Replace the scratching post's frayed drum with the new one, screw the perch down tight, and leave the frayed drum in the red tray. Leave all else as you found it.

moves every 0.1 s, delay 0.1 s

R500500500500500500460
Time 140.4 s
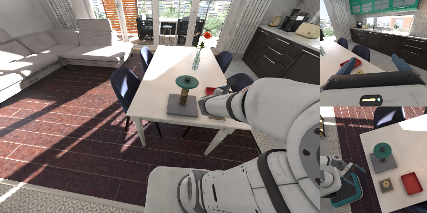C546 R600583355585514551553489416110e542515254

R499501501500502502460
R497502503501505505460
R494503506503509508460
R492503509504512510467
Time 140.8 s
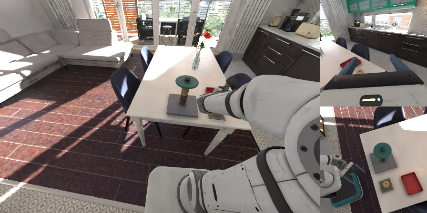C546 R600584355586517547549492413095e542515255

R491505510504514512500
R490505510504515513500
R490505509505516512500
R490505509506516512500
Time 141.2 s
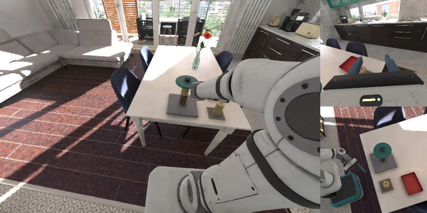C546 R596586359590529531531504405066e543515263

R490505510506516511500
R490504510506516511500
R490504510507516511500
R490504509507516510500
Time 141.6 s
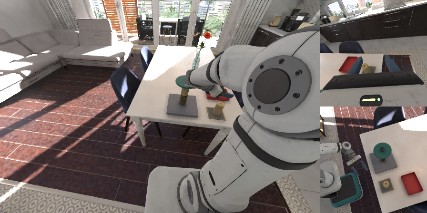C546 R592587363590541513508515401066e542515274

R490504509507516510500
R489505510507517509500
R489504510508517509500
R489504511508517508500
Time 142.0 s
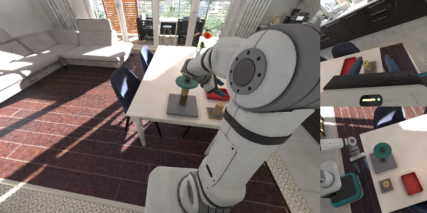C546 R587589367585552497482525405066e542517283

R490504511508517508500
R490504511508517508500
R490504511508517508500
R489503511508517507500
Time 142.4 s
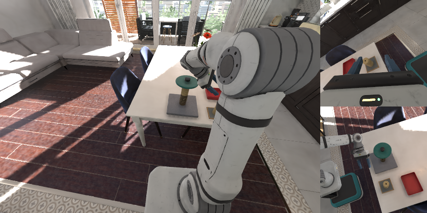C546 R583591371576563485457532415066e541519292

R489504512508517506500
R489504513508517506500
R490504512509517506500
R490503513509517506500
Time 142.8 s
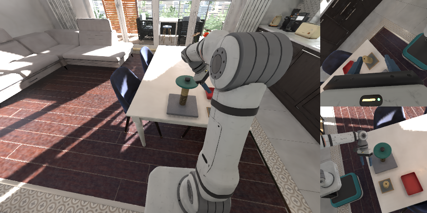C546 R579592376566571475436536432066e542522301

R490503513509518506500
R489503514508518505500
R490504514508518505500
R489504514509517505500
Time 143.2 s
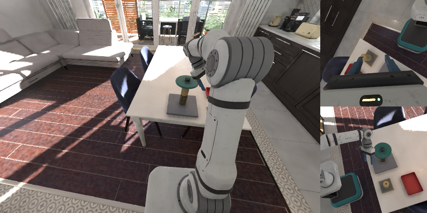C546 R574594382553579469419537455066e543525308

R490503514509517504500
R490502515509518504500
R490503516508518504500
R490503516508518504500
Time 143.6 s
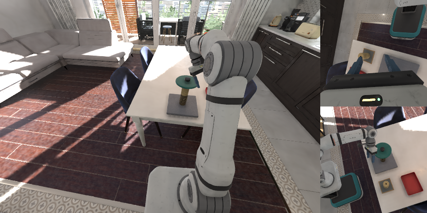C546 R570595388540586468408536482066e544529314

R490503516508518504500
R490503516509518503500
R491503517509518503500
R490503517509518503500
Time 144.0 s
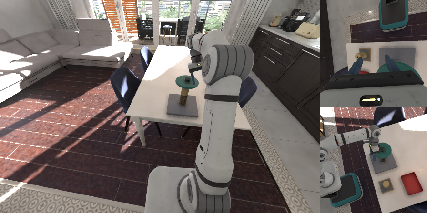C546 R566597394528591469406532509066e545532319

R491503517508519503500
R491503518508519503500
R491502518508518503500
R491502518508518503500
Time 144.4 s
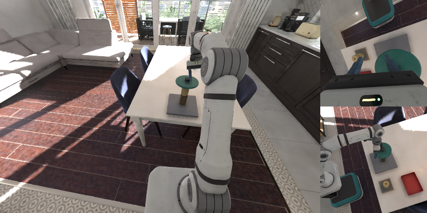C546 R562598402517595474411526537066e546535323

R491502518508518502500
R492503519508519502500
R491502519509519502500
R492502519509518502500
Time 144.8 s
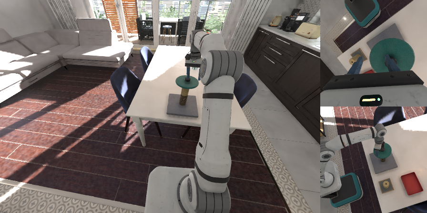C546 R559599409508598481424518562066e547538327

R491502519508518502500
R492503519508518502500
R492502519508519502500
R492500517508518501500
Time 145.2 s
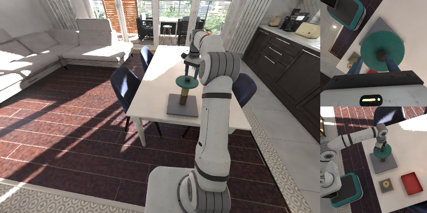C546 R555600417502600491442509581066e547540329

R493501516507516501500
R495502513506512501500
R498501507503507501500
hold
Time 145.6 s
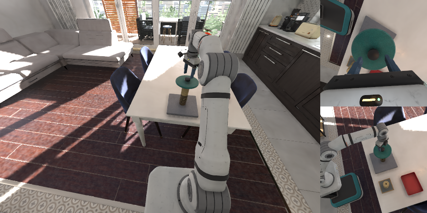C546 R553601423500600499459501591066e547541330

hold
hold
R500499500
hold
R500502500501500500488
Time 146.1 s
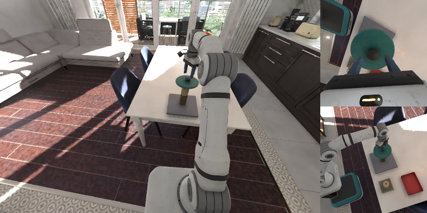C546 R553600423500600500460500592066e547541330

R500510498
R500518496
R500522497
R501519499
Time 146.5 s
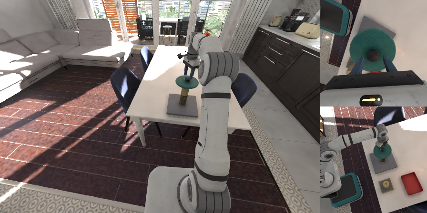C546 R553604423500600500460500592054e547540329

R501511499
hold
hold
hold
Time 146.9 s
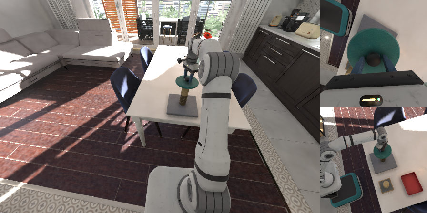C546 R553609422500600500460500592054e547540329

R500500500500500500460
R499500500500500500460
R499500500500500500460
R500500500500500500460
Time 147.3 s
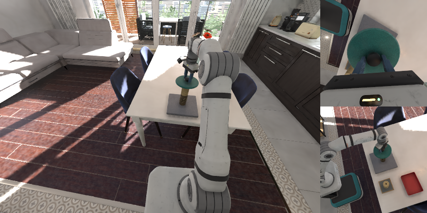C546 R553609422500600500460500592043e547540329

R500500500500500500490
R500500500500498500490
R500500500500495500490
R500500500500481500500
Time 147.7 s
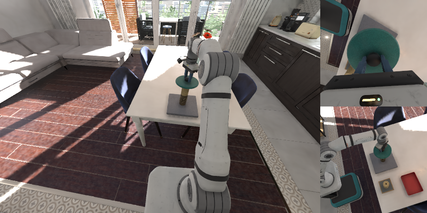C546 R553609422500600501460500591040e547540329

R500500500499461499500
R500500500499448499500
R500500500500444499500
R500500500500443499500
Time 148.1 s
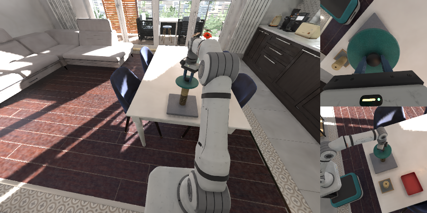C546 R553609422499600500424499564040e547540329

R500500500500443498500
R500500500500443498500
R500500500500443498500
R500500500500442498500
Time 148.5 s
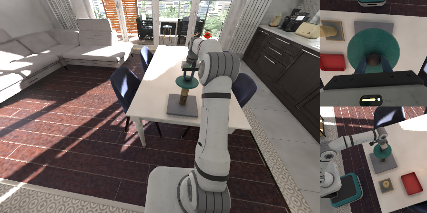C546 R553609422499600500400499491040e547540329

R500500500501443498500
R500500500501443498500
R500500500501443498500
R500500500501443498500
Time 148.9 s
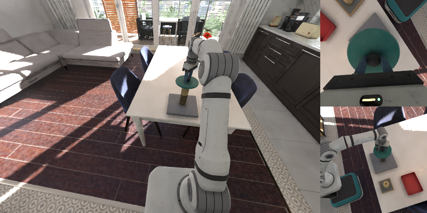C546 R553609422499600499437498423040e547541330

R500500500502443498500
R500500500502443499500
R500500500502443500500
R500500500501443500500
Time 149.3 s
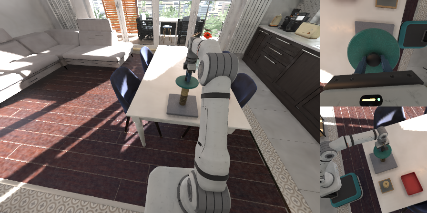C546 R553609422500600499511499401040e547541330

R500499500501443500500
R500499500501443500500
R500499500501443500500
R500500500501456500500
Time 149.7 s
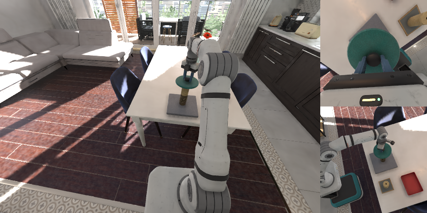C546 R553609422500600499579499438040e547540330

R500500500501478500500
hold
hold
R500500500500503500512
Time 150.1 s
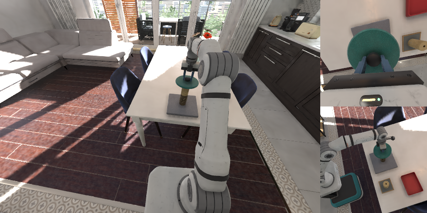C546 R553609422500600500596500473040e547540330

R500500500500510500500
R500500500501528501500
R500499499501546501500
R500499499500557501500
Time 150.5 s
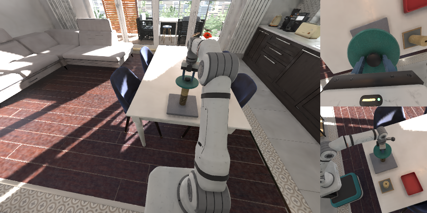C546 R553609422500600500590500457052e547540329

R499499500500559500500
R500500501500560500500
R500500500500560500500
R500500499500560501500
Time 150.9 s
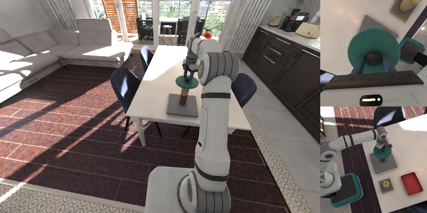C546 R553609422500600500532500405052e547540329

R500500500501559501500
R500499500501559500500
R500499500500560500500
R500500500500560501500
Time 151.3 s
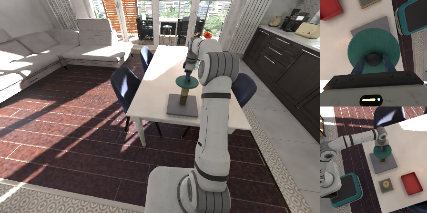C546 R553609422500600501451501413052e547540329

R500500500500559501500
R500500499500559501500
R500500499500560501500
R500500500500560500500
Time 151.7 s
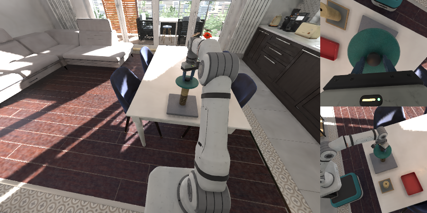C546 R553609422500600500403500477052e547540330

R500499500500559500500
R499500500501559501500
R500500500501560501500
R501499499500560501500
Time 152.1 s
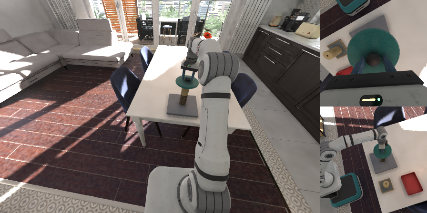C546 R553609422500600500417500556052e547540329

R500500500500559501500
R500500500500559500500
R500500500500559500500
R500500500500560500500
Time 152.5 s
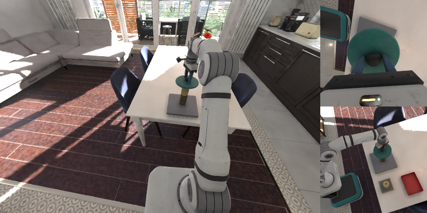C546 R553609422500600500486500599052e547540329

R500500500501560501500
R500499499501560501500
R500499499501559501500
R500500500500559500500
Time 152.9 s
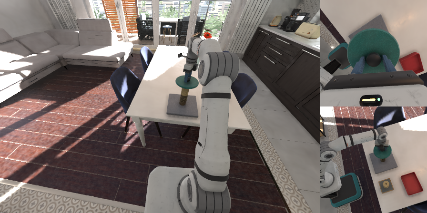C546 R553609422500600500564500577052e547540329

R500500500500556500500
R500500500500537500500
hold
R500499500
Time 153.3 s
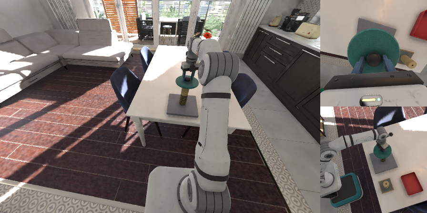C546 R553609422500600500599500516052e547540329

R500500500500500500500
hold
R500500500
R500499500500498500460
R500499500500495500460
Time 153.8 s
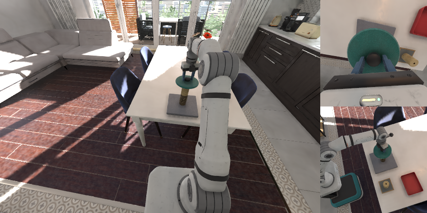C546 R553609422500600500599500514052e547540329

R500500500500482500460
R500500500500462500500
R500500499500447500460
R500500499500441499490
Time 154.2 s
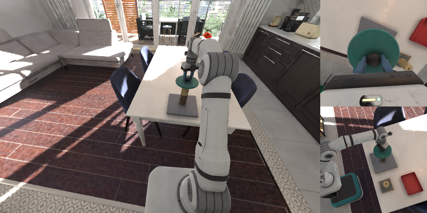C546 R553609422500600500592500539041e547540329

R500500499500440499490
R500500500500440499490
R500500500500440499500
R500500500500440499500
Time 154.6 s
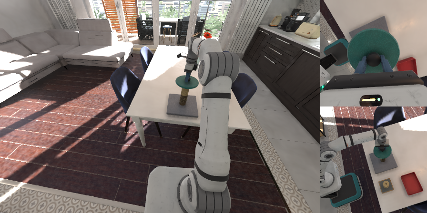C546 R553609422500600500534500594040e547540329

R500500500500440499500
R500500500500441499500
R500500500500441499500
R500500500500440498500
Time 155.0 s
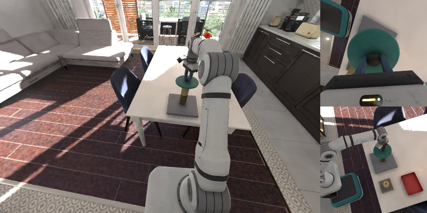C546 R553609422499600500453500588040e547540330

R500500500500440498500
R500500500500440499500
R500500500500440499500
R500500500500440498500
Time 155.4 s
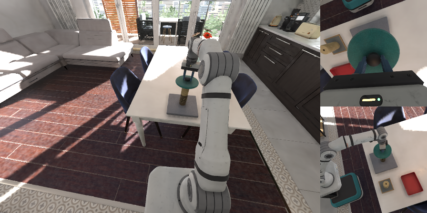C546 R553609422499600500403499525040e547540329

R500500500500441498500
R500500500500441498500
R500500500501440498500
R500500500501440498500
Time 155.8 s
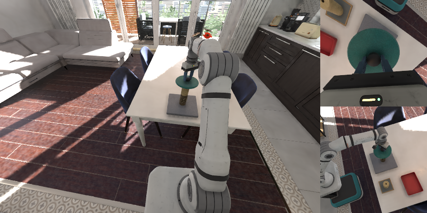C546 R553609422499600499416499446040e547540330

R500500500501440498500
R500500500501440498500
R500500500502440498500
R500500500502440499500
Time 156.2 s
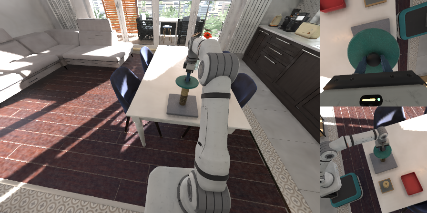C546 R553609422499600499484499401040e547541330

R499500500501441499500
R499500500501441500500
R499500500501440500500
R499500500501440500500
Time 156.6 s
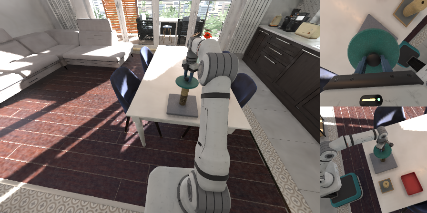C546 R553609422500600499562499421040e547541330

R499500500501453500500
R499500500501475500500
hold
hold
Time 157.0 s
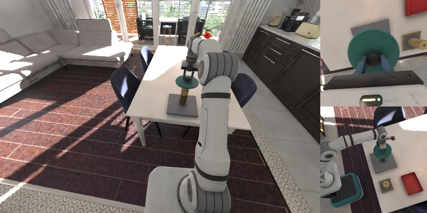C546 R553609422500600500596500473040e547540330

hold
R500500499500503500512
R500500499500510500500
R500500499501529501500
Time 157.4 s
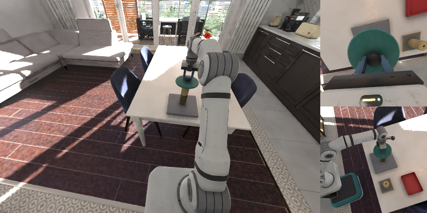C546 R553609422501600500596499472042e547540330

R500499500501547501500
R500499500500558501500
R500500500500560500500
R500500500500560500500
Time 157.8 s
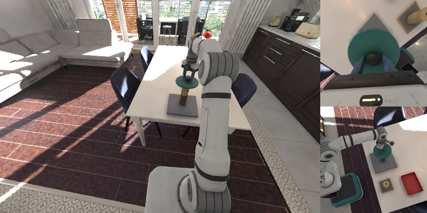C546 R553609422500600500559500420052e547540329

R500499500500559500500
R500499500500559501500
R500500500500560501500
R500500500501560500500
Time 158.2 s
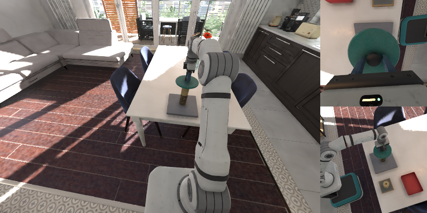C546 R553609422500600500481500402052e547540329

R500500500500559500500
R499500500500559501500
R500500500500560501500
R500500499500560500500
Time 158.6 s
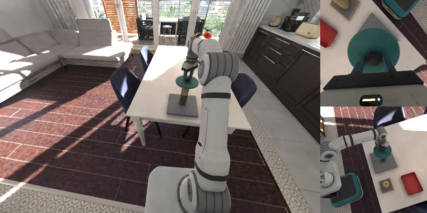C546 R553609422500600500415500448052e547540329

R500499499500560500500
R500500500501559501500
R500500500501559501500
R500500500500560501500
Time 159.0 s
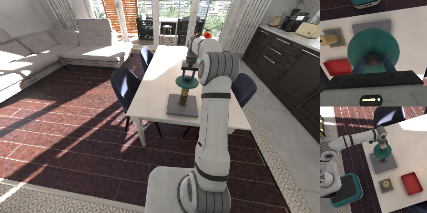C546 R553609422500600500404500528052e547540329

R500499500500560501500
R500500500500560501500
R500500499500559500500
R500500500500559500500
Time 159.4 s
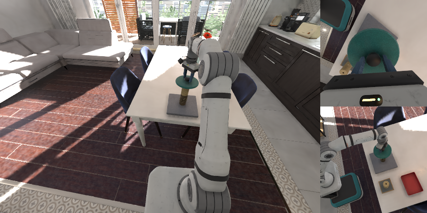C546 R553609422500600500457500590052e547540329

R500499500500559500500
R500499500501560501500
R500500500501560501500
R500500499500560501500
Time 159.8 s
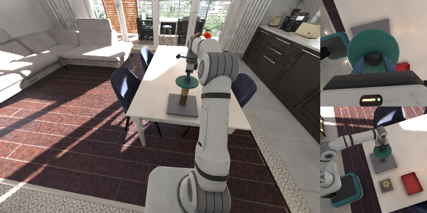C546 R553609422500600500537500593052e547540329

R500500500500559500500
R500500500500559500500
R500500500501556500500
R500499499500537501500
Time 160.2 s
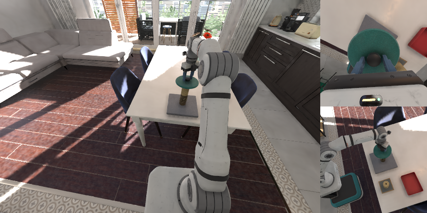C546 R553609422500600500593500536052e547540330

R500499500500515500500
hold
R500500500
hold
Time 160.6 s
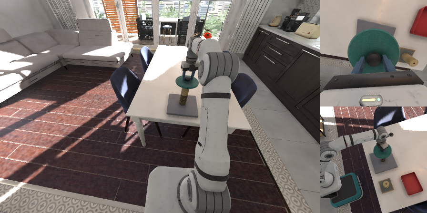C546 R553609422500600500599500514052e547540330

hold
R500500500500497500460
R500500500500490500460
R500500500500472500460
R500500500500454500460
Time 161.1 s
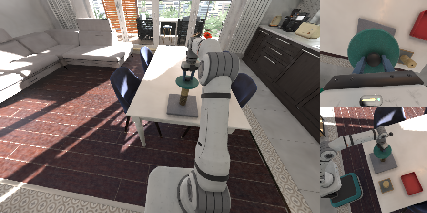C546 R553609422500600500597500523043e547540329

R500500499500443500490
R500500499500440500490
R500500499500440499490
R500500500500440499500
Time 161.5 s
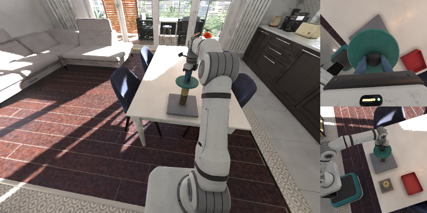C546 R553609422500600500553500585041e547540329

R500500500500440499500
R500500500500440499500
R500500500500441499500
R500500500500441499500
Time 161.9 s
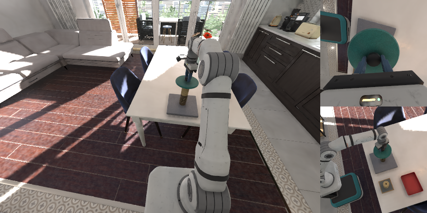C546 R553609422499600500472500596041e547540329

R500500500500440499500
R500500500500440499500
R500500500500440499500
R500500500500440499500
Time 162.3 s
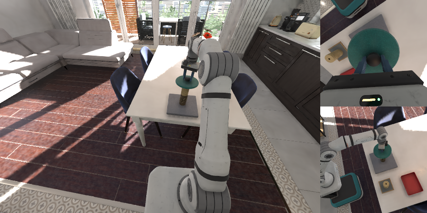C546 R553609422499600500411499545041e547540330

R500500500500440499500
R500500500500441498500
R500500500501441498500
R500500500501440498500
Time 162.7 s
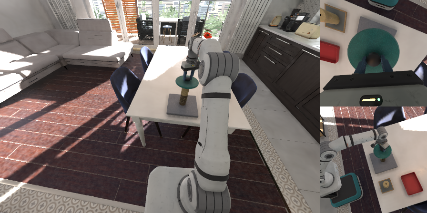C546 R553609422499600499407499464041e547540330

R500499500501440498500
R500499500501440498500
R500499500501440498500
R500499500501440499500
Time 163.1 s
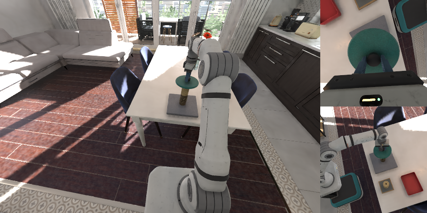C546 R553609422499600499464499407041e547540330

R500499500501441499500
R500499500501441499500
R500499500501440499500
R500499500501440500500
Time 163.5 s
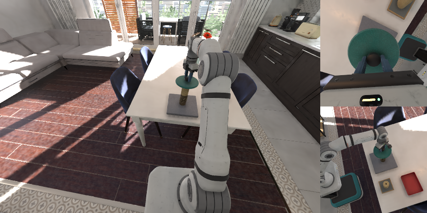C546 R553608422500600499544499410041e547540330

R500499500501440500500
R500499500500444500500
R500500500500464500500
R500500499501485500500
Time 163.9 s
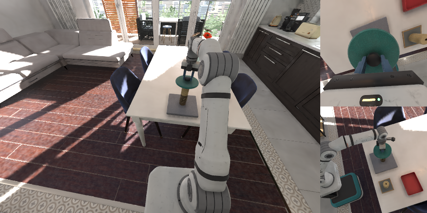C546 R553608422500600500595500468041e547540330

hold
hold
R500500499500504500511
R500500499500510500500
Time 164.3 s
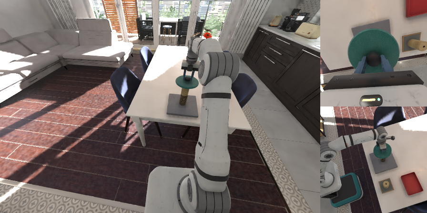C546 R553608422500600500596500474041e547540329

R500500499500528500500
R500499500500547501500
R500499500500558501500
R500500500500560501500
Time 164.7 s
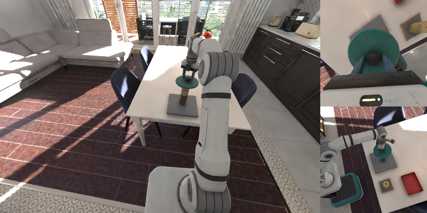C546 R553608422500600500575500433052e547540329

R500500500500559500500
R500500500500559500500
R500500500500559500500
R500500500500560501500
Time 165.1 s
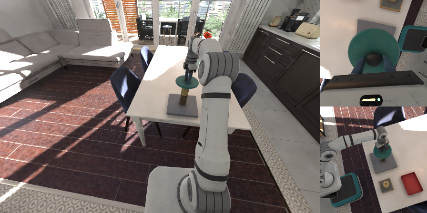C546 R553608422500600500501500400052e547540329

R500499500501560501500
R500500500500560500500
R499499499500559500500
R499500500500559501500
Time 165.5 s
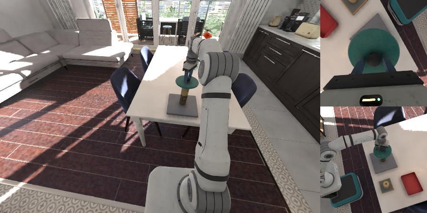C546 R553608422500600500427500432052e547540329

R500499500501560501500
R501500500500560501500
R500500500500560501500
R500500500500559501500
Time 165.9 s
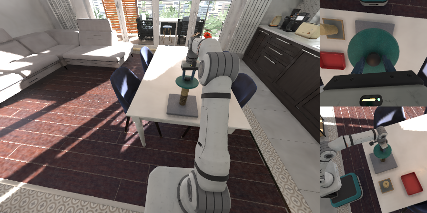C546 R553608422500600500400500508052e547540329

R500499499500559500500
R500500499500560500500
R500500500500560501500
R500500500500560501500
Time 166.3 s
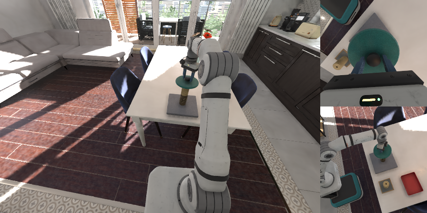C546 R553609422500600500439500579052e547540329

R500499500500559501500
R500500500500559500500
R500500500501560500500
R500500500501560500500
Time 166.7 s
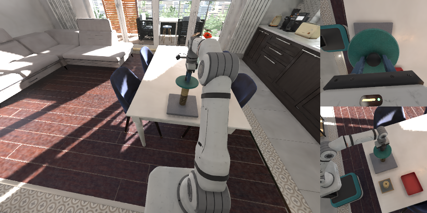C546 R553608422500600500517500599052e547540330

R500499499500559501500
R500499499500559501500
R500500500500560501500
R500500500500556500500
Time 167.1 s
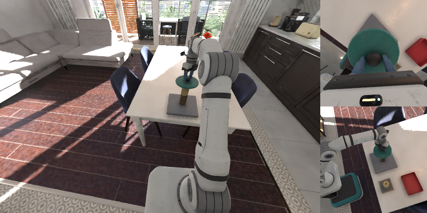C546 R553608422500600500584500554052e547540329

R500500500500537500500
hold
hold
hold
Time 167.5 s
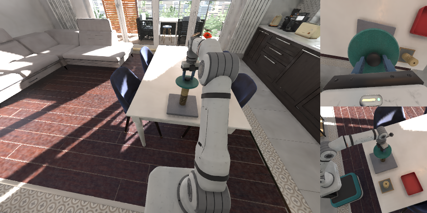C546 R553608422500600500599500513052e547540329

R500500500500496500460
R500500500500490500460
R500499500500472500460
R500499500500454499460
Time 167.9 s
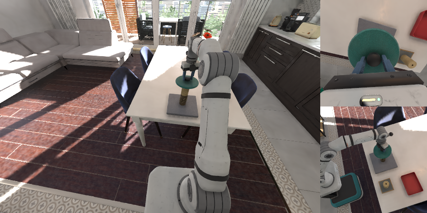C546 R553609422500600500597500523044e547540329

R500499499500443499460
R500499499500440499490
R500499499500440499490
R500499499500440499490
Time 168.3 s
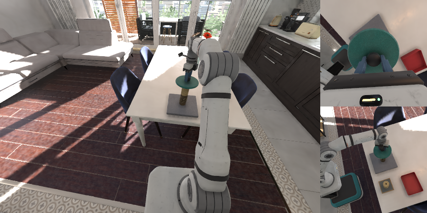C546 R553608422500600500553500585041e547540329

R500499499500440499500
R500499500500440499500
R500499500500440499500
R500499500500440499500
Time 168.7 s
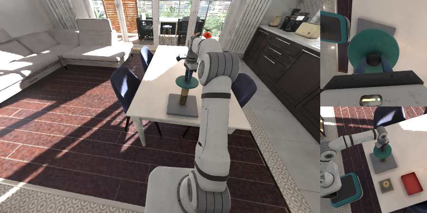C546 R553608422500600500473500596041e547540329

R500499499500441499500
R500499499500441499500
R500499499500440499500
R500499499500440499500
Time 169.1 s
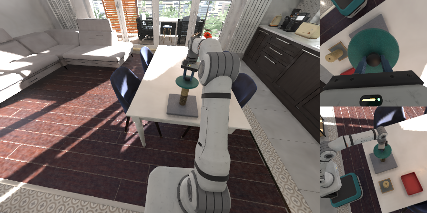C546 R553608422500600500411500545041e547540329

R500499499500440499500
R500499499500440499500
R500499499500440498500
R500499499500441498500
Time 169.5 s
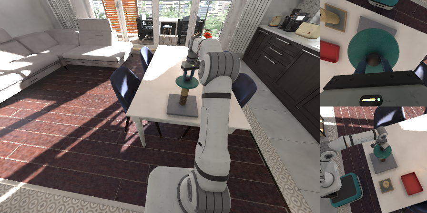C546 R553608422499600500407499464041e547540329

R500499500500441498500
R500499500501440498500
R500499500501440499500
R500499500501440499500
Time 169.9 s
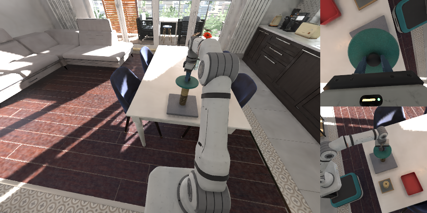C546 R553608422499600499464499407041e547540330

R500499500501440499500
R500499500501440499500
R500499500501440499500
R500499500501440500500
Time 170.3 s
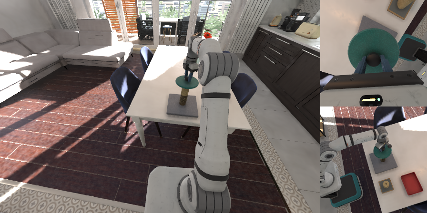C546 R553608422500600499545499410041e547540330

R500499499501441500500
R500499499500445500500
R500499499500463500500
hold
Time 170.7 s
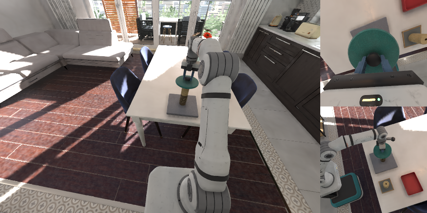C546 R553608422500600500595500468041e547540329

R500499499500497500500
hold
hold
R500499499500504500511
R500499499500510500500
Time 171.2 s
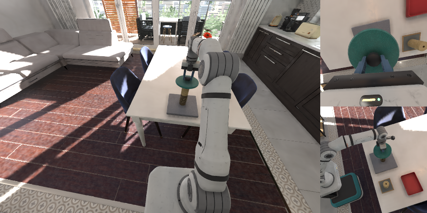C546 R553608422500600500597500474041e547540329

R500499499500528500500
R500500500500547500500
R499500500500557501500
R500500500501559501500
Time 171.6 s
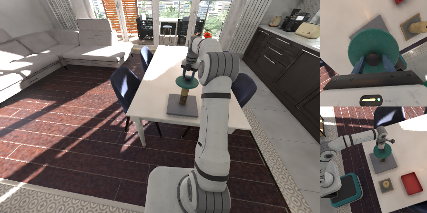C546 R553608422500600500575500434052e547540329

R500499500501560500500
R500500500500560500500
R499500500500560501500
R500500500500560501500
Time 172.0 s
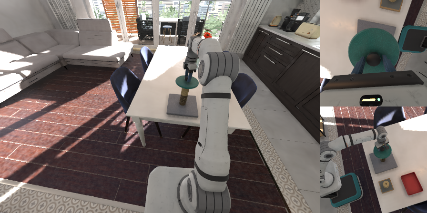C546 R553608422500600500501500400052e547540329

R501499499500559501500
R500500500500559501500
R500500500500560500500
R500500500500560500500
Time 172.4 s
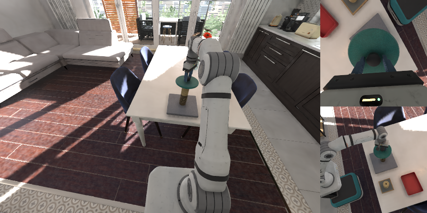C546 R553608422500600500427500432052e547540329

R500500500500559501500
R500500500501559501500
R500499499500560501500
R500499499500560500500
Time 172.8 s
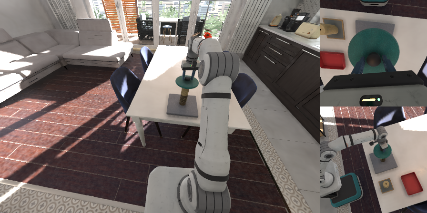C546 R553608422500600500400500508052e547540329

R500500500500560500500
R500500500500559501500
R500500500501559501500
R501500500501560501500
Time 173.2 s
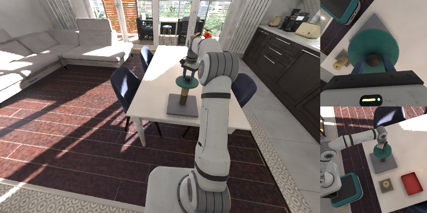C546 R553608422500600500438500579052e547540329

R500499500500560500500
R499499500500560501500
R500500500500559501500
R500500499501559501500
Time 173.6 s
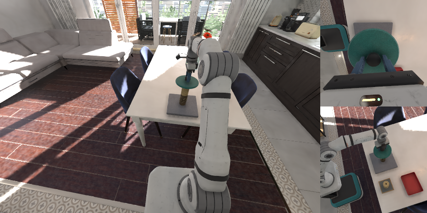C546 R553608422500600500517500598052e547540329

R500500500500560500500
R500500500500560500500
R500500500500560500500
R500499499501556501500
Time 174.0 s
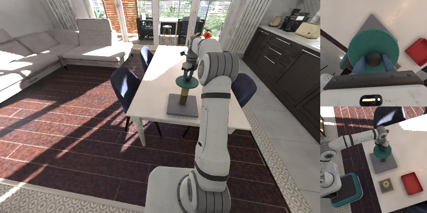C546 R553608422500600500584500554052e547540329

R500499499501536501500
R500500500500515500500
hold
hold
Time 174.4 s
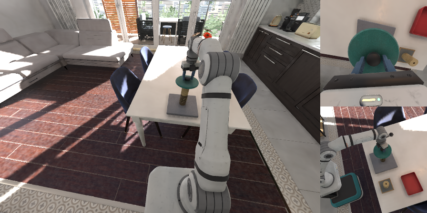C546 R553608422500600500599500513052e547540329

hold
R500499499500496500460
R500499500500490500460
R500499500500472500460
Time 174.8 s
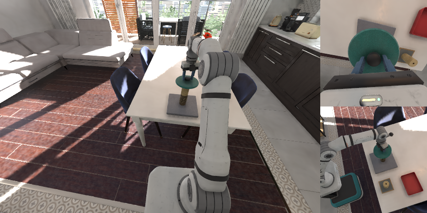C546 R553608422500600500599500517052e547540329

R500500500500454500460
R499500500500444500460
R499500500500442499500
R499500500500442499500
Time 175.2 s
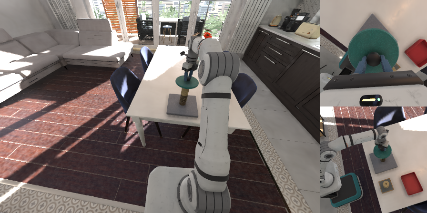C546 R553608422500600500570500571040e547540329

R499500500500441499500
R499500500500441499500
R499500499500442499500
R499500499500442499500
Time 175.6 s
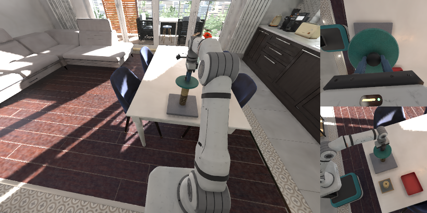C546 R553608422500600500496500600040e547540329

R499500499500442499500
R499500499500441499500
R499500499500441499500
R499500499500441499500
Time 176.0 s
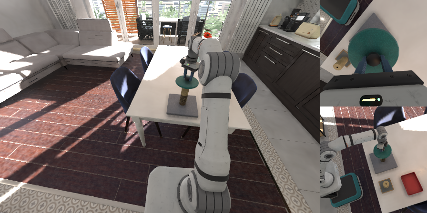C546 R553608422500600500425500566040e547540329

R499500499500442499500
R500500499500442499500
R500500499500442498500
R500500499500441498500
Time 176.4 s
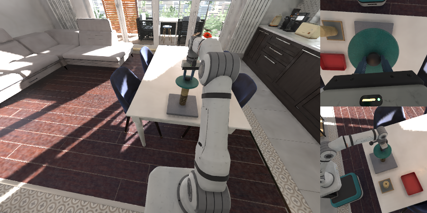C546 R553608422499600500400499491040e547540329

R500500499500441498500
R500500499500442498500
R500500499501442498500
R500500499501442498500
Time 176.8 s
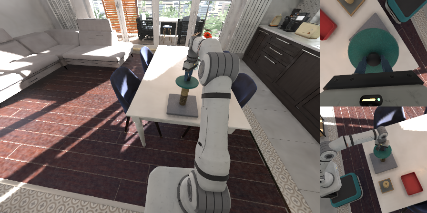C546 R553608422499600499438499422040e547540329

R500500499501441498500
R500500500500442499500
R500500500500442499500
R500500500500442499500
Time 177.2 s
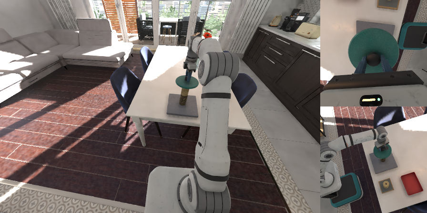C546 R553608422500600500515500401040e547540329

R500500499500441500500
R500500500500441500500
R500500500500446500500
R500498500500465499500
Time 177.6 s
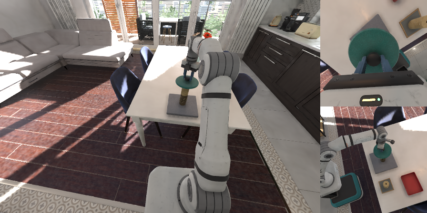C546 R553608422500600500582500443040e547540329

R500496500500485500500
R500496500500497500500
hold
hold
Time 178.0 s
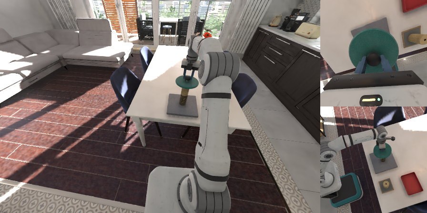C546 R553607422500600500592500462040e547540329

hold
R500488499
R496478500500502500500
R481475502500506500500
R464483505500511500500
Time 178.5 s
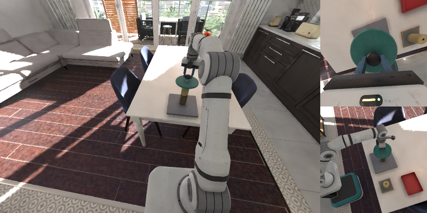C546 R552602422500600500592500461041e546540329

R450497507500516500500
R445509507500518500500
R445521508500519501500
R448527508500519501500
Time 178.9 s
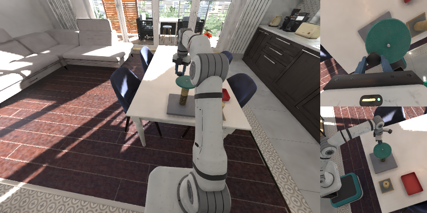C546 R535600425501600500583499444040e539542331

R453534507500519501500
R456539507501518500500
R462546506500517500500
R467549505500516501500
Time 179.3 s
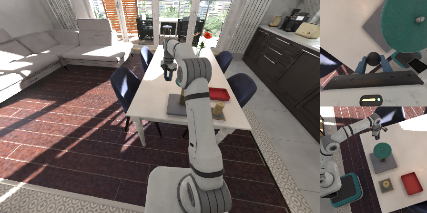C546 R515613428500600500565500424040e530547336

R473553504500514501500
R478554503501513500500
R482557503501512500500
R487558502500511500500
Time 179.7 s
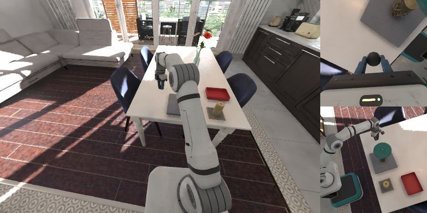C546 R503634429500600500548500412040e524554341

R490558502500510501500
R493557501500509501500
R496552501501508500500
R498546500501507500500
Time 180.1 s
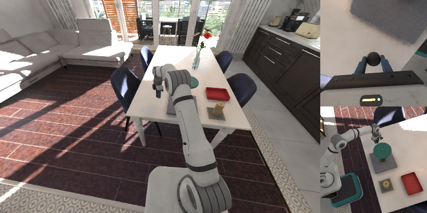C546 R499658430500600500535500406040e521564346

R499534500
R500523500500502500500
R500511500
hold
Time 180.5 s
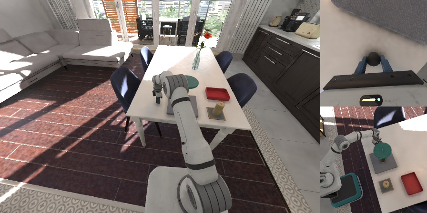C546 R499673430500600500528500404040e519571350

hold
R500501500500500500516
hold
hold
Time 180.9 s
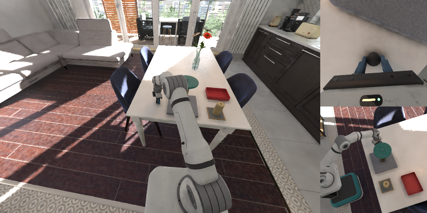C546 R498674430500600500528500404043e519571350

hold
R500497500
R500487500
R501476499501500500500
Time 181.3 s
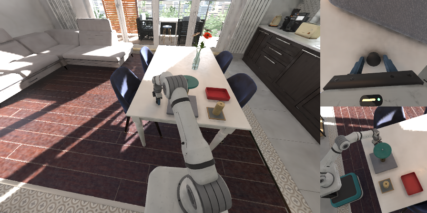C546 R498673430500600500528500404056e519571350

R503466495505503498500
R505463491510506495500
R507468488514508493500
R509476487516508493500
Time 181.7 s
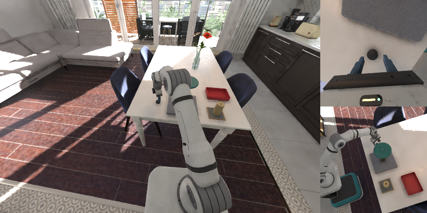C546 R500660428505599509523508403056e520561344

R510481487516509493500
R511481487517509493500
R512481487517509493500
R513481487518509494500
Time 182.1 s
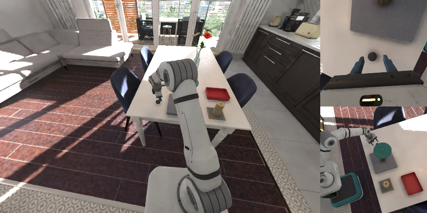C546 R504653423517594531513529405056e519547332

R513480487518509495500
R514480487518508495500
R515480487519508495500
R516480488519507496500
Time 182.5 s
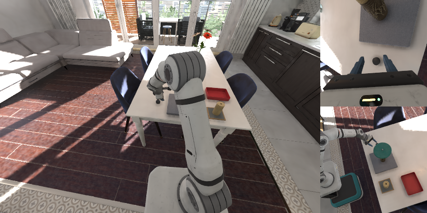C546 R510645418528582550506551414056e520537322

R516479487519507497500
R518479487519507497500
R518479487520507497500
R518479488520506497500
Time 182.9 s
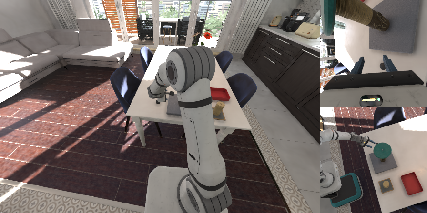C546 R516636412537565567501572430056e520532314

R519479488520505498500
R520478487521505498500
R520478486521504499500
R520478487521504499500
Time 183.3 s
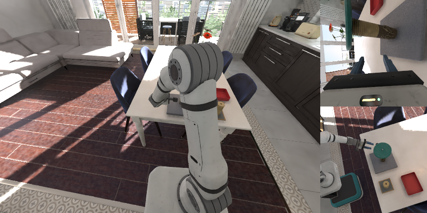C546 R524628407544542579500588453056e522528309

R521478487520503499500
R522479487520503499500
R522479486520502499500
R521481487518502499500
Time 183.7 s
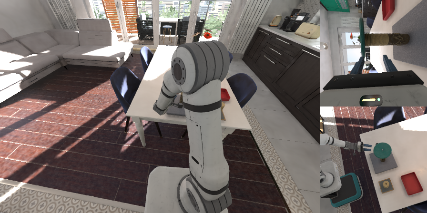C546 R533619402547518586499598480056e523527307

R517484490515501499500
R514488492512501499500
R508493495
R503498498503500500500
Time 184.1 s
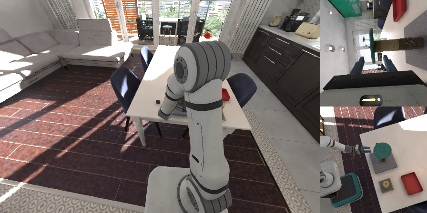C546 R539613398548501588500600499056e525528309

R500499500
hold
hold
R504500507500500500480
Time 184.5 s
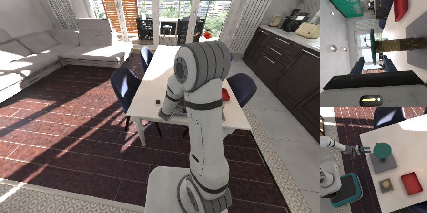C546 R539613398548500588500600500056e525528309

R509500516
R514500524
R515499527
R513499524
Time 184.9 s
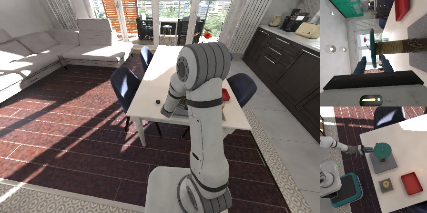C546 R543613404548500588500600501039e527529312

R510499518
R505499509
hold
R500500500
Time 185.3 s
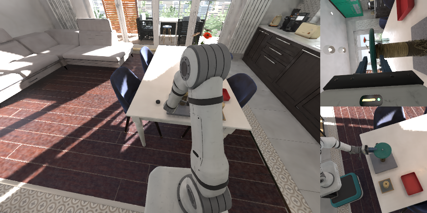C546 R547613411548500588500600500036e529531315

hold
hold
R500500500500500499464
hold
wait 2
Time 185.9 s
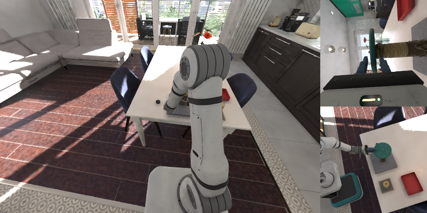C546 R547613411548499588501600500029e529531316

hold
hold
hold
hold
R500493500
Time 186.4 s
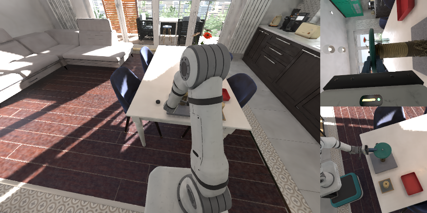C546 R547613411548500588500600500014e529531316

R500482499
R495469497
R487460493501499500500
R472467488501497500500
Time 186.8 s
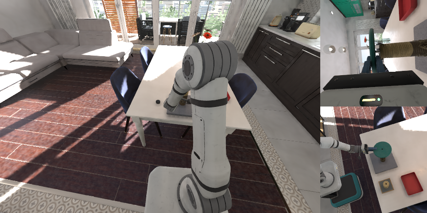C546 R546607410548500588500600499014e530528310

R457486479501495500500
R449508477500494500500
R446517477500493499500
R447521477501493499500
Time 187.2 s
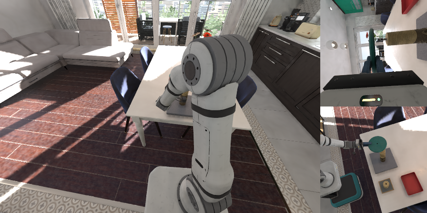C546 R531600404543500590500600500014e527524301

R449525478501493500500
R451530479500493500500
R453534480500493500500
R457539481500493500500
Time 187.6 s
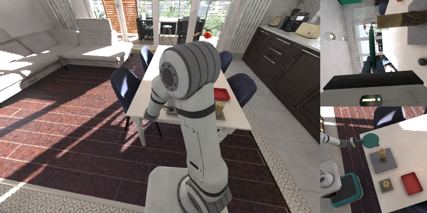C546 R511610395534500594500600500014e515527303

R460543484501493500500
R465547485501494500500
R469551487500494500500
R474554489500495500500
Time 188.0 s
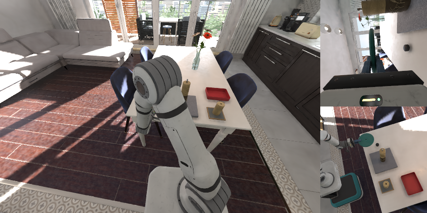C546 R494627388526500597500600500014e499538310

R479555491500495500500
R483557493500495500500
R487557495500496500500
R492555497500497500500
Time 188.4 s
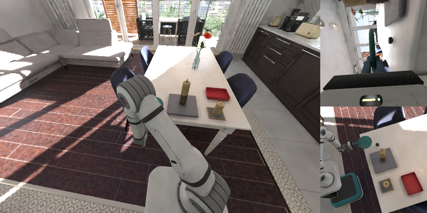C546 R485649384519500598500600500014e483556318

R495550498500497500500
R498540499
R499529500
R500516500501499500500
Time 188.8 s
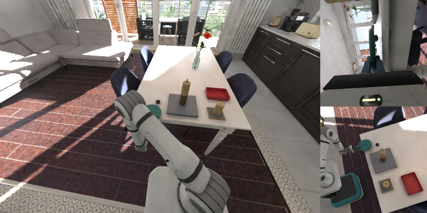C546 R483669383515500599500600500014e474576324

R500507500
hold
hold
R500500500500500500500
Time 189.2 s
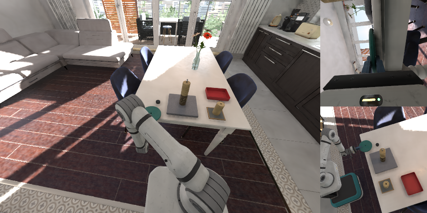C546 R483674383514498599501600502014e473581326

hold
hold
hold
hold
hold
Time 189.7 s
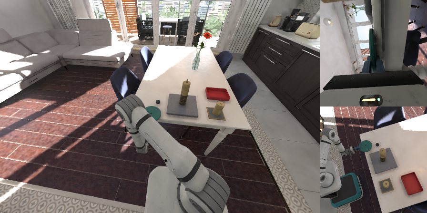C546 R483673383514498599501600502014e473581326

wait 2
R500500500500500500540
R500500500500500500540
R500500500500500500540
R500500500500500500540
R500499500500500500540
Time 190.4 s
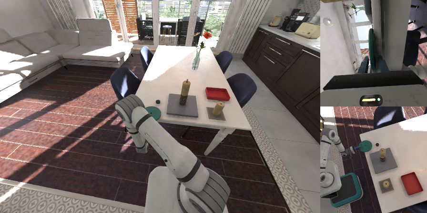C546 R483674383514498599501600502033e473581326

R500499500500500500540
R500500500500500500537
hold
R500500500
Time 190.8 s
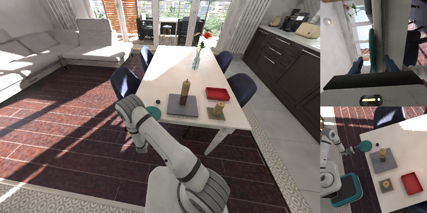C546 R483673383514498599501600501069e473581326

hold
hold
R499500493499500500500
R498501483
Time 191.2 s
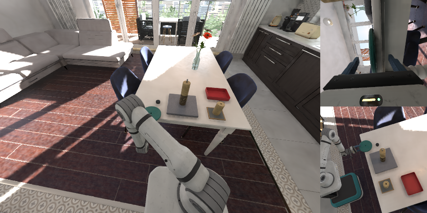C546 R483674383514498599501600501088e473581326

R500497474497501498500
R505491470494502494500
R511483477491503490500
R517480491488503487500
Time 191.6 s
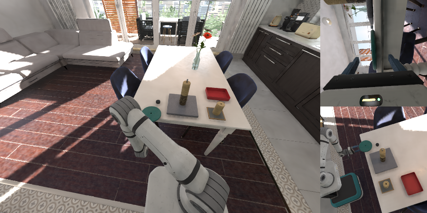C546 R483672374515502599504600497088e469577320

R521478503487503486500
R523477507487503486500
R522476508487502486500
R523476509486501486500
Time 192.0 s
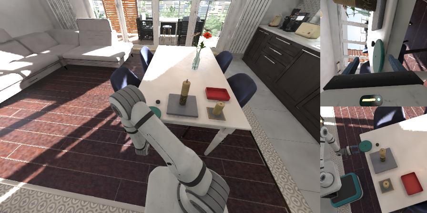C546 R491664373521516597522595480088e477561317

R524475510486500486500
R524475511486500486500
R525475513485500487500
R526475515485499488500
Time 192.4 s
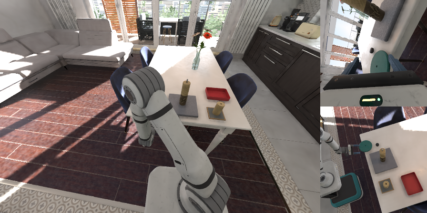C546 R500654377526530592540583462088e494544314

R527475516485498488500
R527475516485497488500
R527474518484497488500
R528473519484496489500
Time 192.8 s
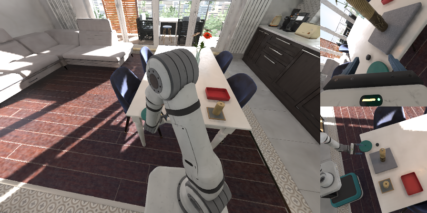C546 R511644383530544585554566447088e512530307

R528474521484495489500
R529475521485495490500
R527476521486495491500
R525477520486495492500
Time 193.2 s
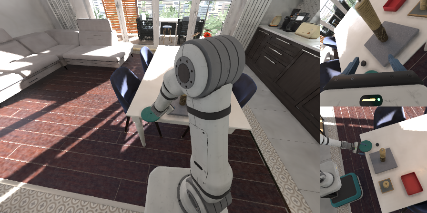C546 R522634391532558575565544438088e525523299

R524478520487495493500
R523480520488494494500
R522481519488494494500
R521481519489494495500
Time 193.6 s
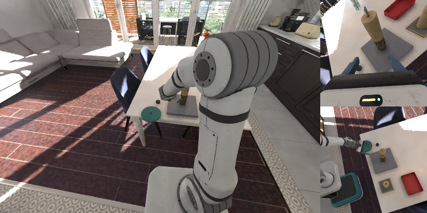C546 R532625399533568566573526437088e532521296

R521481520489494495500
R522482520489494496500
R521483520489494496500
R520483519490494497500
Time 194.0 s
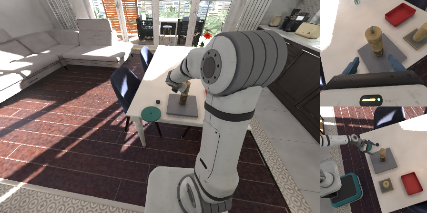C546 R540618407532575558579512440088e536521297

R518485517491494497500
R516486516492495498500
R511491511495496498500
R505496505498498499500
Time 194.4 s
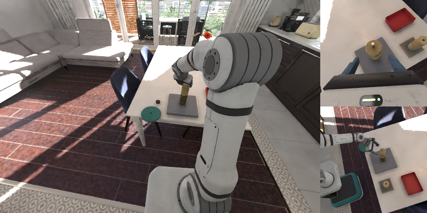C546 R548612415530581550584502446088e538523302

hold
hold
hold
R503508505500500500484
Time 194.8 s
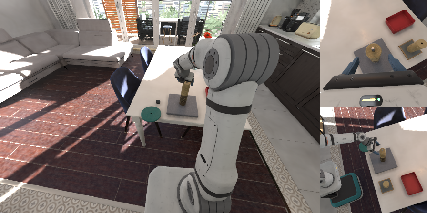C546 R549611416530582549585500447088e539523303

R507518511
R511530519
R513535522
R512531518
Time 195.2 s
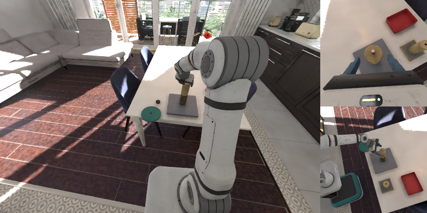C546 R551617420530582549585500447078e539526308

R509522513
R504510506
R501504502
hold
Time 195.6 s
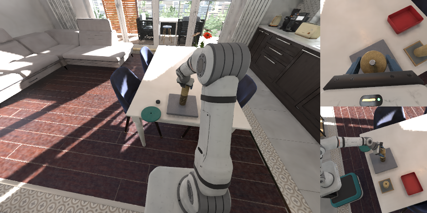C546 R555627426530582549585500447072e540530317

hold
R500500500500500500460
R500500500500500500460
R500499500500500500460
R500499500500500500460
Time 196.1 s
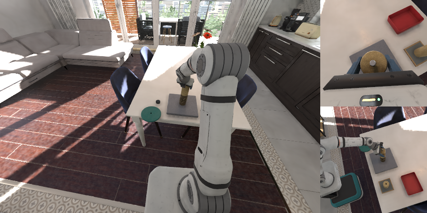C546 R555627426530582549585500448064e540531317

R500499500500500500460
R500499500500500500490
R500493500500500500490
R500482500500500500490
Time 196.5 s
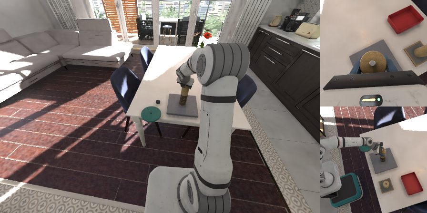C546 R555627426530582549585500447057e540531317

R500468499
R500455499
R500448499
R500445499
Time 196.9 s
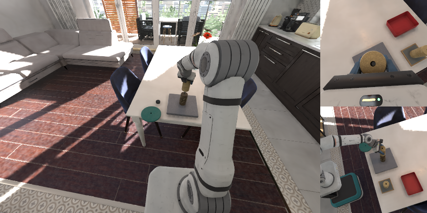C546 R555613426530582549585500447057e541528312

R500445499
R500445499
R493454504
R483471514
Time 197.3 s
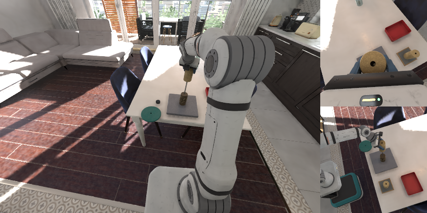C546 R555591426530582549585500448057e541524306

R474497524500499500500
R470523528
R472540526500498500500
R475549522
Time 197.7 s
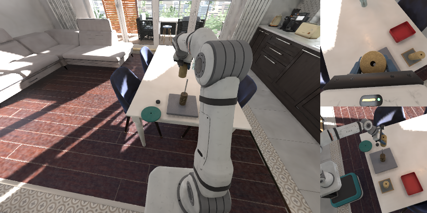C546 R545593435530582549586500448057e538528313

R480553517501498500500
R484556513
R488557510
R491558508500499500500
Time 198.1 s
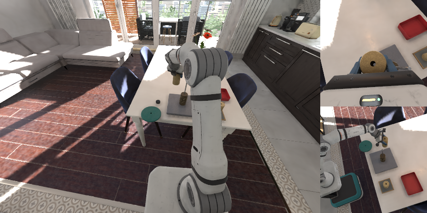C546 R537615442529582550587500450057e534536323

R494558506
R496558504500499500500
R497555503500499500500
R498550501
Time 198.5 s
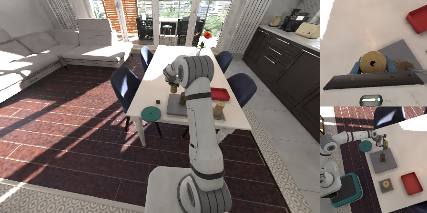C546 R535639444528582550587500451057e531544333

R499539500500499500500
R500528499
R500516499
R500506500
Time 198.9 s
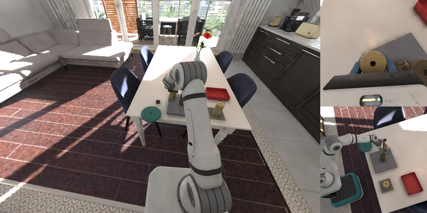C546 R534654444528582550588500452057e530551339

R500500500
hold
hold
R500500500500500500531
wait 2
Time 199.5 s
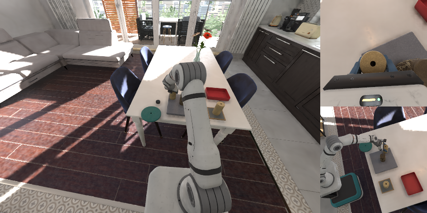C546 R534655444528582550588500452057e530552340

hold
hold
R500499499
hold
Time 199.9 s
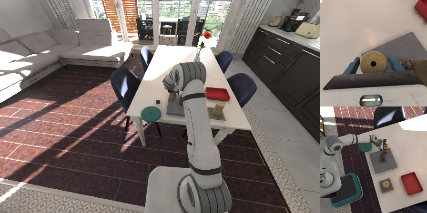C546 R534655444528582550588500452088e530552340

hold
R498495497
R495486491
R491473483
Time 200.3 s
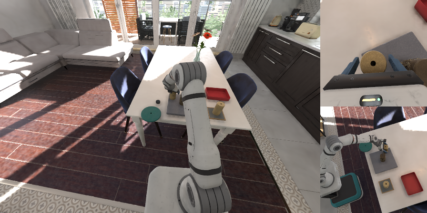C546 R534654444528582550588500452088e530551339

R488462475501500500500
R488462468503501499500
R492470460506503496500
R502483457509505494500
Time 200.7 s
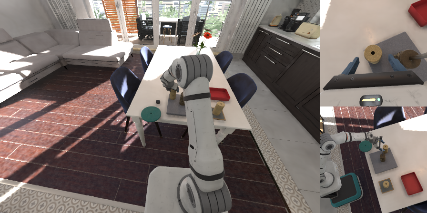C546 R530641435528581552588500452088e529541329

R512492459512505493500
R524501467513505492500
R534508475513505492500
R537512484511505493500
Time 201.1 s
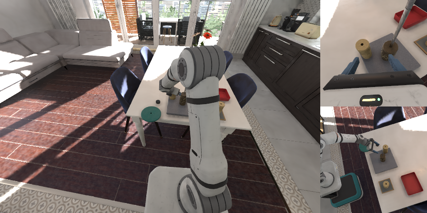C546 R534637419539569561584500446088e528532317

R531511491508504495500
R520507496505503496500
R509503499
hold
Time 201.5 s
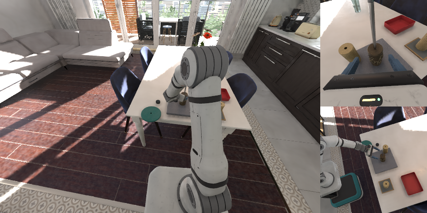C546 R546641414547558566581500442088e530533319

hold
R500500500
R501501501500500500484
R506506507
R511513514
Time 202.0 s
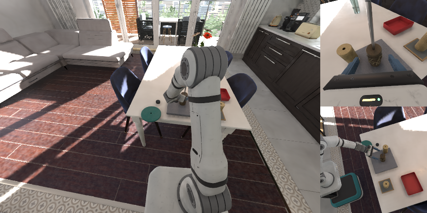C546 R547641414548557566581500441088e530533319

R517521522
R520524526
R518521524
R513515517
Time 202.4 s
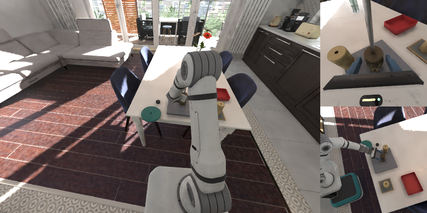C546 R553648422548557566581500441072e533539328

R507507509
hold
R500500500
hold
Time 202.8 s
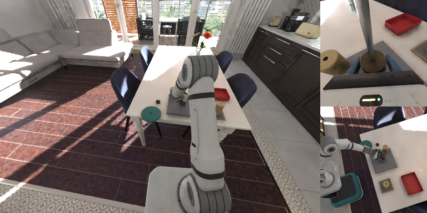C546 R557653427548557566581500441072e534543333

hold
R500500500500500500460
R500500500500500500460
R500500500500500500460
R500499500500500500460
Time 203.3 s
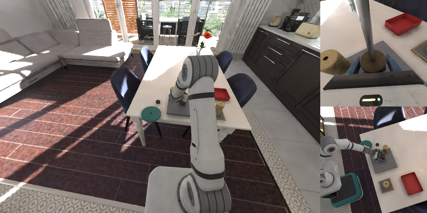C546 R557653427548557566581500441069e534543333

R500499500500500500460
R500499500500500500490
R500493499500500500490
R500483499500500500490
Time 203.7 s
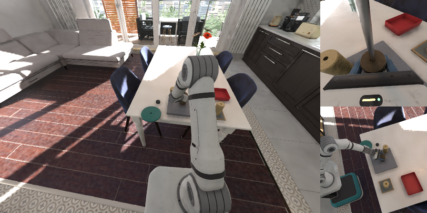C546 R557653427548557566581500441058e534543333

R500468499
R500456499
R500448499
R500446499
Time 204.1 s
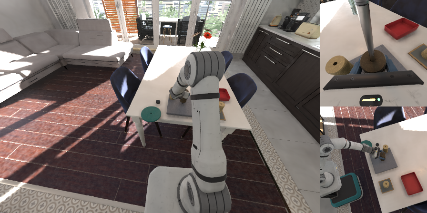C546 R557642426548557566581500441057e535538326

R500446499
R500446499
R500445498
R500445498
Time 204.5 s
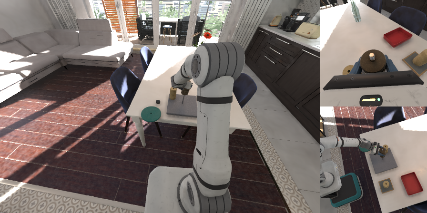C546 R557620427548558566581500441057e537529314

R500445498
R500446498
R503446499
R507447500
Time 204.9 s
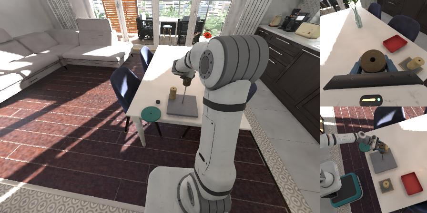C546 R556599427548557566581500441057e538524304

R519464505
R535493512500501499500
R547519519500502499500
R550528520500503500500
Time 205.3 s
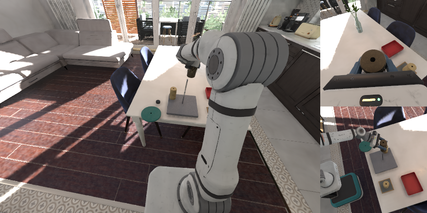C546 R564585429548557566581500441057e540522302

R549528518
R548528518501502500500
R548530518501502499500
R549529518501502500500
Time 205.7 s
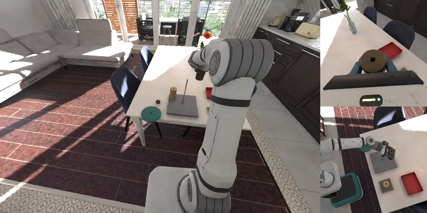C546 R584597437550558564579500438057e547528312

R549529518500502500500
R549528518500502500500
R548529518500502499500
R548529518501502500500
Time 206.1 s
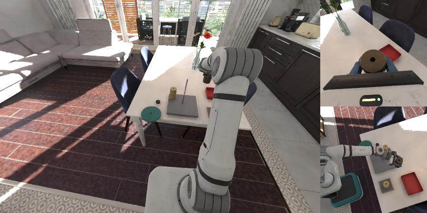C546 R603609444552558563577500436057e555536323

R549529518501502500500
R549529518500502500500
R549529518500502499500
R548529519500502499500
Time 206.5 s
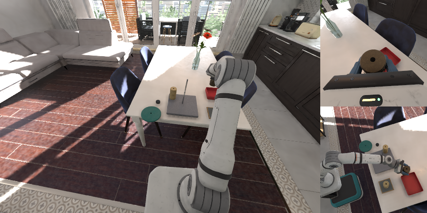C546 R623621451554558561575500434057e565548334

R546530518501502500500
R542531516501502500500
R533530512
R518527507
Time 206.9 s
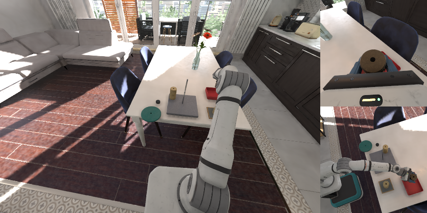C546 R642633458556557560573500432057e575564343

R507518503
R501508501500500500500
hold
hold
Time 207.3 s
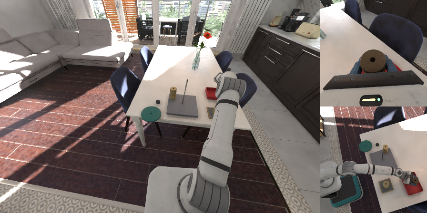C546 R647641460556557560573500431057e579572346

hold
hold
R499509500
R499520500
R500532500
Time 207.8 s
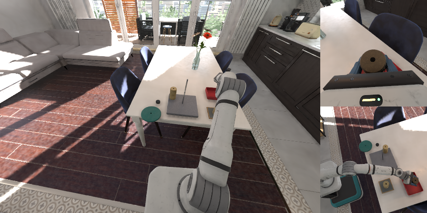C546 R647642460556557560573500431057e579572346

R500534500
R500529500
R500519500
R500508500
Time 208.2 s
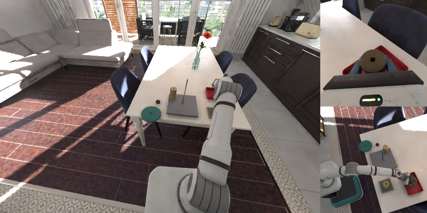C546 R646655460556557560573500431057e580579348

R500503499
hold
hold
hold
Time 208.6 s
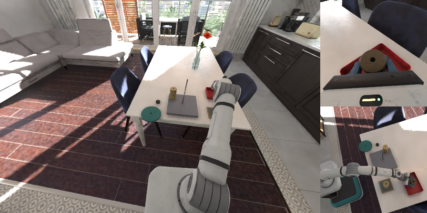C546 R647658460556557560573500431057e580580349

hold
hold
R500498499
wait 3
R500500500500500500531
hold
hold
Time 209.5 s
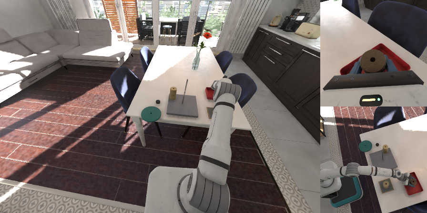C546 R647657460556557560573500431057e580580349

hold
hold
hold
hold
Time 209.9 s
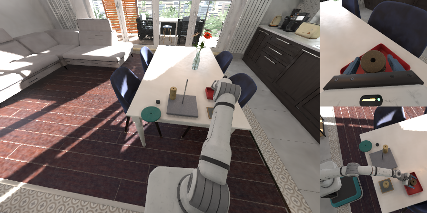C546 R647657460556557560573500431087e580580349

hold
R499499499
R494494494
R488487487
R480479479
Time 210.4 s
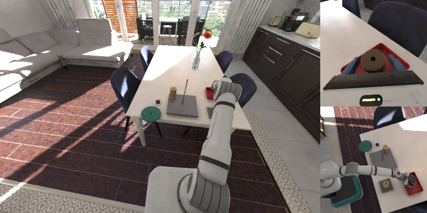C546 R645656458556557560573500431088e580579348

R476475471
R477475463500502500500
R480477456500503500500
R484481452500504500500
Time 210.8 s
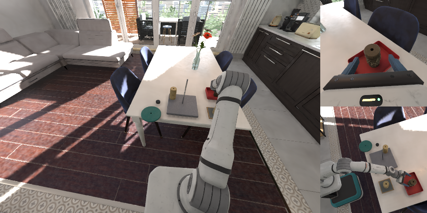C546 R636646446557557559572500430088e575562342

R486484449500505500500
R487487447499506500500
R486489447499507500500
R484492447499508501500
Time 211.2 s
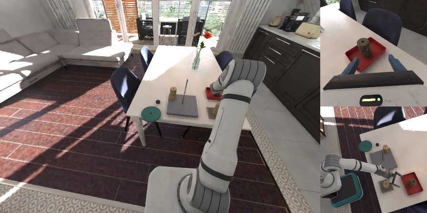C546 R630640426561557555567500426088e569546330

R482495448500508501500
R479499449500509500500
R476504451500509500500
R473511457499510500500
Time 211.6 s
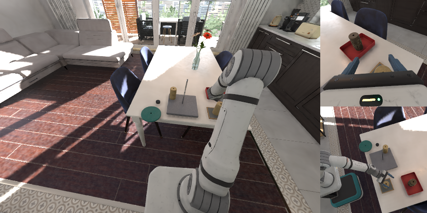C546 R622638406567557548559501419088e563535320

R474516464499510500500
R477517475499509500500
R483514485500507501500
R491508493
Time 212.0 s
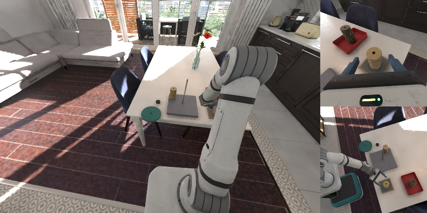C546 R613643393572557540548500413088e557532318

hold
hold
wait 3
R500501500
hold
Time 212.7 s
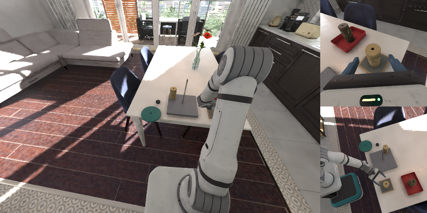C546 R611645392572557538547501412088e556533319

hold
hold
R508506504500500500484
R517513509
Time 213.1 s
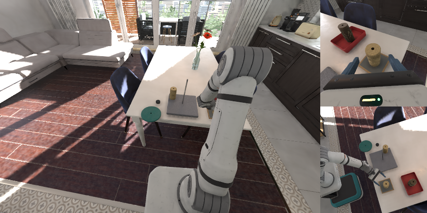C546 R611645392572557538547500412088e556533319

R526521515
R529524517
R526521515
R520515511
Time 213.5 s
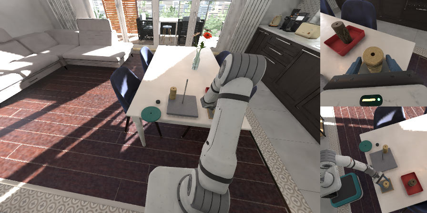C546 R622654398572558538546500411072e562540326

R510507505500500499500
hold
R500500500
hold
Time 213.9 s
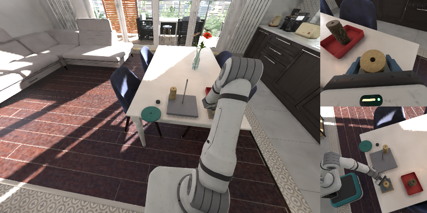C546 R625657400573557538546500411072e566544330

hold
R500499500500500500460
R500499500500500500460
R500500500500500500460
R500500500500500500460
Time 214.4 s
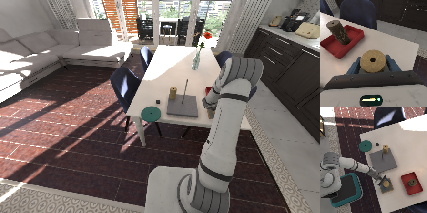C546 R625656400573557538546500411065e566544330

R500500500500500500460
R500500500500500500490
R500494500500500500490
R499483500500499500490
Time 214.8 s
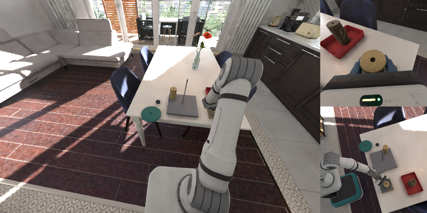C546 R625657400573557538546500411057e566544330

R496469501
R491457502500498501500
R483451507500496501500
R473451511500494501500
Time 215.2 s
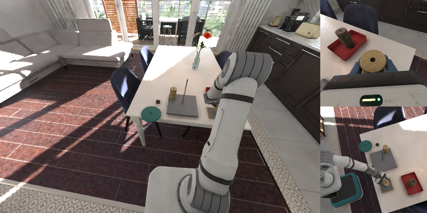C546 R623643401572558540548500412057e563538323

R465455514499493501500
R461459516499493501500
R460461516499493501500
R459461517500492501500
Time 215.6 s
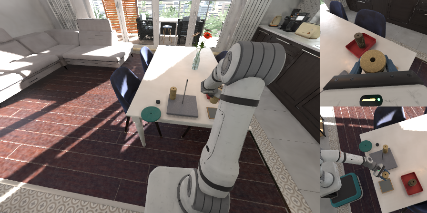C546 R609626406567559546556500417057e555529313

R458461517500492501500
R458461517499492501500
R459461517499492501500
R459461517499492501500
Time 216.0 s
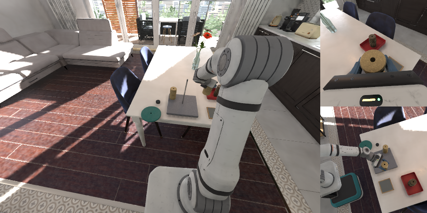C546 R592610413561560552565500424057e548524306

R459461516500493501500
R459461516499493501500
R459461516499492501500
R459461516499492501500
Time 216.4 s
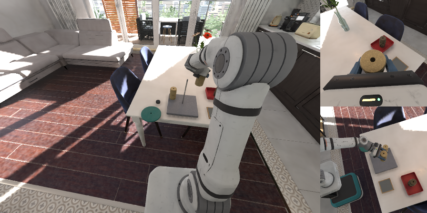C546 R576595420554562557572500431057e543522301

R460469516500492501500
R461483516500492501500
R470500513499493500500
R483513507
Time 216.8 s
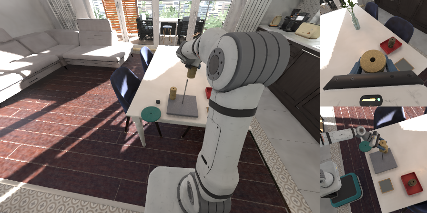C546 R560585427547563562580500440057e540522300

R494516502500498500500
R500510500
hold
hold
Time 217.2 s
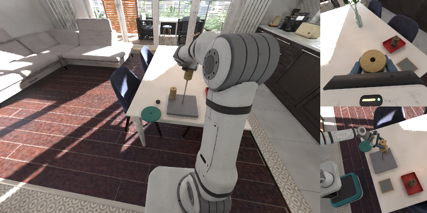C546 R557590428545563563581500442057e539523302

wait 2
R500501499
R500504500
R500506500
R500506500
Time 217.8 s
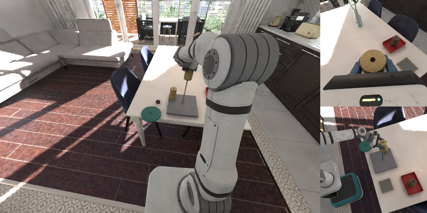C546 R557591428545563563581500442057e539523303

R500505500
R500505500
R500506500
R500506500
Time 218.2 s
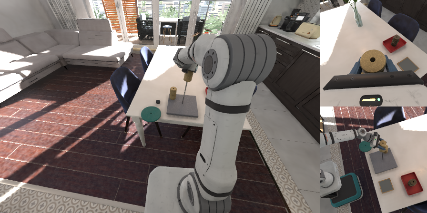C546 R557593428545563563581500442057e539523303

R500506500
R500506500501500500500
R500505499
hold
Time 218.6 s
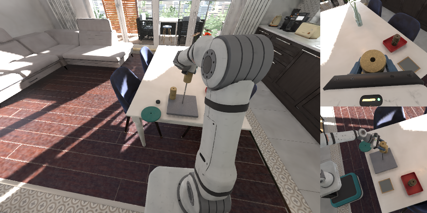C546 R557596428545562564581500442057e539524304

hold
hold
R499507498503500498500
R497516497505500496500
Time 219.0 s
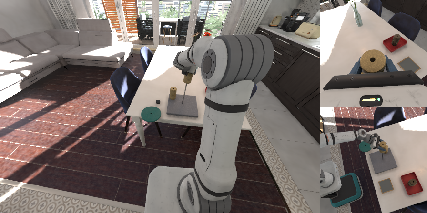C546 R557596428546562564581500442057e539524304

R497530497504500496500
R498540499
R500548500
R500551500
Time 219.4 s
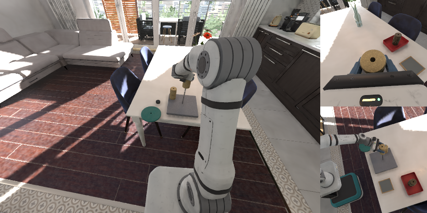C546 R556609427548557566581500442057e537525308

R500551500
R499551500
R499552500
R499552501
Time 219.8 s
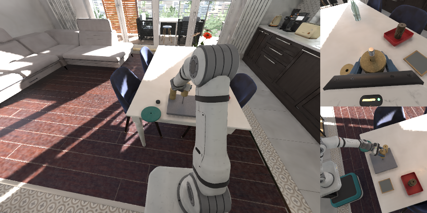C546 R556630427548557566581500442057e536532318

R500548501
R499542501
R499532501
R499521501500500500500
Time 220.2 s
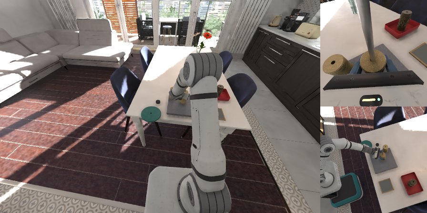C546 R556649427548557566581500441057e535540329

R499510501
hold
hold
hold
R500500500
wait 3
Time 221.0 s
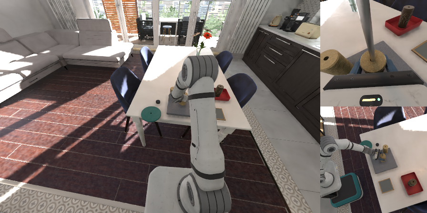C546 R556653427548557567581500441057e534543333

hold
hold
hold
hold
R500500500500500500531
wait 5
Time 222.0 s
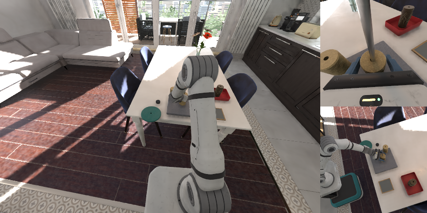C546 R556653427548557567581500442079e534543333

hold
hold
R499498498
R494492492
R488485484
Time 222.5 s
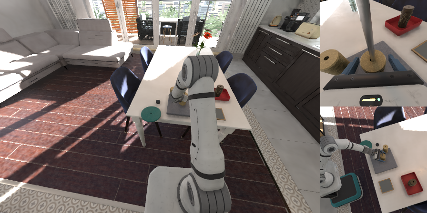C546 R556652426548557567581500441088e534543332

R480476475
R475471471498499501500
R471470481494498504500
R470474497489496507500
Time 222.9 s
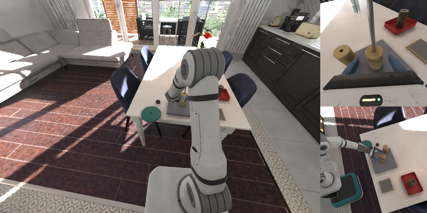C546 R548643417547559566582500442088e532536323

R470482515487495508500
R471490525487494508500
R473498532488495508500
R476502534489495507500
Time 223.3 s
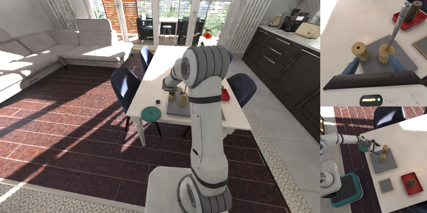C546 R536636423536573558585499448088e530532318

R481505529491496506500
R486505521494497504500
R493503511
hold
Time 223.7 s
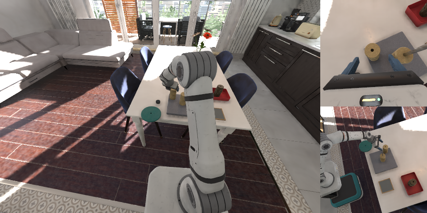C546 R529638434528582551588500452088e529539326

hold
hold
R500500500
R501502502500500500484
R504509506
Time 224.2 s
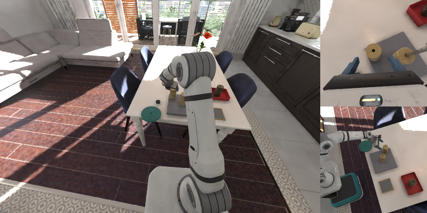C546 R529638434528582551588500452088e529539327

R507519512
R510530518
R512534522
R511530519
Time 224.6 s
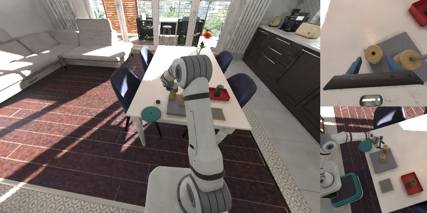C546 R531645438528582551588500452072e529544333

R508521513
R504510506
R501503502500500500500
hold
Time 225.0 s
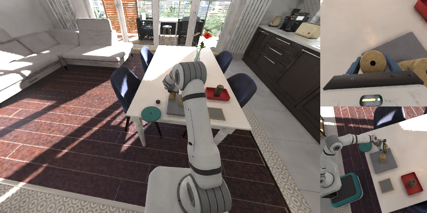C546 R535655444528582550588500452072e530551339

hold
R500500500500500500460
R501500500500500500460
R500500500500500500460
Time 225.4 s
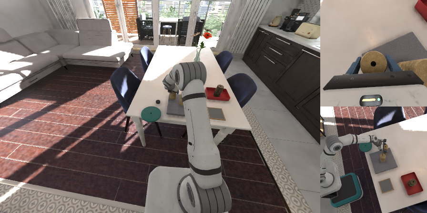C546 R534654444528582550588500452070e530552340

R500500499500500500460
R500500499500500500460
R500500500500500500490
R500500500500500500490
R500493500500500500490
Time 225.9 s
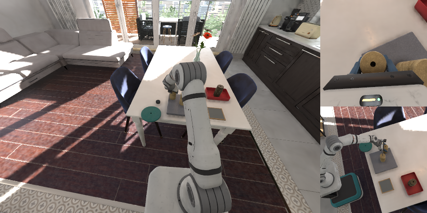C546 R535655444528582550588500452057e530552340

R500482499
R500467499
R501455498499500500500
R502449498
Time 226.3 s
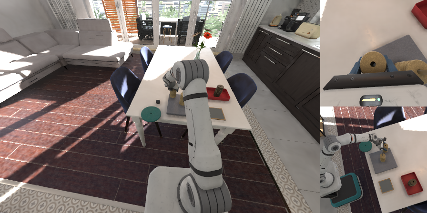C546 R535646444528582550588500452057e531549337

R503445497499501501500
R504444496
R505443495
R507444493499501500500
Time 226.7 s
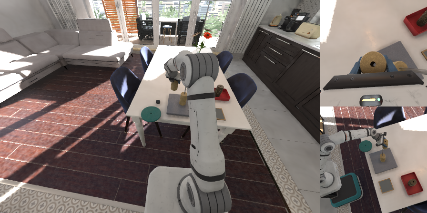C546 R536624443527583549587500451057e532541329

R509445491
R513446489499501501500
R517448487499501501500
R522452482498502501500
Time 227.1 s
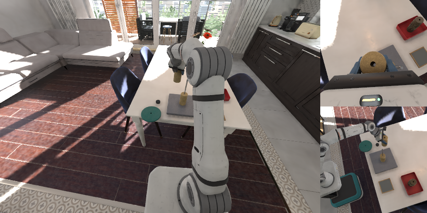C546 R540602439527584548587500450057e535534321

R526457478
R530468475498502501500
R532484474498502501500
R525501480
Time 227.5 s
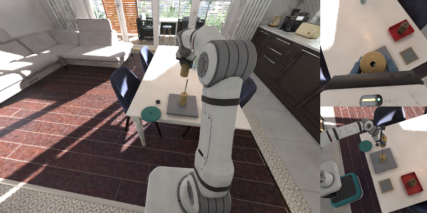C546 R551587431527585545585500448057e539528312

R512513489
R503514497
hold
R500501500
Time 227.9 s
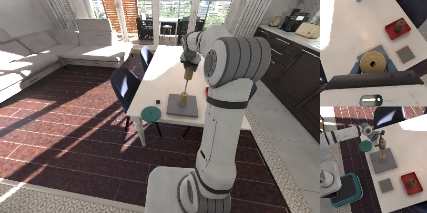C546 R556591427527585544585500447057e542525308

hold
hold
R500500500
R500502499
R500504500
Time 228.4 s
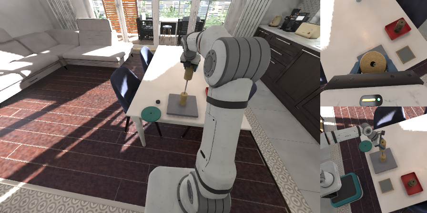C546 R556591427527585544585500447057e542526308

R500506500
R500506500
R500506500
R500505501
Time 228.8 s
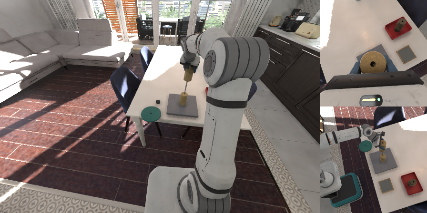C546 R556594427527585544585500447057e542526309

R500505501
R500505500
R500505499
R500506499
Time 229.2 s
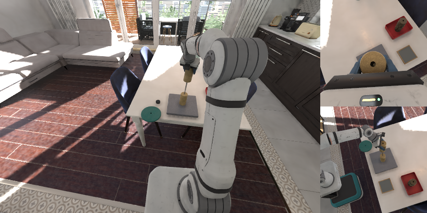C546 R556596427527585544585500447057e542526309

R500506500
hold
R500501500
hold
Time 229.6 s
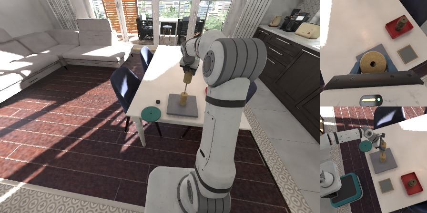C546 R556598427527586544585500447057e542526310

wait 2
R499505498503500498500
R498513497505500497500
R498524497505500497500
R499532498
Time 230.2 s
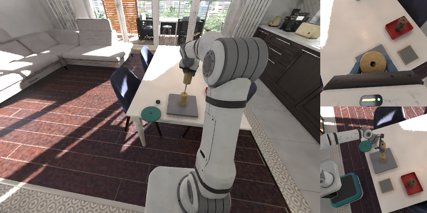C546 R555601426529583547585500447057e541526309

R500539499
R500542500
R500539500
R500533500
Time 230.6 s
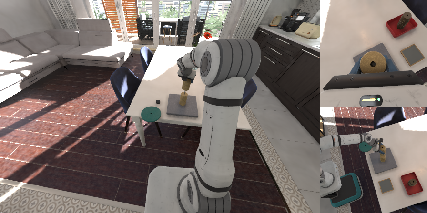C546 R555616426530582549585500447057e541528312

R500524500
R500516500
R500507500
hold
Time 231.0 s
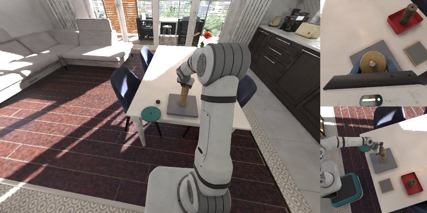C546 R555627426530582549585500447057e540530317

hold
R500501500500500500523
hold
hold
hold
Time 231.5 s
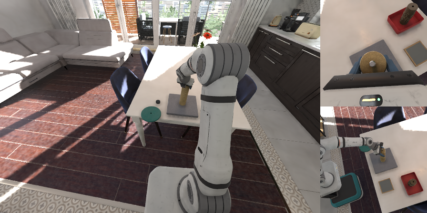C546 R555627426530582549585500447064e540531317

hold
hold
R498494496
R495485491
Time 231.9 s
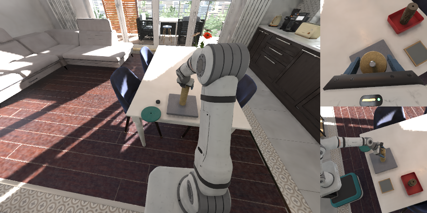C546 R555627426530582549585500447080e540531317

R489474483501500500500
R483465475502501500500
R477470472505503501500
R473487473509506503500
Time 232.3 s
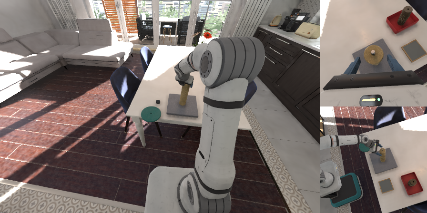C546 R550616418530581550585501447080e539526308

R472505477511507504500
R472513480512507505500
R474514481513507505500
R475515482513507506500
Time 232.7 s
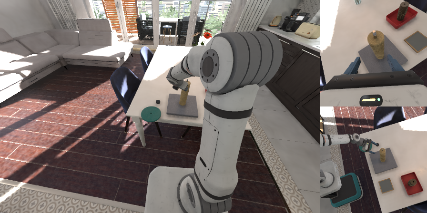C546 R539618409532574560579515440080e536522299

R475515482512507507500
R475516482512506507500
R474516482513506507500
R472518481514506508500
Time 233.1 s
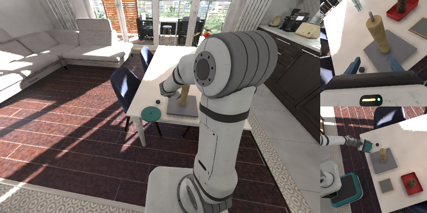C546 R529624402531565569571532438080e532521296

R470520480515506510500
R469521478516505511500
R468523477516505512500
R467524477516504513500
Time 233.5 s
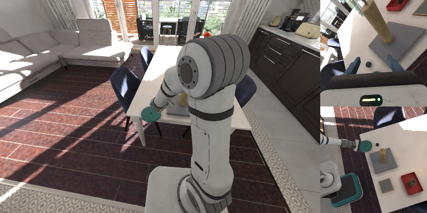C546 R517632393530553579561553441080e525523299

R467525477516504513500
R467525477515503514500
R467525477515502514500
R468525477515501515500
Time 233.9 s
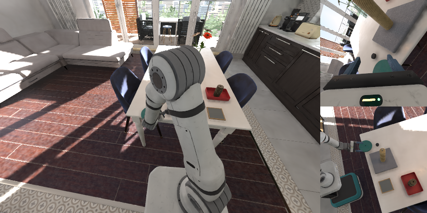C546 R504641384525540588547575453080e511529305

R468527477515501515500
R468527477514500515500
R469526477513500515500
R471525478512499515500
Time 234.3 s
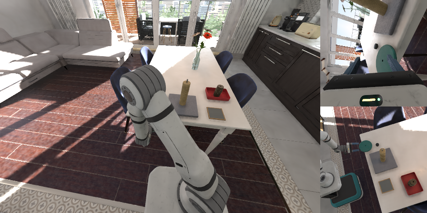C546 R491652374519526595529591469080e492542310

R475522481511499513500
R480518485509499511500
R486512490506499507500
hold
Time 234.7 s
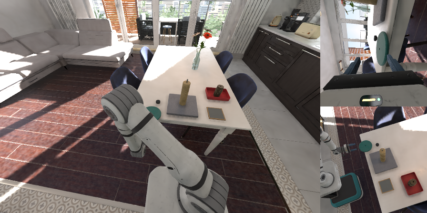C546 R482660367515515598513598483080e475557309

hold
hold
R500500500
R500501500500500501460
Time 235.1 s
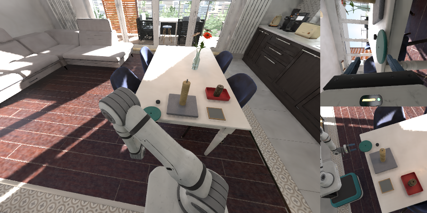C546 R481661367514514598512598485080e473559309

R500508501503500503460
R500517502506500505460
R501528507509501507466
R502531513511501508500
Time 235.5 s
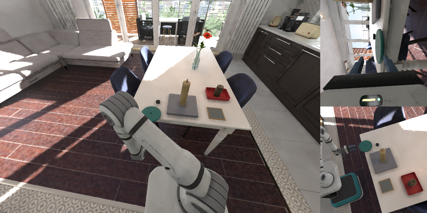C546 R481666367514509599507599490054e470565310

R504524526509500506500
R505512535505500503500
R506502534
R504500524
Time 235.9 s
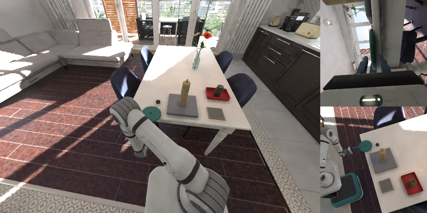C546 R482674378515500599500600500034e469580321

R501499512
hold
hold
R500500500
hold
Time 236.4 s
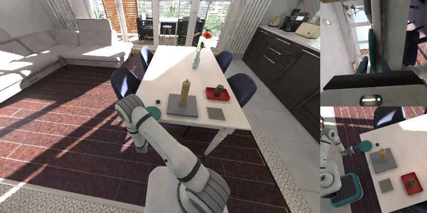C546 R483674383514500599500600500034e473580326

R500500500500500500466
hold
hold
hold
hold
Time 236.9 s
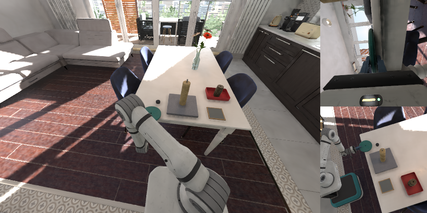C546 R483674383514500599500600500015e473580326

hold
R501495500
R501484500
R501469500500501500500
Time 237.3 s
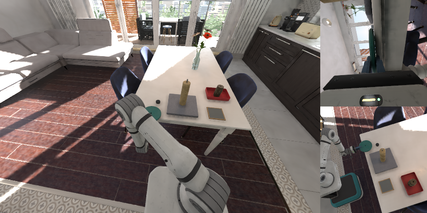C546 R483673383514500599500600500014e473580326

R502456500500502500500
R504449501501503500500
R507445502501503501500
R510444504500504500500
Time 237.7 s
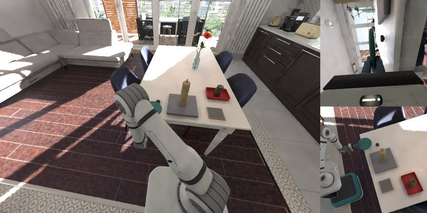C546 R484655383517501599500600499014e479564321

R513444505500504500500
R517445507500504500500
R520447508500504500500
R525449510500505500500
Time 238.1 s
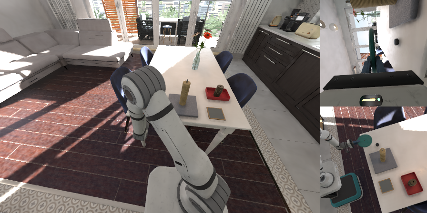C546 R490633386522502597500600498014e492544312

R528452512500505500500
R533455514500506500500
R537458516500506500500
R540463517500506500500
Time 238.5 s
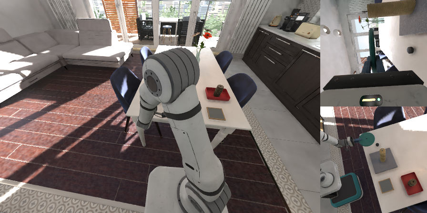C546 R501615391530504595499600496014e508530303

R543468519500506500500
R546473520500507500500
R548477521500507500500
R550481522500506501500
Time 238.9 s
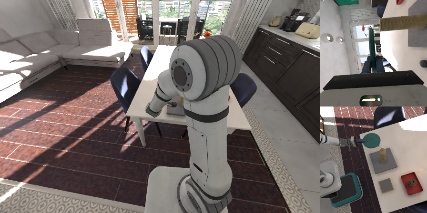C546 R519603399538505592498600495014e522523298

R551484522500506501500
R550491521499506500500
R546499520499506500500
R535509515500505500500
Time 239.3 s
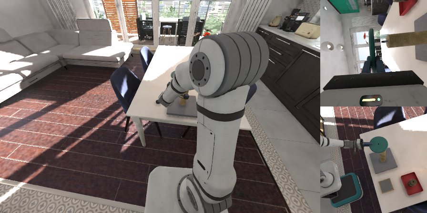C546 R539598408545507589497600494014e530522298

R519516509
R506516503
R500509500
hold
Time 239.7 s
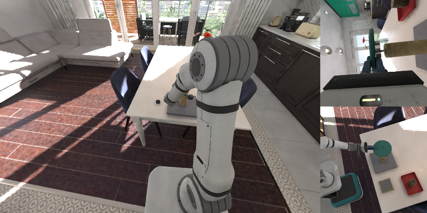C546 R547603411548507587497600494014e532524304

hold
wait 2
R500501500
R500504500
R500506500
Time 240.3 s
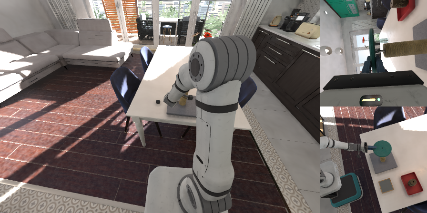C546 R547603411548507588496600494014e532524305

R501506500
R501505501
R501505501
R500505501
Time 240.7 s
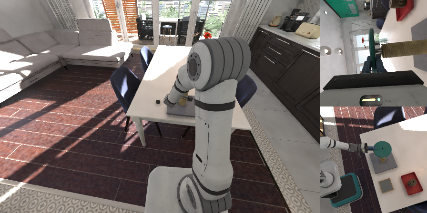C546 R547606411548507587497600494014e532526307

R500506501
R500506501
R500506501501500499500
R500506501
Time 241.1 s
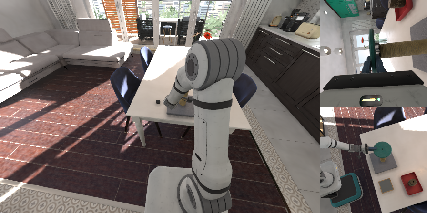C546 R547608411548507588497600494014e531527309

R500506500502500499500
R500505500502500499500
R500505500503500498500
R500504499503500498500
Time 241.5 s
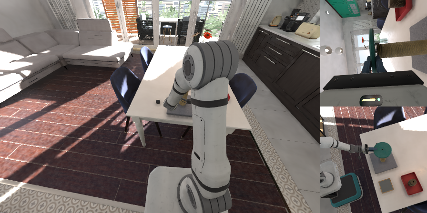C546 R547611411548504588498600496014e530528312

R500505499503500498500
R499503499503500499500
hold
hold
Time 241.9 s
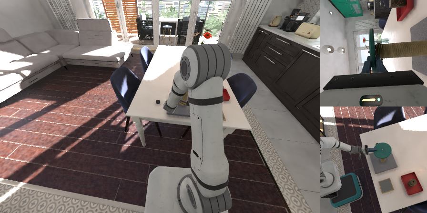C546 R547613411548500588500600500014e529531315

hold
hold
R500500500500500500540
R500500500500500500540
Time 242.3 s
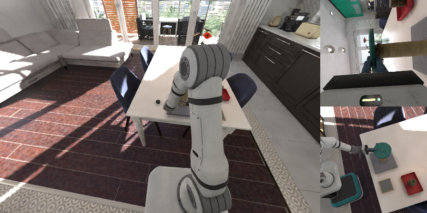C546 R546613411548500588500600500014e529531316

R500500500500500500540
R500500500500500500540
R500500500500500500533
hold
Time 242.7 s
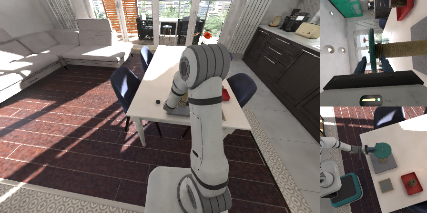C546 R546613411548500588500600500047e529531316

hold
hold
R499500497
R495500489
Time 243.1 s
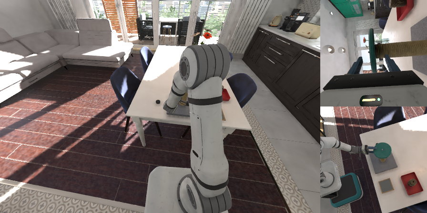C546 R546613411548500588500600500067e529531316

R488500481499500500500
R479502477494500499500
R472505481488499499500
R472508493483499499500
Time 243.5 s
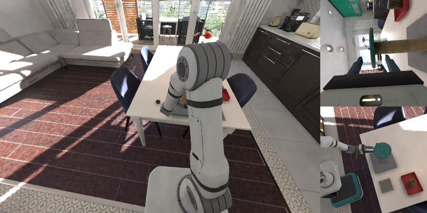C546 R540614404548504588501600495067e527529312

R475509505481499499500
R478510512480498499500
R479511513480497500500
R480512512480496500500
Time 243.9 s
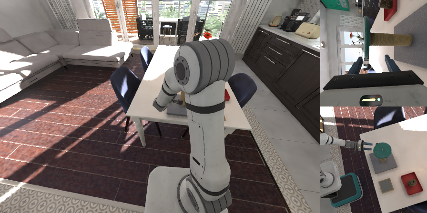C546 R531617405547526585503595469067e524526306

R480513512480496500500
R481514512480495499500
R482514512480495500500
R483516511480494500500
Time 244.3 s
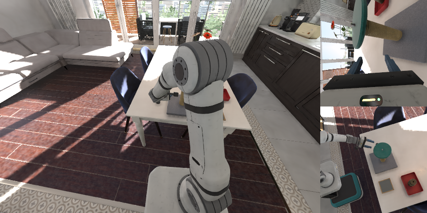C546 R523623410542549577506583444067e524526306

R483516511481494501500
R483517511481493501500
R483518511481492501500
R484519511482492501500
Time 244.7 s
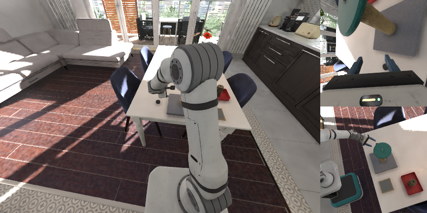C546 R516630415535568564510565425067e523529310

R485519511482491502500
R486520511482491503500
R486520511482491503500
R486522511482490503500
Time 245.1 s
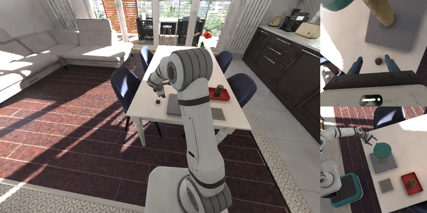C546 R509638419526583549518545413067e521534318

R487523511482490504500
R489523511483490505500
R489523510483490505500
R489524510483489505500
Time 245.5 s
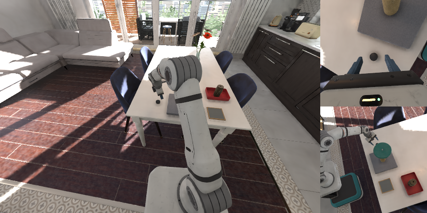C546 R504647424516594530528524407067e520542328

R490525511484489506500
R490524511485490507500
R492521509487491506500
R494518508489492505500
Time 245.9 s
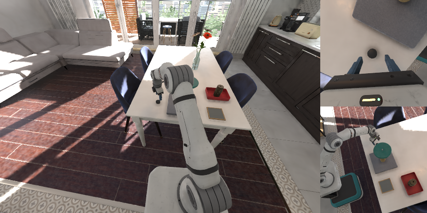C546 R500656428505599509540507409067e520555340

R495514506492494504500
R498508503496497503500
hold
hold
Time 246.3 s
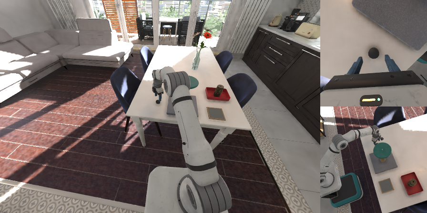C546 R499661430500600500546500411067e520565347

R500500500500500500500
hold
R500500500500500500488
R500504500
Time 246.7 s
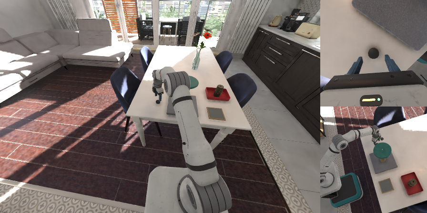C546 R499661430500600500547500411067e520565347

R500511500
R500519500
R499525501
R499524501
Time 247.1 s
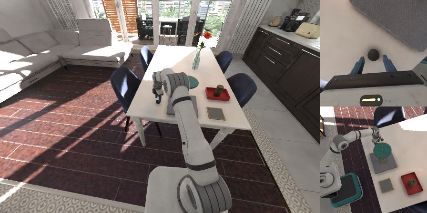C546 R499667430500600500546500411055e520567348

R500520500
R500511500
hold
hold
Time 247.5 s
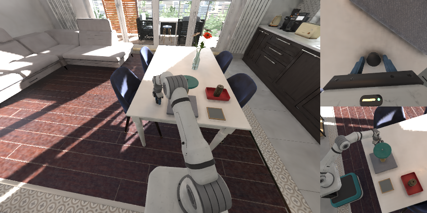C546 R499674430500600500546500411055e519571350

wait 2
R500500500500500500460
R500500500500500500460
R500500499500500500460
R500500499500500500460
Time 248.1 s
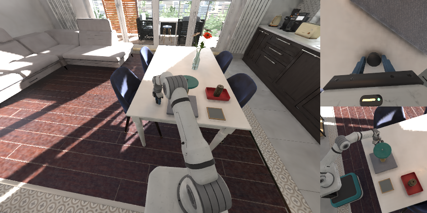C546 R499674430500600500546500411044e519571350

R500499500500500500490
R500492500500499500490
R501482500500498500490
R501468499500496500500
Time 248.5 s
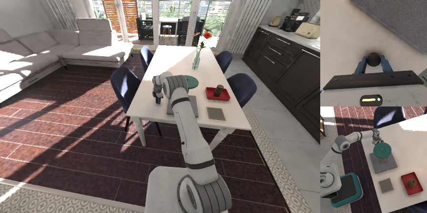C546 R499673430500600500547500412040e519571350

R502457499500495500500
R503448499500494500500
R506445499500493500500
R509444498500492500500
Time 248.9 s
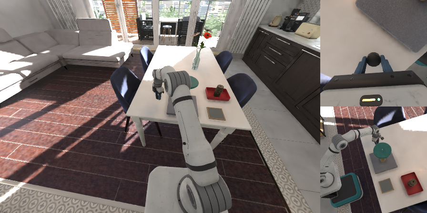C546 R499657430500600500552500415040e521563346

R512445497500491500500
R515445497500490499500
R519447497499490499500
R523449496499489500500
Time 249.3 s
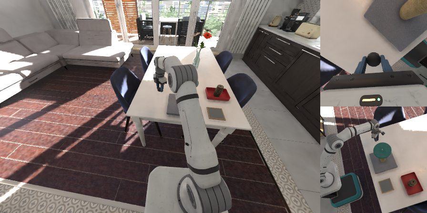C546 R504635429500600501563501422040e524554340

R528451495500487500500
R533454494500486500500
R538458494500486499500
R543464494500485500500
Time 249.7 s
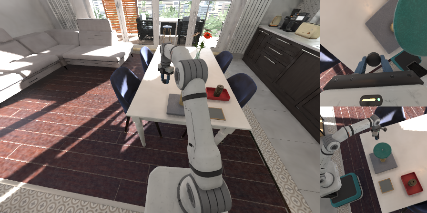C546 R515615428500600500575500434040e530547336

R546469493500484500500
R550475492499484500500
R552481492499484499500
R551489492500484499500
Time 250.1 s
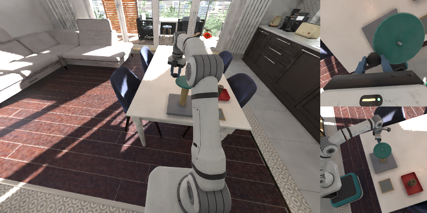C546 R533602425499600500588501452040e538542332

R548498492500485499500
R535508494500489499500
R519516498
R505515500
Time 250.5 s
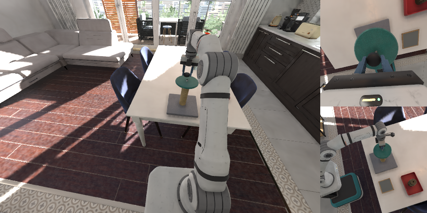C546 R551601422500600500596500471040e546540329

R501508500500500500500
hold
R500499499
hold
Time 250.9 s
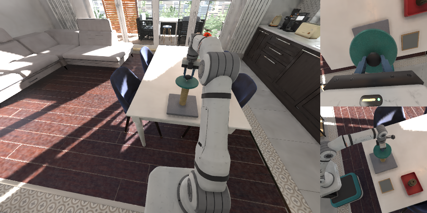C546 R553605422500600500596500472040e547540329

hold
R499502500
R499505500
R499506500
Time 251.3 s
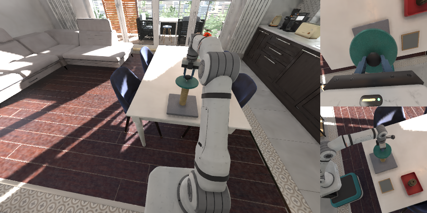C546 R553605422500600500596500472040e547540329

R500506500
R500507500
R500508500
hold
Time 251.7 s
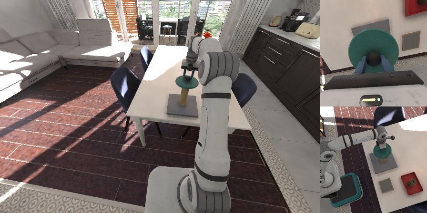C546 R553608422500600500596500472041e547540329

R499501499
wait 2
R499501499500503500500
R499501499500510500500
R499501499500528500500
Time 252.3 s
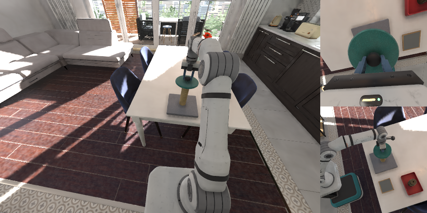C546 R553608422500600500595500469040e547540329

R499501499500547501500
R499501499500557501500
R499501499500560501500
R499501499501560501500
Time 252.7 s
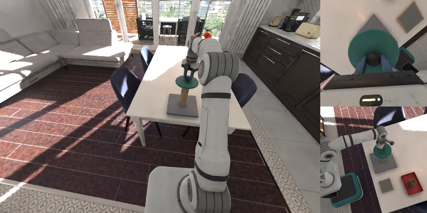C546 R553608422501600500559500419040e547540329

R499501499501560501500
R499501500501560501500
R499501500501560501500
R499501500501560501500
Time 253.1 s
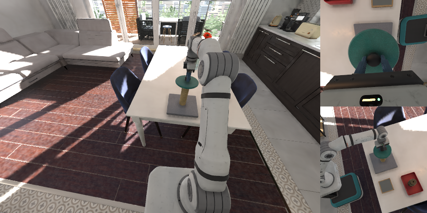C546 R553608422501600499480499402040e547540330

R499501500501561501500
R499501500501561501500
R499501500501560501500
R499501500501560500500
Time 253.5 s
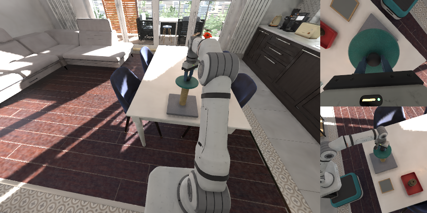C546 R553608422500600499414500449040e547540330

R499501500501560500500
R499501500501560500500
R499501500501560501500
R499501500500561501500
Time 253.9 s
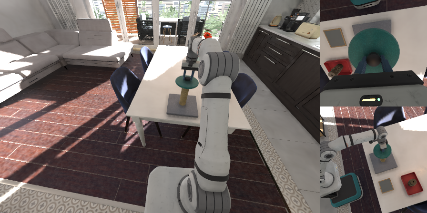C546 R553608422500600500404500529040e547540329

R499501500500561501500
R499501500501560501500
R499501500501560501500
R499501500501560501500
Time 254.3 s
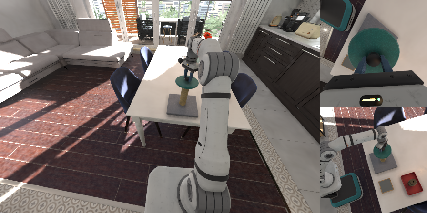C546 R553608422501600500457501590040e547540329

R499501500501560501500
R499501500501560501500
R499501500502560501500
R499501500502560501500
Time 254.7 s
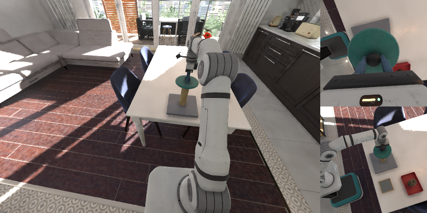C546 R553608422500600499537501593040e547540330

R499501500501560501500
R499501500501561500500
R499501499501557500500
R499501499501537500500
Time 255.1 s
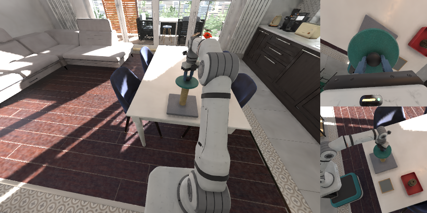C546 R553608422500600500594500535040e547540330

R499500499500516500500
hold
hold
R499501499500497500512
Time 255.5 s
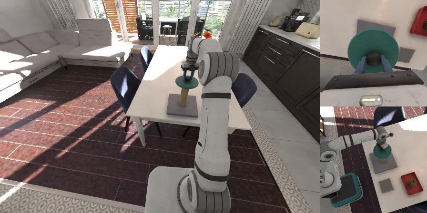C546 R553608422500600500599500513040e547540329

R499501499500490500500
R500500500500471500500
R500499500500453499500
R500499500500443499500
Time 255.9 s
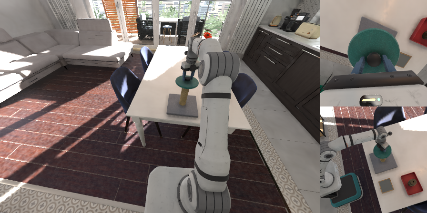C546 R553608422500600500592500538052e547540329

R500499500500441499500
R501500500500440500500
R501500500500440500500
R500500500500440499500
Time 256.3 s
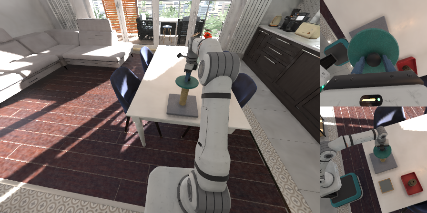C546 R553609422500600500534500594052e547540329

R499499500500440499500
R499500499499440499500
R500499499499441499500
R500500500500441500500
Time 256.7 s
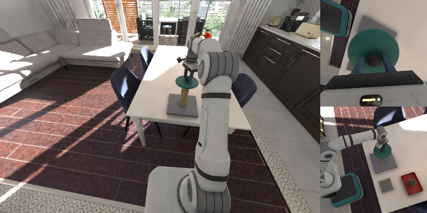C546 R553608422500600500453500588052e547540329

R500499500500440500500
R501500500500440499500
R500500500500440499500
R500500500500440499500
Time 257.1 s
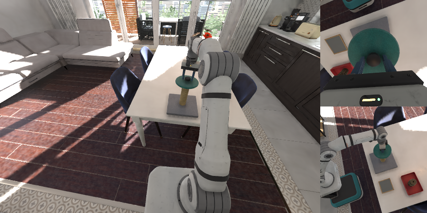C546 R553608422500600500403500525052e547540329

R500499500499440499500
R500499500500441499500
R500500500500441500500
R500500499500440500500
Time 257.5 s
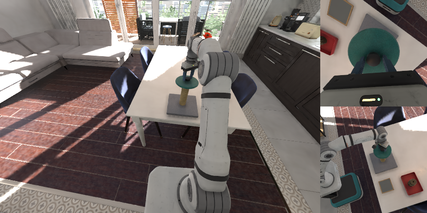C546 R553608422500600500416500446052e547540329

R500500499500440499500
R500499500500440499500
R500499500500440499500
R500500500500441499500
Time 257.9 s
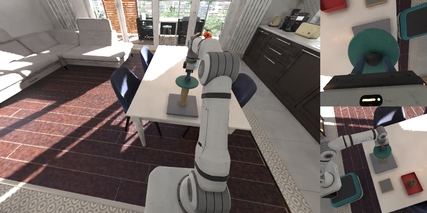C546 R553608422500600500484500401052e547540329

R500500500500441499500
R500499500500440499500
R500499500500440500500
R500500499500440500500
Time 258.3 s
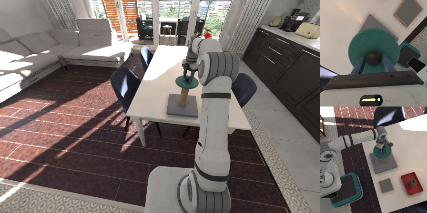C546 R553608422500600500563500422052e547540329

R500500499500444499500
R500500500500463499500
hold
hold
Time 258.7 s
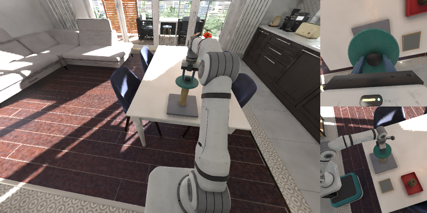C546 R553608422500600500597500474052e547540329

hold
R500499499500503500460
R500499500500510500460
R500500500500528500460
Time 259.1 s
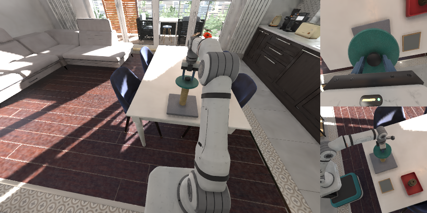C546 R553608422500600500596500472048e547540329

R500500500500547501460
R499500500500558501490
R499500500500560501490
R499500500501560501490
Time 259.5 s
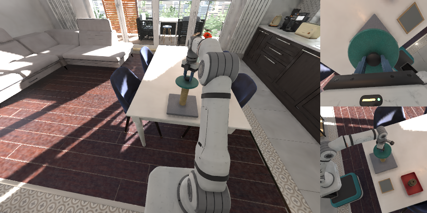C546 R553608422500600500560500420041e547540329

R499500500501560501500
R499500500501560501500
R499500500501560501500
R499500500501560501500
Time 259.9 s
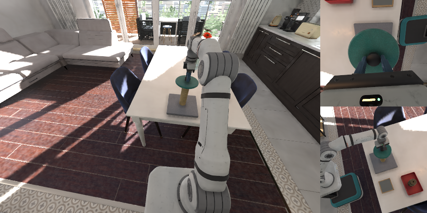C546 R553608422501600499481499402041e546540330

R499500500501560501500
R499500499501560501500
R499500499501560500500
R499500499501560500500
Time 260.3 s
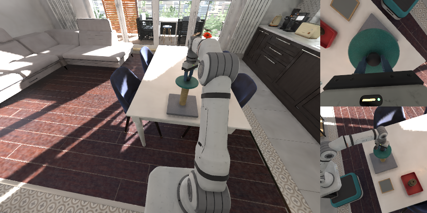C546 R553608422500600499414500448041e547540329

R499500499501559500500
R499500499501560500500
R499500499500560501500
R499500499500560501500
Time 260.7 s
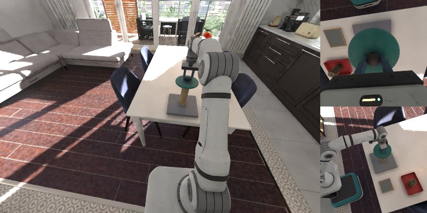C546 R553608422500600500404500529041e547540329

R499500499500560501500
R499500499501560501500
R499500499501560501500
R499500499501560501500
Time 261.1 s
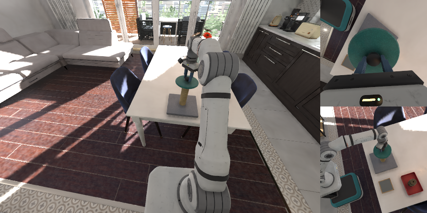C546 R553608422501600500457501590041e547540329

R499500500501560501500
R499500500501559501500
R499500500502560501500
R499500500502560501500
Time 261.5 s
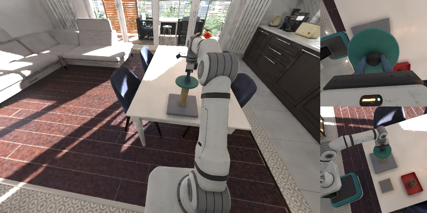C546 R553608422501600499537501593041e547540330

R499500500502560501500
R499500500501560500500
R499500500501556500500
R499500500501537500500
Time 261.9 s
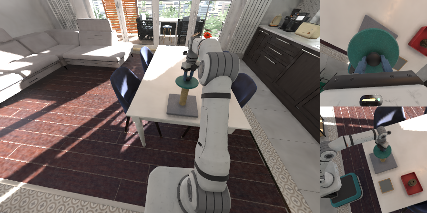C546 R553608422500600500594500535041e547540329

hold
hold
R499500500500500500500
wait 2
R499500500500496500511
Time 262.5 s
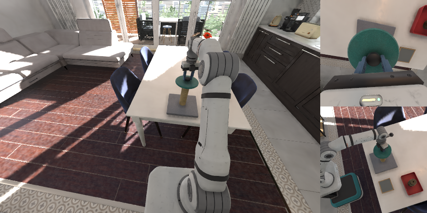C546 R553608422500600500599500512041e547540329

R499500500500490500500
R499500500500471500500
R500500500500453499500
R501500500500442499500
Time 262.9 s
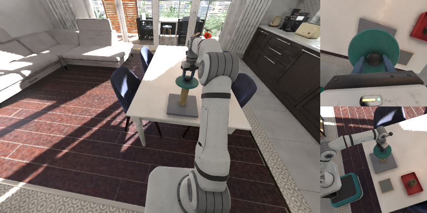C546 R553608422500600500596500529052e547540329

R500500499500440500500
R501499499500440500500
R500499500500440500500
R500500500500440499500
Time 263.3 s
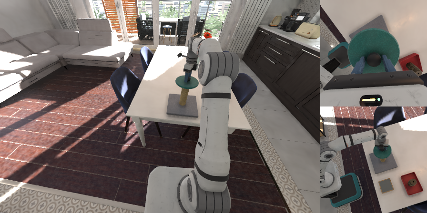C546 R553608422500600500544500590052e547540329

R500500500500441499500
R500500500500441499500
R500499500500440500500
R500500500499440500500
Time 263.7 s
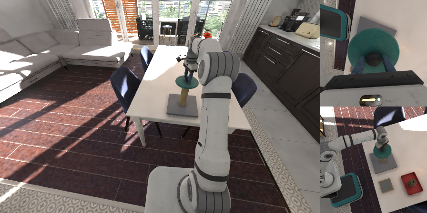C546 R553608422500600500464500593052e547540329

R500500499500440499500
R500500500500440499500
R500499500500440499500
R501500500499441499500
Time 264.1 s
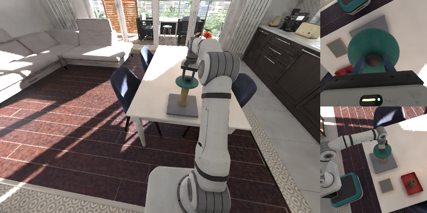C546 R553608422500600500406500535052e547540329

R500500499500440499500
R499500499500440500500
R500499500500440500500
R501500500500441499500
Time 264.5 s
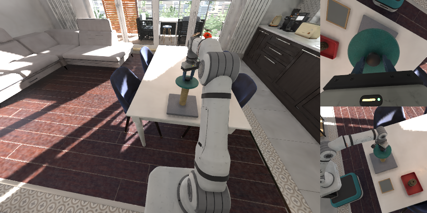C546 R553608422500600500411500454052e547540329

R500500500500440499500
R499499500500440499500
R500500500500440499500
R500500500500440499500
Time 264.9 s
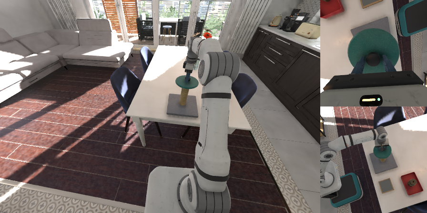C546 R553608422500600500474500403052e547540329

R500500499500440499500
R500499500500441500500
R500500500499441500500
R501500500500440499500
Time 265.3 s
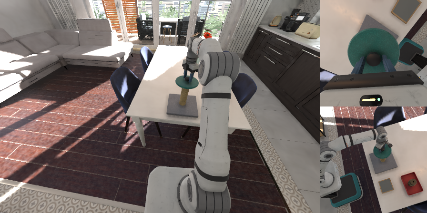C546 R553609422500600500554500416052e547540329

R500500500500444499500
R500499499500463500500
hold
R500500500500497500500
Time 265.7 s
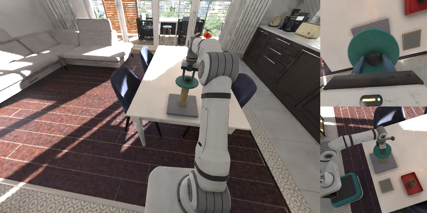C546 R553608422500600500596500473052e547540329

hold
hold
R500500500500504500460
R500500500500511500460
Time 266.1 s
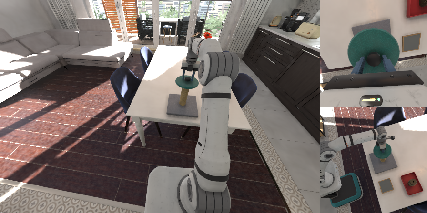C546 R553608422500600500597500475052e547540329

R500500500500529500460
R499500500500547501460
R499500500500557501490
R499500500500559501490
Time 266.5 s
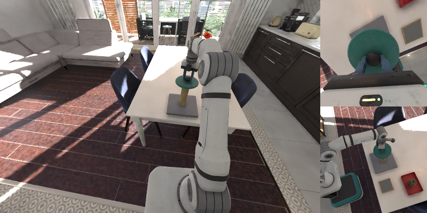C546 R553609422500600500582500442040e547540329

R499500500501560501490
R499500500501560501500
R499500500501560501500
R499500500501560501500
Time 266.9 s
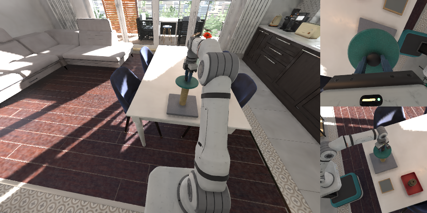C546 R553609422500600499512499401040e547540330

R499500500501560501500
R499500500501560501500
R499500500501560500500
R499500500501560500500
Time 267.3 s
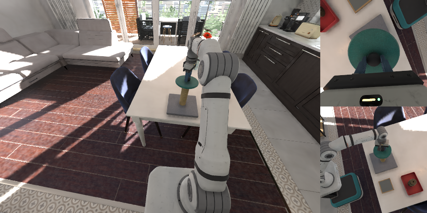C546 R553609422500600499435499424040e547540330

R499500499501560500500
R499500499501560500500
R499500499501560500500
R499500499501560500500
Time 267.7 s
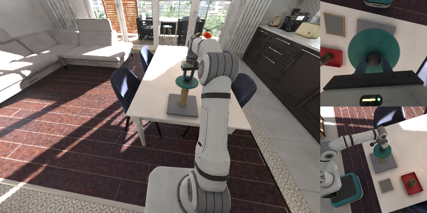C546 R553609422500600500400500498040e547540329

R499500499501560500500
R499500499501560501500
R499500499501560501500
R499500499501560501500
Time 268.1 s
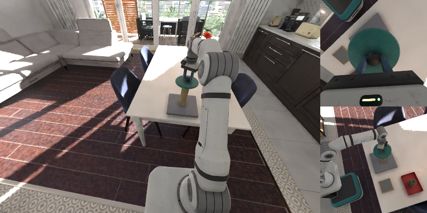C546 R553609422500600500431500572040e547540329

R499500499501560501500
R499500500501560501500
R499500500501560501500
R499500500502560501500
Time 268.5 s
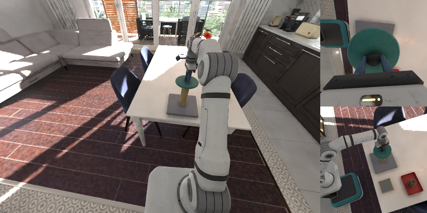C546 R553609422501600499508501600040e547540330

R499500500502560501500
R499500500502560501500
R499500500501560500500
R499500500501556500500
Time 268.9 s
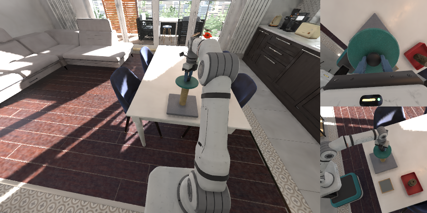C546 R553609422500600499579501561040e547540330

R499500500501537500500
hold
hold
hold
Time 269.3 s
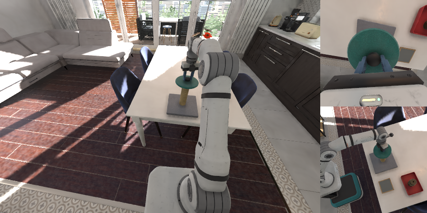C546 R553609422500600500599500512040e547540329

R499500500500497500512
R499500500500490500500
R500500500500471499500
R501499500501453499500
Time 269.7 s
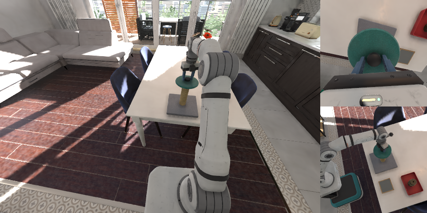C546 R553609422500600500598500521052e547540330

R500499499500442500500
R500499499500440500500
R500500500500440499500
R500500500500441499500
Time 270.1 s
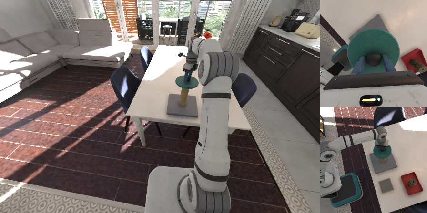C546 R553609422500600500553500585052e547540329

R500500500500440500500
R500500500500440500500
R501500500500440499500
R500499500500440499500
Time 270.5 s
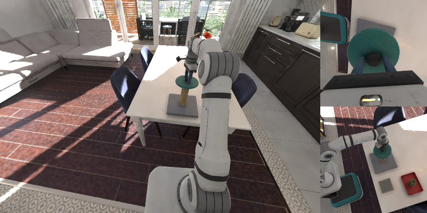C546 R553609422500600500473499596052e547540329

R500499500499440499500
R500500500499441499500
R500500500500441499500
R500500499500440500500
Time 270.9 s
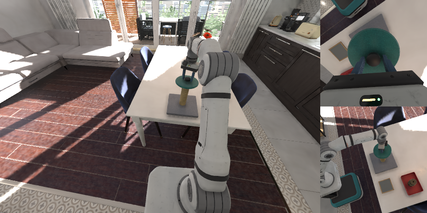C546 R553609422500600500411500545052e547540329

R500499499500440500500
R500500500499440499500
R500500500500440499500
R500500500500440499500
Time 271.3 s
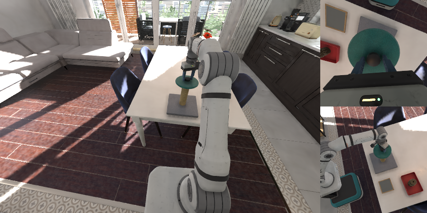C546 R553609422500600500407500464052e547540329

R500499499500440500500
R500499500500440499500
R500500500500440499500
R500500500500441499500
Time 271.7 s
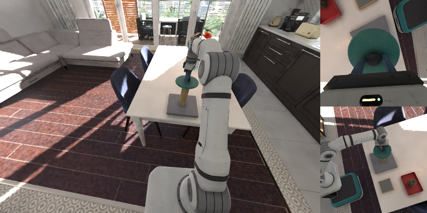C546 R553609422500600500464500407052e547540329

R500500500500441500500
R500500500500440500500
R500500500500440499500
R500499500500440499500
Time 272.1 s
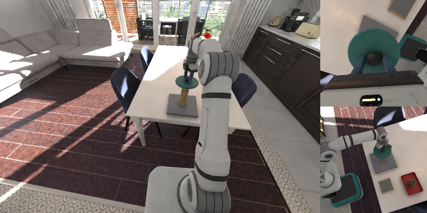C546 R553609422500600500545500411052e547540329

R500499500500440499500
R500500499500444499500
R500500499500463500500
hold
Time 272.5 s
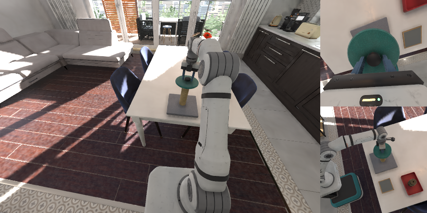C546 R553609422500600500595500469052e547540329

hold
hold
hold
R500500500500503500460
R500500500500510500460
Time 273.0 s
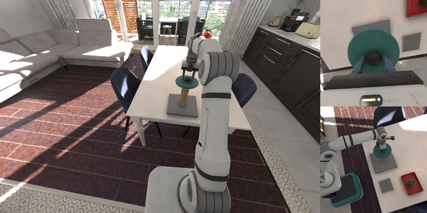C546 R553609422500600500597500474052e547540329

R500500500500528500460
R500500500500547500460
R499500500500557500490
R499500500500560501490
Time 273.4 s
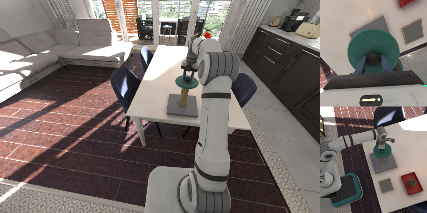C546 R553609422500600500582500442041e547540329

R499500500500560501490
R499500500500560501500
R499500500501560501500
R499500500501560501500
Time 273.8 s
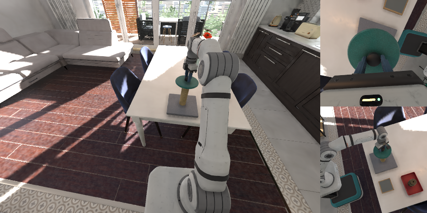C546 R553609422500600500512500401041e547540330

R499500500501560501500
R499500500501560501500
R499500500501560501500
R499500500501560500500
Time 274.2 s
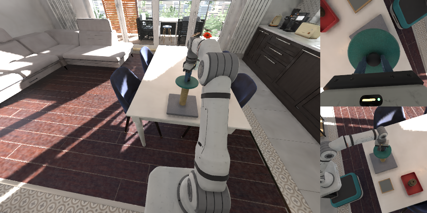C546 R553609422500600499435500424041e547540330

R499500499501560500500
R499500499501560500500
R499500499501560500500
R499500499501560501500
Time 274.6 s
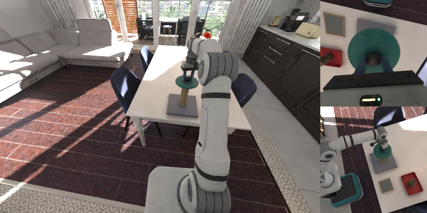C546 R553609422500600500400500498041e547540329

R499500499501560501500
R499500499500560501500
R499500499500560501500
R499500499501560501500
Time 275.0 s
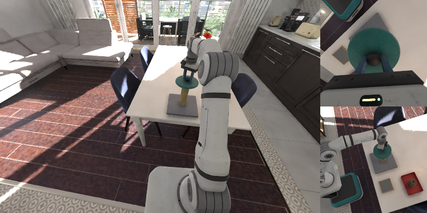C546 R553609422501600500431501573041e546540329

R499500500501560501500
R499500500501559501500
R499500500502559501500
R499500500502560501500
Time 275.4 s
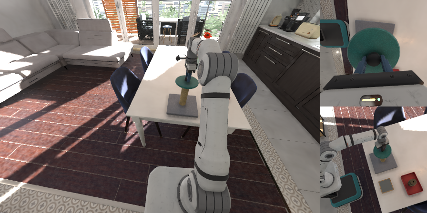C546 R553609422501600499507501600041e546541330

R499500500502560501500
R499500500502560501500
R499500500502560500500
R499500500501556500500
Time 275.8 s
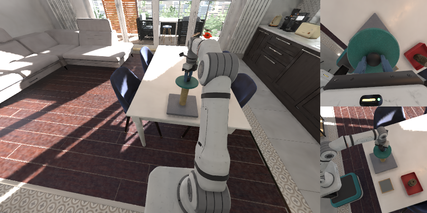C546 R553609422500600499579501562041e547540330

R499500500501537500500
hold
R499500500500503500500
hold
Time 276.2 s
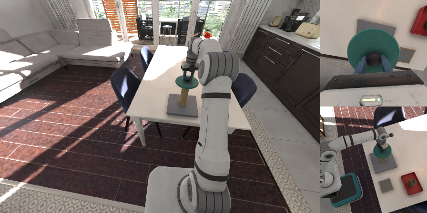C546 R553609422500600500599500513041e547540329

hold
hold
R499500500500496500511
R499500500500490499500
R499500500500473499500
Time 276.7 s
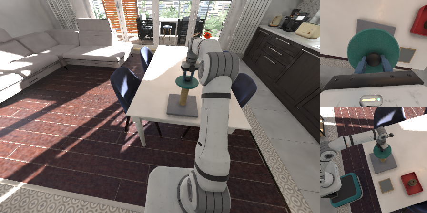C546 R553609422500600500599500514041e547540329

R499500500500455499500
R499500500500445499500
R499500500500443499500
R500500500500443499500
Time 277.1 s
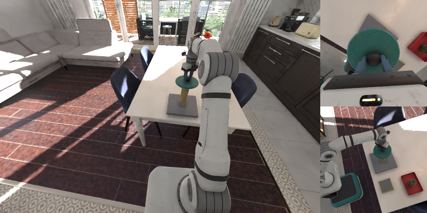C546 R553609422500600500580500561044e547540329

R501499500500443499500
R501499500500444500500
R500499500500444500500
R500500499500444500500
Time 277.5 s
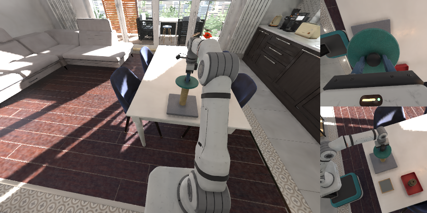C546 R553609422500600500513500599052e547540329

R500500499500444499500
R500500500500444499500
R500499500500444499500
R500500500500444500500
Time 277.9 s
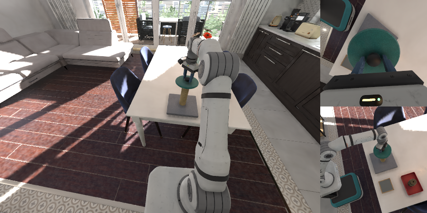C546 R553609422500600500439500579052e547540329

R500500500500444500500
R500500500500444499500
R500500500500447499500
R500499499500466499500
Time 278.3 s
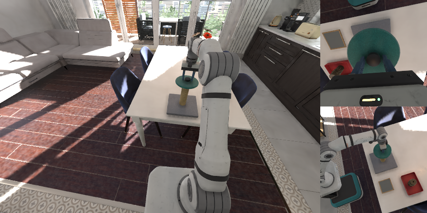C546 R553609422500600500401500513052e547540329

R500499500499486500500
hold
R500500500500500500500
hold
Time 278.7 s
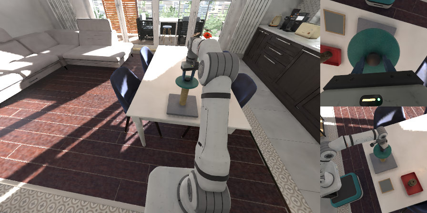C546 R553609422500600500402500483052e547540330

hold
R500500500500503500460
R500500500500510500460
R500500500500526500460
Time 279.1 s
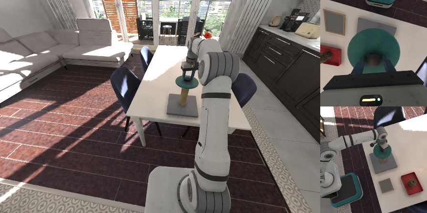C546 R553609422500600500401500484052e547540329

R500500500500541500500
R500500500500550501460
R499500500500552501490
R499500500501553501490
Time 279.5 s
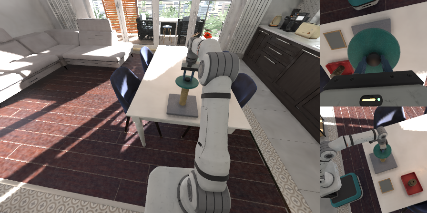C546 R553609422500600500405500532041e547540329

R499500500501553501490
R499500500501553501500
R499500500501553501500
R499500500501553501500
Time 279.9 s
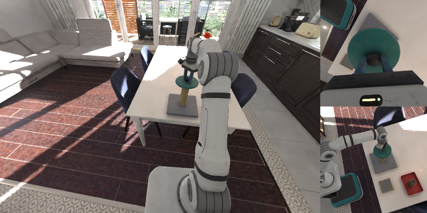C546 R553609422501600500452501588041e546540330

R499500500501552501500
R499500500502552501500
R499500500502552501500
R499500500502550501500
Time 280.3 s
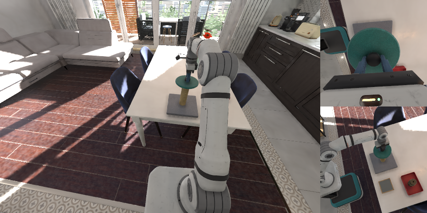C546 R553609422501600499523501597041e547540330

R499500500501547500500
R499500500501543500500
R499500500501538500500
R499500500501533500500
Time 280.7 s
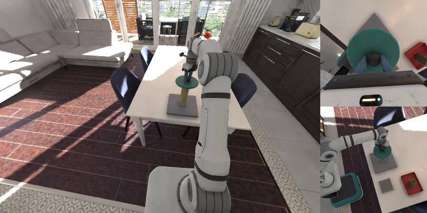C546 R553609422500600499577501563041e547540330

R499500500501529500500
R499500500501524500500
R499500500501520500500
R499500499500513500500
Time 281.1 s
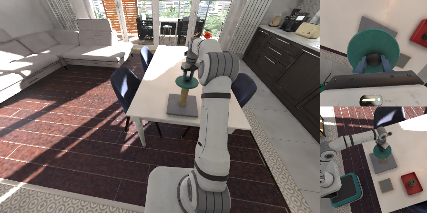C546 R553609422500600500596500529041e547540329

hold
hold
R499500499500502500540
R499500499500502500540
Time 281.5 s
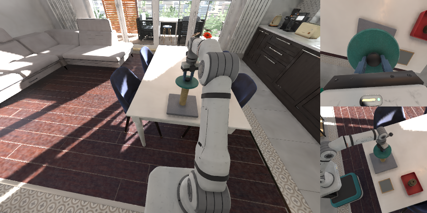C546 R553609422500600500598500520041e547540329

R499500499500502500540
R500499500500501500539
hold
hold
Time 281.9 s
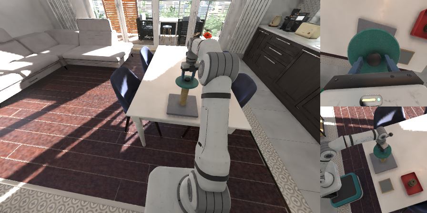C546 R553609422500600500598500518069e547540329

hold
hold
R501498500
R501490499
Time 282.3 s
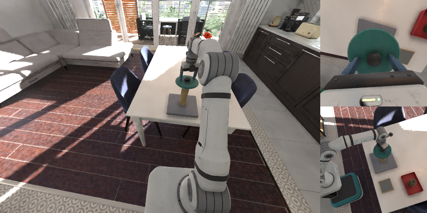C546 R553609422500600500598500518090e547540329

R500479498501500500500
R499468493504500500500
R499463486508500499500
R499469478513500499500
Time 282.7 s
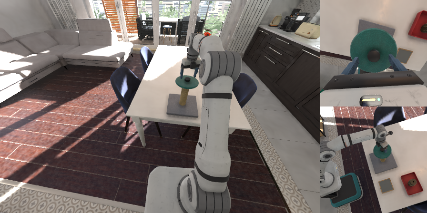C546 R553602421500600502598500518090e547538326

R498478472517500499500
R498484470519500499500
R498485469519500499500
R498486470519500499500
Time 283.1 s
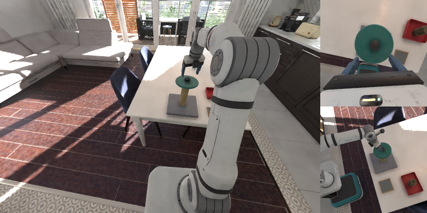C546 R552592412502597524598494517090e545524305

R498487472517500499500
R499489478514500499500
R499492485510500499500
R500496492
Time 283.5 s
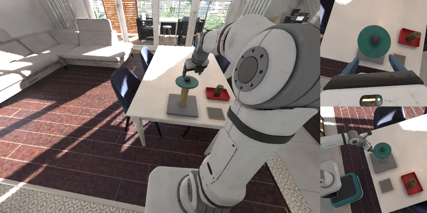C546 R551587401503589546598489515090e544516282

hold
hold
hold
hold
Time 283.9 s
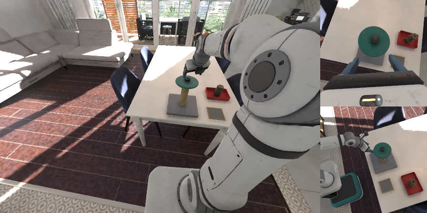C546 R551586398503587550598488514090e544516277

hold
hold
hold
hold
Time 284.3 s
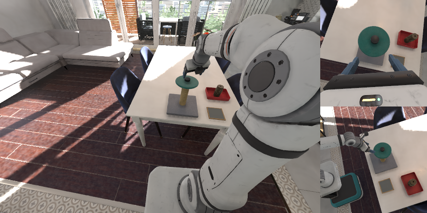C546 R551586398503587550598488514090e544516278

hold
hold
hold
hold
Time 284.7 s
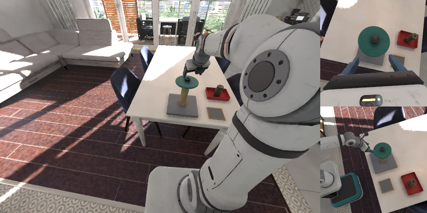C546 R551586398503587550598488515090e544516278

done
